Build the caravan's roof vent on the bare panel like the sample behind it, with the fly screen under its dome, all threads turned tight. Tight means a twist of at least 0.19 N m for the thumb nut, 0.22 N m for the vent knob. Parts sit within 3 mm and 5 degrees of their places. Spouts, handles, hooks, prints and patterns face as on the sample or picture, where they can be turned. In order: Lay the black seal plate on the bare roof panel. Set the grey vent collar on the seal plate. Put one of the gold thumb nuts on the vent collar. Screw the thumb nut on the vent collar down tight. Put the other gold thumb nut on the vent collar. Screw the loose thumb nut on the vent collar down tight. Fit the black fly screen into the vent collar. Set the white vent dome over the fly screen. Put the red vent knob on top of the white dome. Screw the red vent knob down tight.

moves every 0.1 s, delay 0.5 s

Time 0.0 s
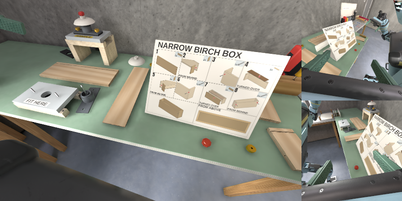C548 R566536274421545542540485590110e629568201 L436518298592537513514500401110e352560258

hold
R500497500 L500497500
R500489499e501488498 L500489499e503495506
R500480499501500500500e501478496 L500481499501500500500e505489508
R500476500e501473497 L500476499e504483507
R500476500e501474499 L500475500e502480506
R500478500e500477499 L500478500e502481505
R500484500e499481498 L500484501e503486503
R500491501499500500500e498485495 L501491502499500500500e505494503
R500499501 L501498501e505500503
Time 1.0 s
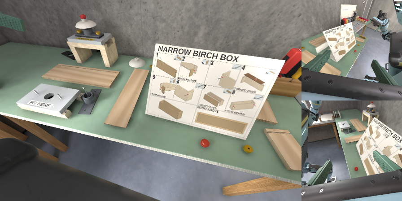C548 R566535275421545543540484590110e630568202 L436517299592537513514501401110e353562262

R500502501
L500501500
hold
hold
B501501500
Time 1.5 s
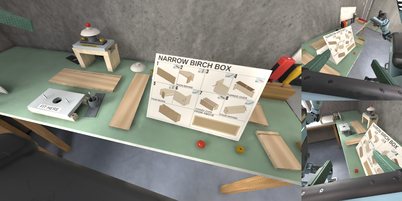C548 R567537279421545542540484590110e631567204 L437519302592537513514501401110e356564268

B505504500
B511509500
B517514500
B522518500
B527522500
B532526500
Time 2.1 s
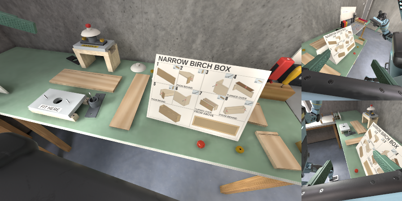C548 R567538279421545542540485590110e630567203 L437519302592537513514500401110e357565268

B536529500
B539532500
B541534500
B543535500
B544536499
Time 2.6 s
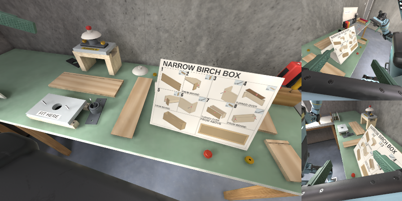C548 R567538279421545542540485590110e630567204 L437519302592537513514501401110e356565268

B545537499
B544536500
B542535500
B540533500
B538531500
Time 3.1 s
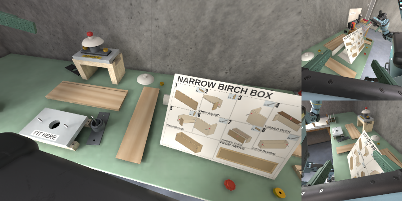C548 R567537279421545542540485590110e630567203 L437519302592537513514500401110e357565268

B534528500
B530524500
B525520500
B520517500
B514512500
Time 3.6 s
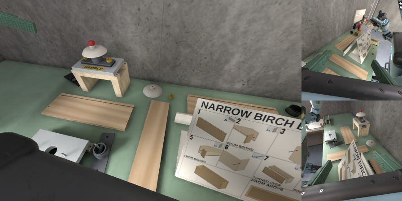C548 R567537279421545542540485590110e630567203 L437519302592537513514500401110e357565268

B509507500
hold
hold
hold
hold
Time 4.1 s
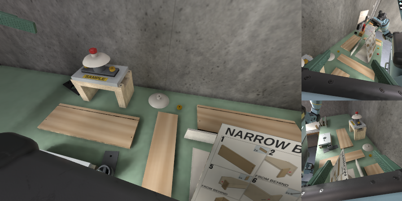C548 R567538279421545542540485590110e630566203 L437519302592537513514500401110e357565268

hold
hold
L500500500
hold
hold
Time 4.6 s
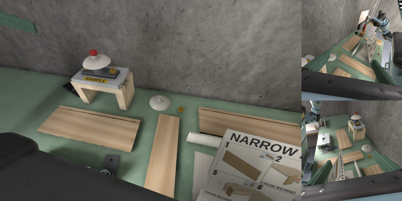C548 R567537279421545542540485590110e630567204 L437519302592537513514500401110e356565268

L497503506498497500470
L494507513497493501500
L490512521495489501500
L487516527493486502500
L485518530492484502500
L485517530493484502500
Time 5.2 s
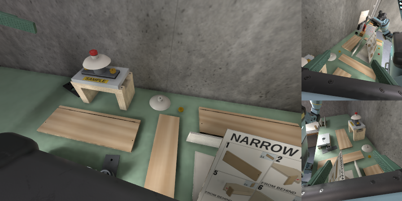C548 R567537279421545542540485590110e630567203 L437519302592537513514500401110e357565268

L485518530493484502500
L485518530492483502500
L484519530492483502500
L484519529492484502500
L483520529492484502500
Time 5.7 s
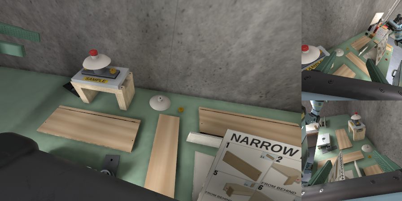C548 R567537279421545542540485590110e630567203 L432526315586542528535491407080e357568266

L483520528493483502500
L483521527493483502500
L483522526492484502500
L483522526492484502500
L483522525492483502500
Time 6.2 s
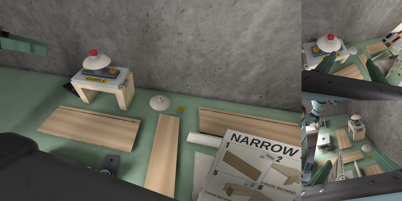C548 R567537279421545542540485590110e630567203 L423536331573550546562480424080e356567263

L483522524493483502500
L482524523492483502500
L482524522492484502500
L482524522493484502500
L482525522493484502500
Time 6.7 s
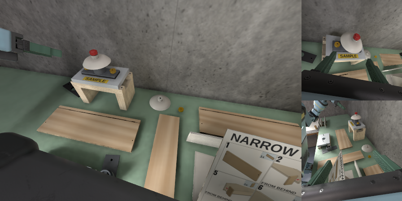C548 R567537279421545542540485590110e630567203 L414548347555560558583473451080e354563262

L482525521492484502500
L481524521492483503500
L482524520493483503500
L482524520493484502500e513450518
L481525519492484501500e518459523
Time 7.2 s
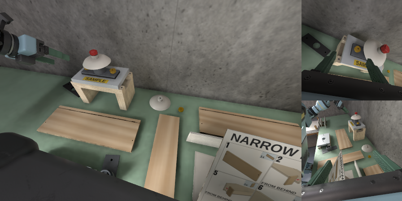C548 R567537279421545542540485590110e630567203 L405561360533571562594471483080e352554264

L482525519492484502500e521469526
L482525517492483502500
L483525516493483502500
L483525515493484502500
L483527513492484502500
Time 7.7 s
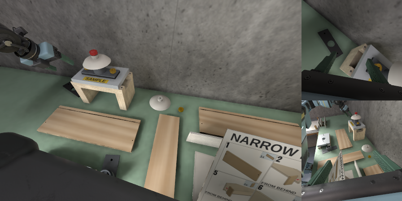C548 R567537279421545542540485590110e630567203 L395575372511581558595475518080e355529270

L483528511492484502500
L483529508493484502500
L483530505493484502500
L484530503493485502500
L486528502493486502500
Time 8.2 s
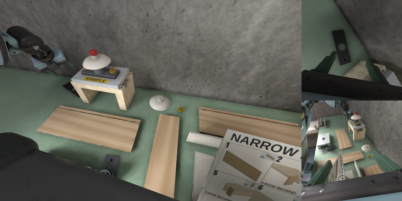C548 R567537279421545542540485590110e630566203 L385589381492589545585483550080e368517286

L490521501495489502500
L494513501497493501500
L496506500
hold
L500500500500500500500
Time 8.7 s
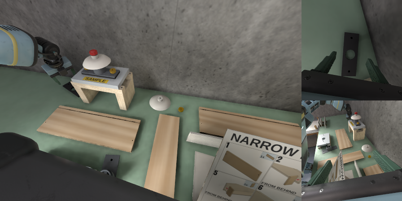C548 R567537279421545542540485590110e630566203 L376605386478594527566494575080e382523301

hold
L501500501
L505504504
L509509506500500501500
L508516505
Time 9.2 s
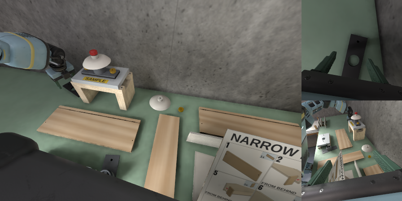C548 R567537279421545542540485590110e630566203 L373612386474595519557500582080e387529305

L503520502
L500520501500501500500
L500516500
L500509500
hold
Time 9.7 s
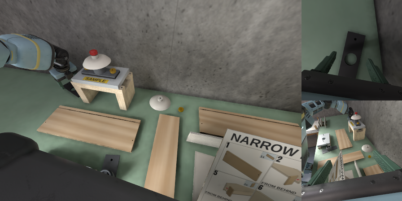C548 R567537279421545542540485590110e630567203 L376615388473594519557500582080e389530307

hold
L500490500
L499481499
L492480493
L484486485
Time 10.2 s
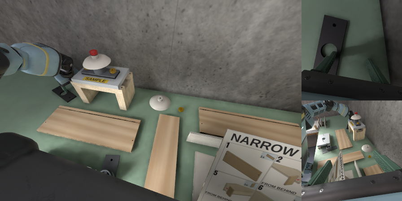C548 R567537279421545542540485590110e630566203 L376623388473594519558500582080e392536309

L479493481e475491483
L478501480
L483510484
L489517490
L494519495
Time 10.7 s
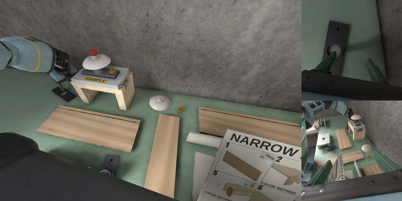C548 R567537279421545542540485590110e630566203 L373616386473594519558500582080e389531307

L497517498
L500510499
L500503500
L500502500
hold
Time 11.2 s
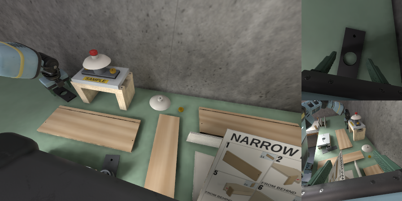C548 R567537279421545542540485590110e630566203 L364620378473594519558500582080e380530301

L500502500500500500468
hold
L499502499499500500500
L499502499
hold
hold
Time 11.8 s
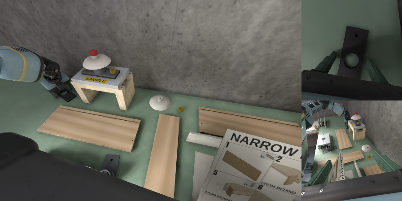C548 R567537279421545542540485590110e630567203 L364623378473594519558500582080e380532301

L499491499
L499480498499499500500
L498468491500497500500
L494463479500494500500
L490468468500491500500
L487478462500489500500
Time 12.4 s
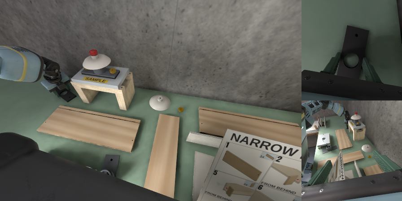C548 R567537279421545542540485590110e630567203 L364623378473594520558499582056e380532301

L489487468499490500500e477496471
L494492478499493500500e485500481
L497497490
L499499497
hold
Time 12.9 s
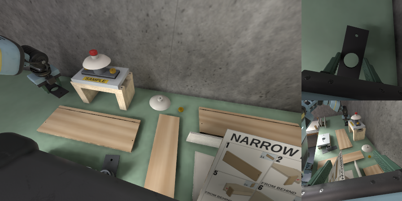C548 R567537279421545542540485590110e630567203 L361608370472594517551499586056e372521291

hold
hold
B498498500
B496494500
B494490500
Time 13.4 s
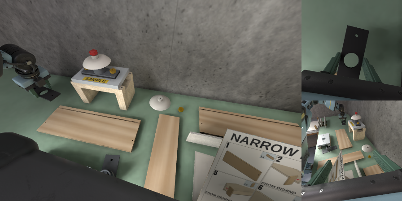C548 R567537279421545542540485590110e630567203 L358604359470594514541500591056e365520282

B491487500
B488483500
B485479500
B483476500
B482473500
B480471500
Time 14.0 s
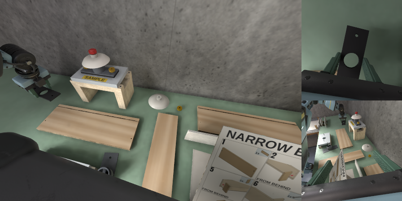C548 R567537279421545542540485590110e630566204 L358604359470594514541500591056e364520283

B478469500
B477466500
B476464500
B475463500
B474463500
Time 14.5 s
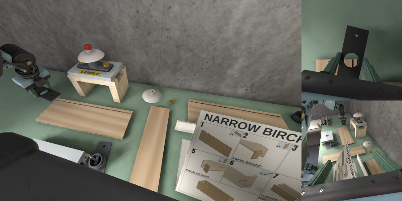C548 R567537279421545542540485590110e629566205 L358604359470594514541500591056e364520284

B474463501
B474463501
B474462500
B475463500
B476465500
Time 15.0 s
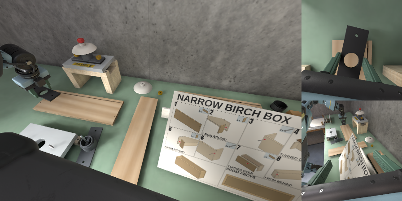C548 R567537279421545542540485590110e629566205 L358604359470594514541500591056e363520284

B477467500
B478468500
B480471500
B482474500
B484476500
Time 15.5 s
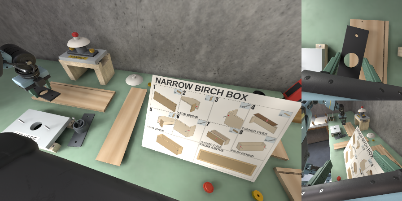C548 R567537279421545542540485590110e629567205 L358604359470594514541500591056e363520284

B486479500
B488483500
B491487500
B494491500
B496495500
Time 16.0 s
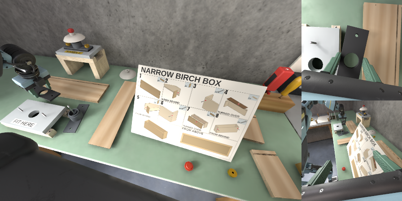C548 R567537279421545542540485590110e629567205 L358604359470594514541500591056e364520284

hold
hold
hold
hold
hold
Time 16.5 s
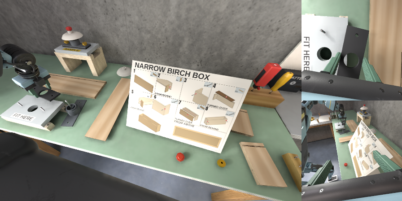C548 R567537279421545542540485590110e630567204 L358604359470594514541500591056e364520283

hold
hold
L497497493500498500500
L494493484500495500500
L492490475500493500500
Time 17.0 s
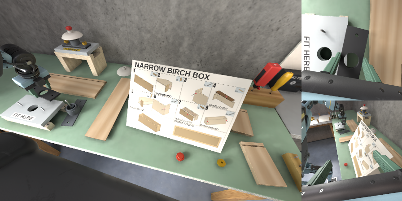C548 R567537279421545542540485590110e630567203 L358604359470594514541500591056e365520282

L490488469500492500500e489489475
L489491467500491500500e494482477
L488496468500490501500
L492505479
L497511492499498500500
L499510499
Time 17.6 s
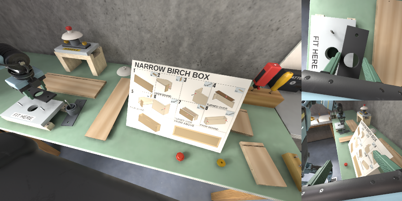C548 R567537279421545542540485590110e630567203 L355601353469594512536500593056e360520276

L500504500
hold
L500499500
hold
L499502501501500500500
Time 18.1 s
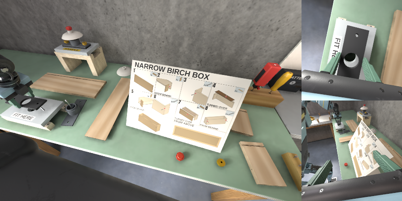C548 R567537279421545542540485590110e630567203 L351601340467594508524500597056e358515268

L498504500
L498505500501500501500
L499505500
L500505500
L500505500
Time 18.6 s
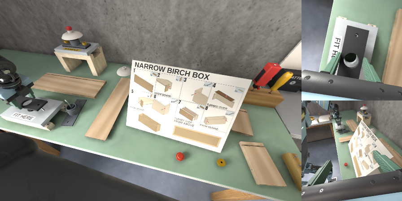C548 R567537279421545542540485590110e630566203 L350602340467594508524500597056e358515268

L500506500
L500506500
L500505500
L500505500
L500505500
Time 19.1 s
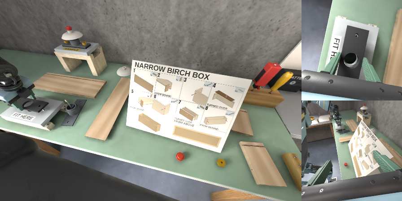C548 R567537279421545542540485590110e630566203 L350605340467594509524499597056e358517268

L500506500
L500506500
L500505500
L500503500
hold
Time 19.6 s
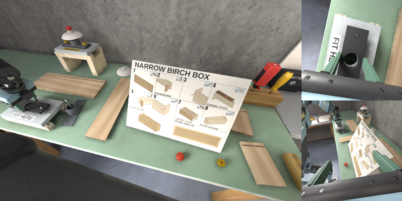C548 R567537279421545542540485590110e630566203 L350608340467594509524499597056e357519269

L500501500
hold
L500501500500500500521
hold
hold
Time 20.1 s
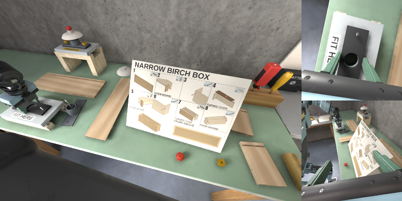C548 R567537279421545542540485590110e630566203 L350610340467594509524499597056e357521269

hold
hold
hold
L503492499
L508482499500500501503
L520475500501501502500
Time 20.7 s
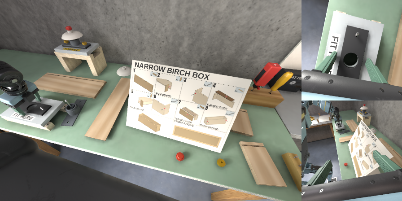C548 R567537279421545542540485590110e630566203 L350611340467594509524499597077e357521269

L531475501501501504500
L540482503502501506500
L546490505502502507500
L547493506501503507500
L547493506501502507500
L546494505502502507500
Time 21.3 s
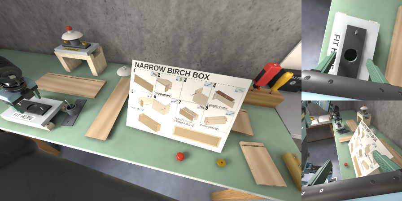C548 R567537279421545542540485590110e630566203 L354604340466593510524499597080e358516269

L542495504502502506500
L531496503501502504500
L520497503500501502500
L509498501500501501500
L503500500
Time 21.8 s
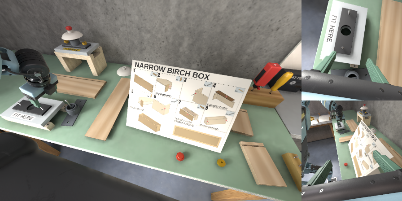C548 R567537279421545542540485590110e630566203 L379597342454588514528500596080e368508280

L500500500
hold
hold
hold
L499509500
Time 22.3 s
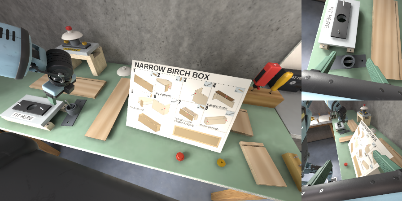C548 R567537279421545542540485590110e630566203 L394595343448584517530500595080e380503289

L499518500
L500526499
L500529499
L499528499
L500525500
L500524500
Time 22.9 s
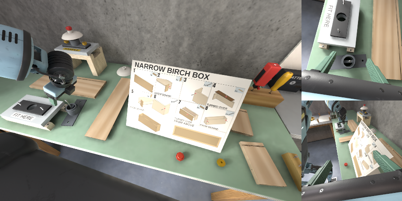C548 R567537279421545542540485590110e630566203 L393598343448584517531500595080e380504290

L500523500
L500520500e507508509
L500516500
L500509500
hold
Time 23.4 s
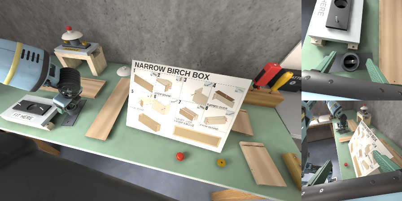C548 R567537279421545542540485590110e630566203 L393613343448584517531500595080e383511297

hold
L500500500500500500465
L500500500
hold
hold
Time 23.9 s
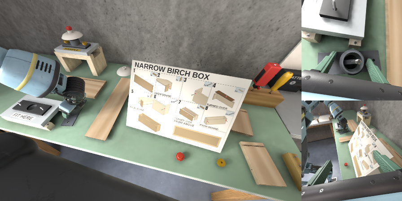C548 R567537279421545542540485590110e630566203 L394621343448584517531500595080e386516301

hold
hold
hold
L500500500500500500490
hold
hold
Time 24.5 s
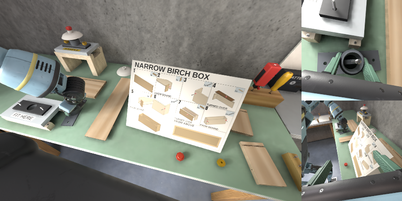C548 R567537279421545542540485590110e630567203 L394621343448584517531500595053e386516301

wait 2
L500489500500501500500
L500479500500502500500
L500475502500508500500
L499477504500514500500
L499481504500517500500
L499486505500518500500
L499489505500519500500
L500491504500519500500
L500491504500518500500e489494484
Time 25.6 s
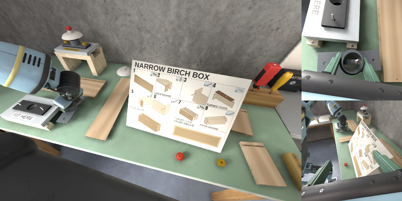C548 R567537279421545542540485590110e630567203 L393613344450584522539500592053e383512297

L499492504500518500500e491494485
L500493504500518500500
L500493504500519500500
L500493504500519501500
L500494503500518500500e494493486
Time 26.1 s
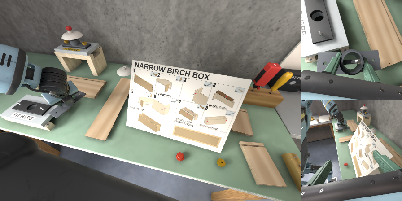C548 R567537279421545542540485590110e630567203 L393606346460584537568500573053e375507287

L500494503500518500500e497492487
L500494503500518500500e499491488
L500495503500518500500e500490490
L500494504500518500500e503487493
L500494503500519500500e507485495
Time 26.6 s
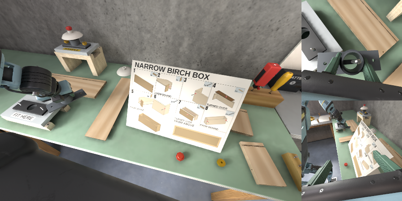C548 R567538279421545542540485590110e630567203 L393602348475584549590500544053e369505279

L500494502500519500500e511484498
L500494502500518500500e516482502
L500494502500518500500e522480507
L501495501500518500500
L501494501500518500500
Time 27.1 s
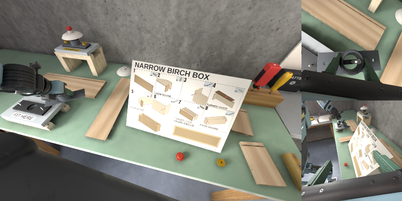C548 R567538279421545542540485590110e630567203 L393599350494584555599500511053e369500273

L500495501500518500500
L500495501500516500500
L500496501499512500500
L500498500499508500500
L500499500500504500500
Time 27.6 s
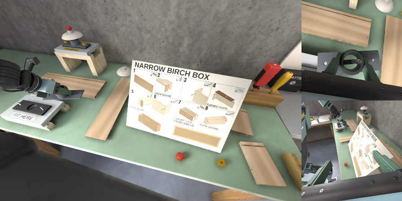C548 R567538279421545542540485590110e630567203 L393596351513583554597501475053e378490275

hold
hold
hold
hold
B498504500
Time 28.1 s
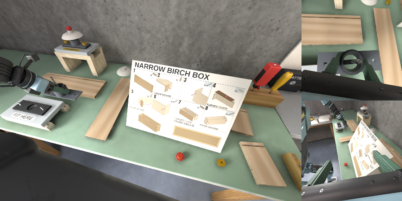C548 R567538279421545542540485590110e630566203 L393594351525584548588501453053e387486280

B494510500
B490516500
B487522500
B484527500
B481531500
B480533499
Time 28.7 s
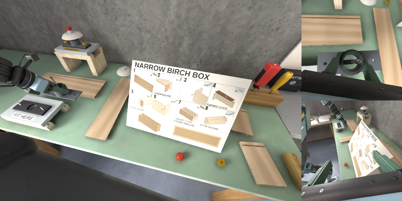C548 R567538279421545542540485590110e630566203 L393593351525584549588501453053e386486280

B480534499
B480533500
B481531500
B484527500
B487523500
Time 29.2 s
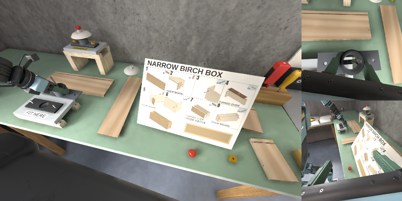C548 R567538279421545542540485590110e630567203 L393593351525584549588501453053e387486279

B490517500
B493510500
B497504500
hold
hold
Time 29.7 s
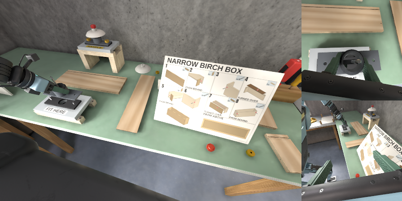C548 R567537279421545542540484590110e630567203 L393593352525584549588501453053e386486280

hold
hold
hold
hold
hold
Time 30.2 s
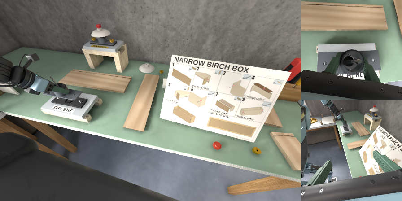C548 R567537279421545542540485590110e630567203 L393593352525584549588501453053e387486280

L499507501
L499513501
L499515501
L500512501
L500507500
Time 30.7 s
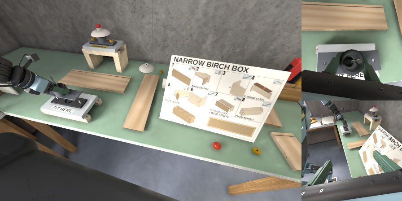C548 R567538279421545542540485590110e630567203 L393593351525584549588501453053e387486280

hold
hold
hold
L500500500
L500502500
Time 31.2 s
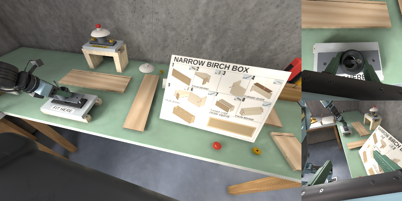C548 R567538279421545542540485590110e630567203 L393600352525584549588501453053e383490281

L501505500500500499500
L501506500
L500506500
L500505500
L500505499
L500505499
L500506500
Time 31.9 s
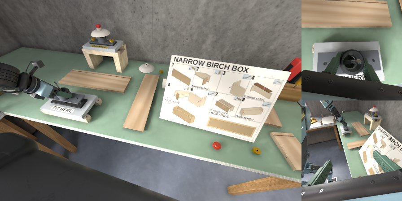C548 R567538279421545542540485590110e630567203 L393601352526584549588500453053e382492281

L500506500
L500505500
L500505500
hold
hold
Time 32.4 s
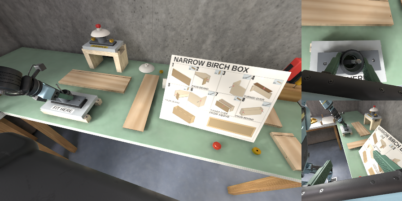C548 R567538279421545542540485590110e630567203 L393604352526583549588500453053e379495282

hold
L500500500500500500523
hold
hold
hold
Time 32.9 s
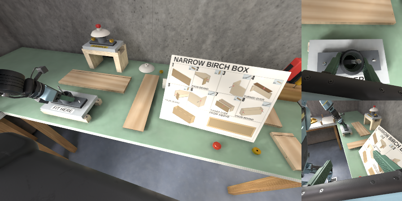C548 R567538279421545542540485590110e630567203 L393607352526583549588500453053e377497282

hold
hold
R502506500501497498460 L498493496
R504512501501494495460 L495485491
R507519502502491492460 L493474486
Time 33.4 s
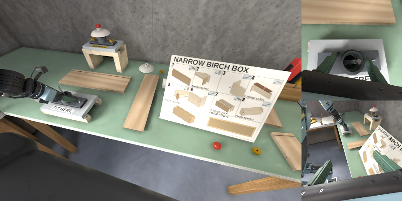C548 R567538279421545542540485590110e630567203 L393607352526583549588500453076e377497282

R509523502503489490460 L493468481
R510526502503487489466 L503467480500501500500e515470477
R511527502503487488500 L517471481500502500500
R512528503502487488500 L531481486501503499500
R512528503503487488500 L542490491501503499500
R511528503503486488500 L544495494501503499500
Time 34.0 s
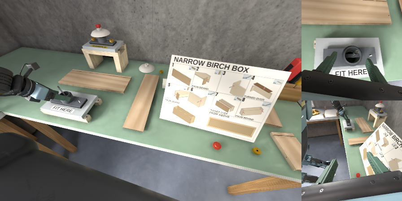C548 R570544280422551535528479594071e630568205 L390598347526583549588500453076e380491278

R511528503503486488500 L539496495501503500500
R511528503503487487500e501495505 L530497496
R512528503503487487500e503491502 L519498497500502499500
R513527503503487488500e503490501 L509499498
R512527503503486488500e502492502
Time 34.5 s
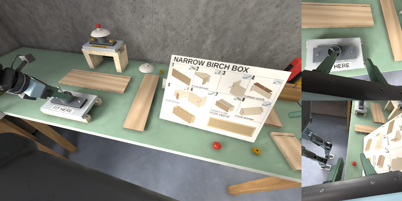C548 R576559281428566519499470596044e628571210 L405587339528582549586500450076e385479268

R512527504503487488500e502491503
R513527504503487488500e501494503
R513527503503487488500e500497504 L500500500
R513527504503486488500e501496504
R513527504503486488500e500497504
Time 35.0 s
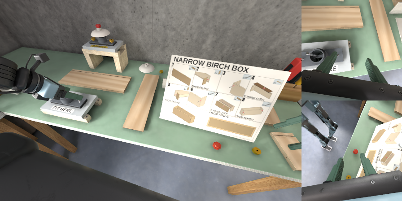C548 R582574283442581507467469589044e628569213 L416586337530582549585500447076e384480266

R513526504503487488500
R513526505504487488500
R513527505504486488500
R513526505503486488500
R513526505503487488500
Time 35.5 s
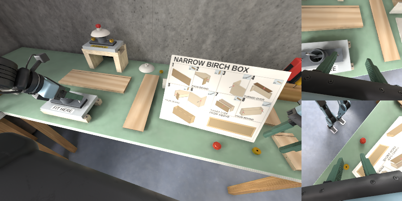C548 R590590285461592499439476575044e629565215 L416586337531582548585500447076e384480267

R512524505503488489500
R510521504503489490500
R508516503502491492500
R506512502501494494500
R504506502501497497500
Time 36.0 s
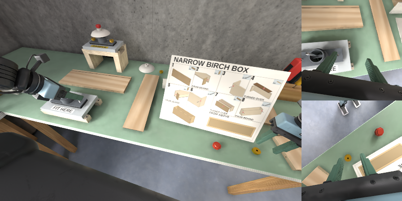C548 R597604288484599497418488555044e628568217 L416586337531582548585500447076e384480267

hold
R500500500
hold
R500501500
R500508500
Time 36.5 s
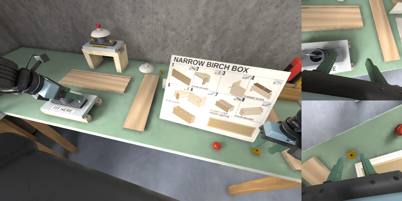C548 R602614290500600499409500540044e627570218 L416586337531582548585500447076e384480267

R500516500
R500518500
R500515500
R499509500
hold
R500500500
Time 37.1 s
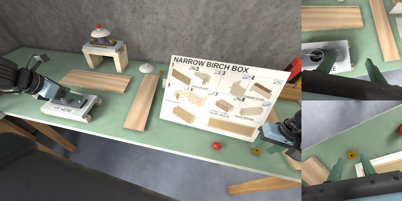C548 R602617290500600500408500540044e627571217 L416586337531582548585500447076e384480267

hold
R500500500500500500475
hold
hold
hold
hold
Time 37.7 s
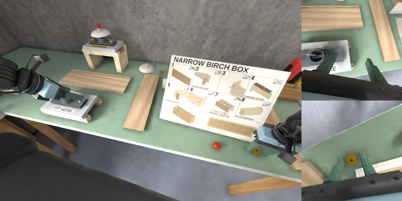C548 R602622290500600500408500540044e626573217 L416586337531582548585500447076e384480267

R500500500500500500492
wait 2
R500490500
R498478501500499500500
R490468505500498500500
R479465510500496500500
R467471516500493500500e494490531
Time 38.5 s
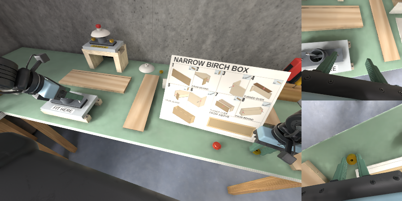C548 R602622290500600500408500540025e626573217 L416586337531582548585500447076e384480267

R458480519500492500500e492483537
R454484521500491501500e489481539
R453485521500491501500e485482540
R454485521500491501500e481485540
R454485521500490500500e478484539
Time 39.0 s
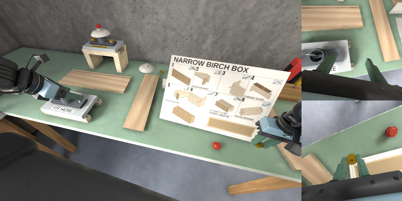C548 R595608293500600500407500536025e626570222 L416586337531582549585500447076e384480267

R454485521500490500500e475482538
R453485521500491501500e472481537
R453485521500491501500e470480535
R454485521500491500500e466484533
R454485520500491500500e463488530
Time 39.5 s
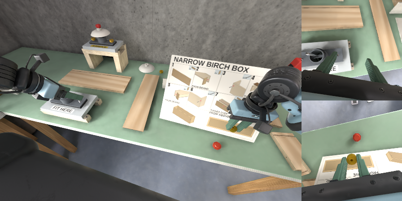C548 R570599304500600500402500519025e619561243 L416586337531582548585500447076e384480266

R454485520500490501500
R454485521500490501500e460483525
R454485521500491500500e457478523
R454485520501491500500e455481520
R455485520501491501500 L500500500
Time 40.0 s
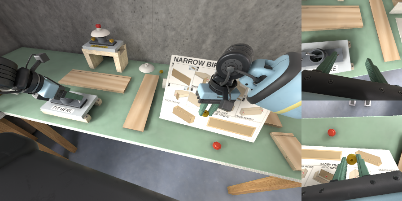C548 R545591316500600499400500501025e603551263 L416586337531582549585500447076e384480266

R457486520500491501500
R460488518500492500500
R469490513501494500500
R480494509501496500500
R491497505
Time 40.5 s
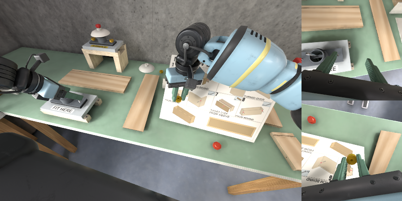C548 R520582328500600499401500483025e579542277 L416586337531582548585500447076e384479266

hold
hold
hold
B500500501
B502502507
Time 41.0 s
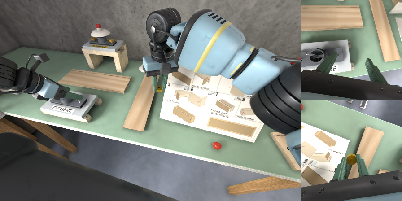C548 R503577335500600499404500472025e557536282 L416586337531582548585500447076e384480266

B506505519
B510508533
B514512545
B517515555
B518517563
B520518569
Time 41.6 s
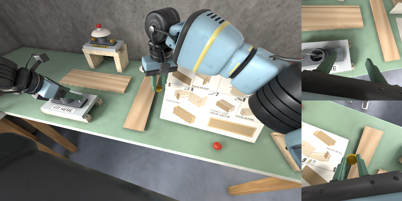C548 R503577336500600499404500472025e556536282 L416586337531582549585500447076e384480267

B521520573
B521520574
B520519571
B519518566
B517516559
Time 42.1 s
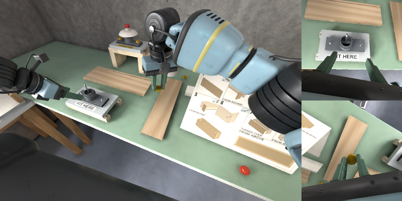C548 R503577335500600499404500472025e556536282 L416586337531582548585500447076e384479266

B514513549
B511510538
R501499499 B508506526
B504503513
hold
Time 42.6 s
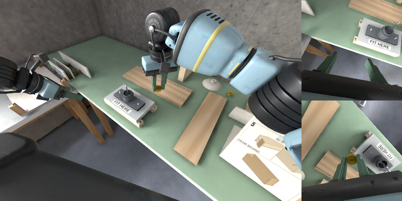C548 R503577335500600499404500472025e556536282 L416586337531582548585500447076e384480266

hold
hold
hold
hold
R500508500
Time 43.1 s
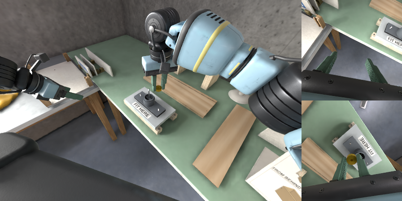C548 R503577335500600499404500472025e556536281 L416586337531582548585500447076e384480266

R501517500
R502527500
R501534500
R501535500
R501530500
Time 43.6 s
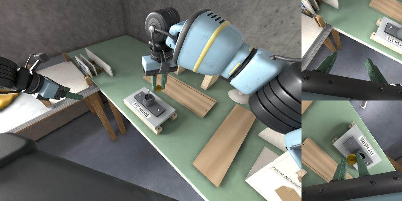C548 R503577335500600499404500472025e556536282 L416586337531582548585500447076e384480266

R500523499
R500516500
R500508500
hold
hold
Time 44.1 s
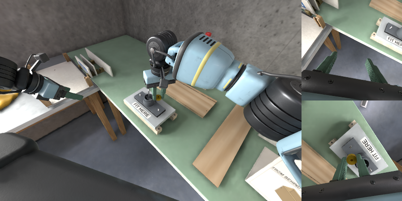C548 R503592336500600499404500472025e558544282 L416586337531582548585500447076e384479266

R500500499
R501501498
R501502496
R501502495
R501503496501500500500
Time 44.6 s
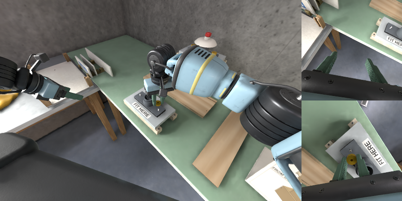C548 R504599336500600499404500472025e558548282 L416586337531582548585500447076e384479266

R501503496
R502503496
R501503497
R500505499
R500506500
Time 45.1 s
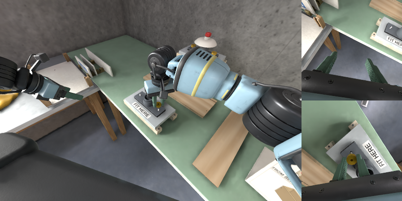C548 R504600334500600499404500472025e560549281 L416586337531582548585500447076e384480266

R500505500
R500505500
R500505500
R500504499
hold
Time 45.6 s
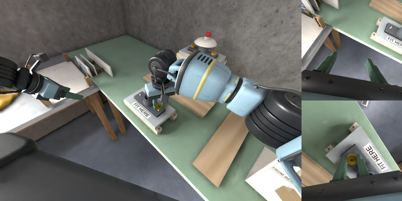C548 R504603333500600500404500472025e562550281 L416586337531582548585500447076e384480266

hold
R500501500500523499490
R500501500500546499500
R500501500500553499500
R500501500500553499500
R500501500500554499500
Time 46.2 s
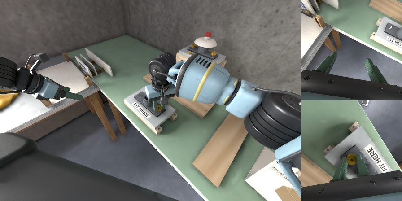C548 R505605333500600500404500472025e562551281 L416586337531582548585500447076e384480266

R500501500500554499500
R500501500500554499500
R500501500499554499500
R500501500499554499500
R500501499499554499500
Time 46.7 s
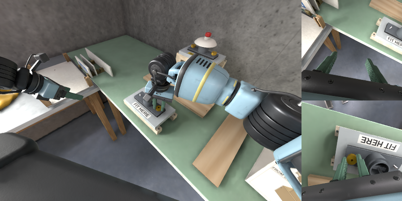C548 R504605333500600500410500545025e562552281 L416586337531582548585500447076e384480267

R500501499499554499500
R501501499499554499500
R501501499499554499500
R500501499499554499500e497508499
R500501499499554500500
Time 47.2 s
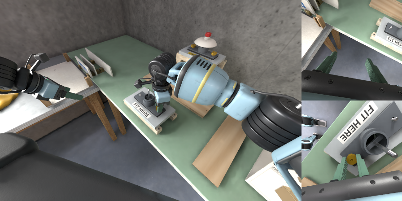C548 R504605333500600501492499600025e562554281 L416586337531582548585500447076e384480267

R500501499499554500500
R500501499499554500500
R500501499499554500500
R500501499499554500500
R500501499499554500500
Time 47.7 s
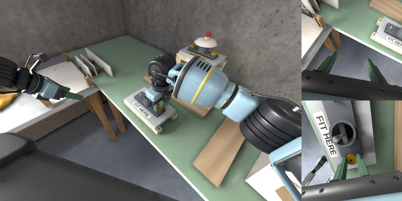C548 R504605333500600501581499559025e561556280 L416586337531582548585500447076e384479266

R500501499499554500500
R500501499499554500500
R500501499499553500500
R500501499499553500500
R500501499500554500500
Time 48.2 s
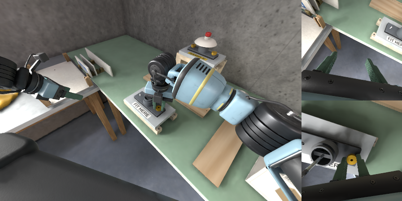C548 R504605333501600501592500461025e560559280 L416586337531582548585500447076e385479266

R500501499500551500500
R500501499499535500500
R500501500499518500510
R500501500500507500500
hold
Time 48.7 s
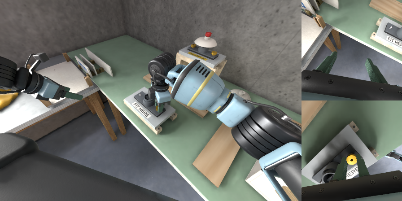C548 R504605333501600501515501401025e559562279 L416586337531582548585500447076e385479266

hold
hold
hold
hold
hold
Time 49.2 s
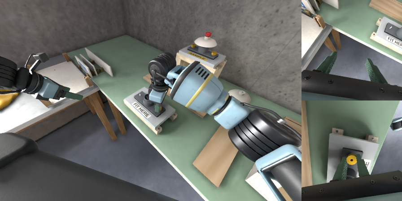C548 R504605333501600501461501408025e558564279 L416586337531582548585500447076e385479266

hold
hold
R500500500500477500500e499500500
R500500500500454500500
R500500500500446500500
R501499500500445500500
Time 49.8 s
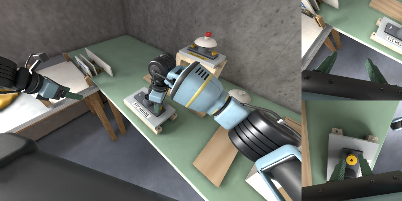C548 R504605333500600501461501408035e558564279 L416586337531582548585500447076e385479266

R500499500500445501500
R499500500500445501500
R500500500500445500500
R500500500500446500500
R500500500500446501500
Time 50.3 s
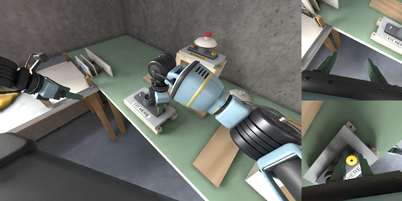C548 R505605333501600501525500403035e559563279 L416586337531582548585500447076e384479266

R500499500500445501500
R500500500500445500500
R500500500500445500500
R500500500500445500500
R500499500500446501500
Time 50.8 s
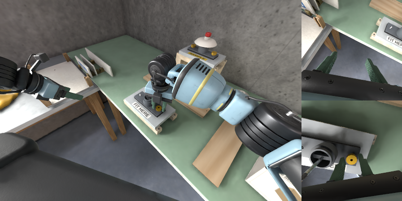C548 R504605333500600500596500472035e560559280 L416586337531582548585500447076e384479266

R500500500500446501500
R500500500500445501500
R500500500500445500500
R500500500500445500500
R499499500500445501500e500500500
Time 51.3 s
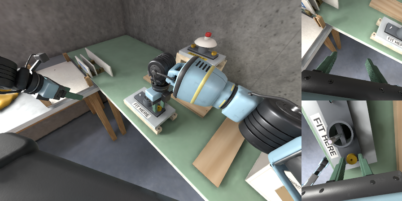C548 R505605333501600500572499569035e561556280 L416586337531582548585500447076e384479266

R500499500500445501500
R500500500500445500500
R500500500500446500500
R499500500500445500500
R500500500500445501500
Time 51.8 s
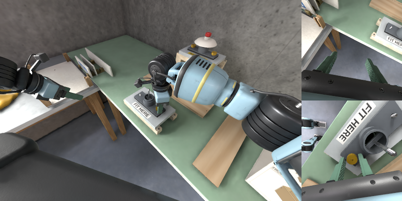C548 R505605333501600500477500597035e562553281 L416586337531582548585500447076e384479266

R500500500500445501500
R501500500500446500500
R500500500500446500500
R499500500500449500500
R500499500500466500500
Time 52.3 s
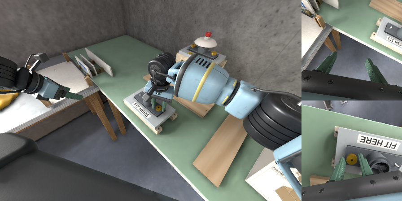C548 R504604333501600500404500529035e562552281 L416586337531582548585500447076e384479266

R500499500500485500500
hold
hold
R500501500500500500482
hold
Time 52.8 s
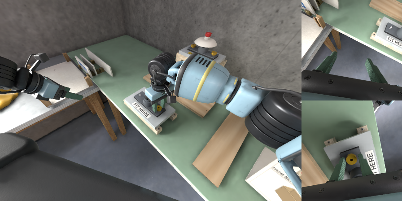C548 R504604333501600500422501437035e562550281 L416586337531582548585500447076e384479266

R500500500
hold
R500500500500504500500
R500500500500523500500
R500500500500543500500
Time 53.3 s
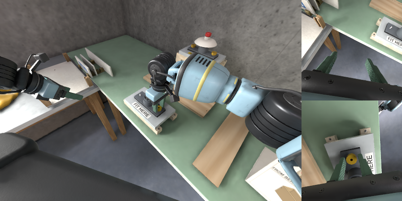C548 R505604333501600500427501432028e562550281 L416586337531582548585500447076e384479266

R500500500500552500500
R500500500500554500500
R500500500500555500500
R500500500500554500500
R500500500500554499500
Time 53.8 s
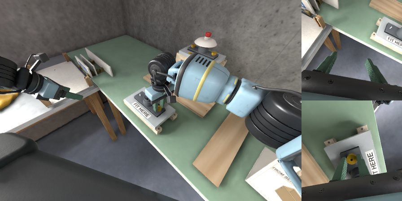C548 R505604333501600500413501451026e562550281 L416586337531582548585500447076e384479266

R500500500500554499500
R500500500500554499500e499506499
R500500500499554499500
R500500500499554499500
R500500500499554499500
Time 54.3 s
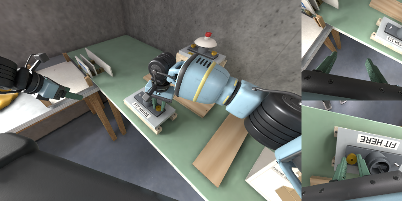C548 R505604333500600501413500549026e562551281 L416586337531582548585500447076e384479266

R500500499499554500500
R500500499499554500500
R500500499499554500500
R500500500499555500500
R500500500499554500500
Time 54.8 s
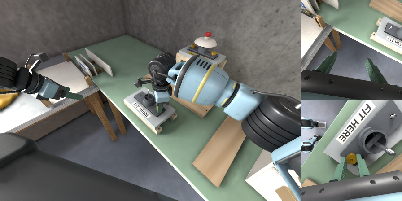C548 R504604333500600501497499600026e562554281 L416586337531582548585500447076e384479266

R500500499499554500500
R500500499499554500500
R500500499499554500500
R500500499499554500500
R500500499500554500500e498509498
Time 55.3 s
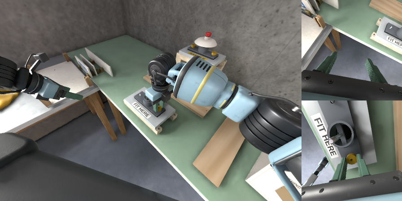C548 R504604333501600501584499554026e561556280 L416586337531582548585500447076e384479266

R500500499500554500500
R500500500499555500500
R500500500499555500500
R500500500499554500500
R500500499499554499500
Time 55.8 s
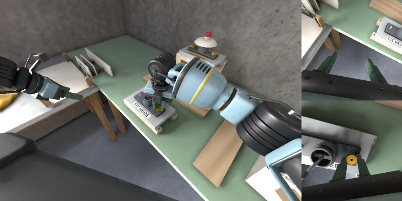C548 R504605333500600501590500456026e561558280 L416586337531582548585500447076e384479266

R501500499499551499500
R501500500499535500500
R501500500499518500510
R500500500499507500508
hold
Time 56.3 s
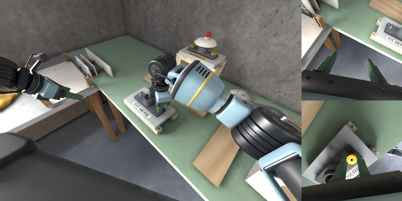C548 R504605333500600501508501400026e559562279 L416586337531582548585500447076e384480267

hold
hold
hold
R501500500500477500500
R500500500500454500500
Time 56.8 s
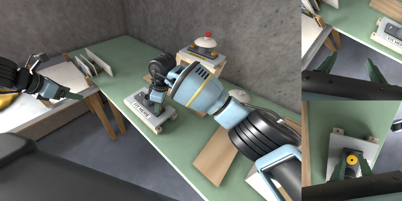C548 R504605333500600500464500407034e558564279 L416586337531582548585500447076e384480266

R500500500500447500500
R500500500500446501500
R500500500500446501500
R500500500501446501500
R500500500500446501500
R500500500500446500500
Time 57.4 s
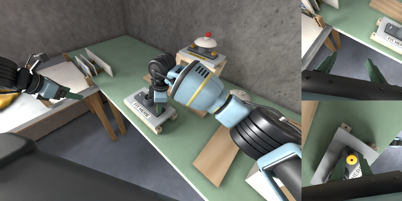C548 R504605333501600500507500400034e559563279 L416586337531582548585500447076e384480266

R499499500500446500500
R500500499500446500500
R500500500500446501500
R500500500500446501500e501499500
R500500500500446501500
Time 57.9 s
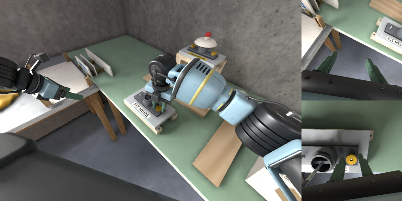C548 R505605333500600500589500454034e560559280 L416586337531582548585500447076e384480266

R500500500500446500500
R500500501500446500500
R500500500500446501500
R500500500500446501500
R500500500500446500500
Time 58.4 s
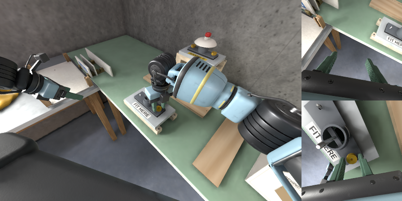C548 R504605333500600500585500553034e561556280 L416586337531582548585500447076e384480266

R500500500500446500500
R500500500500445501500
R500500500500446501500
R500500500500446500500
R500500500500446500500
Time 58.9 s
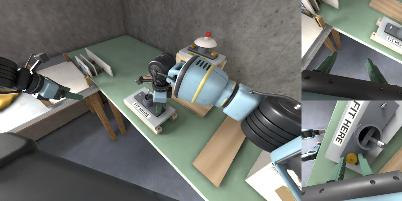C548 R505605333500600500499500600034e561554281 L416586337531582548585500447076e384480267

R499500500500446501500
R500500500500446501500
R500500500500446500500
R500500500500446500500
R499499500500449500500
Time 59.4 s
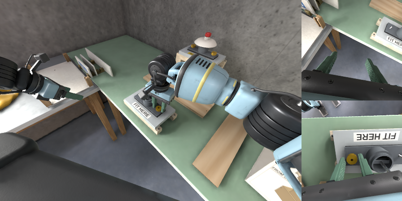C548 R505605333501600500414500550034e562552281 L416586337531582548585500447076e384480267

R500500500500467500500
R500500500500486500500
R501500500500496500500
hold
hold
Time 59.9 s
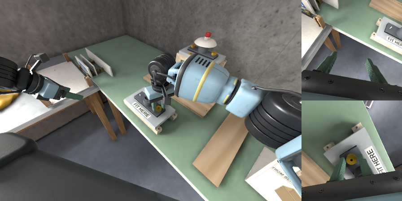C548 R504605333500600500412500453034e562550281 L416586337531582548585500447076e384480267

R499500500500500500482
hold
hold
R500500499
R500500499500504500500
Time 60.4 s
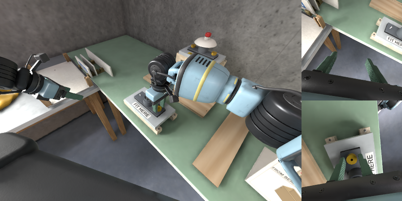C548 R505605333501600500424501434034e562550281 L416586337531582548585500447076e384480267

R500500499500523500500
R500500499500543500500
R500500499500552500500e500506500
R500500499500554500500
R500500499499554500500
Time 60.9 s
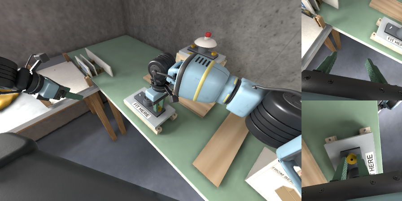C548 R505605333501600501424501435025e562550281 L416586337531582548585500447076e384480266

R500500499499554500500
R500500499500554500500
R500500499500554499500
R500500499499555499500
R500500499499555500500
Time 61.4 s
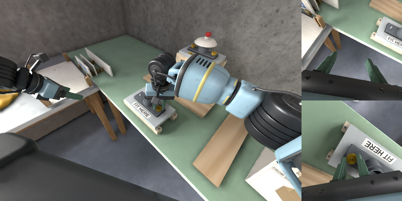C548 R505605333500600501401500513025e562551281 L416586337531582548585500447076e384479266

R500500499499554500500
R500500499499554500500
R500500499499553500500
R500500499499554500500
R500500499499554500500
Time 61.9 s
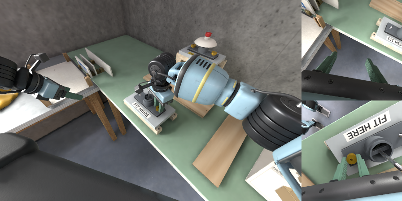C548 R505605333500600501460499592025e562553281 L416586337531582548585500447076e384479266

R500500500499554500500
R500500500499554500500
R500500500500554500500
R500500500500554500500e498508499
R500500500500554500500
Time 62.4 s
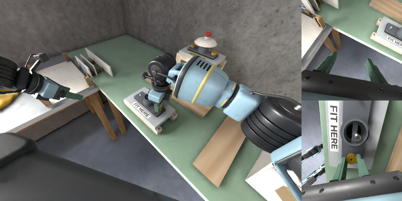C548 R505605333500600501557499582025e562554280 L416586337531582548585500447076e384479266

R500500500500553499500
R500500500500554499500
R500500500500554500500
R500500500499554500500
R500500500499554500500
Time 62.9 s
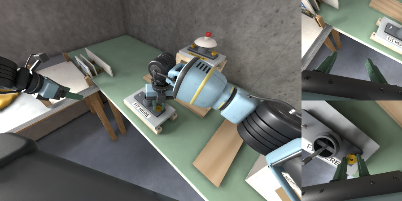C548 R504605333500600500600500494025e561557280 L416586337531582548585500447076e384479266

R501501500500554499500
R501501500499553499500
R501501500499551500500
R501501499500535500500
R501501499499518500510
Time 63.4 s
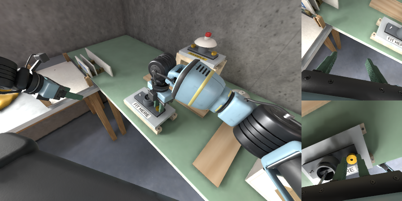C548 R504605333500600501547501411025e560561280 L416586337531582548585500447076e384480266

R500500500499507500500
R500500500
hold
hold
hold
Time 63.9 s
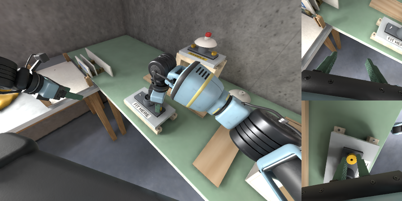C548 R504605333500600501467501406025e559564279 L416586337531582548585500447076e384480266

R500500500500477500500
R500500500500455500500
R500500500500447501500
R500501500500447501500
R499500500500447500500
R499500500500447500500
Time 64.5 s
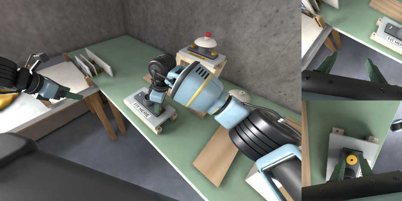C548 R504605333500600500468500405035e559564279 L416586337531582548585500447076e384480266

R500500500500447501500
R501500500500447501500
R500500500500446500500
R500500500500446500500e501498500
R500499500500447501500
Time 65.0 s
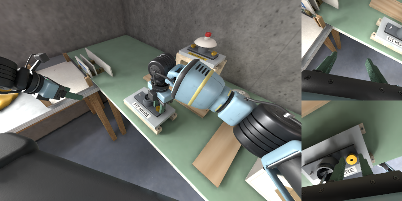C548 R504605333501600500562500421035e560560280 L416586337531582548585500447076e384480266

R500500500500447501500
R500500500500447501500
R500500500500447500500
R500500500500447500500
R499500500500446501500
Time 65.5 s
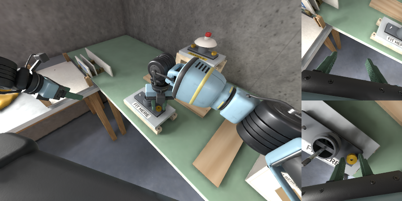C548 R504605333501600500599499511035e560557280 L416586337531582548585500447076e384479266

R500500500500446501500
R500500500500447501500
R500500500500447500500
R500500500500447500500
R499500500500447501500
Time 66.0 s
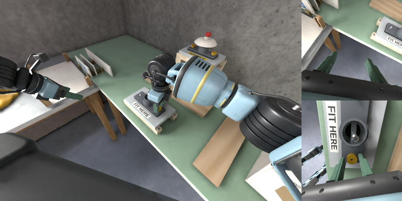C548 R504605332501600500543500590035e561555281 L416586337531582548585500447076e384479266

R500500500500447501500
R500500500500447500500
R500500500500446500500
R500500500500447500500
R500500500500447501500
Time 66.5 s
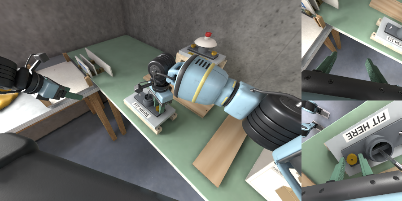C548 R504605333501600500446500584035e561552281 L416586337531582548585500447076e384479266

R500500500500446501500
R500500500500450500500
R500500500500468500500
R500500500500486500500
hold
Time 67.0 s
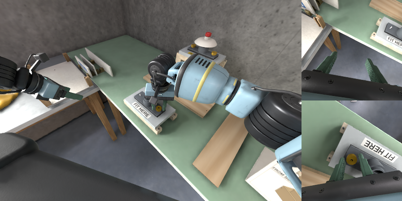C548 R504605333501600500400501499035e562551281 L416586337531582548585500447076e384479266

hold
R500500500500500500481
hold
hold
hold
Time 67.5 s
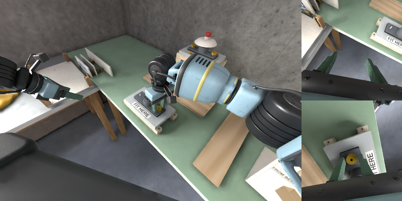C548 R504605333500600500419500442035e562550281 L416586337531582548585500447076e384479266

R499500499500504500500
R499500499500522500500
R499500499500542500500
R499500499500552500500
R499500499500553500500e500506499
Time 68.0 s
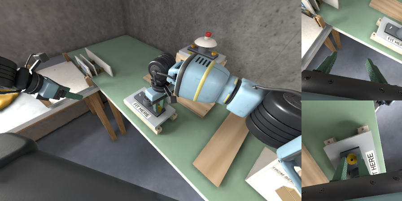C548 R505605333500600500419501442025e562550281 L416586337531582548585500447076e384479266

R499500499500553499500
R499500499499553499500
R499500500500554500500
R499500500500554500500
R499500500500553500500
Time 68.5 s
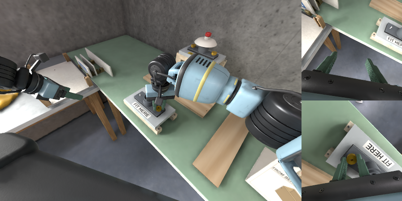C548 R504605333500600501400500501025e562550281 L416586337531582548585500447076e384479266

R499500499500552500500
R500500499499553499500
R500500500499553500500
R500500500499553500500
R500500500499553500500
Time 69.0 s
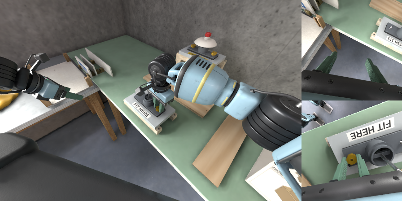C548 R504605333500600501447500585025e562553281 L416586337531582548585500447076e384480267

R500500499499553499500
R500500499499553499500
R500500499499553500500
R500500500500553500500
R500500500500553500500
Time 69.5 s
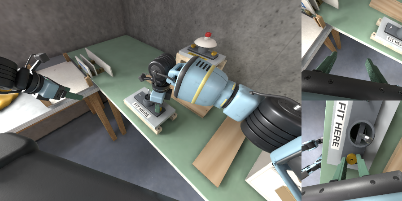C548 R504605333500600501543499590025e562555281 L416586337531582548585500447076e384480267

R500500499500553500500
R500500499500553500500e498509499
R500500499500553500500
R500500499499553500500
R500500500499553500500
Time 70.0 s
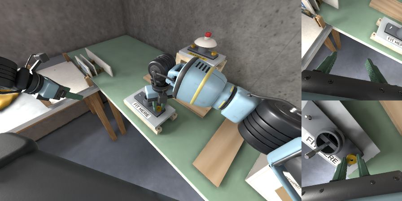C548 R504605333501600501599499512025e561556280 L416586337531582548585500447076e384480266

R500500500500553499500
R500500500500553499500
R500500500499553499500
R500500499499550500500
R500500500499534500500
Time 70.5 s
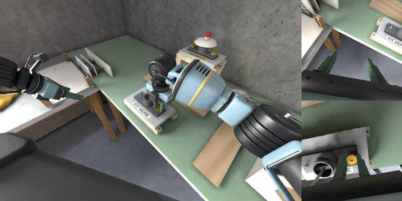C548 R504605333500600500563500422025e560560280 L416586337531582548585500447076e384480266

R500500500499517500510
R500500500499507500500
hold
R500500500500500500500
hold
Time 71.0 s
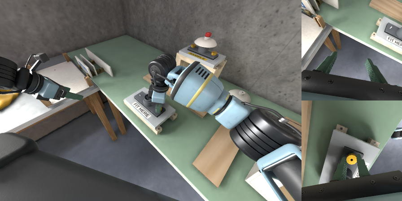C548 R504605333500600501473501404025e559564279 L416586337531582548585500447076e384480266

hold
R500500500500477500500
R500500500500454500500
R500500500500447500500
R500501499500447500500
R500500500500446501500
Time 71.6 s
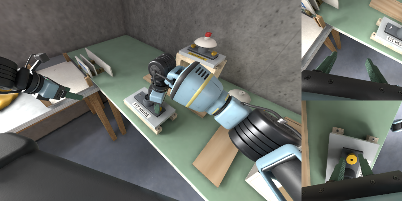C548 R504605333500600500464500407035e559564279 L416586337531582548585500447076e384480266

R500500500500446501500
R500500500500446500500
R500499500500446500500
R500500500500446500500
R500500500500446501500
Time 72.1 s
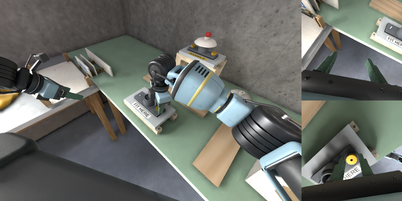C548 R504606333501600500537500407035e560561280 L416586337531582548585500447076e384480266

R500500500500446501500
R500500500500446500500
R500500500500446500500
R500500500500446501500
R500500500500447501500e501500500
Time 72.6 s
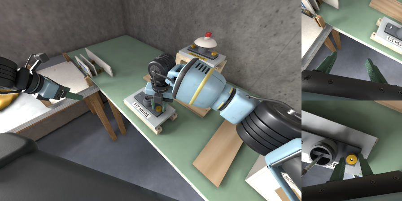C548 R504605333501600500599499483035e561557280 L416586337531582548585500447076e384480266

R500500500500447500500
R499500500500446500500
R500500500500449500500
R500500500500467501500
R500500500500486501500
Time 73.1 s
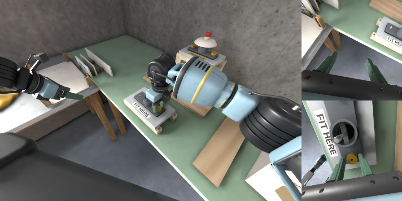C548 R504605333500600500565499576035e561555281 L416586337531582548585500447076e384480266

R500500500500496500500
hold
hold
R500500500500500500481
hold
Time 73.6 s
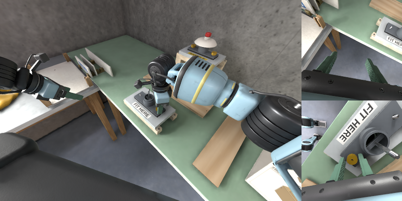C548 R504605333500600500482500598035e562554281 L416586337531582548585500447076e384480266

hold
hold
hold
hold
R500500500500521500500
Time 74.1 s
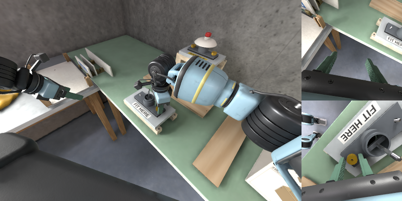C548 R504605333500600500479500598032e562553281 L416586337531582548585500447076e384480266

R500500500500542500500
R500500500500548500500
R500500499500548500500
R500500499500549499500
R500500499499549499500
R500500499499549500500
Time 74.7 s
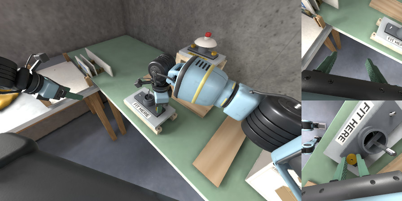C548 R504605333500600501500499600025e562554281 L416586337531582548585500447076e384480266

R500500499500549500500
R500500499500549500500
R500500499500549500500
R500500499500549500500
R500500499499547500500
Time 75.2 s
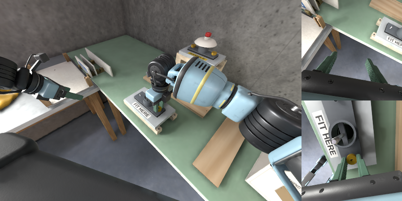C548 R504606333501600500580499560025e561555280 L416586337531582548585500447076e384480266

R500500499499540500500
R500500499499531500500
R500500499499518500500
hold
R500500500500497500500
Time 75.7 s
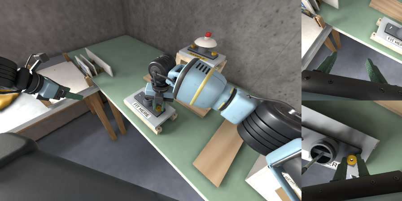C548 R504606333500600501596500472025e561558280 L416586337531582548585500447076e384480266

hold
hold
hold
hold
R500500500500500500513
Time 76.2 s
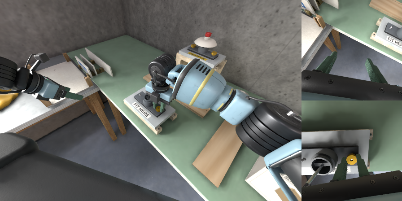C548 R504606333500600501581500441025e561559280 L416586337531582548585500447076e384480266

hold
hold
hold
hold
hold
R500490500 L508499502500499500468
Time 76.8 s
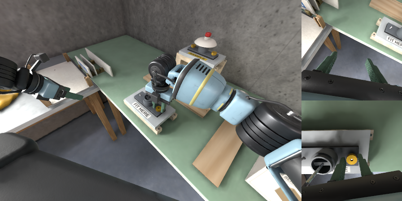C548 R504606333500600501582500442037e561559280 L416586337531582548585500447076e384480266

R502479499501499500500 L518497505500497500500
R508467497502496500500 L529495508500496500500
R516460495504493500500 L538494510500495500500e491513511
R524458492506490500500 L543493511500493500500e483524516
R529461490508487499500e540474493 L545493511500493500500e484529523
R532461490508486499500e542472489 L544493512501493500500e496526529
R532462489508486500500 L544492513501493500500e510517532
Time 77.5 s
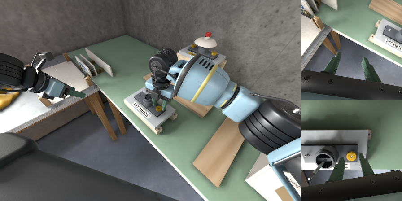C548 R505599332500600502583501444038e562556280 L422585338529582549586500449049e384480267

R532462489508486500500 L545492513501494499500e519513533
R532461489508486499500e536477481 L546492512500494499500e523512533
R531461488508486499500e536473478 L546492512500493500500e527513533
R531461488508486500500e534478477 L545492512501493500500e530514531
R531462488508486500500 L542493511501494499500e530513527
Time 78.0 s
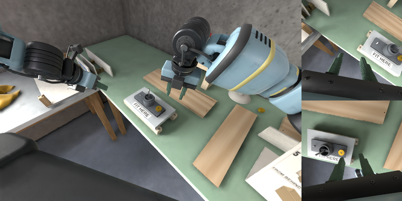C548 R520577327499599515593506464038e579544277 L445581344522582552592500460044e380491278

R531461489508486499500 L538493510500495499500e528513523
R531461489508486499500 L529495507500496500500e521511517
R531462488508486500500 L519498504e514511512
R531461488508486500500 L510498502501499499500e505507506
R531461488508486499500
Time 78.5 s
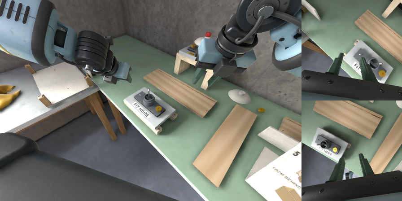C548 R537555320494595530599509492038e599532266 L470578350515582555596501473044e394498296

R530461488508486499500
R530461488508487500500
R529464489508487500500
R526467489507488499500
R520474492505491499500
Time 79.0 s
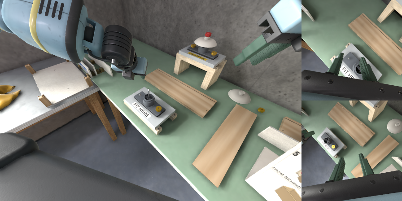C548 R555532312484589543597506523038e615526249 L482576353513582556598500478044e404504305

R513483495504494500500
R506492498502497500500
hold
hold
hold
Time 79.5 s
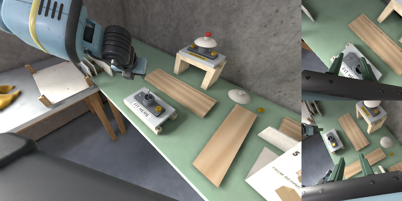C548 R569514306475583550590501544038e621524241 L482576353513582556597500478044e404504305

hold
B503499494
B508497484
B514494472
B520492462
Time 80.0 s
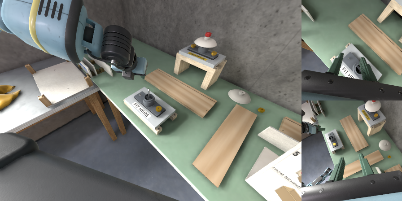C548 R571511305473582551588500548038e622523239 L482576353513582556597500478044e404504305

B525490452
B529488444
B532486437
B535485431
B537484426
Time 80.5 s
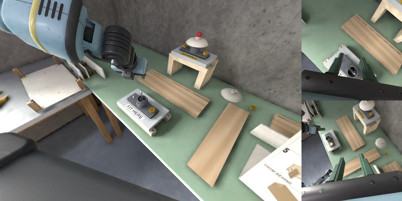C548 R571511305473582551588500547038e621523240 L482576353513582556597500478044e402504303

B539483423
B539482422
B538482424
B537483427
B535485430
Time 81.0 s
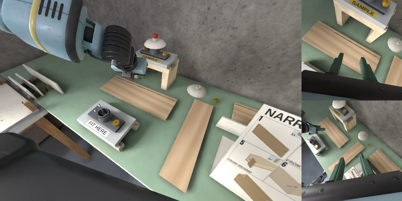C548 R571511305473582551588500547038e619523241 L482576353513582556597500478044e400504300

B532486436
B529488443
B525490452
B520492461
L499499499500500500500 B514494472
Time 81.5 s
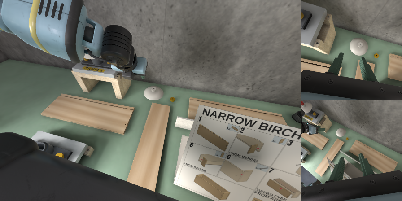C548 R571511305473582551588500547038e619523241 L482576353513582556597500478044e400504301

L499499499 B508497483
hold
hold
hold
hold
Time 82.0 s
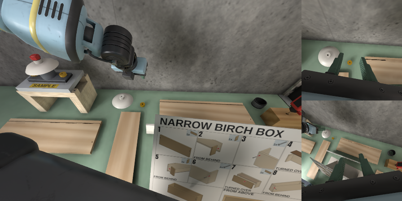C548 R571511305473582551588500547038e620523239 L481576353513582556598500478044e402504303

hold
L500509500e497509504
L498519500e496521509
L497530500e495531512
L497539500e497536513
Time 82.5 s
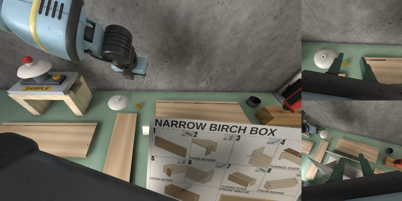C548 R571511305473582551588500547038e622523239 L482576353513582556597500478044e404504305

L498544500e498538512
L498545500500499500500e500534510
L496544499e504530509
L497538499
L498530499
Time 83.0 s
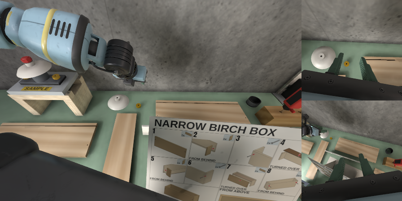C548 R571511305473582551588500547038e622523239 L481586353513582556598500478044e403512308

L499521499
L500508500
L500503500
hold
hold
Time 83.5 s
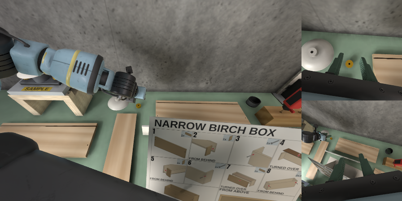C548 R571511305473582551588500547038e622523239 L480609353512582556598500479044e404529313

L500500499500502500500
L501502499500505500500
L501504498500509500500
L501507497500511501500
L501510497500510500500
L502513498500508500500
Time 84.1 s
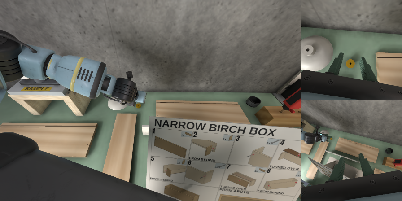C548 R571511305473582551588500547038e622523239 L479613353512582556598500479044e404532314

L501514499500505500500
L500513499
L499508500
hold
hold
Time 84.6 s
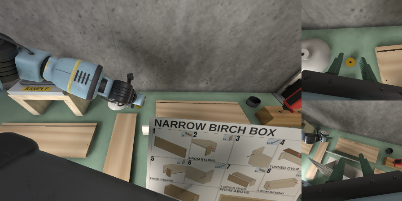C548 R571511305473582551588500547038e622523239 L480616352520582553593500464044e402533313

hold
L501500500500500500475
hold
L500500500
hold
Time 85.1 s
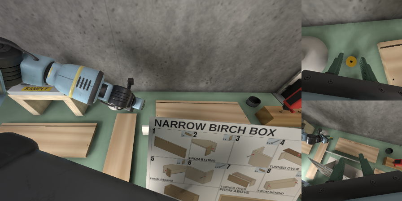C548 R571511305473582551588500547038e622523239 L480621351523582553592500460044e402536314

hold
hold
hold
hold
L500500500500500500490
hold
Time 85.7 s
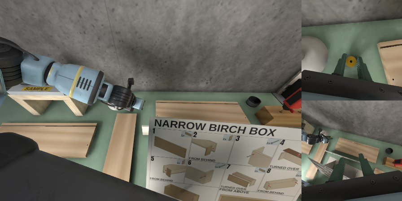C548 R571511305473582551588500547038e622523239 L480621351523582552592500460027e402536314

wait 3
L500493500
L500485500
L500478500
L500475500
L500478500
L500485500
L501493500
hold
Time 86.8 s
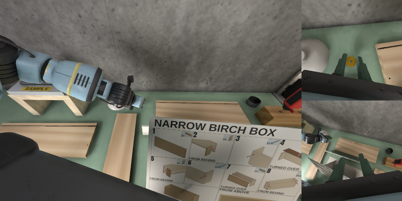C548 R571511305473582551588500547038e622523239 L480617351523582552592500460026e401534313

L500500500
hold
hold
hold
B499500503
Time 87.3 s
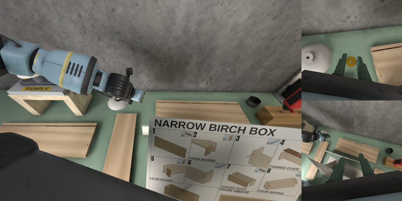C548 R571511305473582551588500547038e622523239 L480608351523582552592500460026e400528312

B499499510
B498498521
B497497532
B496495543
B495494552
B494494559
B494493565
B494492571
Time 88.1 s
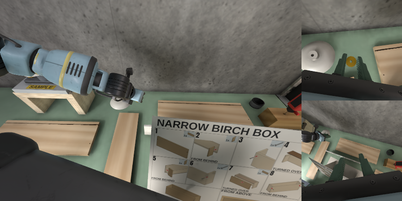C548 R571511305473582551588500547038e622523239 L480608351523582553592500460026e400528312

B493492575
B493492577
B493492577
B493492576
B493492573
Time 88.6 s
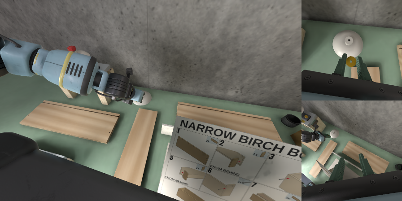C548 R571511305473582551588500547038e622523239 L480608351523582553592500460026e400528312

B494492568
B495493563
B495494555
B495495546
B496496537
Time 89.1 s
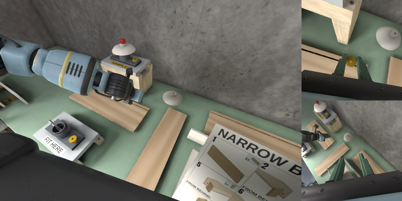C548 R571511305473582551588500547038e622523239 L480608351523582552592500460026e400528312

B498497527
B499499515
hold
hold
hold
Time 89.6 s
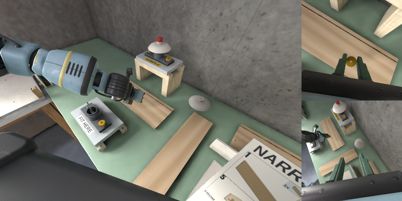C548 R571511305473582551588500547038e622523239 L480608351523582552592500460026e400528312

hold
hold
hold
L495492499500501500500
L490483497500502500500
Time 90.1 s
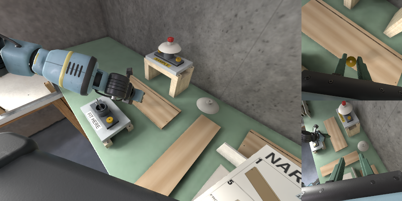C548 R571511305473582551588500547038e622523239 L480608351523582552592500460026e400528312

L483473495500503500500
L476467493500505500500
L469468491500506500500
L463473490500505500500
L458481489499505500500
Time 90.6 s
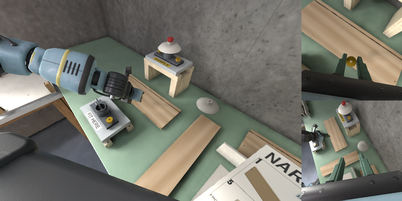C548 R571511305473582551588500547038e621523239 L479606351523582552591500459026e398527311

L454489488499506501500
L453496488500506501500
L453501488500505500500
L453504488500505500500
L454507488500505500500
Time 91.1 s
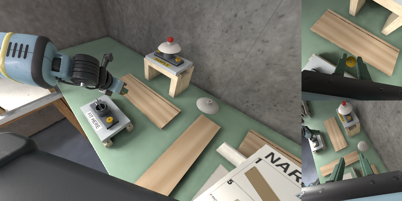C548 R571511305473582551588500547038e622523239 L463590347528582550587500451026e380521298

L462514490500504501500
L472520493500503501500
L485520496
L496517499
L500510500
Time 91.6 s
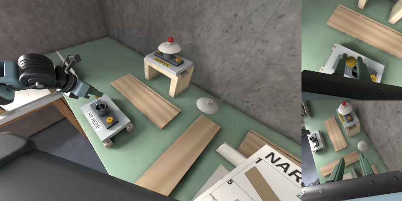C548 R571511305473582551588500547038e622523239 L437589340533582547581500442026e356535274

hold
hold
hold
L501500501
L502501503
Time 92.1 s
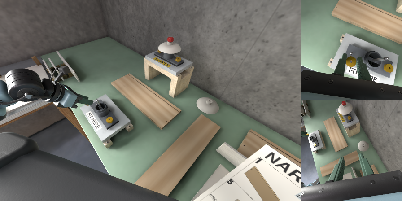C548 R571511305473582551588500547038e622523239 L427598338534582546579501439026e351549260

L503501504
L504501505
L504501505
L503501504
L503501504
L503501504
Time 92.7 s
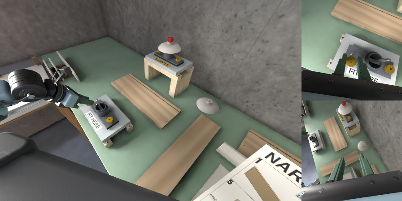C548 R571511305473582551588500547038e622523239 L427599339534582546579501439026e351548261

L504501504
L504501504
L503501505
L503502504
L502503502
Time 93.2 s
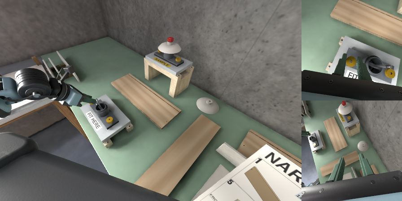C548 R571511305473582551588500547038e622523239 L429600341534582546579501439026e352544265

L501505501
L500505501
L500505501
L500506500
L500506500
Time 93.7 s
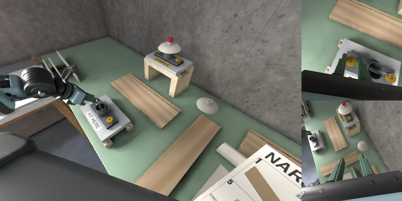C548 R571511305473582551588500547038e622523239 L431601343534582546579501439026e354541269

L500504500
hold
hold
L500500500
hold
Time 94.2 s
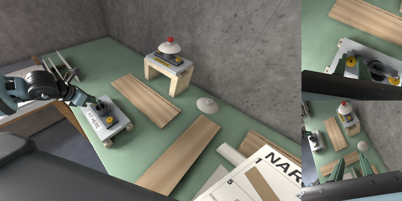C548 R571511305473582551588500547038e622523239 L431604344534582546579501439026e354540270

hold
hold
hold
L500500500500500500512
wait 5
L500501500497500502500
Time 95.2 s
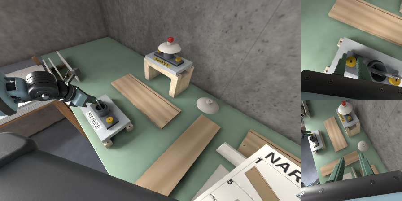C548 R571511305473582551588500547038e622523239 L431604344535582546579501439029e354540271

L500502500494500504500
L500502499491500507500
L499502499488500509500
L499501499487500510500
L499501499486500510500
L498501498486500510500
L498501498486500510500
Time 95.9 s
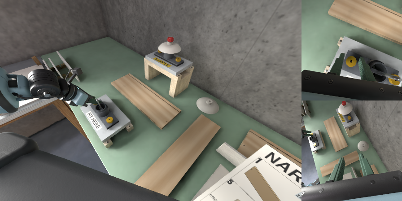C548 R571511305473582551588500547038e622523239 L431604344532585542579500439038e356538273

L499501499487500510500
L499500499488500509500
L499500498491500507500
L500500499494500505500
hold
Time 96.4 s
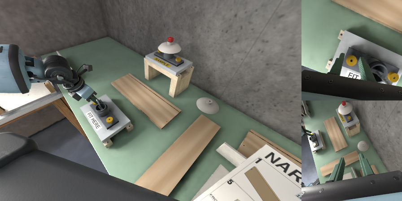C548 R571511305473582551588500547038e622523239 L430605343513598517579500439038e369523289

hold
hold
L499500500500480500496
L499500500500459500500e500500500
L500500500500452500500
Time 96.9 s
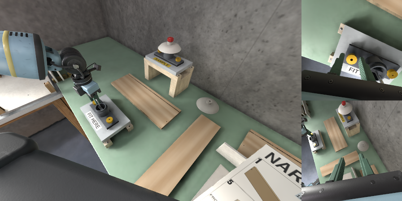C548 R571511305473582551588500547038e622523239 L430605342500600500579500439038e377519295

L500500500500452500500
L500499500501452500500
L500500500501451500500
L500500500500451500500e502496500
L500500500500452500500
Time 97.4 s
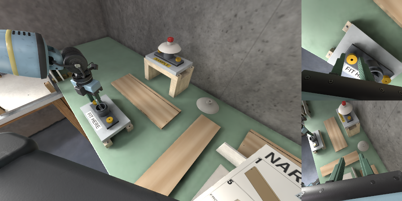C548 R571511305473582551588500547038e622523239 L430605342500600500594500465034e377519296

L500500500500452501500
L500500500500451500500
L500500500500451500500e502496500
L500500499500452500500
L500500500500452500500
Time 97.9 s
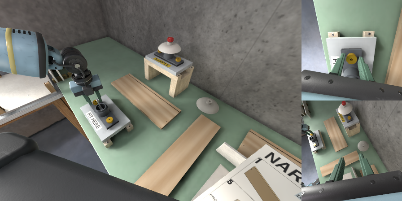C548 R571511305473582551588500547038e622523239 L430605342500600500584500554034e379516296

L500500500500454500500
L500500500500470500500
L500500500500487500500
hold
hold
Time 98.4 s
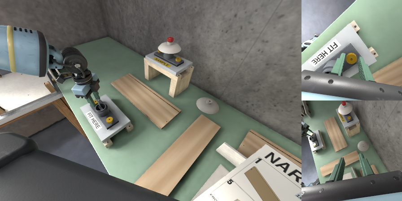C548 R571511305473582551588500547038e622523239 L430605342500600500508500600034e381513296

L500500500500500500482
hold
hold
hold
L500500500500504500500
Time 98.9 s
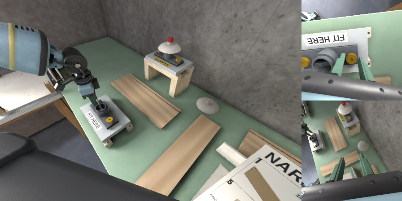C548 R571511305473582551588500547038e622523239 L430606342500600500462500592034e383510296

L500500500500523500500e495506499
L500500500500543500500
L500500500500552500500
L500500500500553500500
L499500500500554500500e494509499
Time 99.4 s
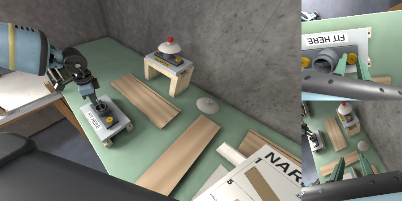C548 R571511305473582551588500547038e622523239 L430606342500600500462500592025e383510296

L499500500500554500500
L500500500500553500500
L500500500500553500500
L499500500499554500500e496508500
L499500500499554500500
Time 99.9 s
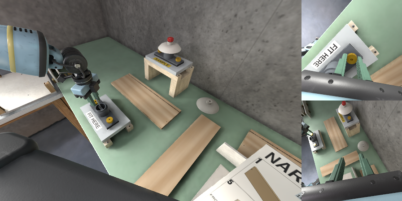C548 R571511305473582551588500547038e622523239 L430605342500600500535500594025e380513296

L499500500500554500500
L499500500500554500500
L499500500500554500500e496507499
L499500500500553500500
L499500500499553500500
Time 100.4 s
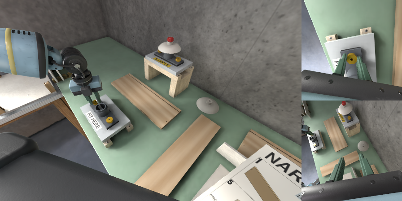C548 R571511305473582551588500547038e622523239 L430606342500600500598500519025e378517295

L499500500499554500500
L499500500499554500500
L499500500499554500500e497505499
L499500500499554500500
L499500500499553500500
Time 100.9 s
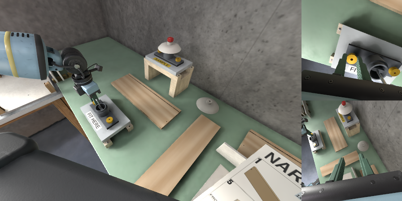C548 R571511305473582551588500547038e622523239 L430606342500600500568500427025e376520295

L499500500500554500500
L499500500500554501500e498505500
L499500500500554501500
L499500500499554500500
L499500500499554501500
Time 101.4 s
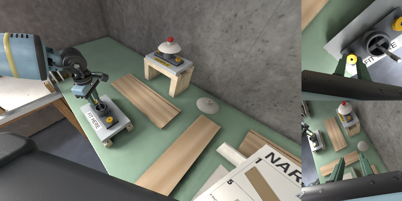C548 R571511305473582551588500547038e622523239 L430605342500600500472500404025e375522295

L499500500500553501500e499503500
L499500500500553500500
L499500500500551500500
L499500500500535501500
L499500500500517501510
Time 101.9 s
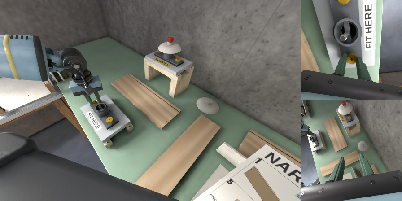C548 R571511305473582551588500547038e622523239 L430606342500600500404500474025e374524295

L499500500500507500500
L500500500500502500500
hold
hold
hold
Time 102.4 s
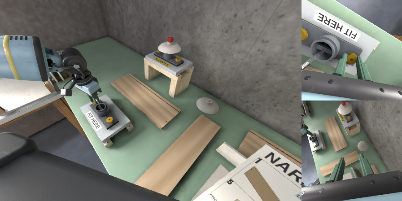C548 R571511305473582551588500547038e622523239 L430606342500600500419500559025e374525295

hold
L500500500500477500500e499503500
L500500500500455500500
L500500500500447500500
L500499500500446500500
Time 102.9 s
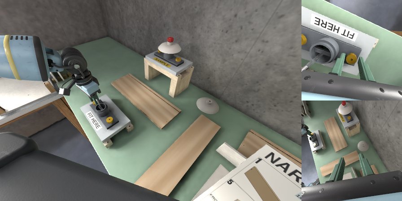C548 R571511305473582551588500547038e622523239 L430606342500600500423500564035e374525295

L500500500500446500500
L500500500501446500500e501498500
L500500500500446500500
L500500500500447500500
L500499500501447500500e501497500
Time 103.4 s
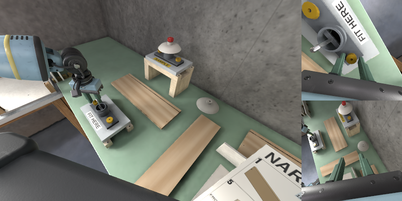C548 R571511305473582551588500547038e622523239 L430606342500600500400500505035e374525295

L500500500500446500500
L500500500500446500500e501500501
L500500500500447501500
L500500500500446500500
L500500500501446500500
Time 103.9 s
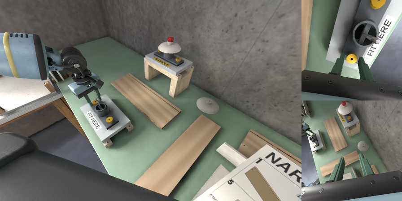C548 R571511305473582551588500547038e621523239 L430605342500600500444500417035e375522295

L500500500501446500500
L501500500500447500500e502498501
L500500500500447500500
L500500500500446500500
L500500500500446500500
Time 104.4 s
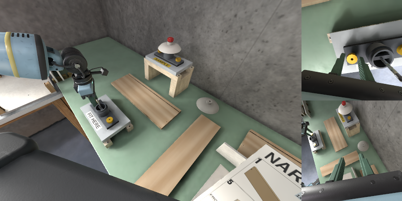C548 R571511305473582551588500547038e622523239 L430606342500600500542500409035e376521295

L500500500500446501500e503496501
L500500500500446501500
L500500500501447500500
L500499500501447500500
L500500500500446500500
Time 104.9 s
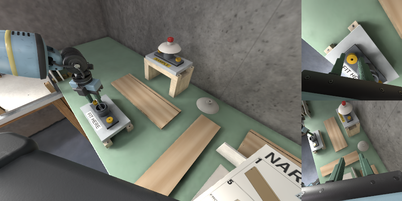C548 R571511305473582551588500547038e622523239 L430606342500600500599500488035e377519295

L500500500500446500500e504495501
L501500500500447500500
L500500500500447500500
L500500500500449500500e505494501
L500500500500466500500
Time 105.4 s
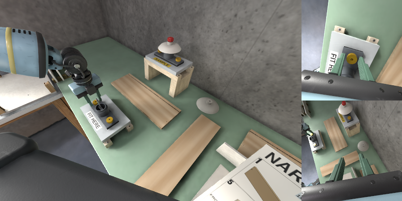C548 R571511305473582551588500547038e622523239 L430605342500600500562500578035e379515296

L500500500500486500500
hold
hold
L500500500500500500481
hold
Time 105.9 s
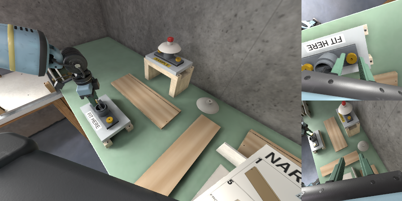C548 R571511305473582551588500547038e621523239 L430605342500600500471500596035e382512296

hold
hold
L500500500500504500500
L500500500500522500500
L500500500500542500500
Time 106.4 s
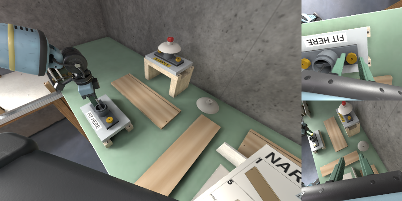C548 R571511305473582551588500547038e622523239 L430605342500600500465500594027e382511296

L500500500500552500500
L500500500500553500500e494510500
L500500500500553500500
L500500500500553500500
L500500501499553500500
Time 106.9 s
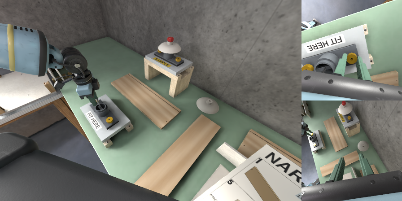C548 R571511305473582551588500547038e621523239 L430605342500600500488500599025e382512296

L500500501499553500500e496508500
L500500501500553500500
L500500501500553500500
L500500501500553500500
L500500501500553500500
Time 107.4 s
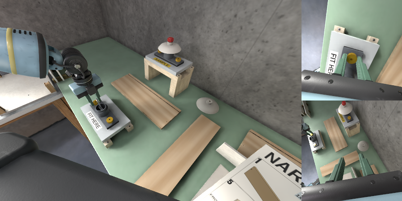C548 R571511305473582551588500547038e622524239 L430606342500600500577500563025e379516296

L500500501500553500500e496507499
L500500501500553500500
L500500501500553500500
L500500500500553500500
L500500500500553500500
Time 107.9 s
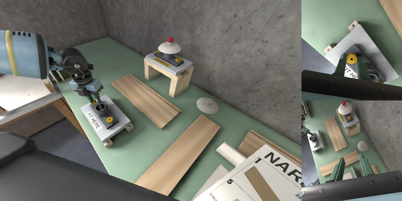C548 R571511306473582551588500547038e622524239 L430606342500600500595500468025e377519296

L500500500499553500500e498506500
L500500500499553500500
L500500500499553500500
L500500500499553500500
L500500500499553500500
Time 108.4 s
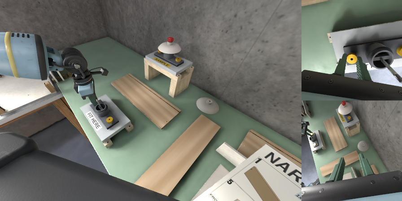C548 R571511305473582551588500547038e622523239 L430606342500600500524500403025e376521295

L500500500499553500500e498505500
L500500500499553500500
L500500500499553500500
L500500500499554500500
L500500500499554501500e499503500
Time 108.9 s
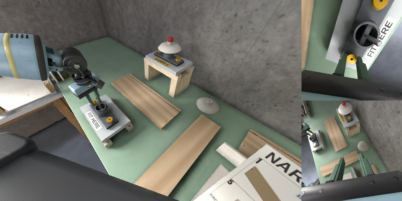C548 R571511305473582551588500547038e621523239 L430605342500600501431500428025e375522295

L500500500500550501500
L500500500500534500500
L499500500500517500510
L499500500500507500500
hold
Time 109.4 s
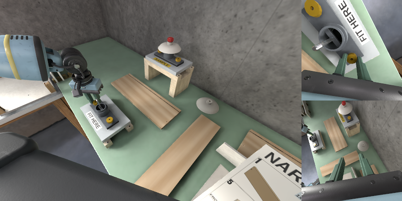C548 R571511305473582551588500547038e622523239 L430606342500600500402500521025e374524295

hold
hold
hold
L501500500500477500500
L501500500500455500500
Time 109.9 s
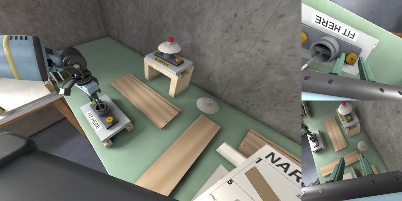C548 R571511305473582551588500547038e622523239 L430606342500600500421500561035e374525295

L500500500500447500500e500500500
L500500500500446500500
L500501500500446500500
L500500500501446501500
L500500499500446501500e500499500
L500500500500446500500
L500500500501446500500
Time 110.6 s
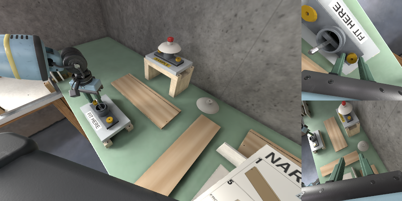C548 R571511305473582551588500547038e621523239 L430606342500600500400500501035e374524295

L500500500501447500500
L501500500500446500500
L500500500500446500500e500500500
L500500500501446500500
L500501500501446500500
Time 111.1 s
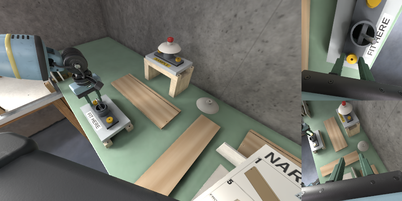C548 R571511305473582551588500547038e622523239 L430606342500600500439499421035e375523295

L500500500500447500500
L500499500500447500500
L500499500500446500500
L500500500500446500500e502498501
L500500500501446500500
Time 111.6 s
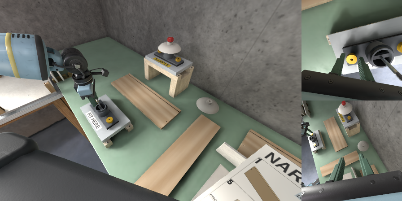C548 R571511305473582551588500547038e622523239 L430606342500600500536500407035e376522295

L500501500501446500500
L500500500500447500500
L500500500500447500500e504495501
L501500500500446501500
L500500500500446500500
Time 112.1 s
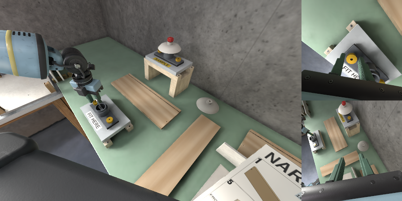C548 R571511305473582551588500547038e622523239 L430606342500600500598500482035e377519296

L500499501500446500500e503496501
L500500500500450500500
L500501499500467500500
L500500499500486500500
L500500500500496500500
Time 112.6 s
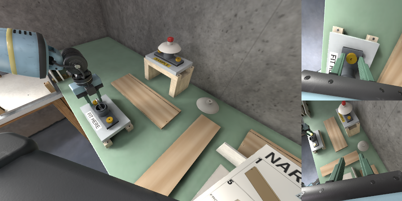C548 R571511305473582551588500547038e622523239 L430606342500600500567500574035e379515296

hold
hold
L500500500500500500481
hold
hold
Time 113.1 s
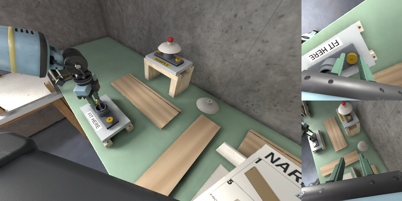C548 R571511305473582551588500547038e622523239 L430606342500600500502500600035e381513296

hold
L500500500500504500500
L500500500500523500500
L500500500500543500500
L500500500500551500500e495508499
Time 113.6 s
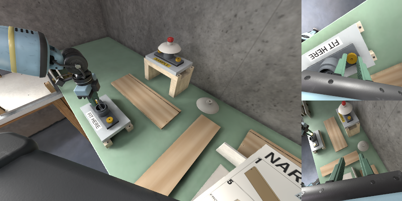C548 R571511305473582551588500547038e622523239 L430606342500600500501500600026e381513296

L500500500500553500500
L500500500500554500500
L500500500499554500500
L500500501499553500500e497508501
L500500501500553500500
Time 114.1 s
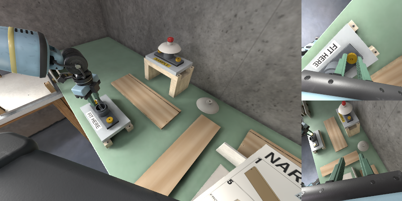C548 R571511305473582551588500547038e622523239 L430606342500600500534500594025e380514296

L501500501500554500500
L501500501500553500500
L501500501500553500500
L501500501500554499500e496507499
L501500500500554499500
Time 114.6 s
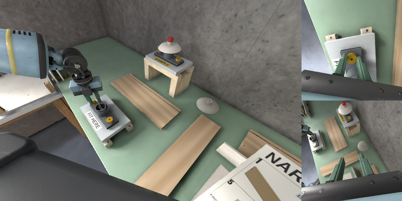C548 R571511305473582551588500547038e622523239 L430606342500600499598500521025e378518296

L501500500500553499500
L501500500499553499500
L501500500499554500500e498505500
L501500500500554500500
L501500500499553499500
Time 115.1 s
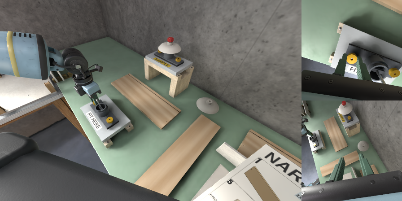C548 R571511305473582551588500547038e622524239 L430606342499600500569500428025e377520296

L501500500499553500500
L501500500499553500500e499503500
L501500500499554500500
L501500500499554500500
L501500500500553500500e499503500
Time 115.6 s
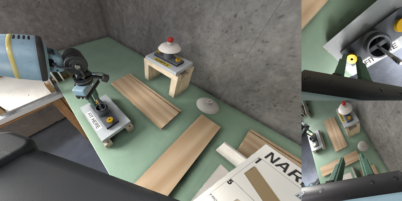C548 R571511305473582551588500547038e622524239 L430606342499600500475500403025e375523295

L501500499500553500500
L501500499500554500500
L500500499499551500500e500504501
L500500500499535500500
L500500500500517500510
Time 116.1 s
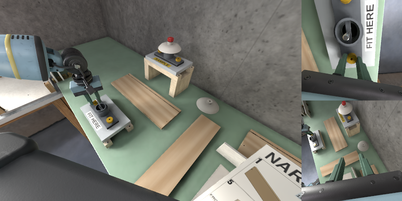C548 R571511305473582551588500547038e622523239 L430606342500600500405500470025e375524295

L500500500500506500500
hold
hold
hold
hold
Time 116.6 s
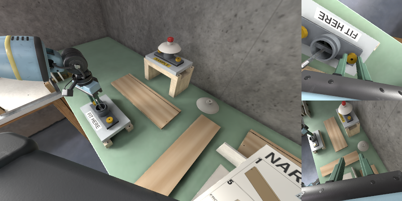C548 R571511305473582551588500547038e622523239 L430606342500600500417500556025e374525295

L500500500500478500500
L500500500500456500500
L500500500500448500500e499499499
L500500500500447500500
L500500500501446500500
L500500500501446500500
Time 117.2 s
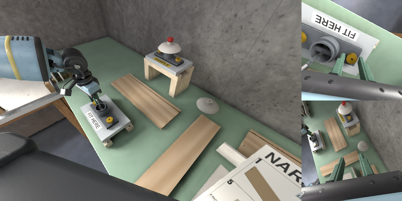C548 R571511305473582551588500547038e622523239 L430606342500600500420500560035e374525295

L500500499500447500500e500500500
L500500500500447500500
L500500500500447500500
L500500500500447500500
L501500500501447500500e501498500
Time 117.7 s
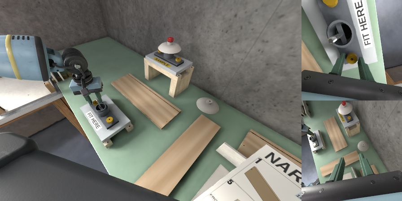C548 R571511305473582551588500547038e622523239 L430606342500600500404500472035e375524295

L500500500501447500500
L500500500500447500500
L500499500500447500500
L500500500500447500500e501497500
L500500500500447500500
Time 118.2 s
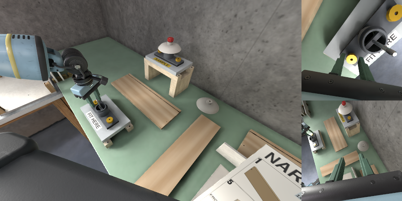C548 R571511305473582551588500547038e622524239 L430606342500600500473500404035e376522295

L500500500500447501500
L500500500500447501500e502497501
L500500500501447500500
L500501500501447500500
L500500500500447500500
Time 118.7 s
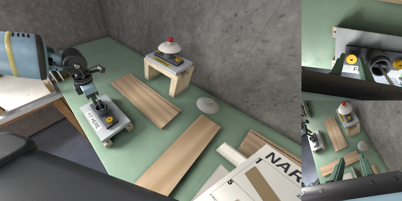C548 R571511305473582551588500547038e621523239 L430606342500600500567500426035e376520295

L500499500500446500500
L500500500500447500500e502496500
L501500500500447500500
L500500499500447500500
L500499500500447500500e503494500
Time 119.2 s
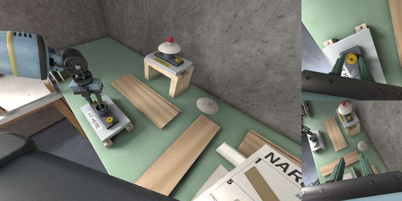C548 R571511305473582551588500547038e622524239 L430607342500600500598500518035e378518296

L500500500500447501500
L500500500500450501500
L500500500500467500500
L500500500500486500500
hold
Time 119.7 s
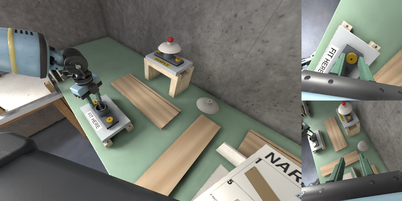C548 R571511305473582551588500547038e622523239 L430606342500600500537500593035e380515296

hold
L500500500500500500481
hold
hold
hold
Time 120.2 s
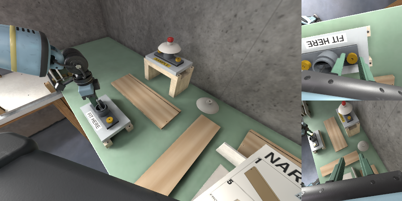C548 R571511305473582551588500547038e622524239 L430606342500600500467500595035e382512296

L500500499500504500500
L500500499500522500500e495506499
L500500499500542500500
L500500499500552500500
L500500500500553500500
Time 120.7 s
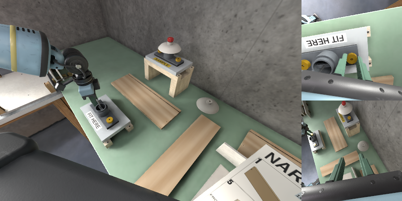C548 R571511305473582551588500547038e622523239 L430606342499600500467500594025e382512296

L500500500499553500500e495510500
L500500500499553500500
L500500500499553500500
L500500500499553500500
L500500500499553500500
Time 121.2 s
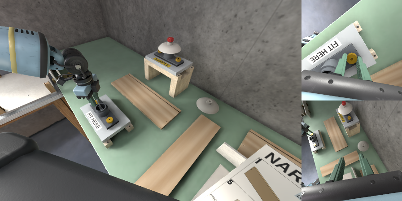C548 R571511305473582551588500547038e622524239 L430606342499600500519500598025e380514296

L501500500499553500500e496506499
L501500500499553500500
L501500500500553500500
L501500500500553500500
L501500500500553500500
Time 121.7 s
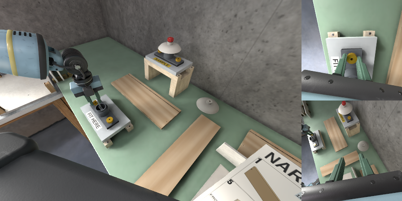C548 R571511305473582551588500547038e622523239 L430606342500600500593500536025e378518296

L501500500500553500500e499506501
L501500500500553500500
L501500500500553500500
L501500500500553500500e497505499
L501500499499553500500
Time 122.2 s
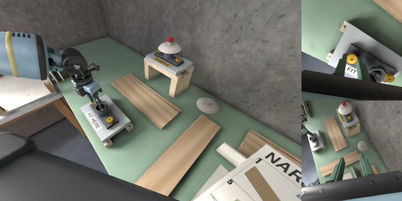C548 R571511305473582551588500547038e622523239 L430606342500600500580500441025e377520295

L501500499499553500500
L501500499499553500500
L501500499499553500500
L501500499499553500500e498506500
L501500499499553500500
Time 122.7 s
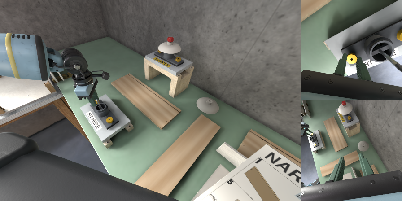C548 R571511305473582551588500547038e622523239 L430606342500600500492500400025e375522295

L501500499499553500500
L501500499498553500500
L500500499498553500500
L500500499499550501500e500504501
L500500499500535501500
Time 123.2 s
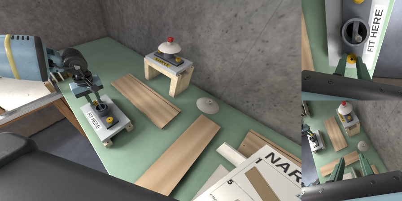C548 R571511305473582551588500547038e622523239 L430606342500600501412500453025e375524295

L501500499500518500510
hold
L500500500500501501500
hold
L500500501500500500500
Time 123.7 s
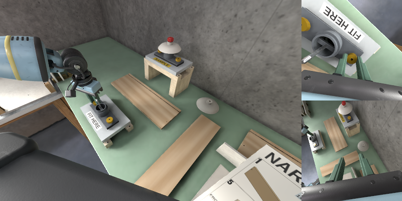C548 R571511305473582551588500547038e622523239 L430606342500600500412500548025e374525295

L500500500
hold
hold
hold
L500500500500477500500
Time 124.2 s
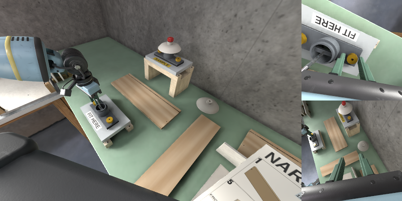C548 R571511305473582551588500547038e622523239 L430606342500600500421500562035e374525295

L500500500500453500500
L500500500500445500500e501500501
L499500500500445500500
L499500500500445500500
L500500500501445500500
L500500500501445501500
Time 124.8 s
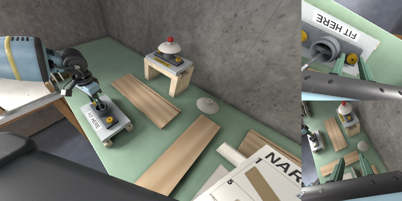C548 R571511305473582551588500547038e622523239 L430606342500600500414500550035e374525295

L500500500500445500500e502498501
L500500500500445500500
L500500500500445500500e500500500
L501500500501446500500
L500500500501446500500
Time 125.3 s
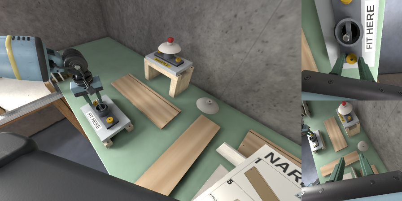C548 R571511306473582551588500547038e622524239 L430607342500600500413500450035e375524295

L500499500500445500500
L500500500500444500500
L500501501500445500500e501498500
L500500500500445500500
L500500500500445500500
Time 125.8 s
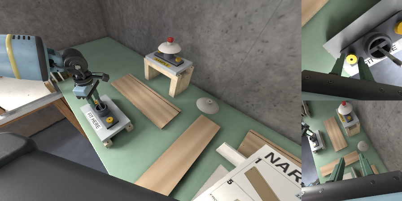C548 R571511305473582551588500547038e622524239 L430607342500600500499500400035e375523295

L500499500501449501500
L500500500500467501500e500499500
L500500500500486500500
L500501500500496500500
L500500500500499500500
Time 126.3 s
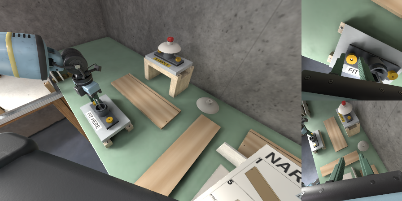C548 R571511305473582551588500547038e621523239 L430606342500600500586500449035e377520295

hold
L500500500500500500482
L500500500
hold
hold
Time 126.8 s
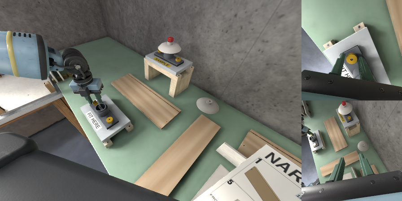C548 R571511305473582551588500547038e622523239 L430606342500600500600500499035e377519296

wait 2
L500500500500523500500
L500500500500545500500
L500500500500552500500
L500500500499553500500
L500500500499554500500e496507499
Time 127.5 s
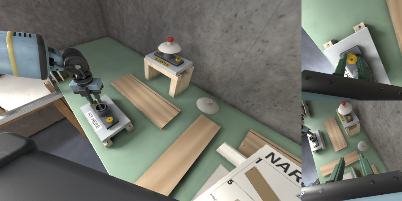C548 R571511305473582551588500547038e622523239 L430606342499600500600501500025e377519296

L500500500499553499500
L500500500499553499500
L500500500499553500500
L500500500499553500500
L500500500499553500500e498505500
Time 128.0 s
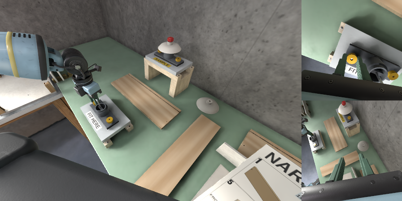C548 R571511305473582551588500547038e622523239 L430606342499600500574501433025e377520296

L500500500499553500500
L500500500499552500500
L500500500499543500500
L500500500500531500500
L500500500500517500500
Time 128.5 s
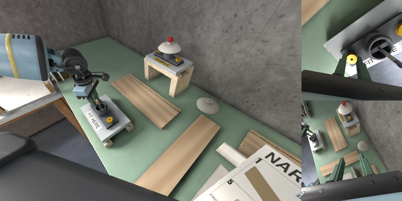C548 R571511305473582551588500547038e622523239 L430606342500600500482500402025e376522295

L500500500500507500500
L500500500500500500500
hold
hold
hold
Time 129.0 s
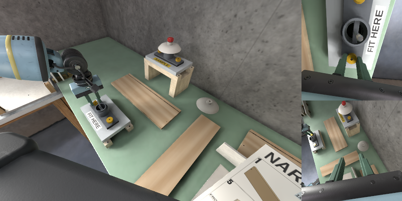C548 R571511305473582551588500547038e622524239 L430607342500600500415500447025e375524295

hold
L500500500500500500513
hold
hold
hold
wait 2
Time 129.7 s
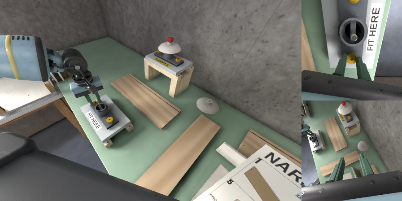C548 R571511305473582551588500547038e622524239 L430607342500600500413500450025e375524295

R500499500 L500499500
R500492499e498497503 L500492500e506481500
R499482498501500500500e496490505 L501482501501500500500e512462500
R500476497e495484503 L501474502e514454499
R500475499e495481502 L500475500e513457498
R500480501e495482501 L500480500e512464499
R501488502e497486497 L499488500e513470501
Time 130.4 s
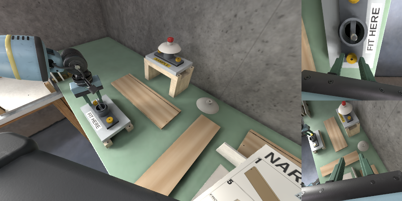C548 R571511306473582551588500547038e622524239 L430606342500600500413500450038e375524295

R501499503499500500500e499496499 L499499499499500500500e511482503
R501504503
R500504502
hold
hold
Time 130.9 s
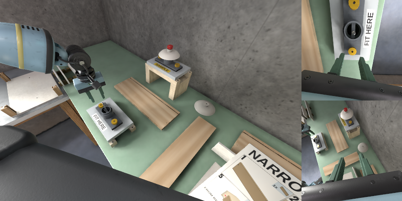C548 R573511310473581552588499547038e620528246 L432606348500600501413501450038e383515300

R508505494500505500540e507500489 L501499500500479500500
R516512490500509500540e515502476 L501500500500458500500
R522517487500512500540e517504471 L500499500500451500500
R525520484500515500528e516509471 L500499499500451500500
R528522482500517500500 L500499500500451500500e503496500
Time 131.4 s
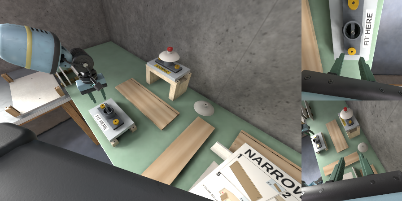C548 R573514312473582551588500548038e621529247 L432609349500600500414500450038e387513302

R530524481499518500500 L500500500500450500500
R531525481499518500500 L500500500500450500500e501499500
R532524480500518500500 L501498500501454500500e498500499
R532524479500518500500 L502495499501470498500
R531524479500518500500 L506489499504487494500
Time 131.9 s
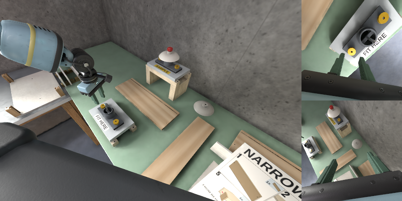C548 R583523306484582555596500528080e627532236 L432609349500600500474500403038e390509303

R531526480499518500500 L510486497507494491500
R531525479499518500500 L514483495508494488500
R531525479500519500500 L516481495509493487500
R530525479500519500500 L516480495510492486500
R531525479499518500500 L516480495510492486500
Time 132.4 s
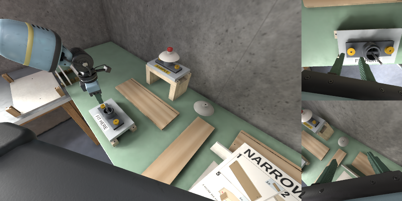C548 R601537295503582557600501493080e634538215 L433608349503600502546500411038e389509302

R531524479499518500500 L515480495510493486500
R531524479500518500500 L514480496510493487500
R530525478500518500500 L514481496509493488500
R530525478500518500500 L511486497506495490500
R531525478499519500500 L507491498504497493500
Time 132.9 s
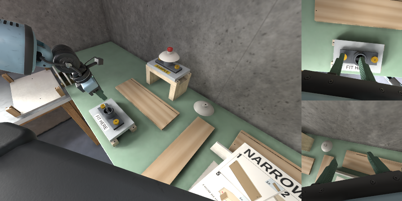C548 R618551284522582552591502459080e635541195 L441598346524595520558502419038e379506292

R530525478499519500500 L503496499
R530525478500518500500
R530525478500518500500
R530525478500518500500e496500490
R530525478499518500500
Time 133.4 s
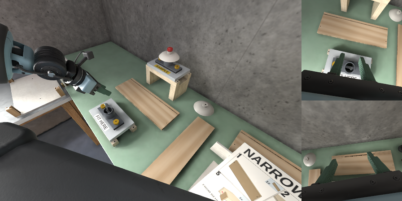C548 R635565272538583541571502430080e631539178 L447588344541583538568500426038e372504283

R530524477500519500500
R529525477500518500500 L500499500
R529525477499518499500
R529525478499518499500
R528525478500518500500
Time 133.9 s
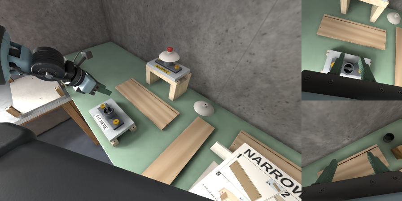C548 R652579260549583525542502409080e628536169 L448588344542582539568500427038e371504282

R528525477500519500500
R528525477500519500500
R528525478500518500500
R527525478500518500500
R527525478500518500500
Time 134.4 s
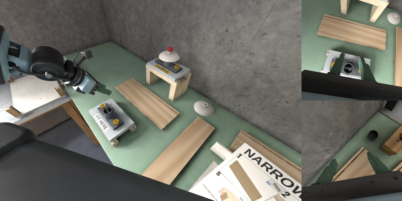C548 R668593247555583506508501400080e628536168 L448587344542582539568500427038e371504282

R527525478499518500500
R528525477499518500500
R526525478500518500500
R523522480500516500500
R520519483500514500500
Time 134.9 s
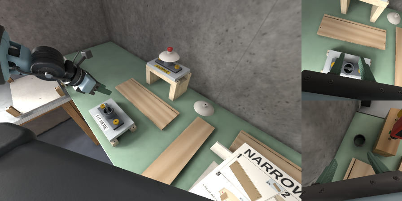C548 R683607234553584486472501404080e629538172 L448587344542582539568500427038e371504282

R517516486500512500500
R514513488500509500500
R508507493500505500500
hold
hold
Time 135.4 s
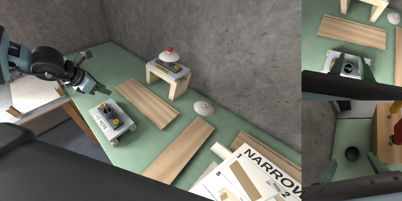C548 R698621223544584469443500418080e632544180 L448587344542582539568500427038e371504282

hold
hold
R501508501
R502516502
R501522502
R500523501500500499500
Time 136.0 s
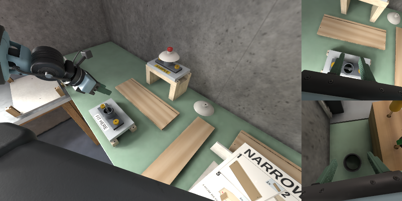C548 R702625218540584464434500425080e633547185 L448587344542582539568500427038e371504282

R500519500
R500515500
R500508500
hold
hold
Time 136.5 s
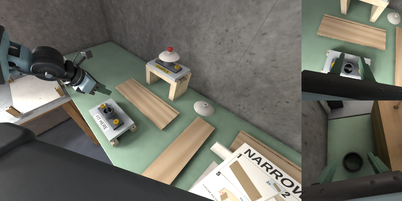C548 R703632219541584464434500425080e634550188 L448587344542582539568500427038e371504282

hold
R500500500500500500472
hold
hold
hold
hold
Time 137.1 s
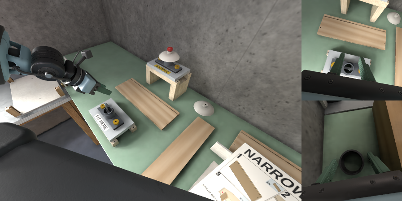C548 R703637219541584464434501425080e634553191 L448587344542582539568500427038e371504282

hold
R500490500500500500496
R498479502
R488470508499497501500
R477468515499494501500
R468472522499491501500
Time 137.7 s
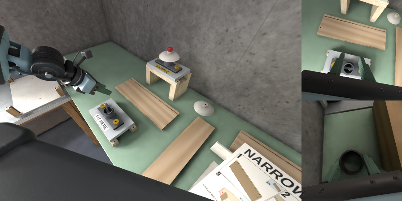C548 R703637219541584464434501425055e634553191 L448587344542582539568500427038e371504282

R462478526499489502500
R460480527499486502500
R460480527499484503500
R460479526499483503500 L500500500
R459479527500482503500
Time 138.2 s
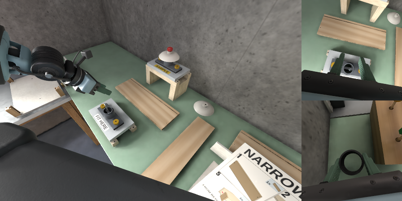C548 R698626223542584466437500422055e633547185 L448587344542582539568500427038e371504282

R460480526500482503500e499499496
R460480526500482503500e500502499 Le500499500
R460480526500482503500
R461478527500482503500
R460482526499482503500
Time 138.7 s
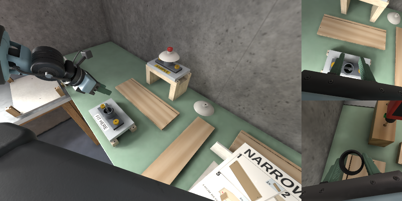C548 R676614237547585477461496408055e632542179 L448588344542582539568500427038e371504282

R460479527500482502500
R459479526501482502500
R459479526501482502500
R459478526501482501500
R458478526501482501500
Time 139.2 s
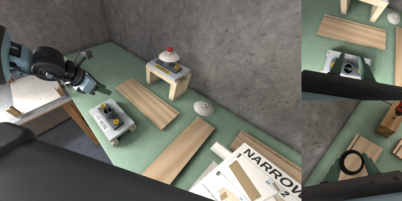C548 R654603252549587494495495400055e632542180 L448588344542582539568500427038e372504282

R458478526502482501500
R458478526502483501500
R458478526502483501500
R458477526502482501500e499501538
R458477525502482501500e497498539
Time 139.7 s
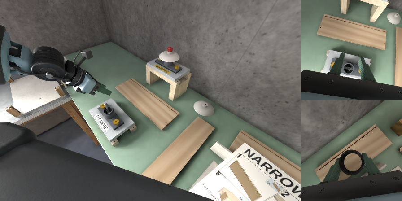C548 R631590266546588511530496405055e634544188 L448588344542582539568500427038e372504282

R457477525502483501500e496498540
R459479524502483501500
R463481522502484500500
R471485517502488500500e493492526
R481490511502492500500e496489514
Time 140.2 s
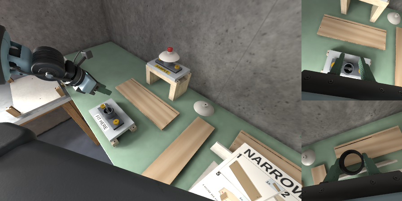C548 R608577280538588529561500420055e635547207 L448588344542582539568500427038e371504282

R491495505e498490505
R498499501500499501500e500497500
hold
hold
hold
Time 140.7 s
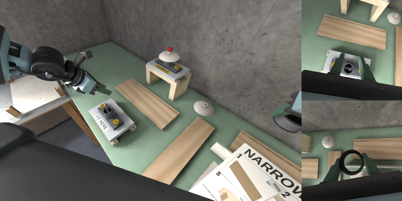C548 R587566293527587541581502442055e631544227 L448588344542582539568500427038e372504282

B500502500
R500500500 B500505500
B500509500
B499512500
B499515500
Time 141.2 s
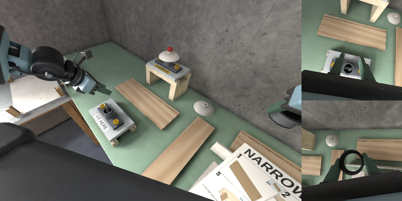C548 R585565294525587543583503445055e631542228 L448587344542582539568500427038e371504282

B499519500
B500522500
B500525500
B499527501
B499529501
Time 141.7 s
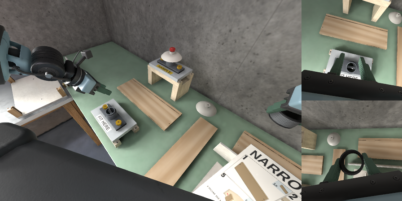C548 R585565294525587543583503445055e632542228 L448587343542582539568500427038e372504282

B499532500
B499534500
B499535500
B499536500
B498537500
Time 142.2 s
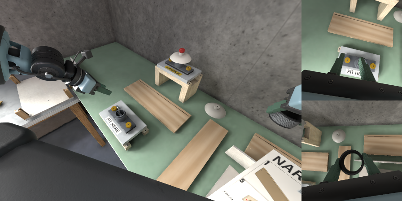C548 R585565294525587543583503445055e632542227 L448588343542582539568500427038e373504281

B498538500
B499538500
B499538501
B499538501
B499537500
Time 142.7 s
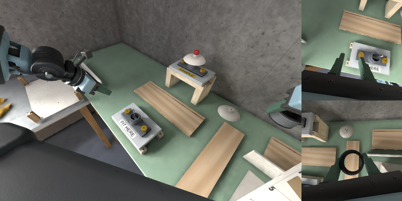C548 R585565294525587543583503445055e633542227 L448587344542582539568500427038e373504281

B499536500
R500500500 B499535500
B499533500
B499531500
B499528501
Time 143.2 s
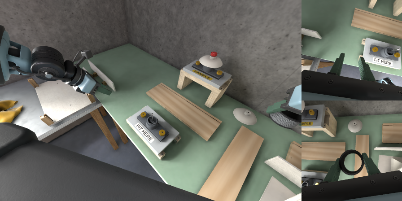C548 R585565294525587543583503445055e633542227 L448587344542582539568500427038e373504281

B499526501
B499523500
B499521500
B499518500
B499514500
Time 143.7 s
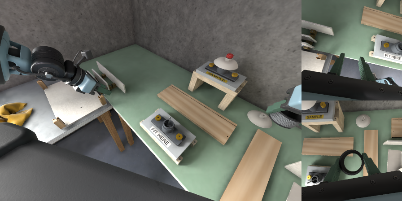C548 R585565294525587543583503445055e633542227 L448588344542582539568500427038e373504281

B500511500
B500507500
B500504500
hold
hold
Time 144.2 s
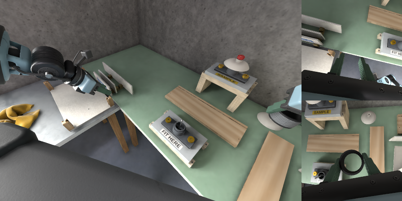C548 R585565294525587543583503445055e632542228 L448588344542582539568500427038e372504282

hold
R492504503500496500500
R483509507501492500500
R473514511501488499500
R465517514501484499500
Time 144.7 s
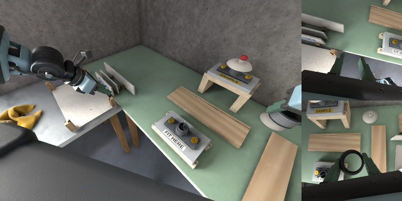C548 R585565294525587543583503445055e631542228 L448587344542582539568500427038e371504282

R461519515501482499500
R460521515502481500500
R460520516502481500500e487511522
R460520515502482499500e486510523
R459520515502482499500e484512523
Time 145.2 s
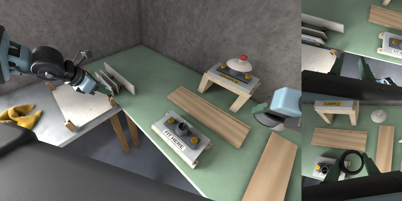C548 R576570298520586547590503457055e629544232 L448587344542582539568500427038e371504282

R459521515501481500500e483514521
R459520515501481500500e483513520
R461521514502482499500
R465523512502484499500
R471527510501486500500
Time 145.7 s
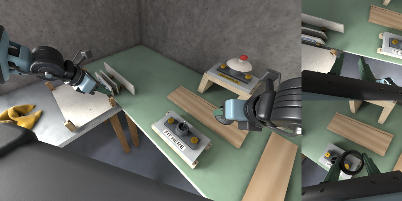C548 R554581306504584554600501491055e622550246 L448587343542582539568500427038e371504282

R483530506501492500500
R494531501
R499527499
R501521499500500500500
R501512500
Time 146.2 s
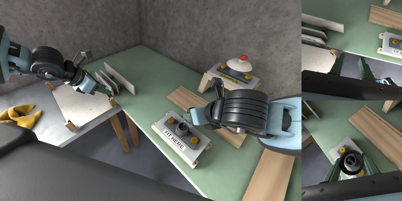C548 R533593314487583554597499524055e613558257 L448587344542582539568500427038e371504282

hold
hold
hold
R500501500
R499503501
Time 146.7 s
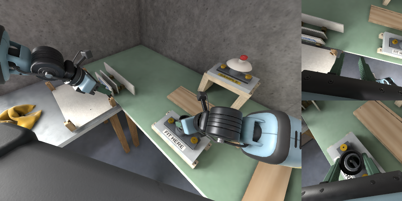C548 R530607315485583554596499529055e610567257 L448587344542582539568500427038e371504282

R499505501e499499501
R499506501
R500505500
R500506499
R500506500
R500506500
R500505500
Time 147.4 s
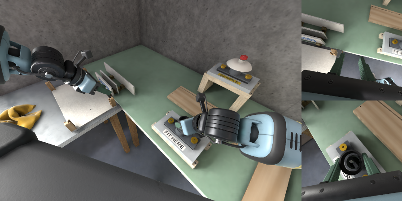C548 R530609316485583554596499529055e610568256 L448588344542582539568500427038e371504282

R500505500
R500505500
hold
hold
R500501500500500500521
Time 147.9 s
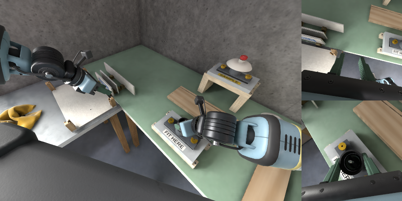C548 R530612316485583554596499529055e609570256 L448588344542582539568500427038e371504282

hold
hold
hold
hold
hold
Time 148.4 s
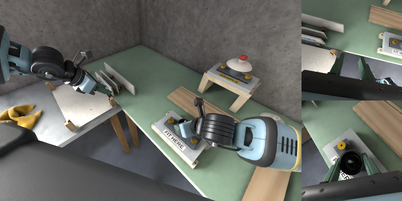C548 R530614316485583554596499529055e609571256 L448588344542582539568500427038e371504282

R502492495
R504482490
R507471486
R511465486500502500474e512479496
R519465500500505500500
R528470517500507500500
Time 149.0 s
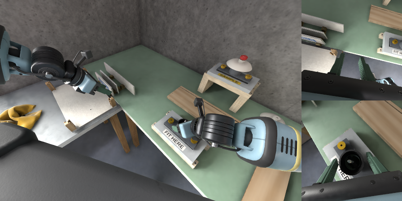C548 R530614315485583554596499529076e609571255 L448588344542582539568500427038e371504282

R533480529501509500500
R536490534501510500500
R537496536501510500500
R537498536502510499500e504494497
R535498533502510499500
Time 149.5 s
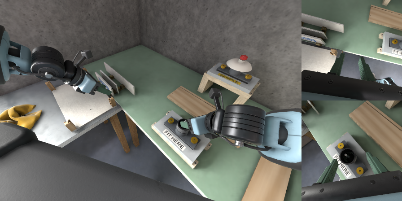C548 R537597312487583555597499524076e615562253 L448587344542582539568500427038e371504282

R532497530501509500500
R524497523501506500500
R515497515501504500500
R507498507
hold
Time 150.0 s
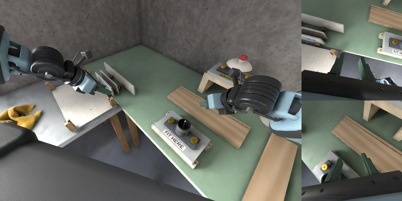C548 R557592330498582558600499506050e618558250 L448587344542582539568500427038e371504282

R500500500
hold
B500500499
B504503493
B511507480
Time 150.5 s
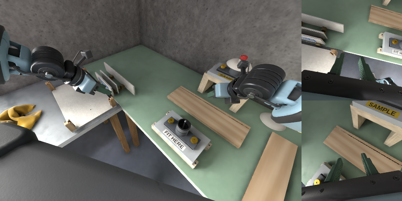C548 R567591339503581559600499497050e618557251 L448587344542582539568500427038e371504282

B519512465
B526517452
B531520443
B535522435
B538523430
B539524428
B538523429
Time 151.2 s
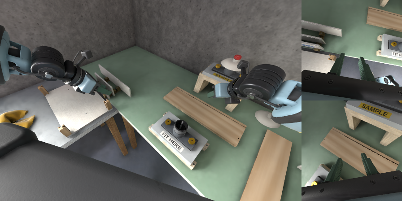C548 R567591340503581559600499497050e618557252 L448587344542582539568500427038e371504283

B536521434
B532519441
B526516452
B519513464
B512508477
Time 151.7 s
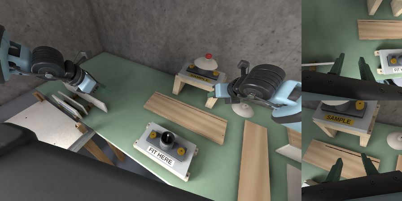C548 R567591339503581559600499497050e618557251 L448587344542582539568500427038e372504282

B505503490
hold
hold
hold
hold
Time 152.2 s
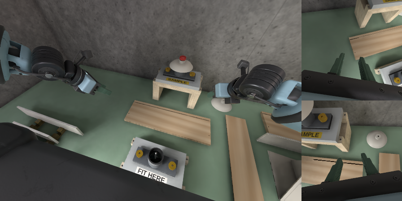C548 R567591339503581559600499497050e618557250 L448588343542582539568500427038e371504281

hold
hold
hold
hold
R500500500
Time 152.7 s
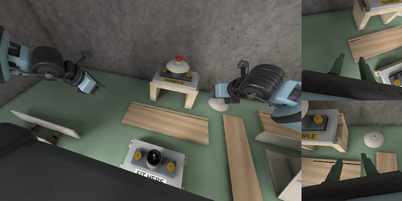C548 R567591339503581559600499497050e618557251 L448587344542582539568500427038e371504282

R501501501
R507506506500502500500
R514513512500504500500
R523521519501506500500
R530527525501508500500
R533530528501509500500
R533531529501509500500
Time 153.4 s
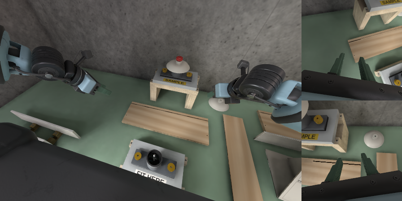C548 R567591340503581559600499497050e618557251 L448587344542582539568500427038e371504282

R534532529501509500500
R533532528501509500500
R533530527501509500500
R530528525501509500500
R523521519502507499500
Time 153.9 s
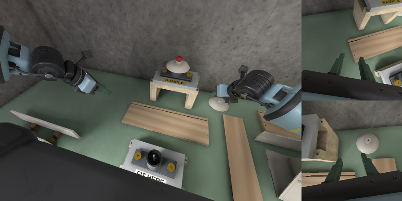C548 R580603351510580559599499484050e615562253 L448587344542582539568500427038e371504282

R515514513501504499500
R507506507501502500500
R502501502
hold
hold
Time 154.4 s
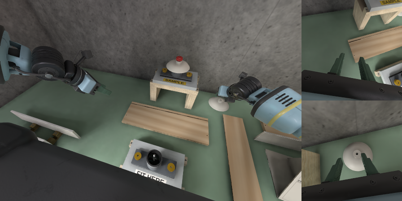C548 R598619366519580557595500468050e606568260 L448587344542582539568500427038e371504282

R500508502
R501516503
R500519502499500500500
R501515500
R500509499
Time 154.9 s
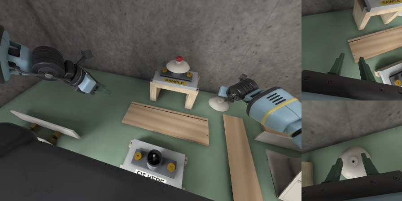C548 R603623370522579558593500464050e603570262 L448587344542582539568500427038e371504282

R500503500
hold
hold
R500500500500500500470
hold
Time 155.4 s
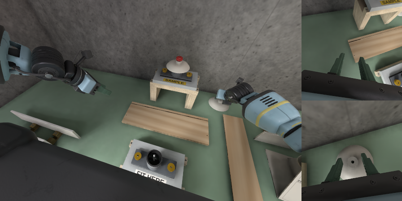C548 R603630370522579557593500464050e600573263 L448588344542582539568500427038e371504282

hold
hold
hold
hold
R500500500500500500493
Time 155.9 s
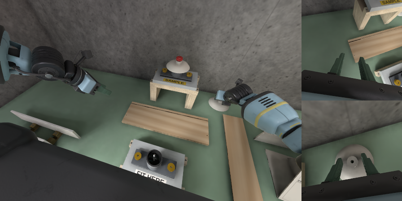C548 R603631370522579557593500464048e599573263 L448587344542582539568500427038e371504282

R500500500500500500504
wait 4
R500493500
R500485500
R500478501
R500475500e508486500
R500478500
R500485500
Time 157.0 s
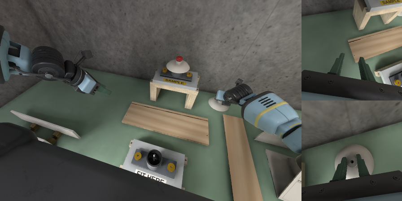C548 R603630370522579557593500464025e599573263 L448587344542582539568500427038e371504282

R500493500
hold
hold
hold
B496500500
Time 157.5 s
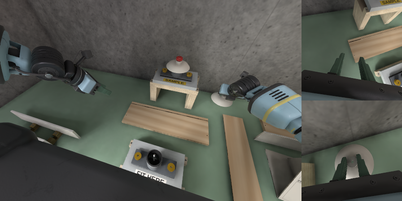C548 R603619370522579557593500464025e603568263 L448587344542582539568500427038e371504282

B485500499
R499499499 B470500498
B456500498
B447500498
B444500497
B446500497
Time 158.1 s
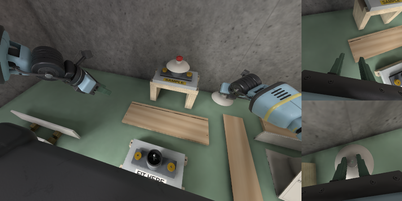C548 R603618370522579557593500464025e603567263 L448588343542582539568500427038e371504282

B453500498
B465500498
B480500499
hold
hold
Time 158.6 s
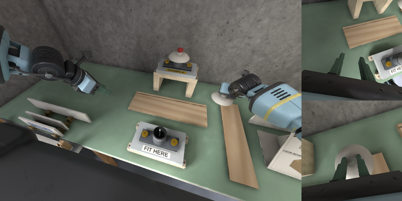C548 R603618370522579557593500464025e604567267 L448587344542582539568500427038e372504285

hold
hold
hold
hold
hold
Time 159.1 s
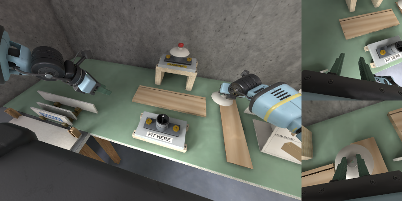C548 R603618370522579557593500464025e603567263 L448587344542582539568500427038e371504282

hold
hold
hold
R491496495500497500500
R480493490500493500500
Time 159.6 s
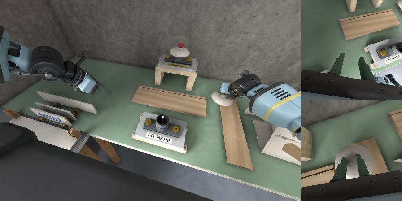C548 R603618370522579557593500464025e603567263 L448587344542582539568500427038e371504282

R470489485500489500500
R461486481500485500500
R456484479500484500500
R454484478500483501500
R453484477500483501500
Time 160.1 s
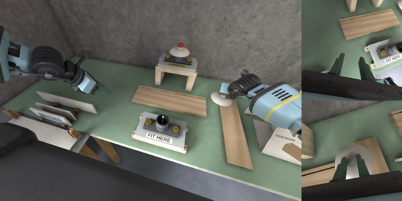C548 R600617369520579558594500467025e604567262 L448587343542582539568500427038e371504282

R453483477500483500500
R454483476500483500500
R454483476500483500500e502492501
R453484477499482500500e500491503
R453484477499482500500e497493505
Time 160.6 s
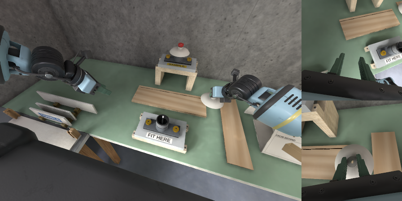C548 R578610358503579561600500495025e611566256 L448587344542582539568500427038e371504282

R453484476500483501500e496494506
R453483476500483501500
R454484475500483500500
R454484475500483500500
R454483475500483500500
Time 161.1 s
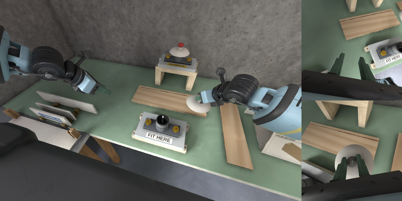C548 R552601345484579559596499528025e613563255 L448588344542582539568500427038e371504282

R454484476500483500500
R457489477500484501500
R463495479499486501500
R477505487500492500500
R491513495500497500500e497504502
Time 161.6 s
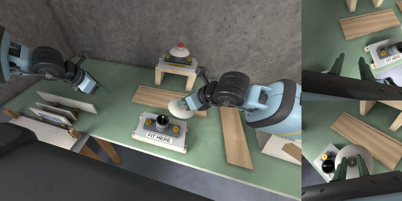C548 R526593331466579550582499557025e609560260 L448588344542582539568500427038e371504282

R499510499
hold
hold
hold
R500501500
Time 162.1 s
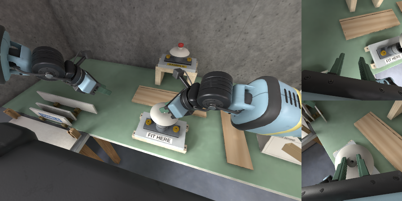C548 R508591321456580541567499574025e602559267 L448588344542582539568500427038e372504282

R500503500
R499504500
R498505499
R498505499
R499505499
R499506499
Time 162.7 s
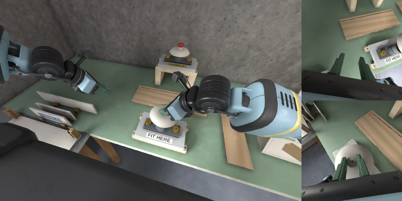C548 R508593321455580541567500575025e602560267 L448587343542582539568500427038e371504282

R499506500
R500505500
R500505500
R500506500
R500506500
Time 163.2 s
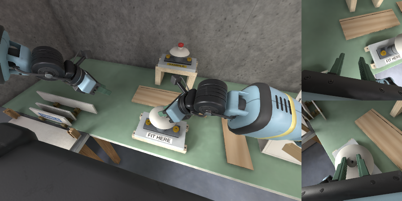C548 R507595321455580541567500575025e601561267 L448587343542582539568500427038e371504282

R500506500
R500505500
R500505500
R500505500
R500506500
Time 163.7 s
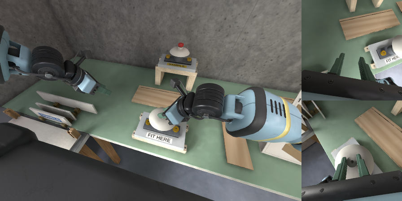C548 R507599321455580541567500575025e601563266 L448587343542582539568500427038e371504282

R500506500
R500506499
R500505499
R500505500
R500504500
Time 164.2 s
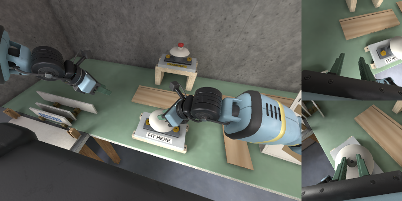C548 R507602321455580541567500575025e601565266 L448587343542582539568500427038e371504282

hold
hold
hold
R500501500500500500523
hold
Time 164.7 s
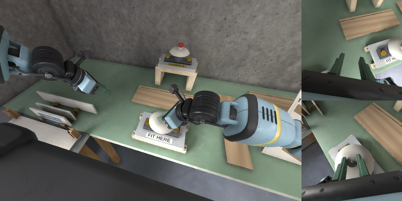C548 R507605321455580541567500575025e601567265 L448587343542582539568500427038e371504282

hold
hold
hold
hold
R505492496
R512484491
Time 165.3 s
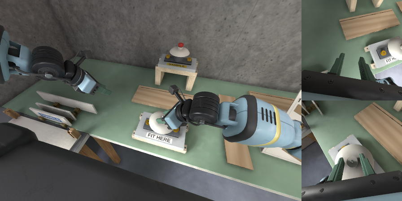C548 R507605321455580541567499575048e601567265 L448587343542582539568500427038e371504282

R525484486500498498500
R537489482499495497500e531484477
R546498480498493495500e534485470
R549506481498492494500e533490465
R550510481499492494500e530492463
R550511481498492494500e528492461
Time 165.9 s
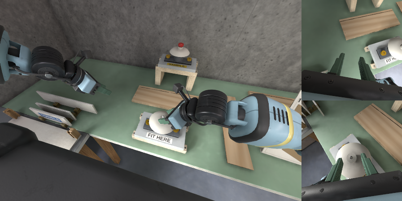C548 R510601318455580541566499575048e603565263 L448587343542582539568500427038e371504282

R550510481498492494500e523493461
R550510481498492494500e520492461
R550511481498492494500e517493462
R550511482498492494500e515493463
R550510482498492494500e512493464
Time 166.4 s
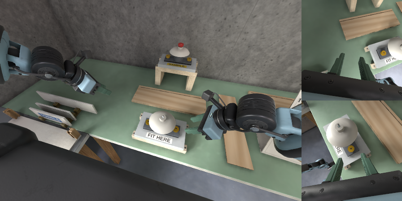C548 R536602307458585533556495583048e620559246 L448587343542582539568500427038e371504282

R551510481498492494500e509493465
R551510481498492494500e507492467
R550511481498492494500
R550510482498492494500
R551509482498492494500
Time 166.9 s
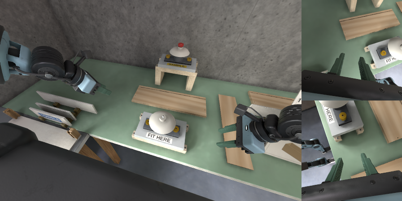C548 R564607296463590524542493590048e631555225 L448587343542582539568500427038e371504282

R551509482498492494500
R550510482499492494500
R550510481498492494500
R550510481498492494500
R551509482498492494500
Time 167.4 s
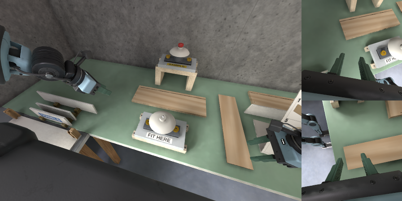C548 R592613286470594516527492596048e635551207 L448588344542582539568500427038e371504282

R551509482498492494500
R550509482498492494500
R550510482499492494500
R551510482499492494500
R551509482498492494500
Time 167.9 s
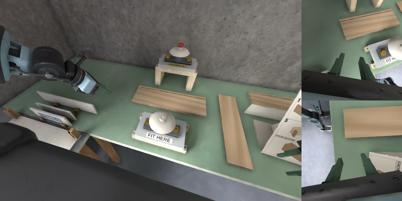C548 R619619276479597510512493599048e635549196 L448588344542582539568500427038e371504282

R551509482498492494500
R550509482498492494500
R545508484499493494500
R540508486499494495500
R533506488499495496500
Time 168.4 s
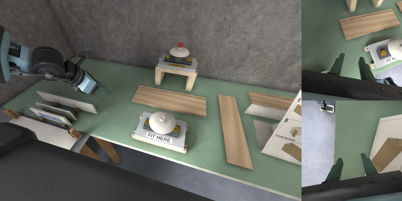C548 R648624266488599505496495600048e634548192 L448588344542582539568500427038e371504282

R524504491499496497500e501500506
R513502496
R504500499500499499500
R500500500
hold
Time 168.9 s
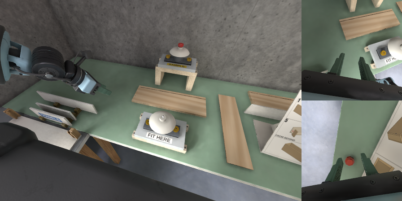C548 R673628256498600501482499598048e634550193 L448588344542582539568500427038e371504282

hold
hold
R500510501500501500500
R500519501
R500522501500501500500
R499519500
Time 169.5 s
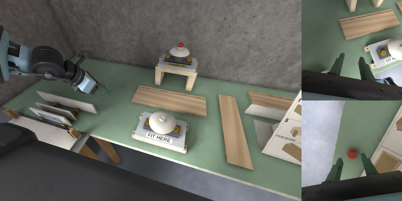C548 R677629254500600500479500598048e635550195 L448587343542582539568500427038e371504282

R499511499
hold
hold
R500500500500500500473
hold
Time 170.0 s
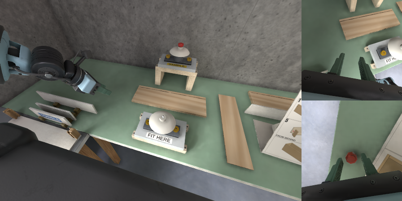C548 R677636255500600500481500598048e634552197 L448587343542582539568500427038e371504282

hold
hold
hold
hold
R500490501500500500490
R499479501500499500500
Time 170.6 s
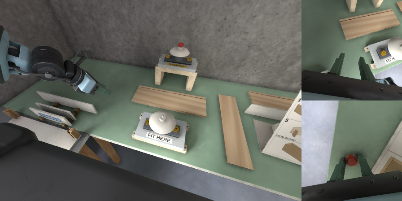C548 R677638255500600500481500598029e634553198 L448587343542582539568500427038e371504282

R490470504500497500500
R479467508500493500500
R467473514500489500500
R458484517500486500500
R454490518500484500500
R453491518500484501500
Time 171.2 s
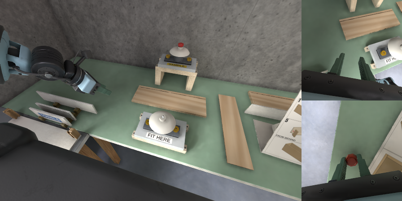C548 R676632255500600500480500598028e634551196 L448587343542582539568500427038e371504282

R453490518500484501500
R453490519500484501500
R453491519499484501500
R453491519499484500500e501501517
R453491518500485500500e501499519
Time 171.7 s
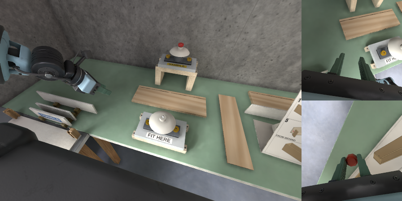C548 R656621263501600500456500590028e634548191 L448587343542582539568500427038e371504282

R453490518500485501500
R453491518500484501500
R453490519500484500500
R453491519500484500500
R452491518500484501500
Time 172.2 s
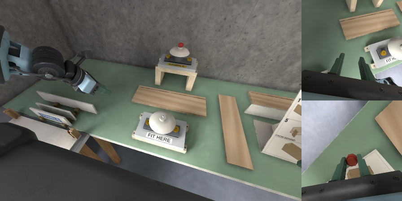C548 R630616274501600500431501573028e635549197 L448588344542582539568500427038e371504282

R452490518500485501500
R453490519500485501500
R453490519500484500500e488500540
R453490518500484500500e485498541
R453491518500484501500e482499541
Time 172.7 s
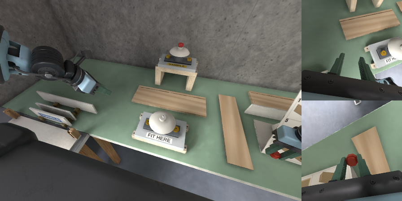C548 R604610284501600500413501548028e634550212 L448587343542582539568500427038e371504282

R453492518500484501500e479499542
R452490518501484500500e476499541
R453490518501485500500e473499540
R453490519500485501500
R453491518500484501500
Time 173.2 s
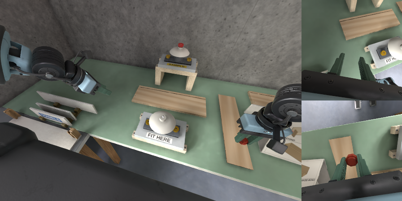C548 R578605294501600500402501520028e628552234 L448588344542582539568500427038e372504282

R452489518500484500500
R453490518500484500500
R453490518500484501500
R453491518501485501500
R453491518501485500500
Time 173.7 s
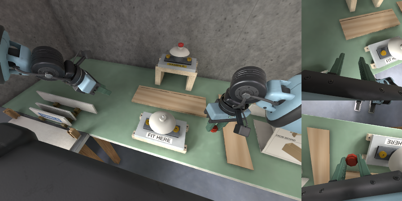C548 R552599304501600500400501490028e615551256 L448587343542582539568500427038e371504282

R453491518500484500500
R456493517500485500500
R462498515501487500500
R476507509501492501500
R490513503
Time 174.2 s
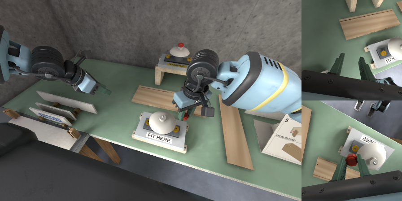C548 R525594315501600500408501461028e593548274 L448587343542582539568500427038e371504282

R499510501500499500500
hold
R500500500500500500500
hold
R501501499
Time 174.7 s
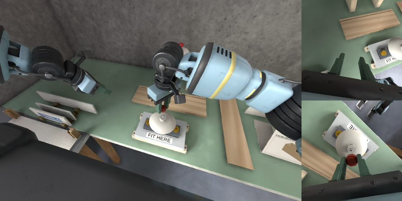C548 R507594322501600500419501441028e573546283 L448587343542582539568500427038e372504282

R504503495
R506505492
R505507493
R503507495
R501505498
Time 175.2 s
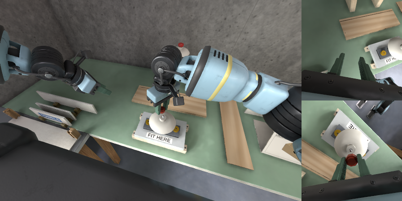C548 R506595322501600500419501441028e572548283 L448587343542582539568500427038e371504282

hold
hold
hold
R500501500
R500503500500500501500
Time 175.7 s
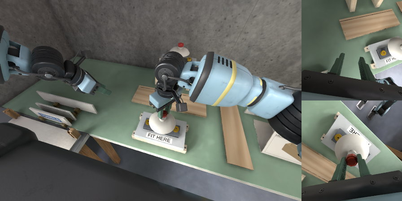C548 R509599319501600500419501441028e575549282 L448587343542582539568500427038e371504282

R500505500
R500506500
R500505500
R500503500
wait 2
R500501500499521500500
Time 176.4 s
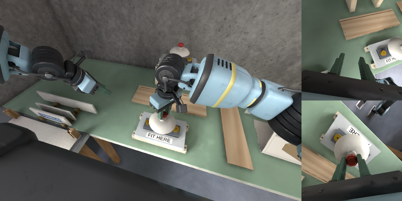C548 R508600319500600500419500441028e576550281 L448587343542582539568500427038e371504282

R500501500499543500500
R500501500499551500500
R500501500499552500500
R500501500499551500500
R501501500499551500500
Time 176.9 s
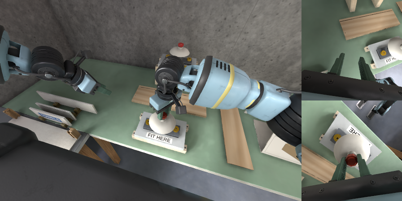C548 R508601319500600501417500444028e576551281 L448587343542582539568500427038e371504282

R501501500499551500500
R501501500499551500500
R501501500499552500500
R501501500499552500500
R501501500499551501500
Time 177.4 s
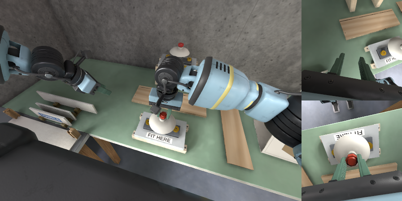C548 R508601319500600501407500536028e575552281 L448587343542582539568500427038e371504282

R501501500499551501500
R501501499499551501500
R501501499499551501500
R501501499499551501500
R501501499499552501500
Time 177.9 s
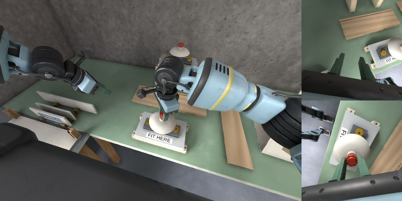C548 R508601319501600501477499597028e575554281 L448587343542582539568500427038e371504282

R501501499499552501500
R501500499499551501500
R501500499499551501500
R501500499499551501500
R501500499499551501500e501502499
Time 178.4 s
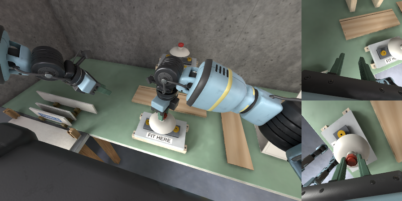C548 R508601319501600501568499574028e575557281 L448587343542582539568500427038e371504282

R501500499499551501500e503493500
R501500499499551501500
R501500499499551501500
R501500499499552500500
R500500499499551500500
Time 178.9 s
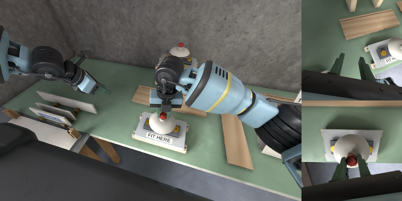C548 R508601320501600501599499486028e574560281 L448587343542582539568500427038e371504282

R500500499499551500500
R500500499499548500500
R500500499499534500500
R500500499500517500510
R500500499500506501509
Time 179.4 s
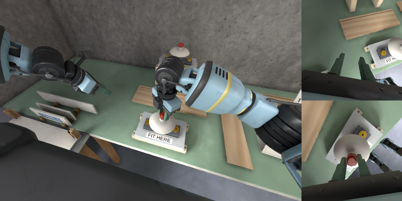C548 R509602320500600500543500410028e574560281 L448588344542582539568500427038e372504282

R501500500499502501500
hold
hold
hold
R499500500500476500500
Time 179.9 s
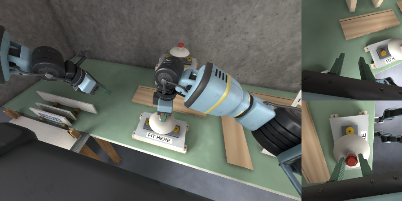C548 R508602319500600501483501401038e573563280 L448588344542582539568500427038e371504282

R499500500501453500500
R500500500501446500500
R500500500500445500500
R500500500500445500500
R500499500500445501500
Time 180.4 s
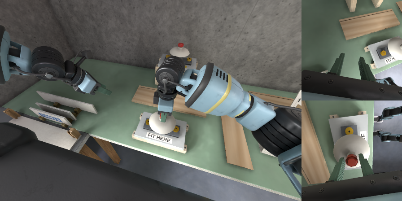C548 R509602319500600500496500400037e574562280 L448588344542582539568500427038e371504282

R500500500500445501500
R500500500501445501500
R500500500501445501500
R500500500501445500500
R500500500500445500500
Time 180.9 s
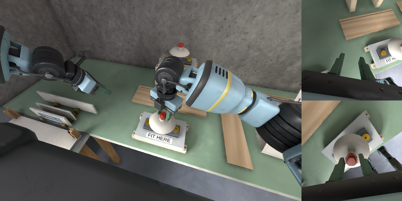C548 R508602319500600500578500438037e574559281 L448588344542582539568500427038e371504282

R499499500500445500500
R499500500501445501500
R500500500500445501500
R501500500500445500500
R500500500501445500500
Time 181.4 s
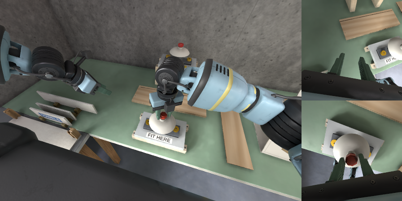C548 R508602319500600500593500537037e575556281 L448588344542582539568500427038e371504282

R499500500501445501500
R500500500500445500500
R500500500500445500500
R499500500500445500500
R500500500500445500500
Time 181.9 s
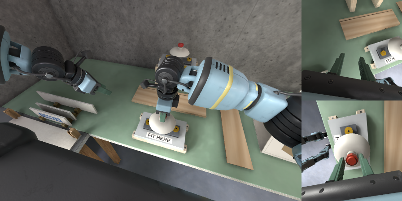C548 R508602319500600500515500599037e575553281 L448588344542582539568500427038e371504282

R500500500500445501500
R500500501500445501500
R500500501501445500500
R500499500501445500500
R500500499500448500500
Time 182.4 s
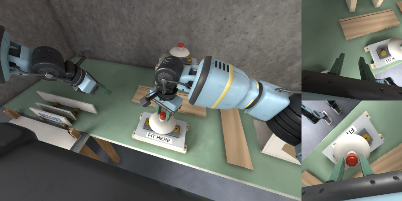C548 R508602319500600500422500562037e575551282 L448588344542582539568500427038e371504282

R500500500500463500500
R500500500500480500500
R500500500500492500500
R500500500500498500500
hold
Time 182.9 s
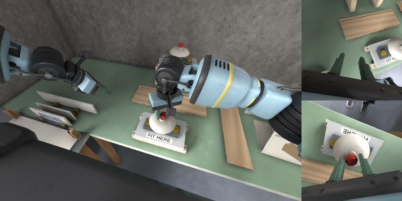C548 R508602320500600500407500464037e576549282 L448588344542582539568500427038e372504282

R500500500500500500482
hold
hold
hold
R499500499500504500500
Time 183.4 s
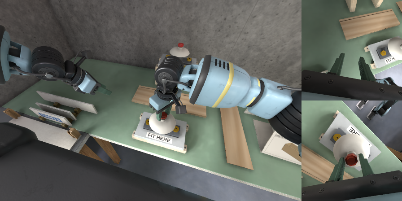C548 R508602320500600500420500440037e575549282 L448588344542582539568500427038e371504282

R499500499500523500500
R499500499499544500500
R499500499499553500500
R499500499499555500500
R499500499499555500500
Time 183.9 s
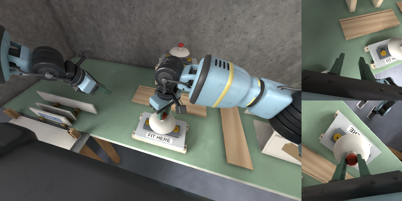C548 R508602320500600500420500440028e575549282 L448588344542582539568500427038e371504282

R499500499499555500500
R499500499499555500500
R499500499499555500500
R499500499499555500500
R499500499499555500500
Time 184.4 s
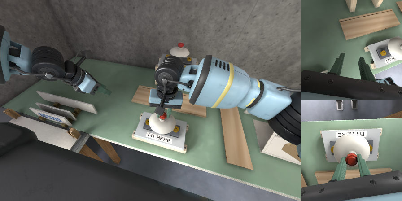C548 R508602320500600501402500521028e575550282 L448588344542582539568500427038e371504282

R499500500499555500500
R499500500499555500500
R499500500499555501500
R499500500499555501500
R499500500499555501500
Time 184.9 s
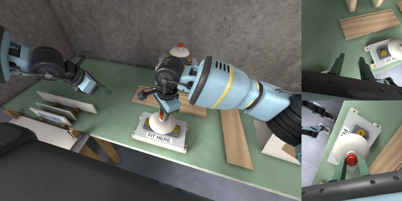C548 R508602320500600501469499595028e575551281 L448588344542582539568500427038e371504282

R499500500499555501500
R499500500499555501500
R499500500499555501500
R499500500499555501500
R499500500499555501500
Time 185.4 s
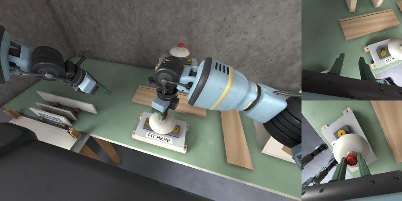C548 R508602320501600501566499575028e575553281 L448588344542582539568500427038e371504282

R499500500499555501500
R500500500499555501500
R500500500499555501500
R500500500499555501500
R500500500500555501500
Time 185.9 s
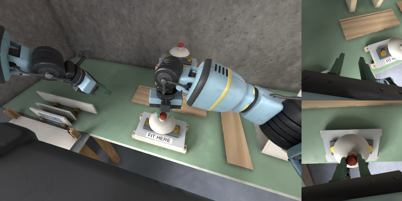C548 R508602320501600501598499480028e574556281 L448588344542582539568500427038e371504282

R500500500500552501500
R500500500500536501500
R500500500500517501510
R500500500500506501509
hold
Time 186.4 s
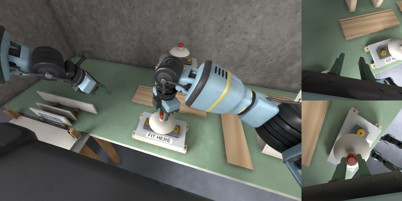C548 R508602320501600500532500405028e574559281 L448588344542582539568500427038e372504282

hold
R500500500500500500500
hold
hold
R500500500500477500500
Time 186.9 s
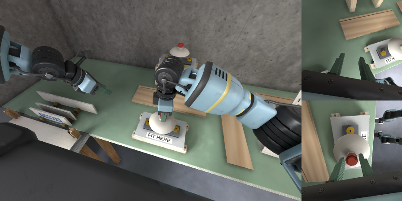C548 R508602320500600500487500401037e573561280 L448588344542582539568500427038e371504282

R500500500500453500500
R500500500500446500500
R500500500500445501500
R500500500500445501500
R500500500501445500500
R500500500501445500500
R500500500500445501500
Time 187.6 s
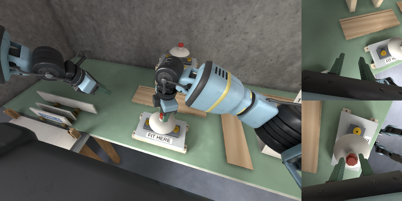C548 R508602320500600500531500405037e574560281 L448588344542582539568500427038e371504282

R500500500500445501500
R500500500501445500500
R500500500501445500500
R500500500500445500500
R500500500500445501500
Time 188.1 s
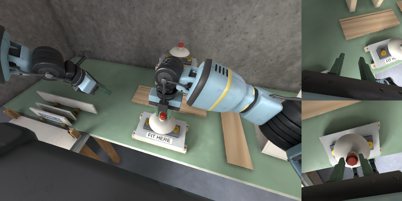C548 R508602320500600500598500479037e575556281 L448588344542582539568500427038e371504282

R500500500500445501500
R500500500500445500500
R500499500501444500500
R499500500501445501500
R500500500500445501500
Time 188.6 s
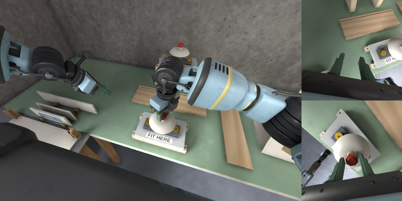C548 R508602320500600500567500574037e575554281 L448588344542582539568500427038e371504282

R500500500500445500500
R500500500500445500500
R500500500500445500500
R500500500501445500500
R500500500501445501500
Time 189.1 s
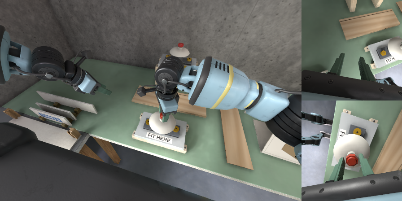C548 R508602320500600500469500595037e575552282 L448588344542582539568500427038e372504282

R500500500500445501500
R500500500500445500500
R500500500500448500500
R500500500500464500500
R500500500500481500500
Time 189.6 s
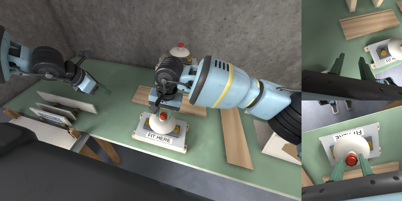C548 R508602320500600501402500520037e575550282 L448588344542582539568500427038e371504282

R500500500500492500500
hold
hold
R500500500500501500482
hold
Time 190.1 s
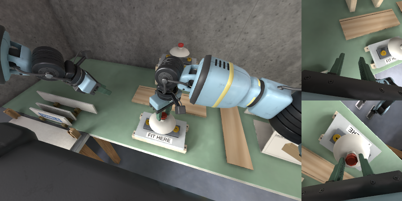C548 R508602320500600500420500440037e576549282 L448588344542582539568500427038e371504282

hold
hold
R499500499500503500500
R499500499500521500500
R499500499500541500500
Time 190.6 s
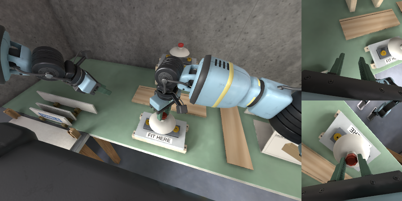C548 R508602320500600500422500437029e575549282 L448588344542582539568500427038e371504282

R499500499500550500500
R499500499500551500500
R499500499499552500500
R499500499499552499500
R499500499499552499500
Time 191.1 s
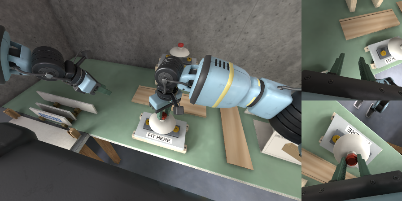C548 R508602320500600500410500455028e575549282 L448588344542582539568500427038e371504282

R499500499499551500500
R499500499499551500500
R499500499498552500500
R499500499498551500500
R499500499498551500500
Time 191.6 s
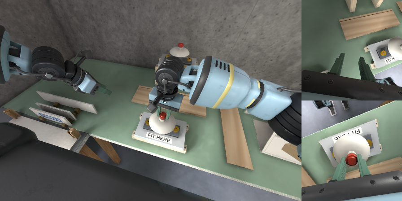C548 R508602320500600501413499549028e576550282 L448588344542582539568500427038e371504282

R499500499498551500500
R499500500498551500500
R499500500498551501500
R499500500498552501500
R499500500498552501500
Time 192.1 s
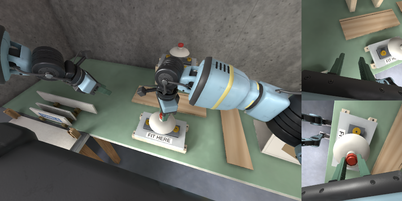C548 R508602320500600501491499600028e576552281 L448588344542582539568500427038e371504282

R499500500498551501500
R499500500499551501500
R499500500499551501500
R499500500499551501500
R499500500499551501500
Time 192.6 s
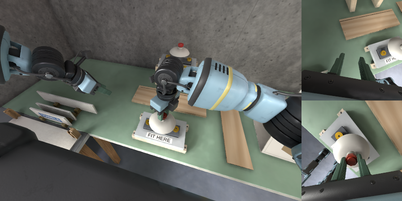C548 R508602320501600501578498563028e575553281 L448588344542582539568500427038e371504282

R499500500499551501500
R500500500499551501500
R500500500500552501500
R500500500500552501500
R500500500500551501500
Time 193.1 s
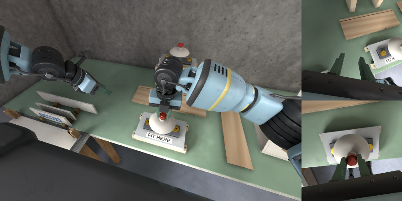C548 R508602320501600501596499472028e574556281 L448588344542582539568500427038e371504282

R500500500500548501500
R500500500500534501500
R500500500500517501510
R500500500500506501509
hold
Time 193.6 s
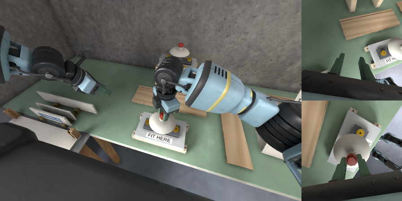C548 R508602320501600500530500405028e574559281 L448588344542582539568500427038e371504282

hold
hold
R500500500500500500500
hold
hold
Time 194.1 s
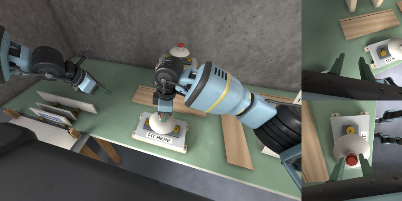C548 R508602320500600500488500401037e574561281 L448588344542582539568500427038e371504282

R500500500500477500500
R500500500500454500500
R500500500500446501500
R500500500501445501500
R500500500501445500500
R500499500500445500500
R499499500500445501500
R500500500501445501500
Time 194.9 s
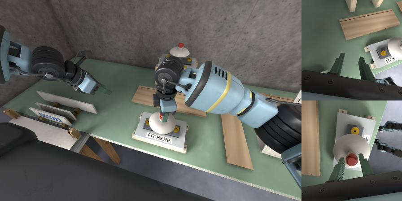C548 R508602320500600500522500402037e574559281 L448588344542582539568500427038e371504282

R500500500501445500500
R500500500500445500500
R500500500500445500500
R500500500500445501500
R500500500500445501500
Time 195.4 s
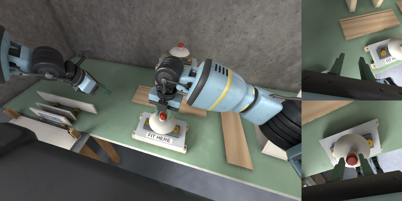C548 R508602320500600500595500470037e575556281 L448588344542582539568500427038e372504282

R500500500501445500500
R500500500501445500500
R500500500500445501500
R500500500500445501500
R500500500500444500500
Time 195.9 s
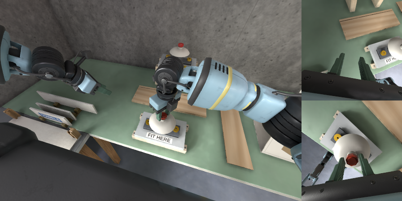C548 R508602320500600500574500567037e575553281 L448588344542582539568500427038e372504282

R500500500500445500500
R500500500500445501500
R500500500501445501500
R500500500501445500500
R500500500500445500500
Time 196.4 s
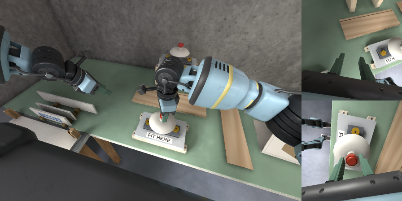C548 R508602320500600500479500598037e575551282 L448588344542582539568500427038e371504282

R499500500500445500500
R500500500500445500500
R500500500500448501500
R500500500500465501500
R500500500501483500500
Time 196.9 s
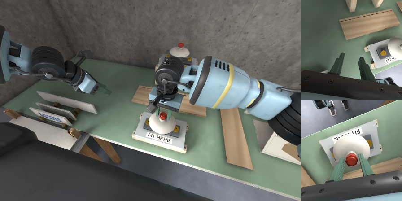C548 R508602320500600500405500530037e575550282 L448588344542582539568500427038e371504282

R500500500501494500500
R500500500500498500500
hold
R500500500500500500482
hold
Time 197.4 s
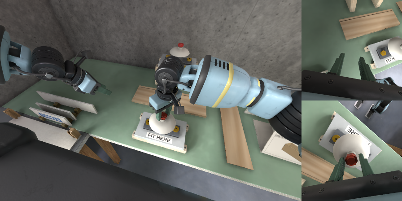C548 R508602320500600500418499443037e575549282 L448588344542582539568500427038e371504282

hold
hold
R499500499500504500500
R499500499499524500500
R499500499499544500500
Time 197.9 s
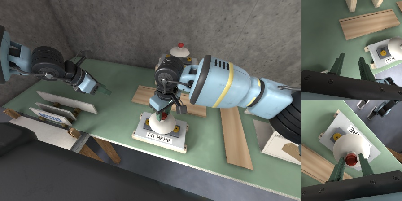C548 R508602320500600500422500438036e576549282 L448588344542582539568500427038e371504282

R499500499499553500500
R499500499499555500500
R499500499499555500500
R499500499499555500500
R499500499499556500500
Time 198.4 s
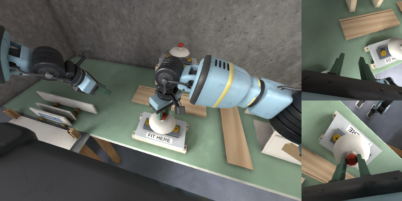C548 R508602320500600501413500450028e576549282 L448588344542582539568500427038e371504282

R499500499498555500500
R499500499498555500500
R499500499499556500500
R499500499499555500500
R499500499499555501500
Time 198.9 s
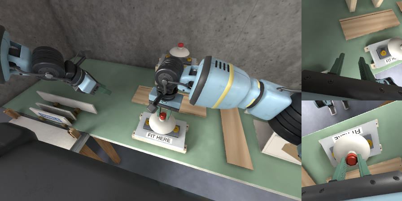C548 R508602320500600501413500548028e576550282 L448588344542582539568500427038e371504282

R499500499499555501500
R499500500499555501500
R499500500499555501500
R499500500499555501500
R499500500499555501500
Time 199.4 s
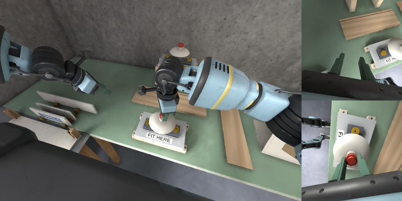C548 R508602320501600501498499600028e575552281 L448588344542582539568500427038e371504282

R499500500499555501500
R499500500499555501500
R499500500499556501500
R500500500499556501500
R500500500499555501500
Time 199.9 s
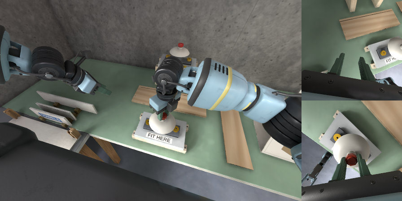C548 R508602320501600501586499552028e575554281 L448588344542582539568500427038e371504282

R500500500500555501500
R500500500500555501500
R500500500500555501500
R500500500500552501500
R500500500500536501500
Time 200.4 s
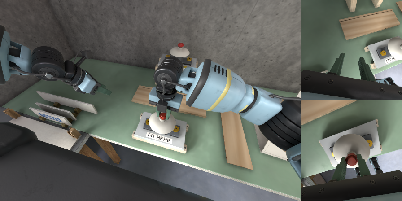C548 R508602320501600500587499451028e574557281 L448588344542582539568500427038e371504282

R500500500500518501510
R500500500500507501509
hold
hold
hold
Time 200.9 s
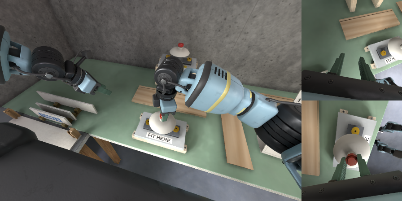C548 R508602320501600500504500400028e574560281 L448588344542582539568500427038e372504282

hold
R500500500500478500500
R500500500500456500500
R500500500500449500500
R500500500501449500500
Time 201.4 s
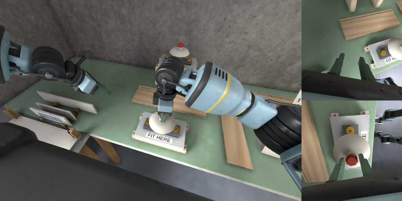C548 R508602320500600500487500401037e574561280 L448588344542582539568500427038e371504282

R500500500501449500500
R500499500500448501500
R500499500500448501500
R500500500500449500500
R500501500500449500500
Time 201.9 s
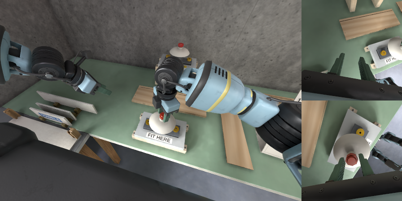C548 R508602320500600500547500412037e574559281 L448588344542582539568500427038e371504282

R500500500501449501500
R500500500501449501500
R500500500500448500500
R500500500500448500500
R500500500500449500500
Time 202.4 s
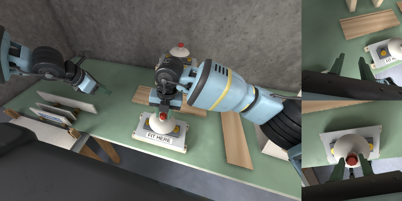C548 R508602320500600500599500490037e575556281 L448588344542582539568500427038e371504282

R500500500501449501500
R500500500501449501500
R500500500500449500500
R500500500500448500500
R499500500500448500500
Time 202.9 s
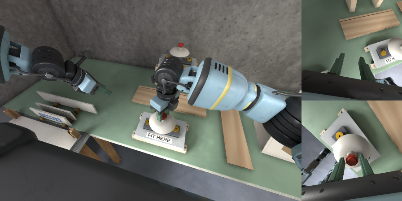C548 R508602320500600500564500577037e575553281 L448588344542582539568500427038e372504282

R500500500500449500500
R500500500500449501500
R500500500500449501500
R500500500501449500500
R500499500501452500500
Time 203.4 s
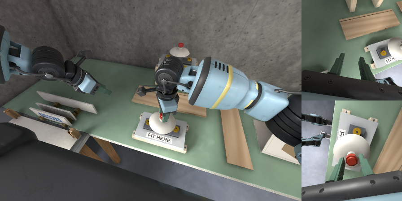C548 R508602320500600500472500596037e575552282 L448588344542582539568500427038e372504282

R500499500500468500500
R500500500500486500500
R500501500500496500500
hold
hold
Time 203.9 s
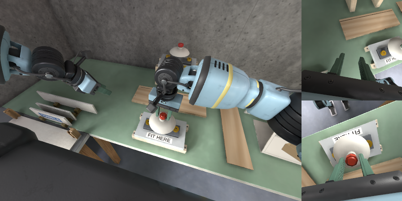C548 R508602320500600500405500532037e575550282 L448588344542582539568500427038e371504282

R500500500500500500482
hold
hold
hold
hold
hold
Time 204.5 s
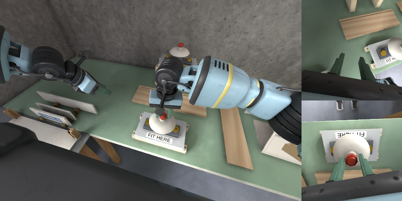C548 R508602320500600500401500511037e575550282 L448588344542582539568500427038e371504282

R499500500500522500500
R499500500500544500500
R499500500499551500500
R499500500499551500500
R500500500499551500500
R500500500499551500500
R500500500499551500500
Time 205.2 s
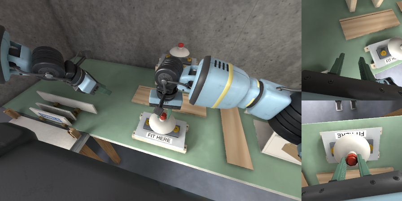C548 R508602320500600500403500524028e575550282 L448588344542582539568500427038e371504282

R500500500499551500500
R500500499499551500500
R500500499499551500500
R500500499499551500500
R500500499499551500500
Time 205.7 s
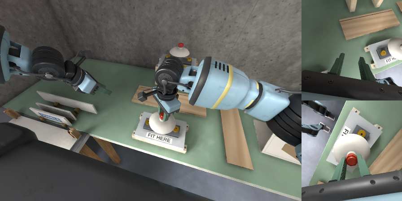C548 R508602320500600501464499593028e576551282 L448588344542582539568500427038e371504282

R500500499499552500500
R500500499499551500500
R500500499499551501500
R500500499499551501500
R500500499499551501500
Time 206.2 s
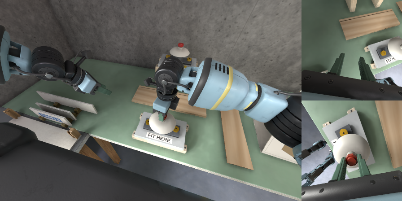C548 R508602320500600501557499582028e575553281 L448588344542582539568500427038e372504282

R500500499499550501500
R499500499499542501500
R499500499499531501500
R500500499499518501500
hold
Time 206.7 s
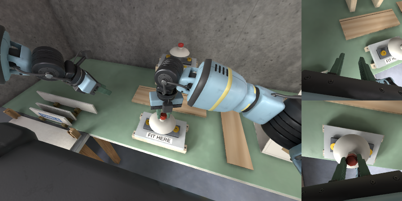C548 R508602320501600501600499500028e575555281 L448588344542582539568500427038e372504282

R500500500500498500500
hold
hold
hold
hold
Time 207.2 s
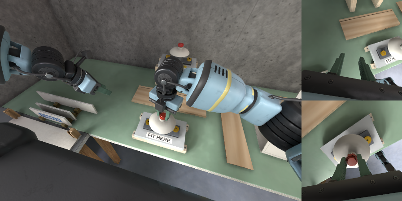C548 R508602320501600501579500439028e574557281 L448588344542582539568500427038e371504282

R500500500500499500521
hold
hold
hold
hold
hold
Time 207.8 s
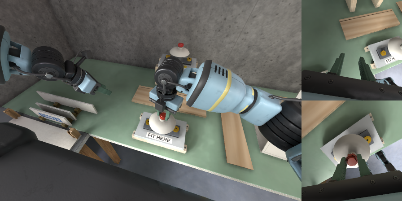C548 R508602320500600501580500440031e575557281 L448588344542582539568500427038e371504282

R500492500500500500521
R500484500
R500474500
R500467500e500476503
R500465500e501468502
R500467500
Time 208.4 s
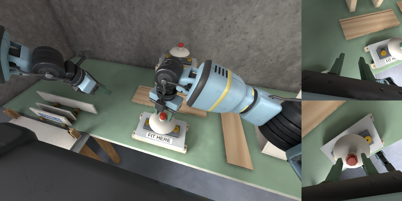C548 R508602320501600501580500440050e575557281 L448588344542582539568500427038e371504282

R500474501
R500484500e499485500
R500492500
hold
hold
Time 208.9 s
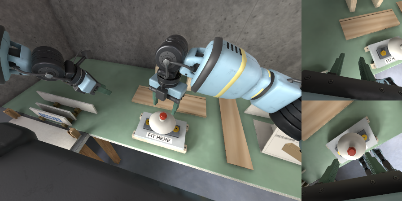C548 R508586320501600501580500440070e575547282 L448588344542582539568500427038e372504282

hold
hold
hold
hold
hold
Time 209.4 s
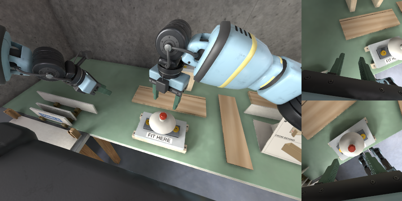C548 R508580320500600501580500440070e574540282 L448588344542582539568500427038e372504282

hold
hold
hold
hold
hold
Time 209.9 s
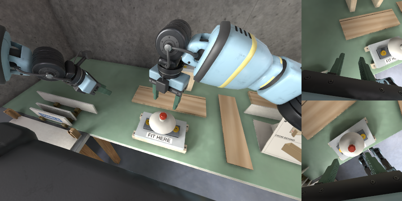C548 R508580320500600501580500440070e574540282 L448588344542582539568500427038e372504282

done
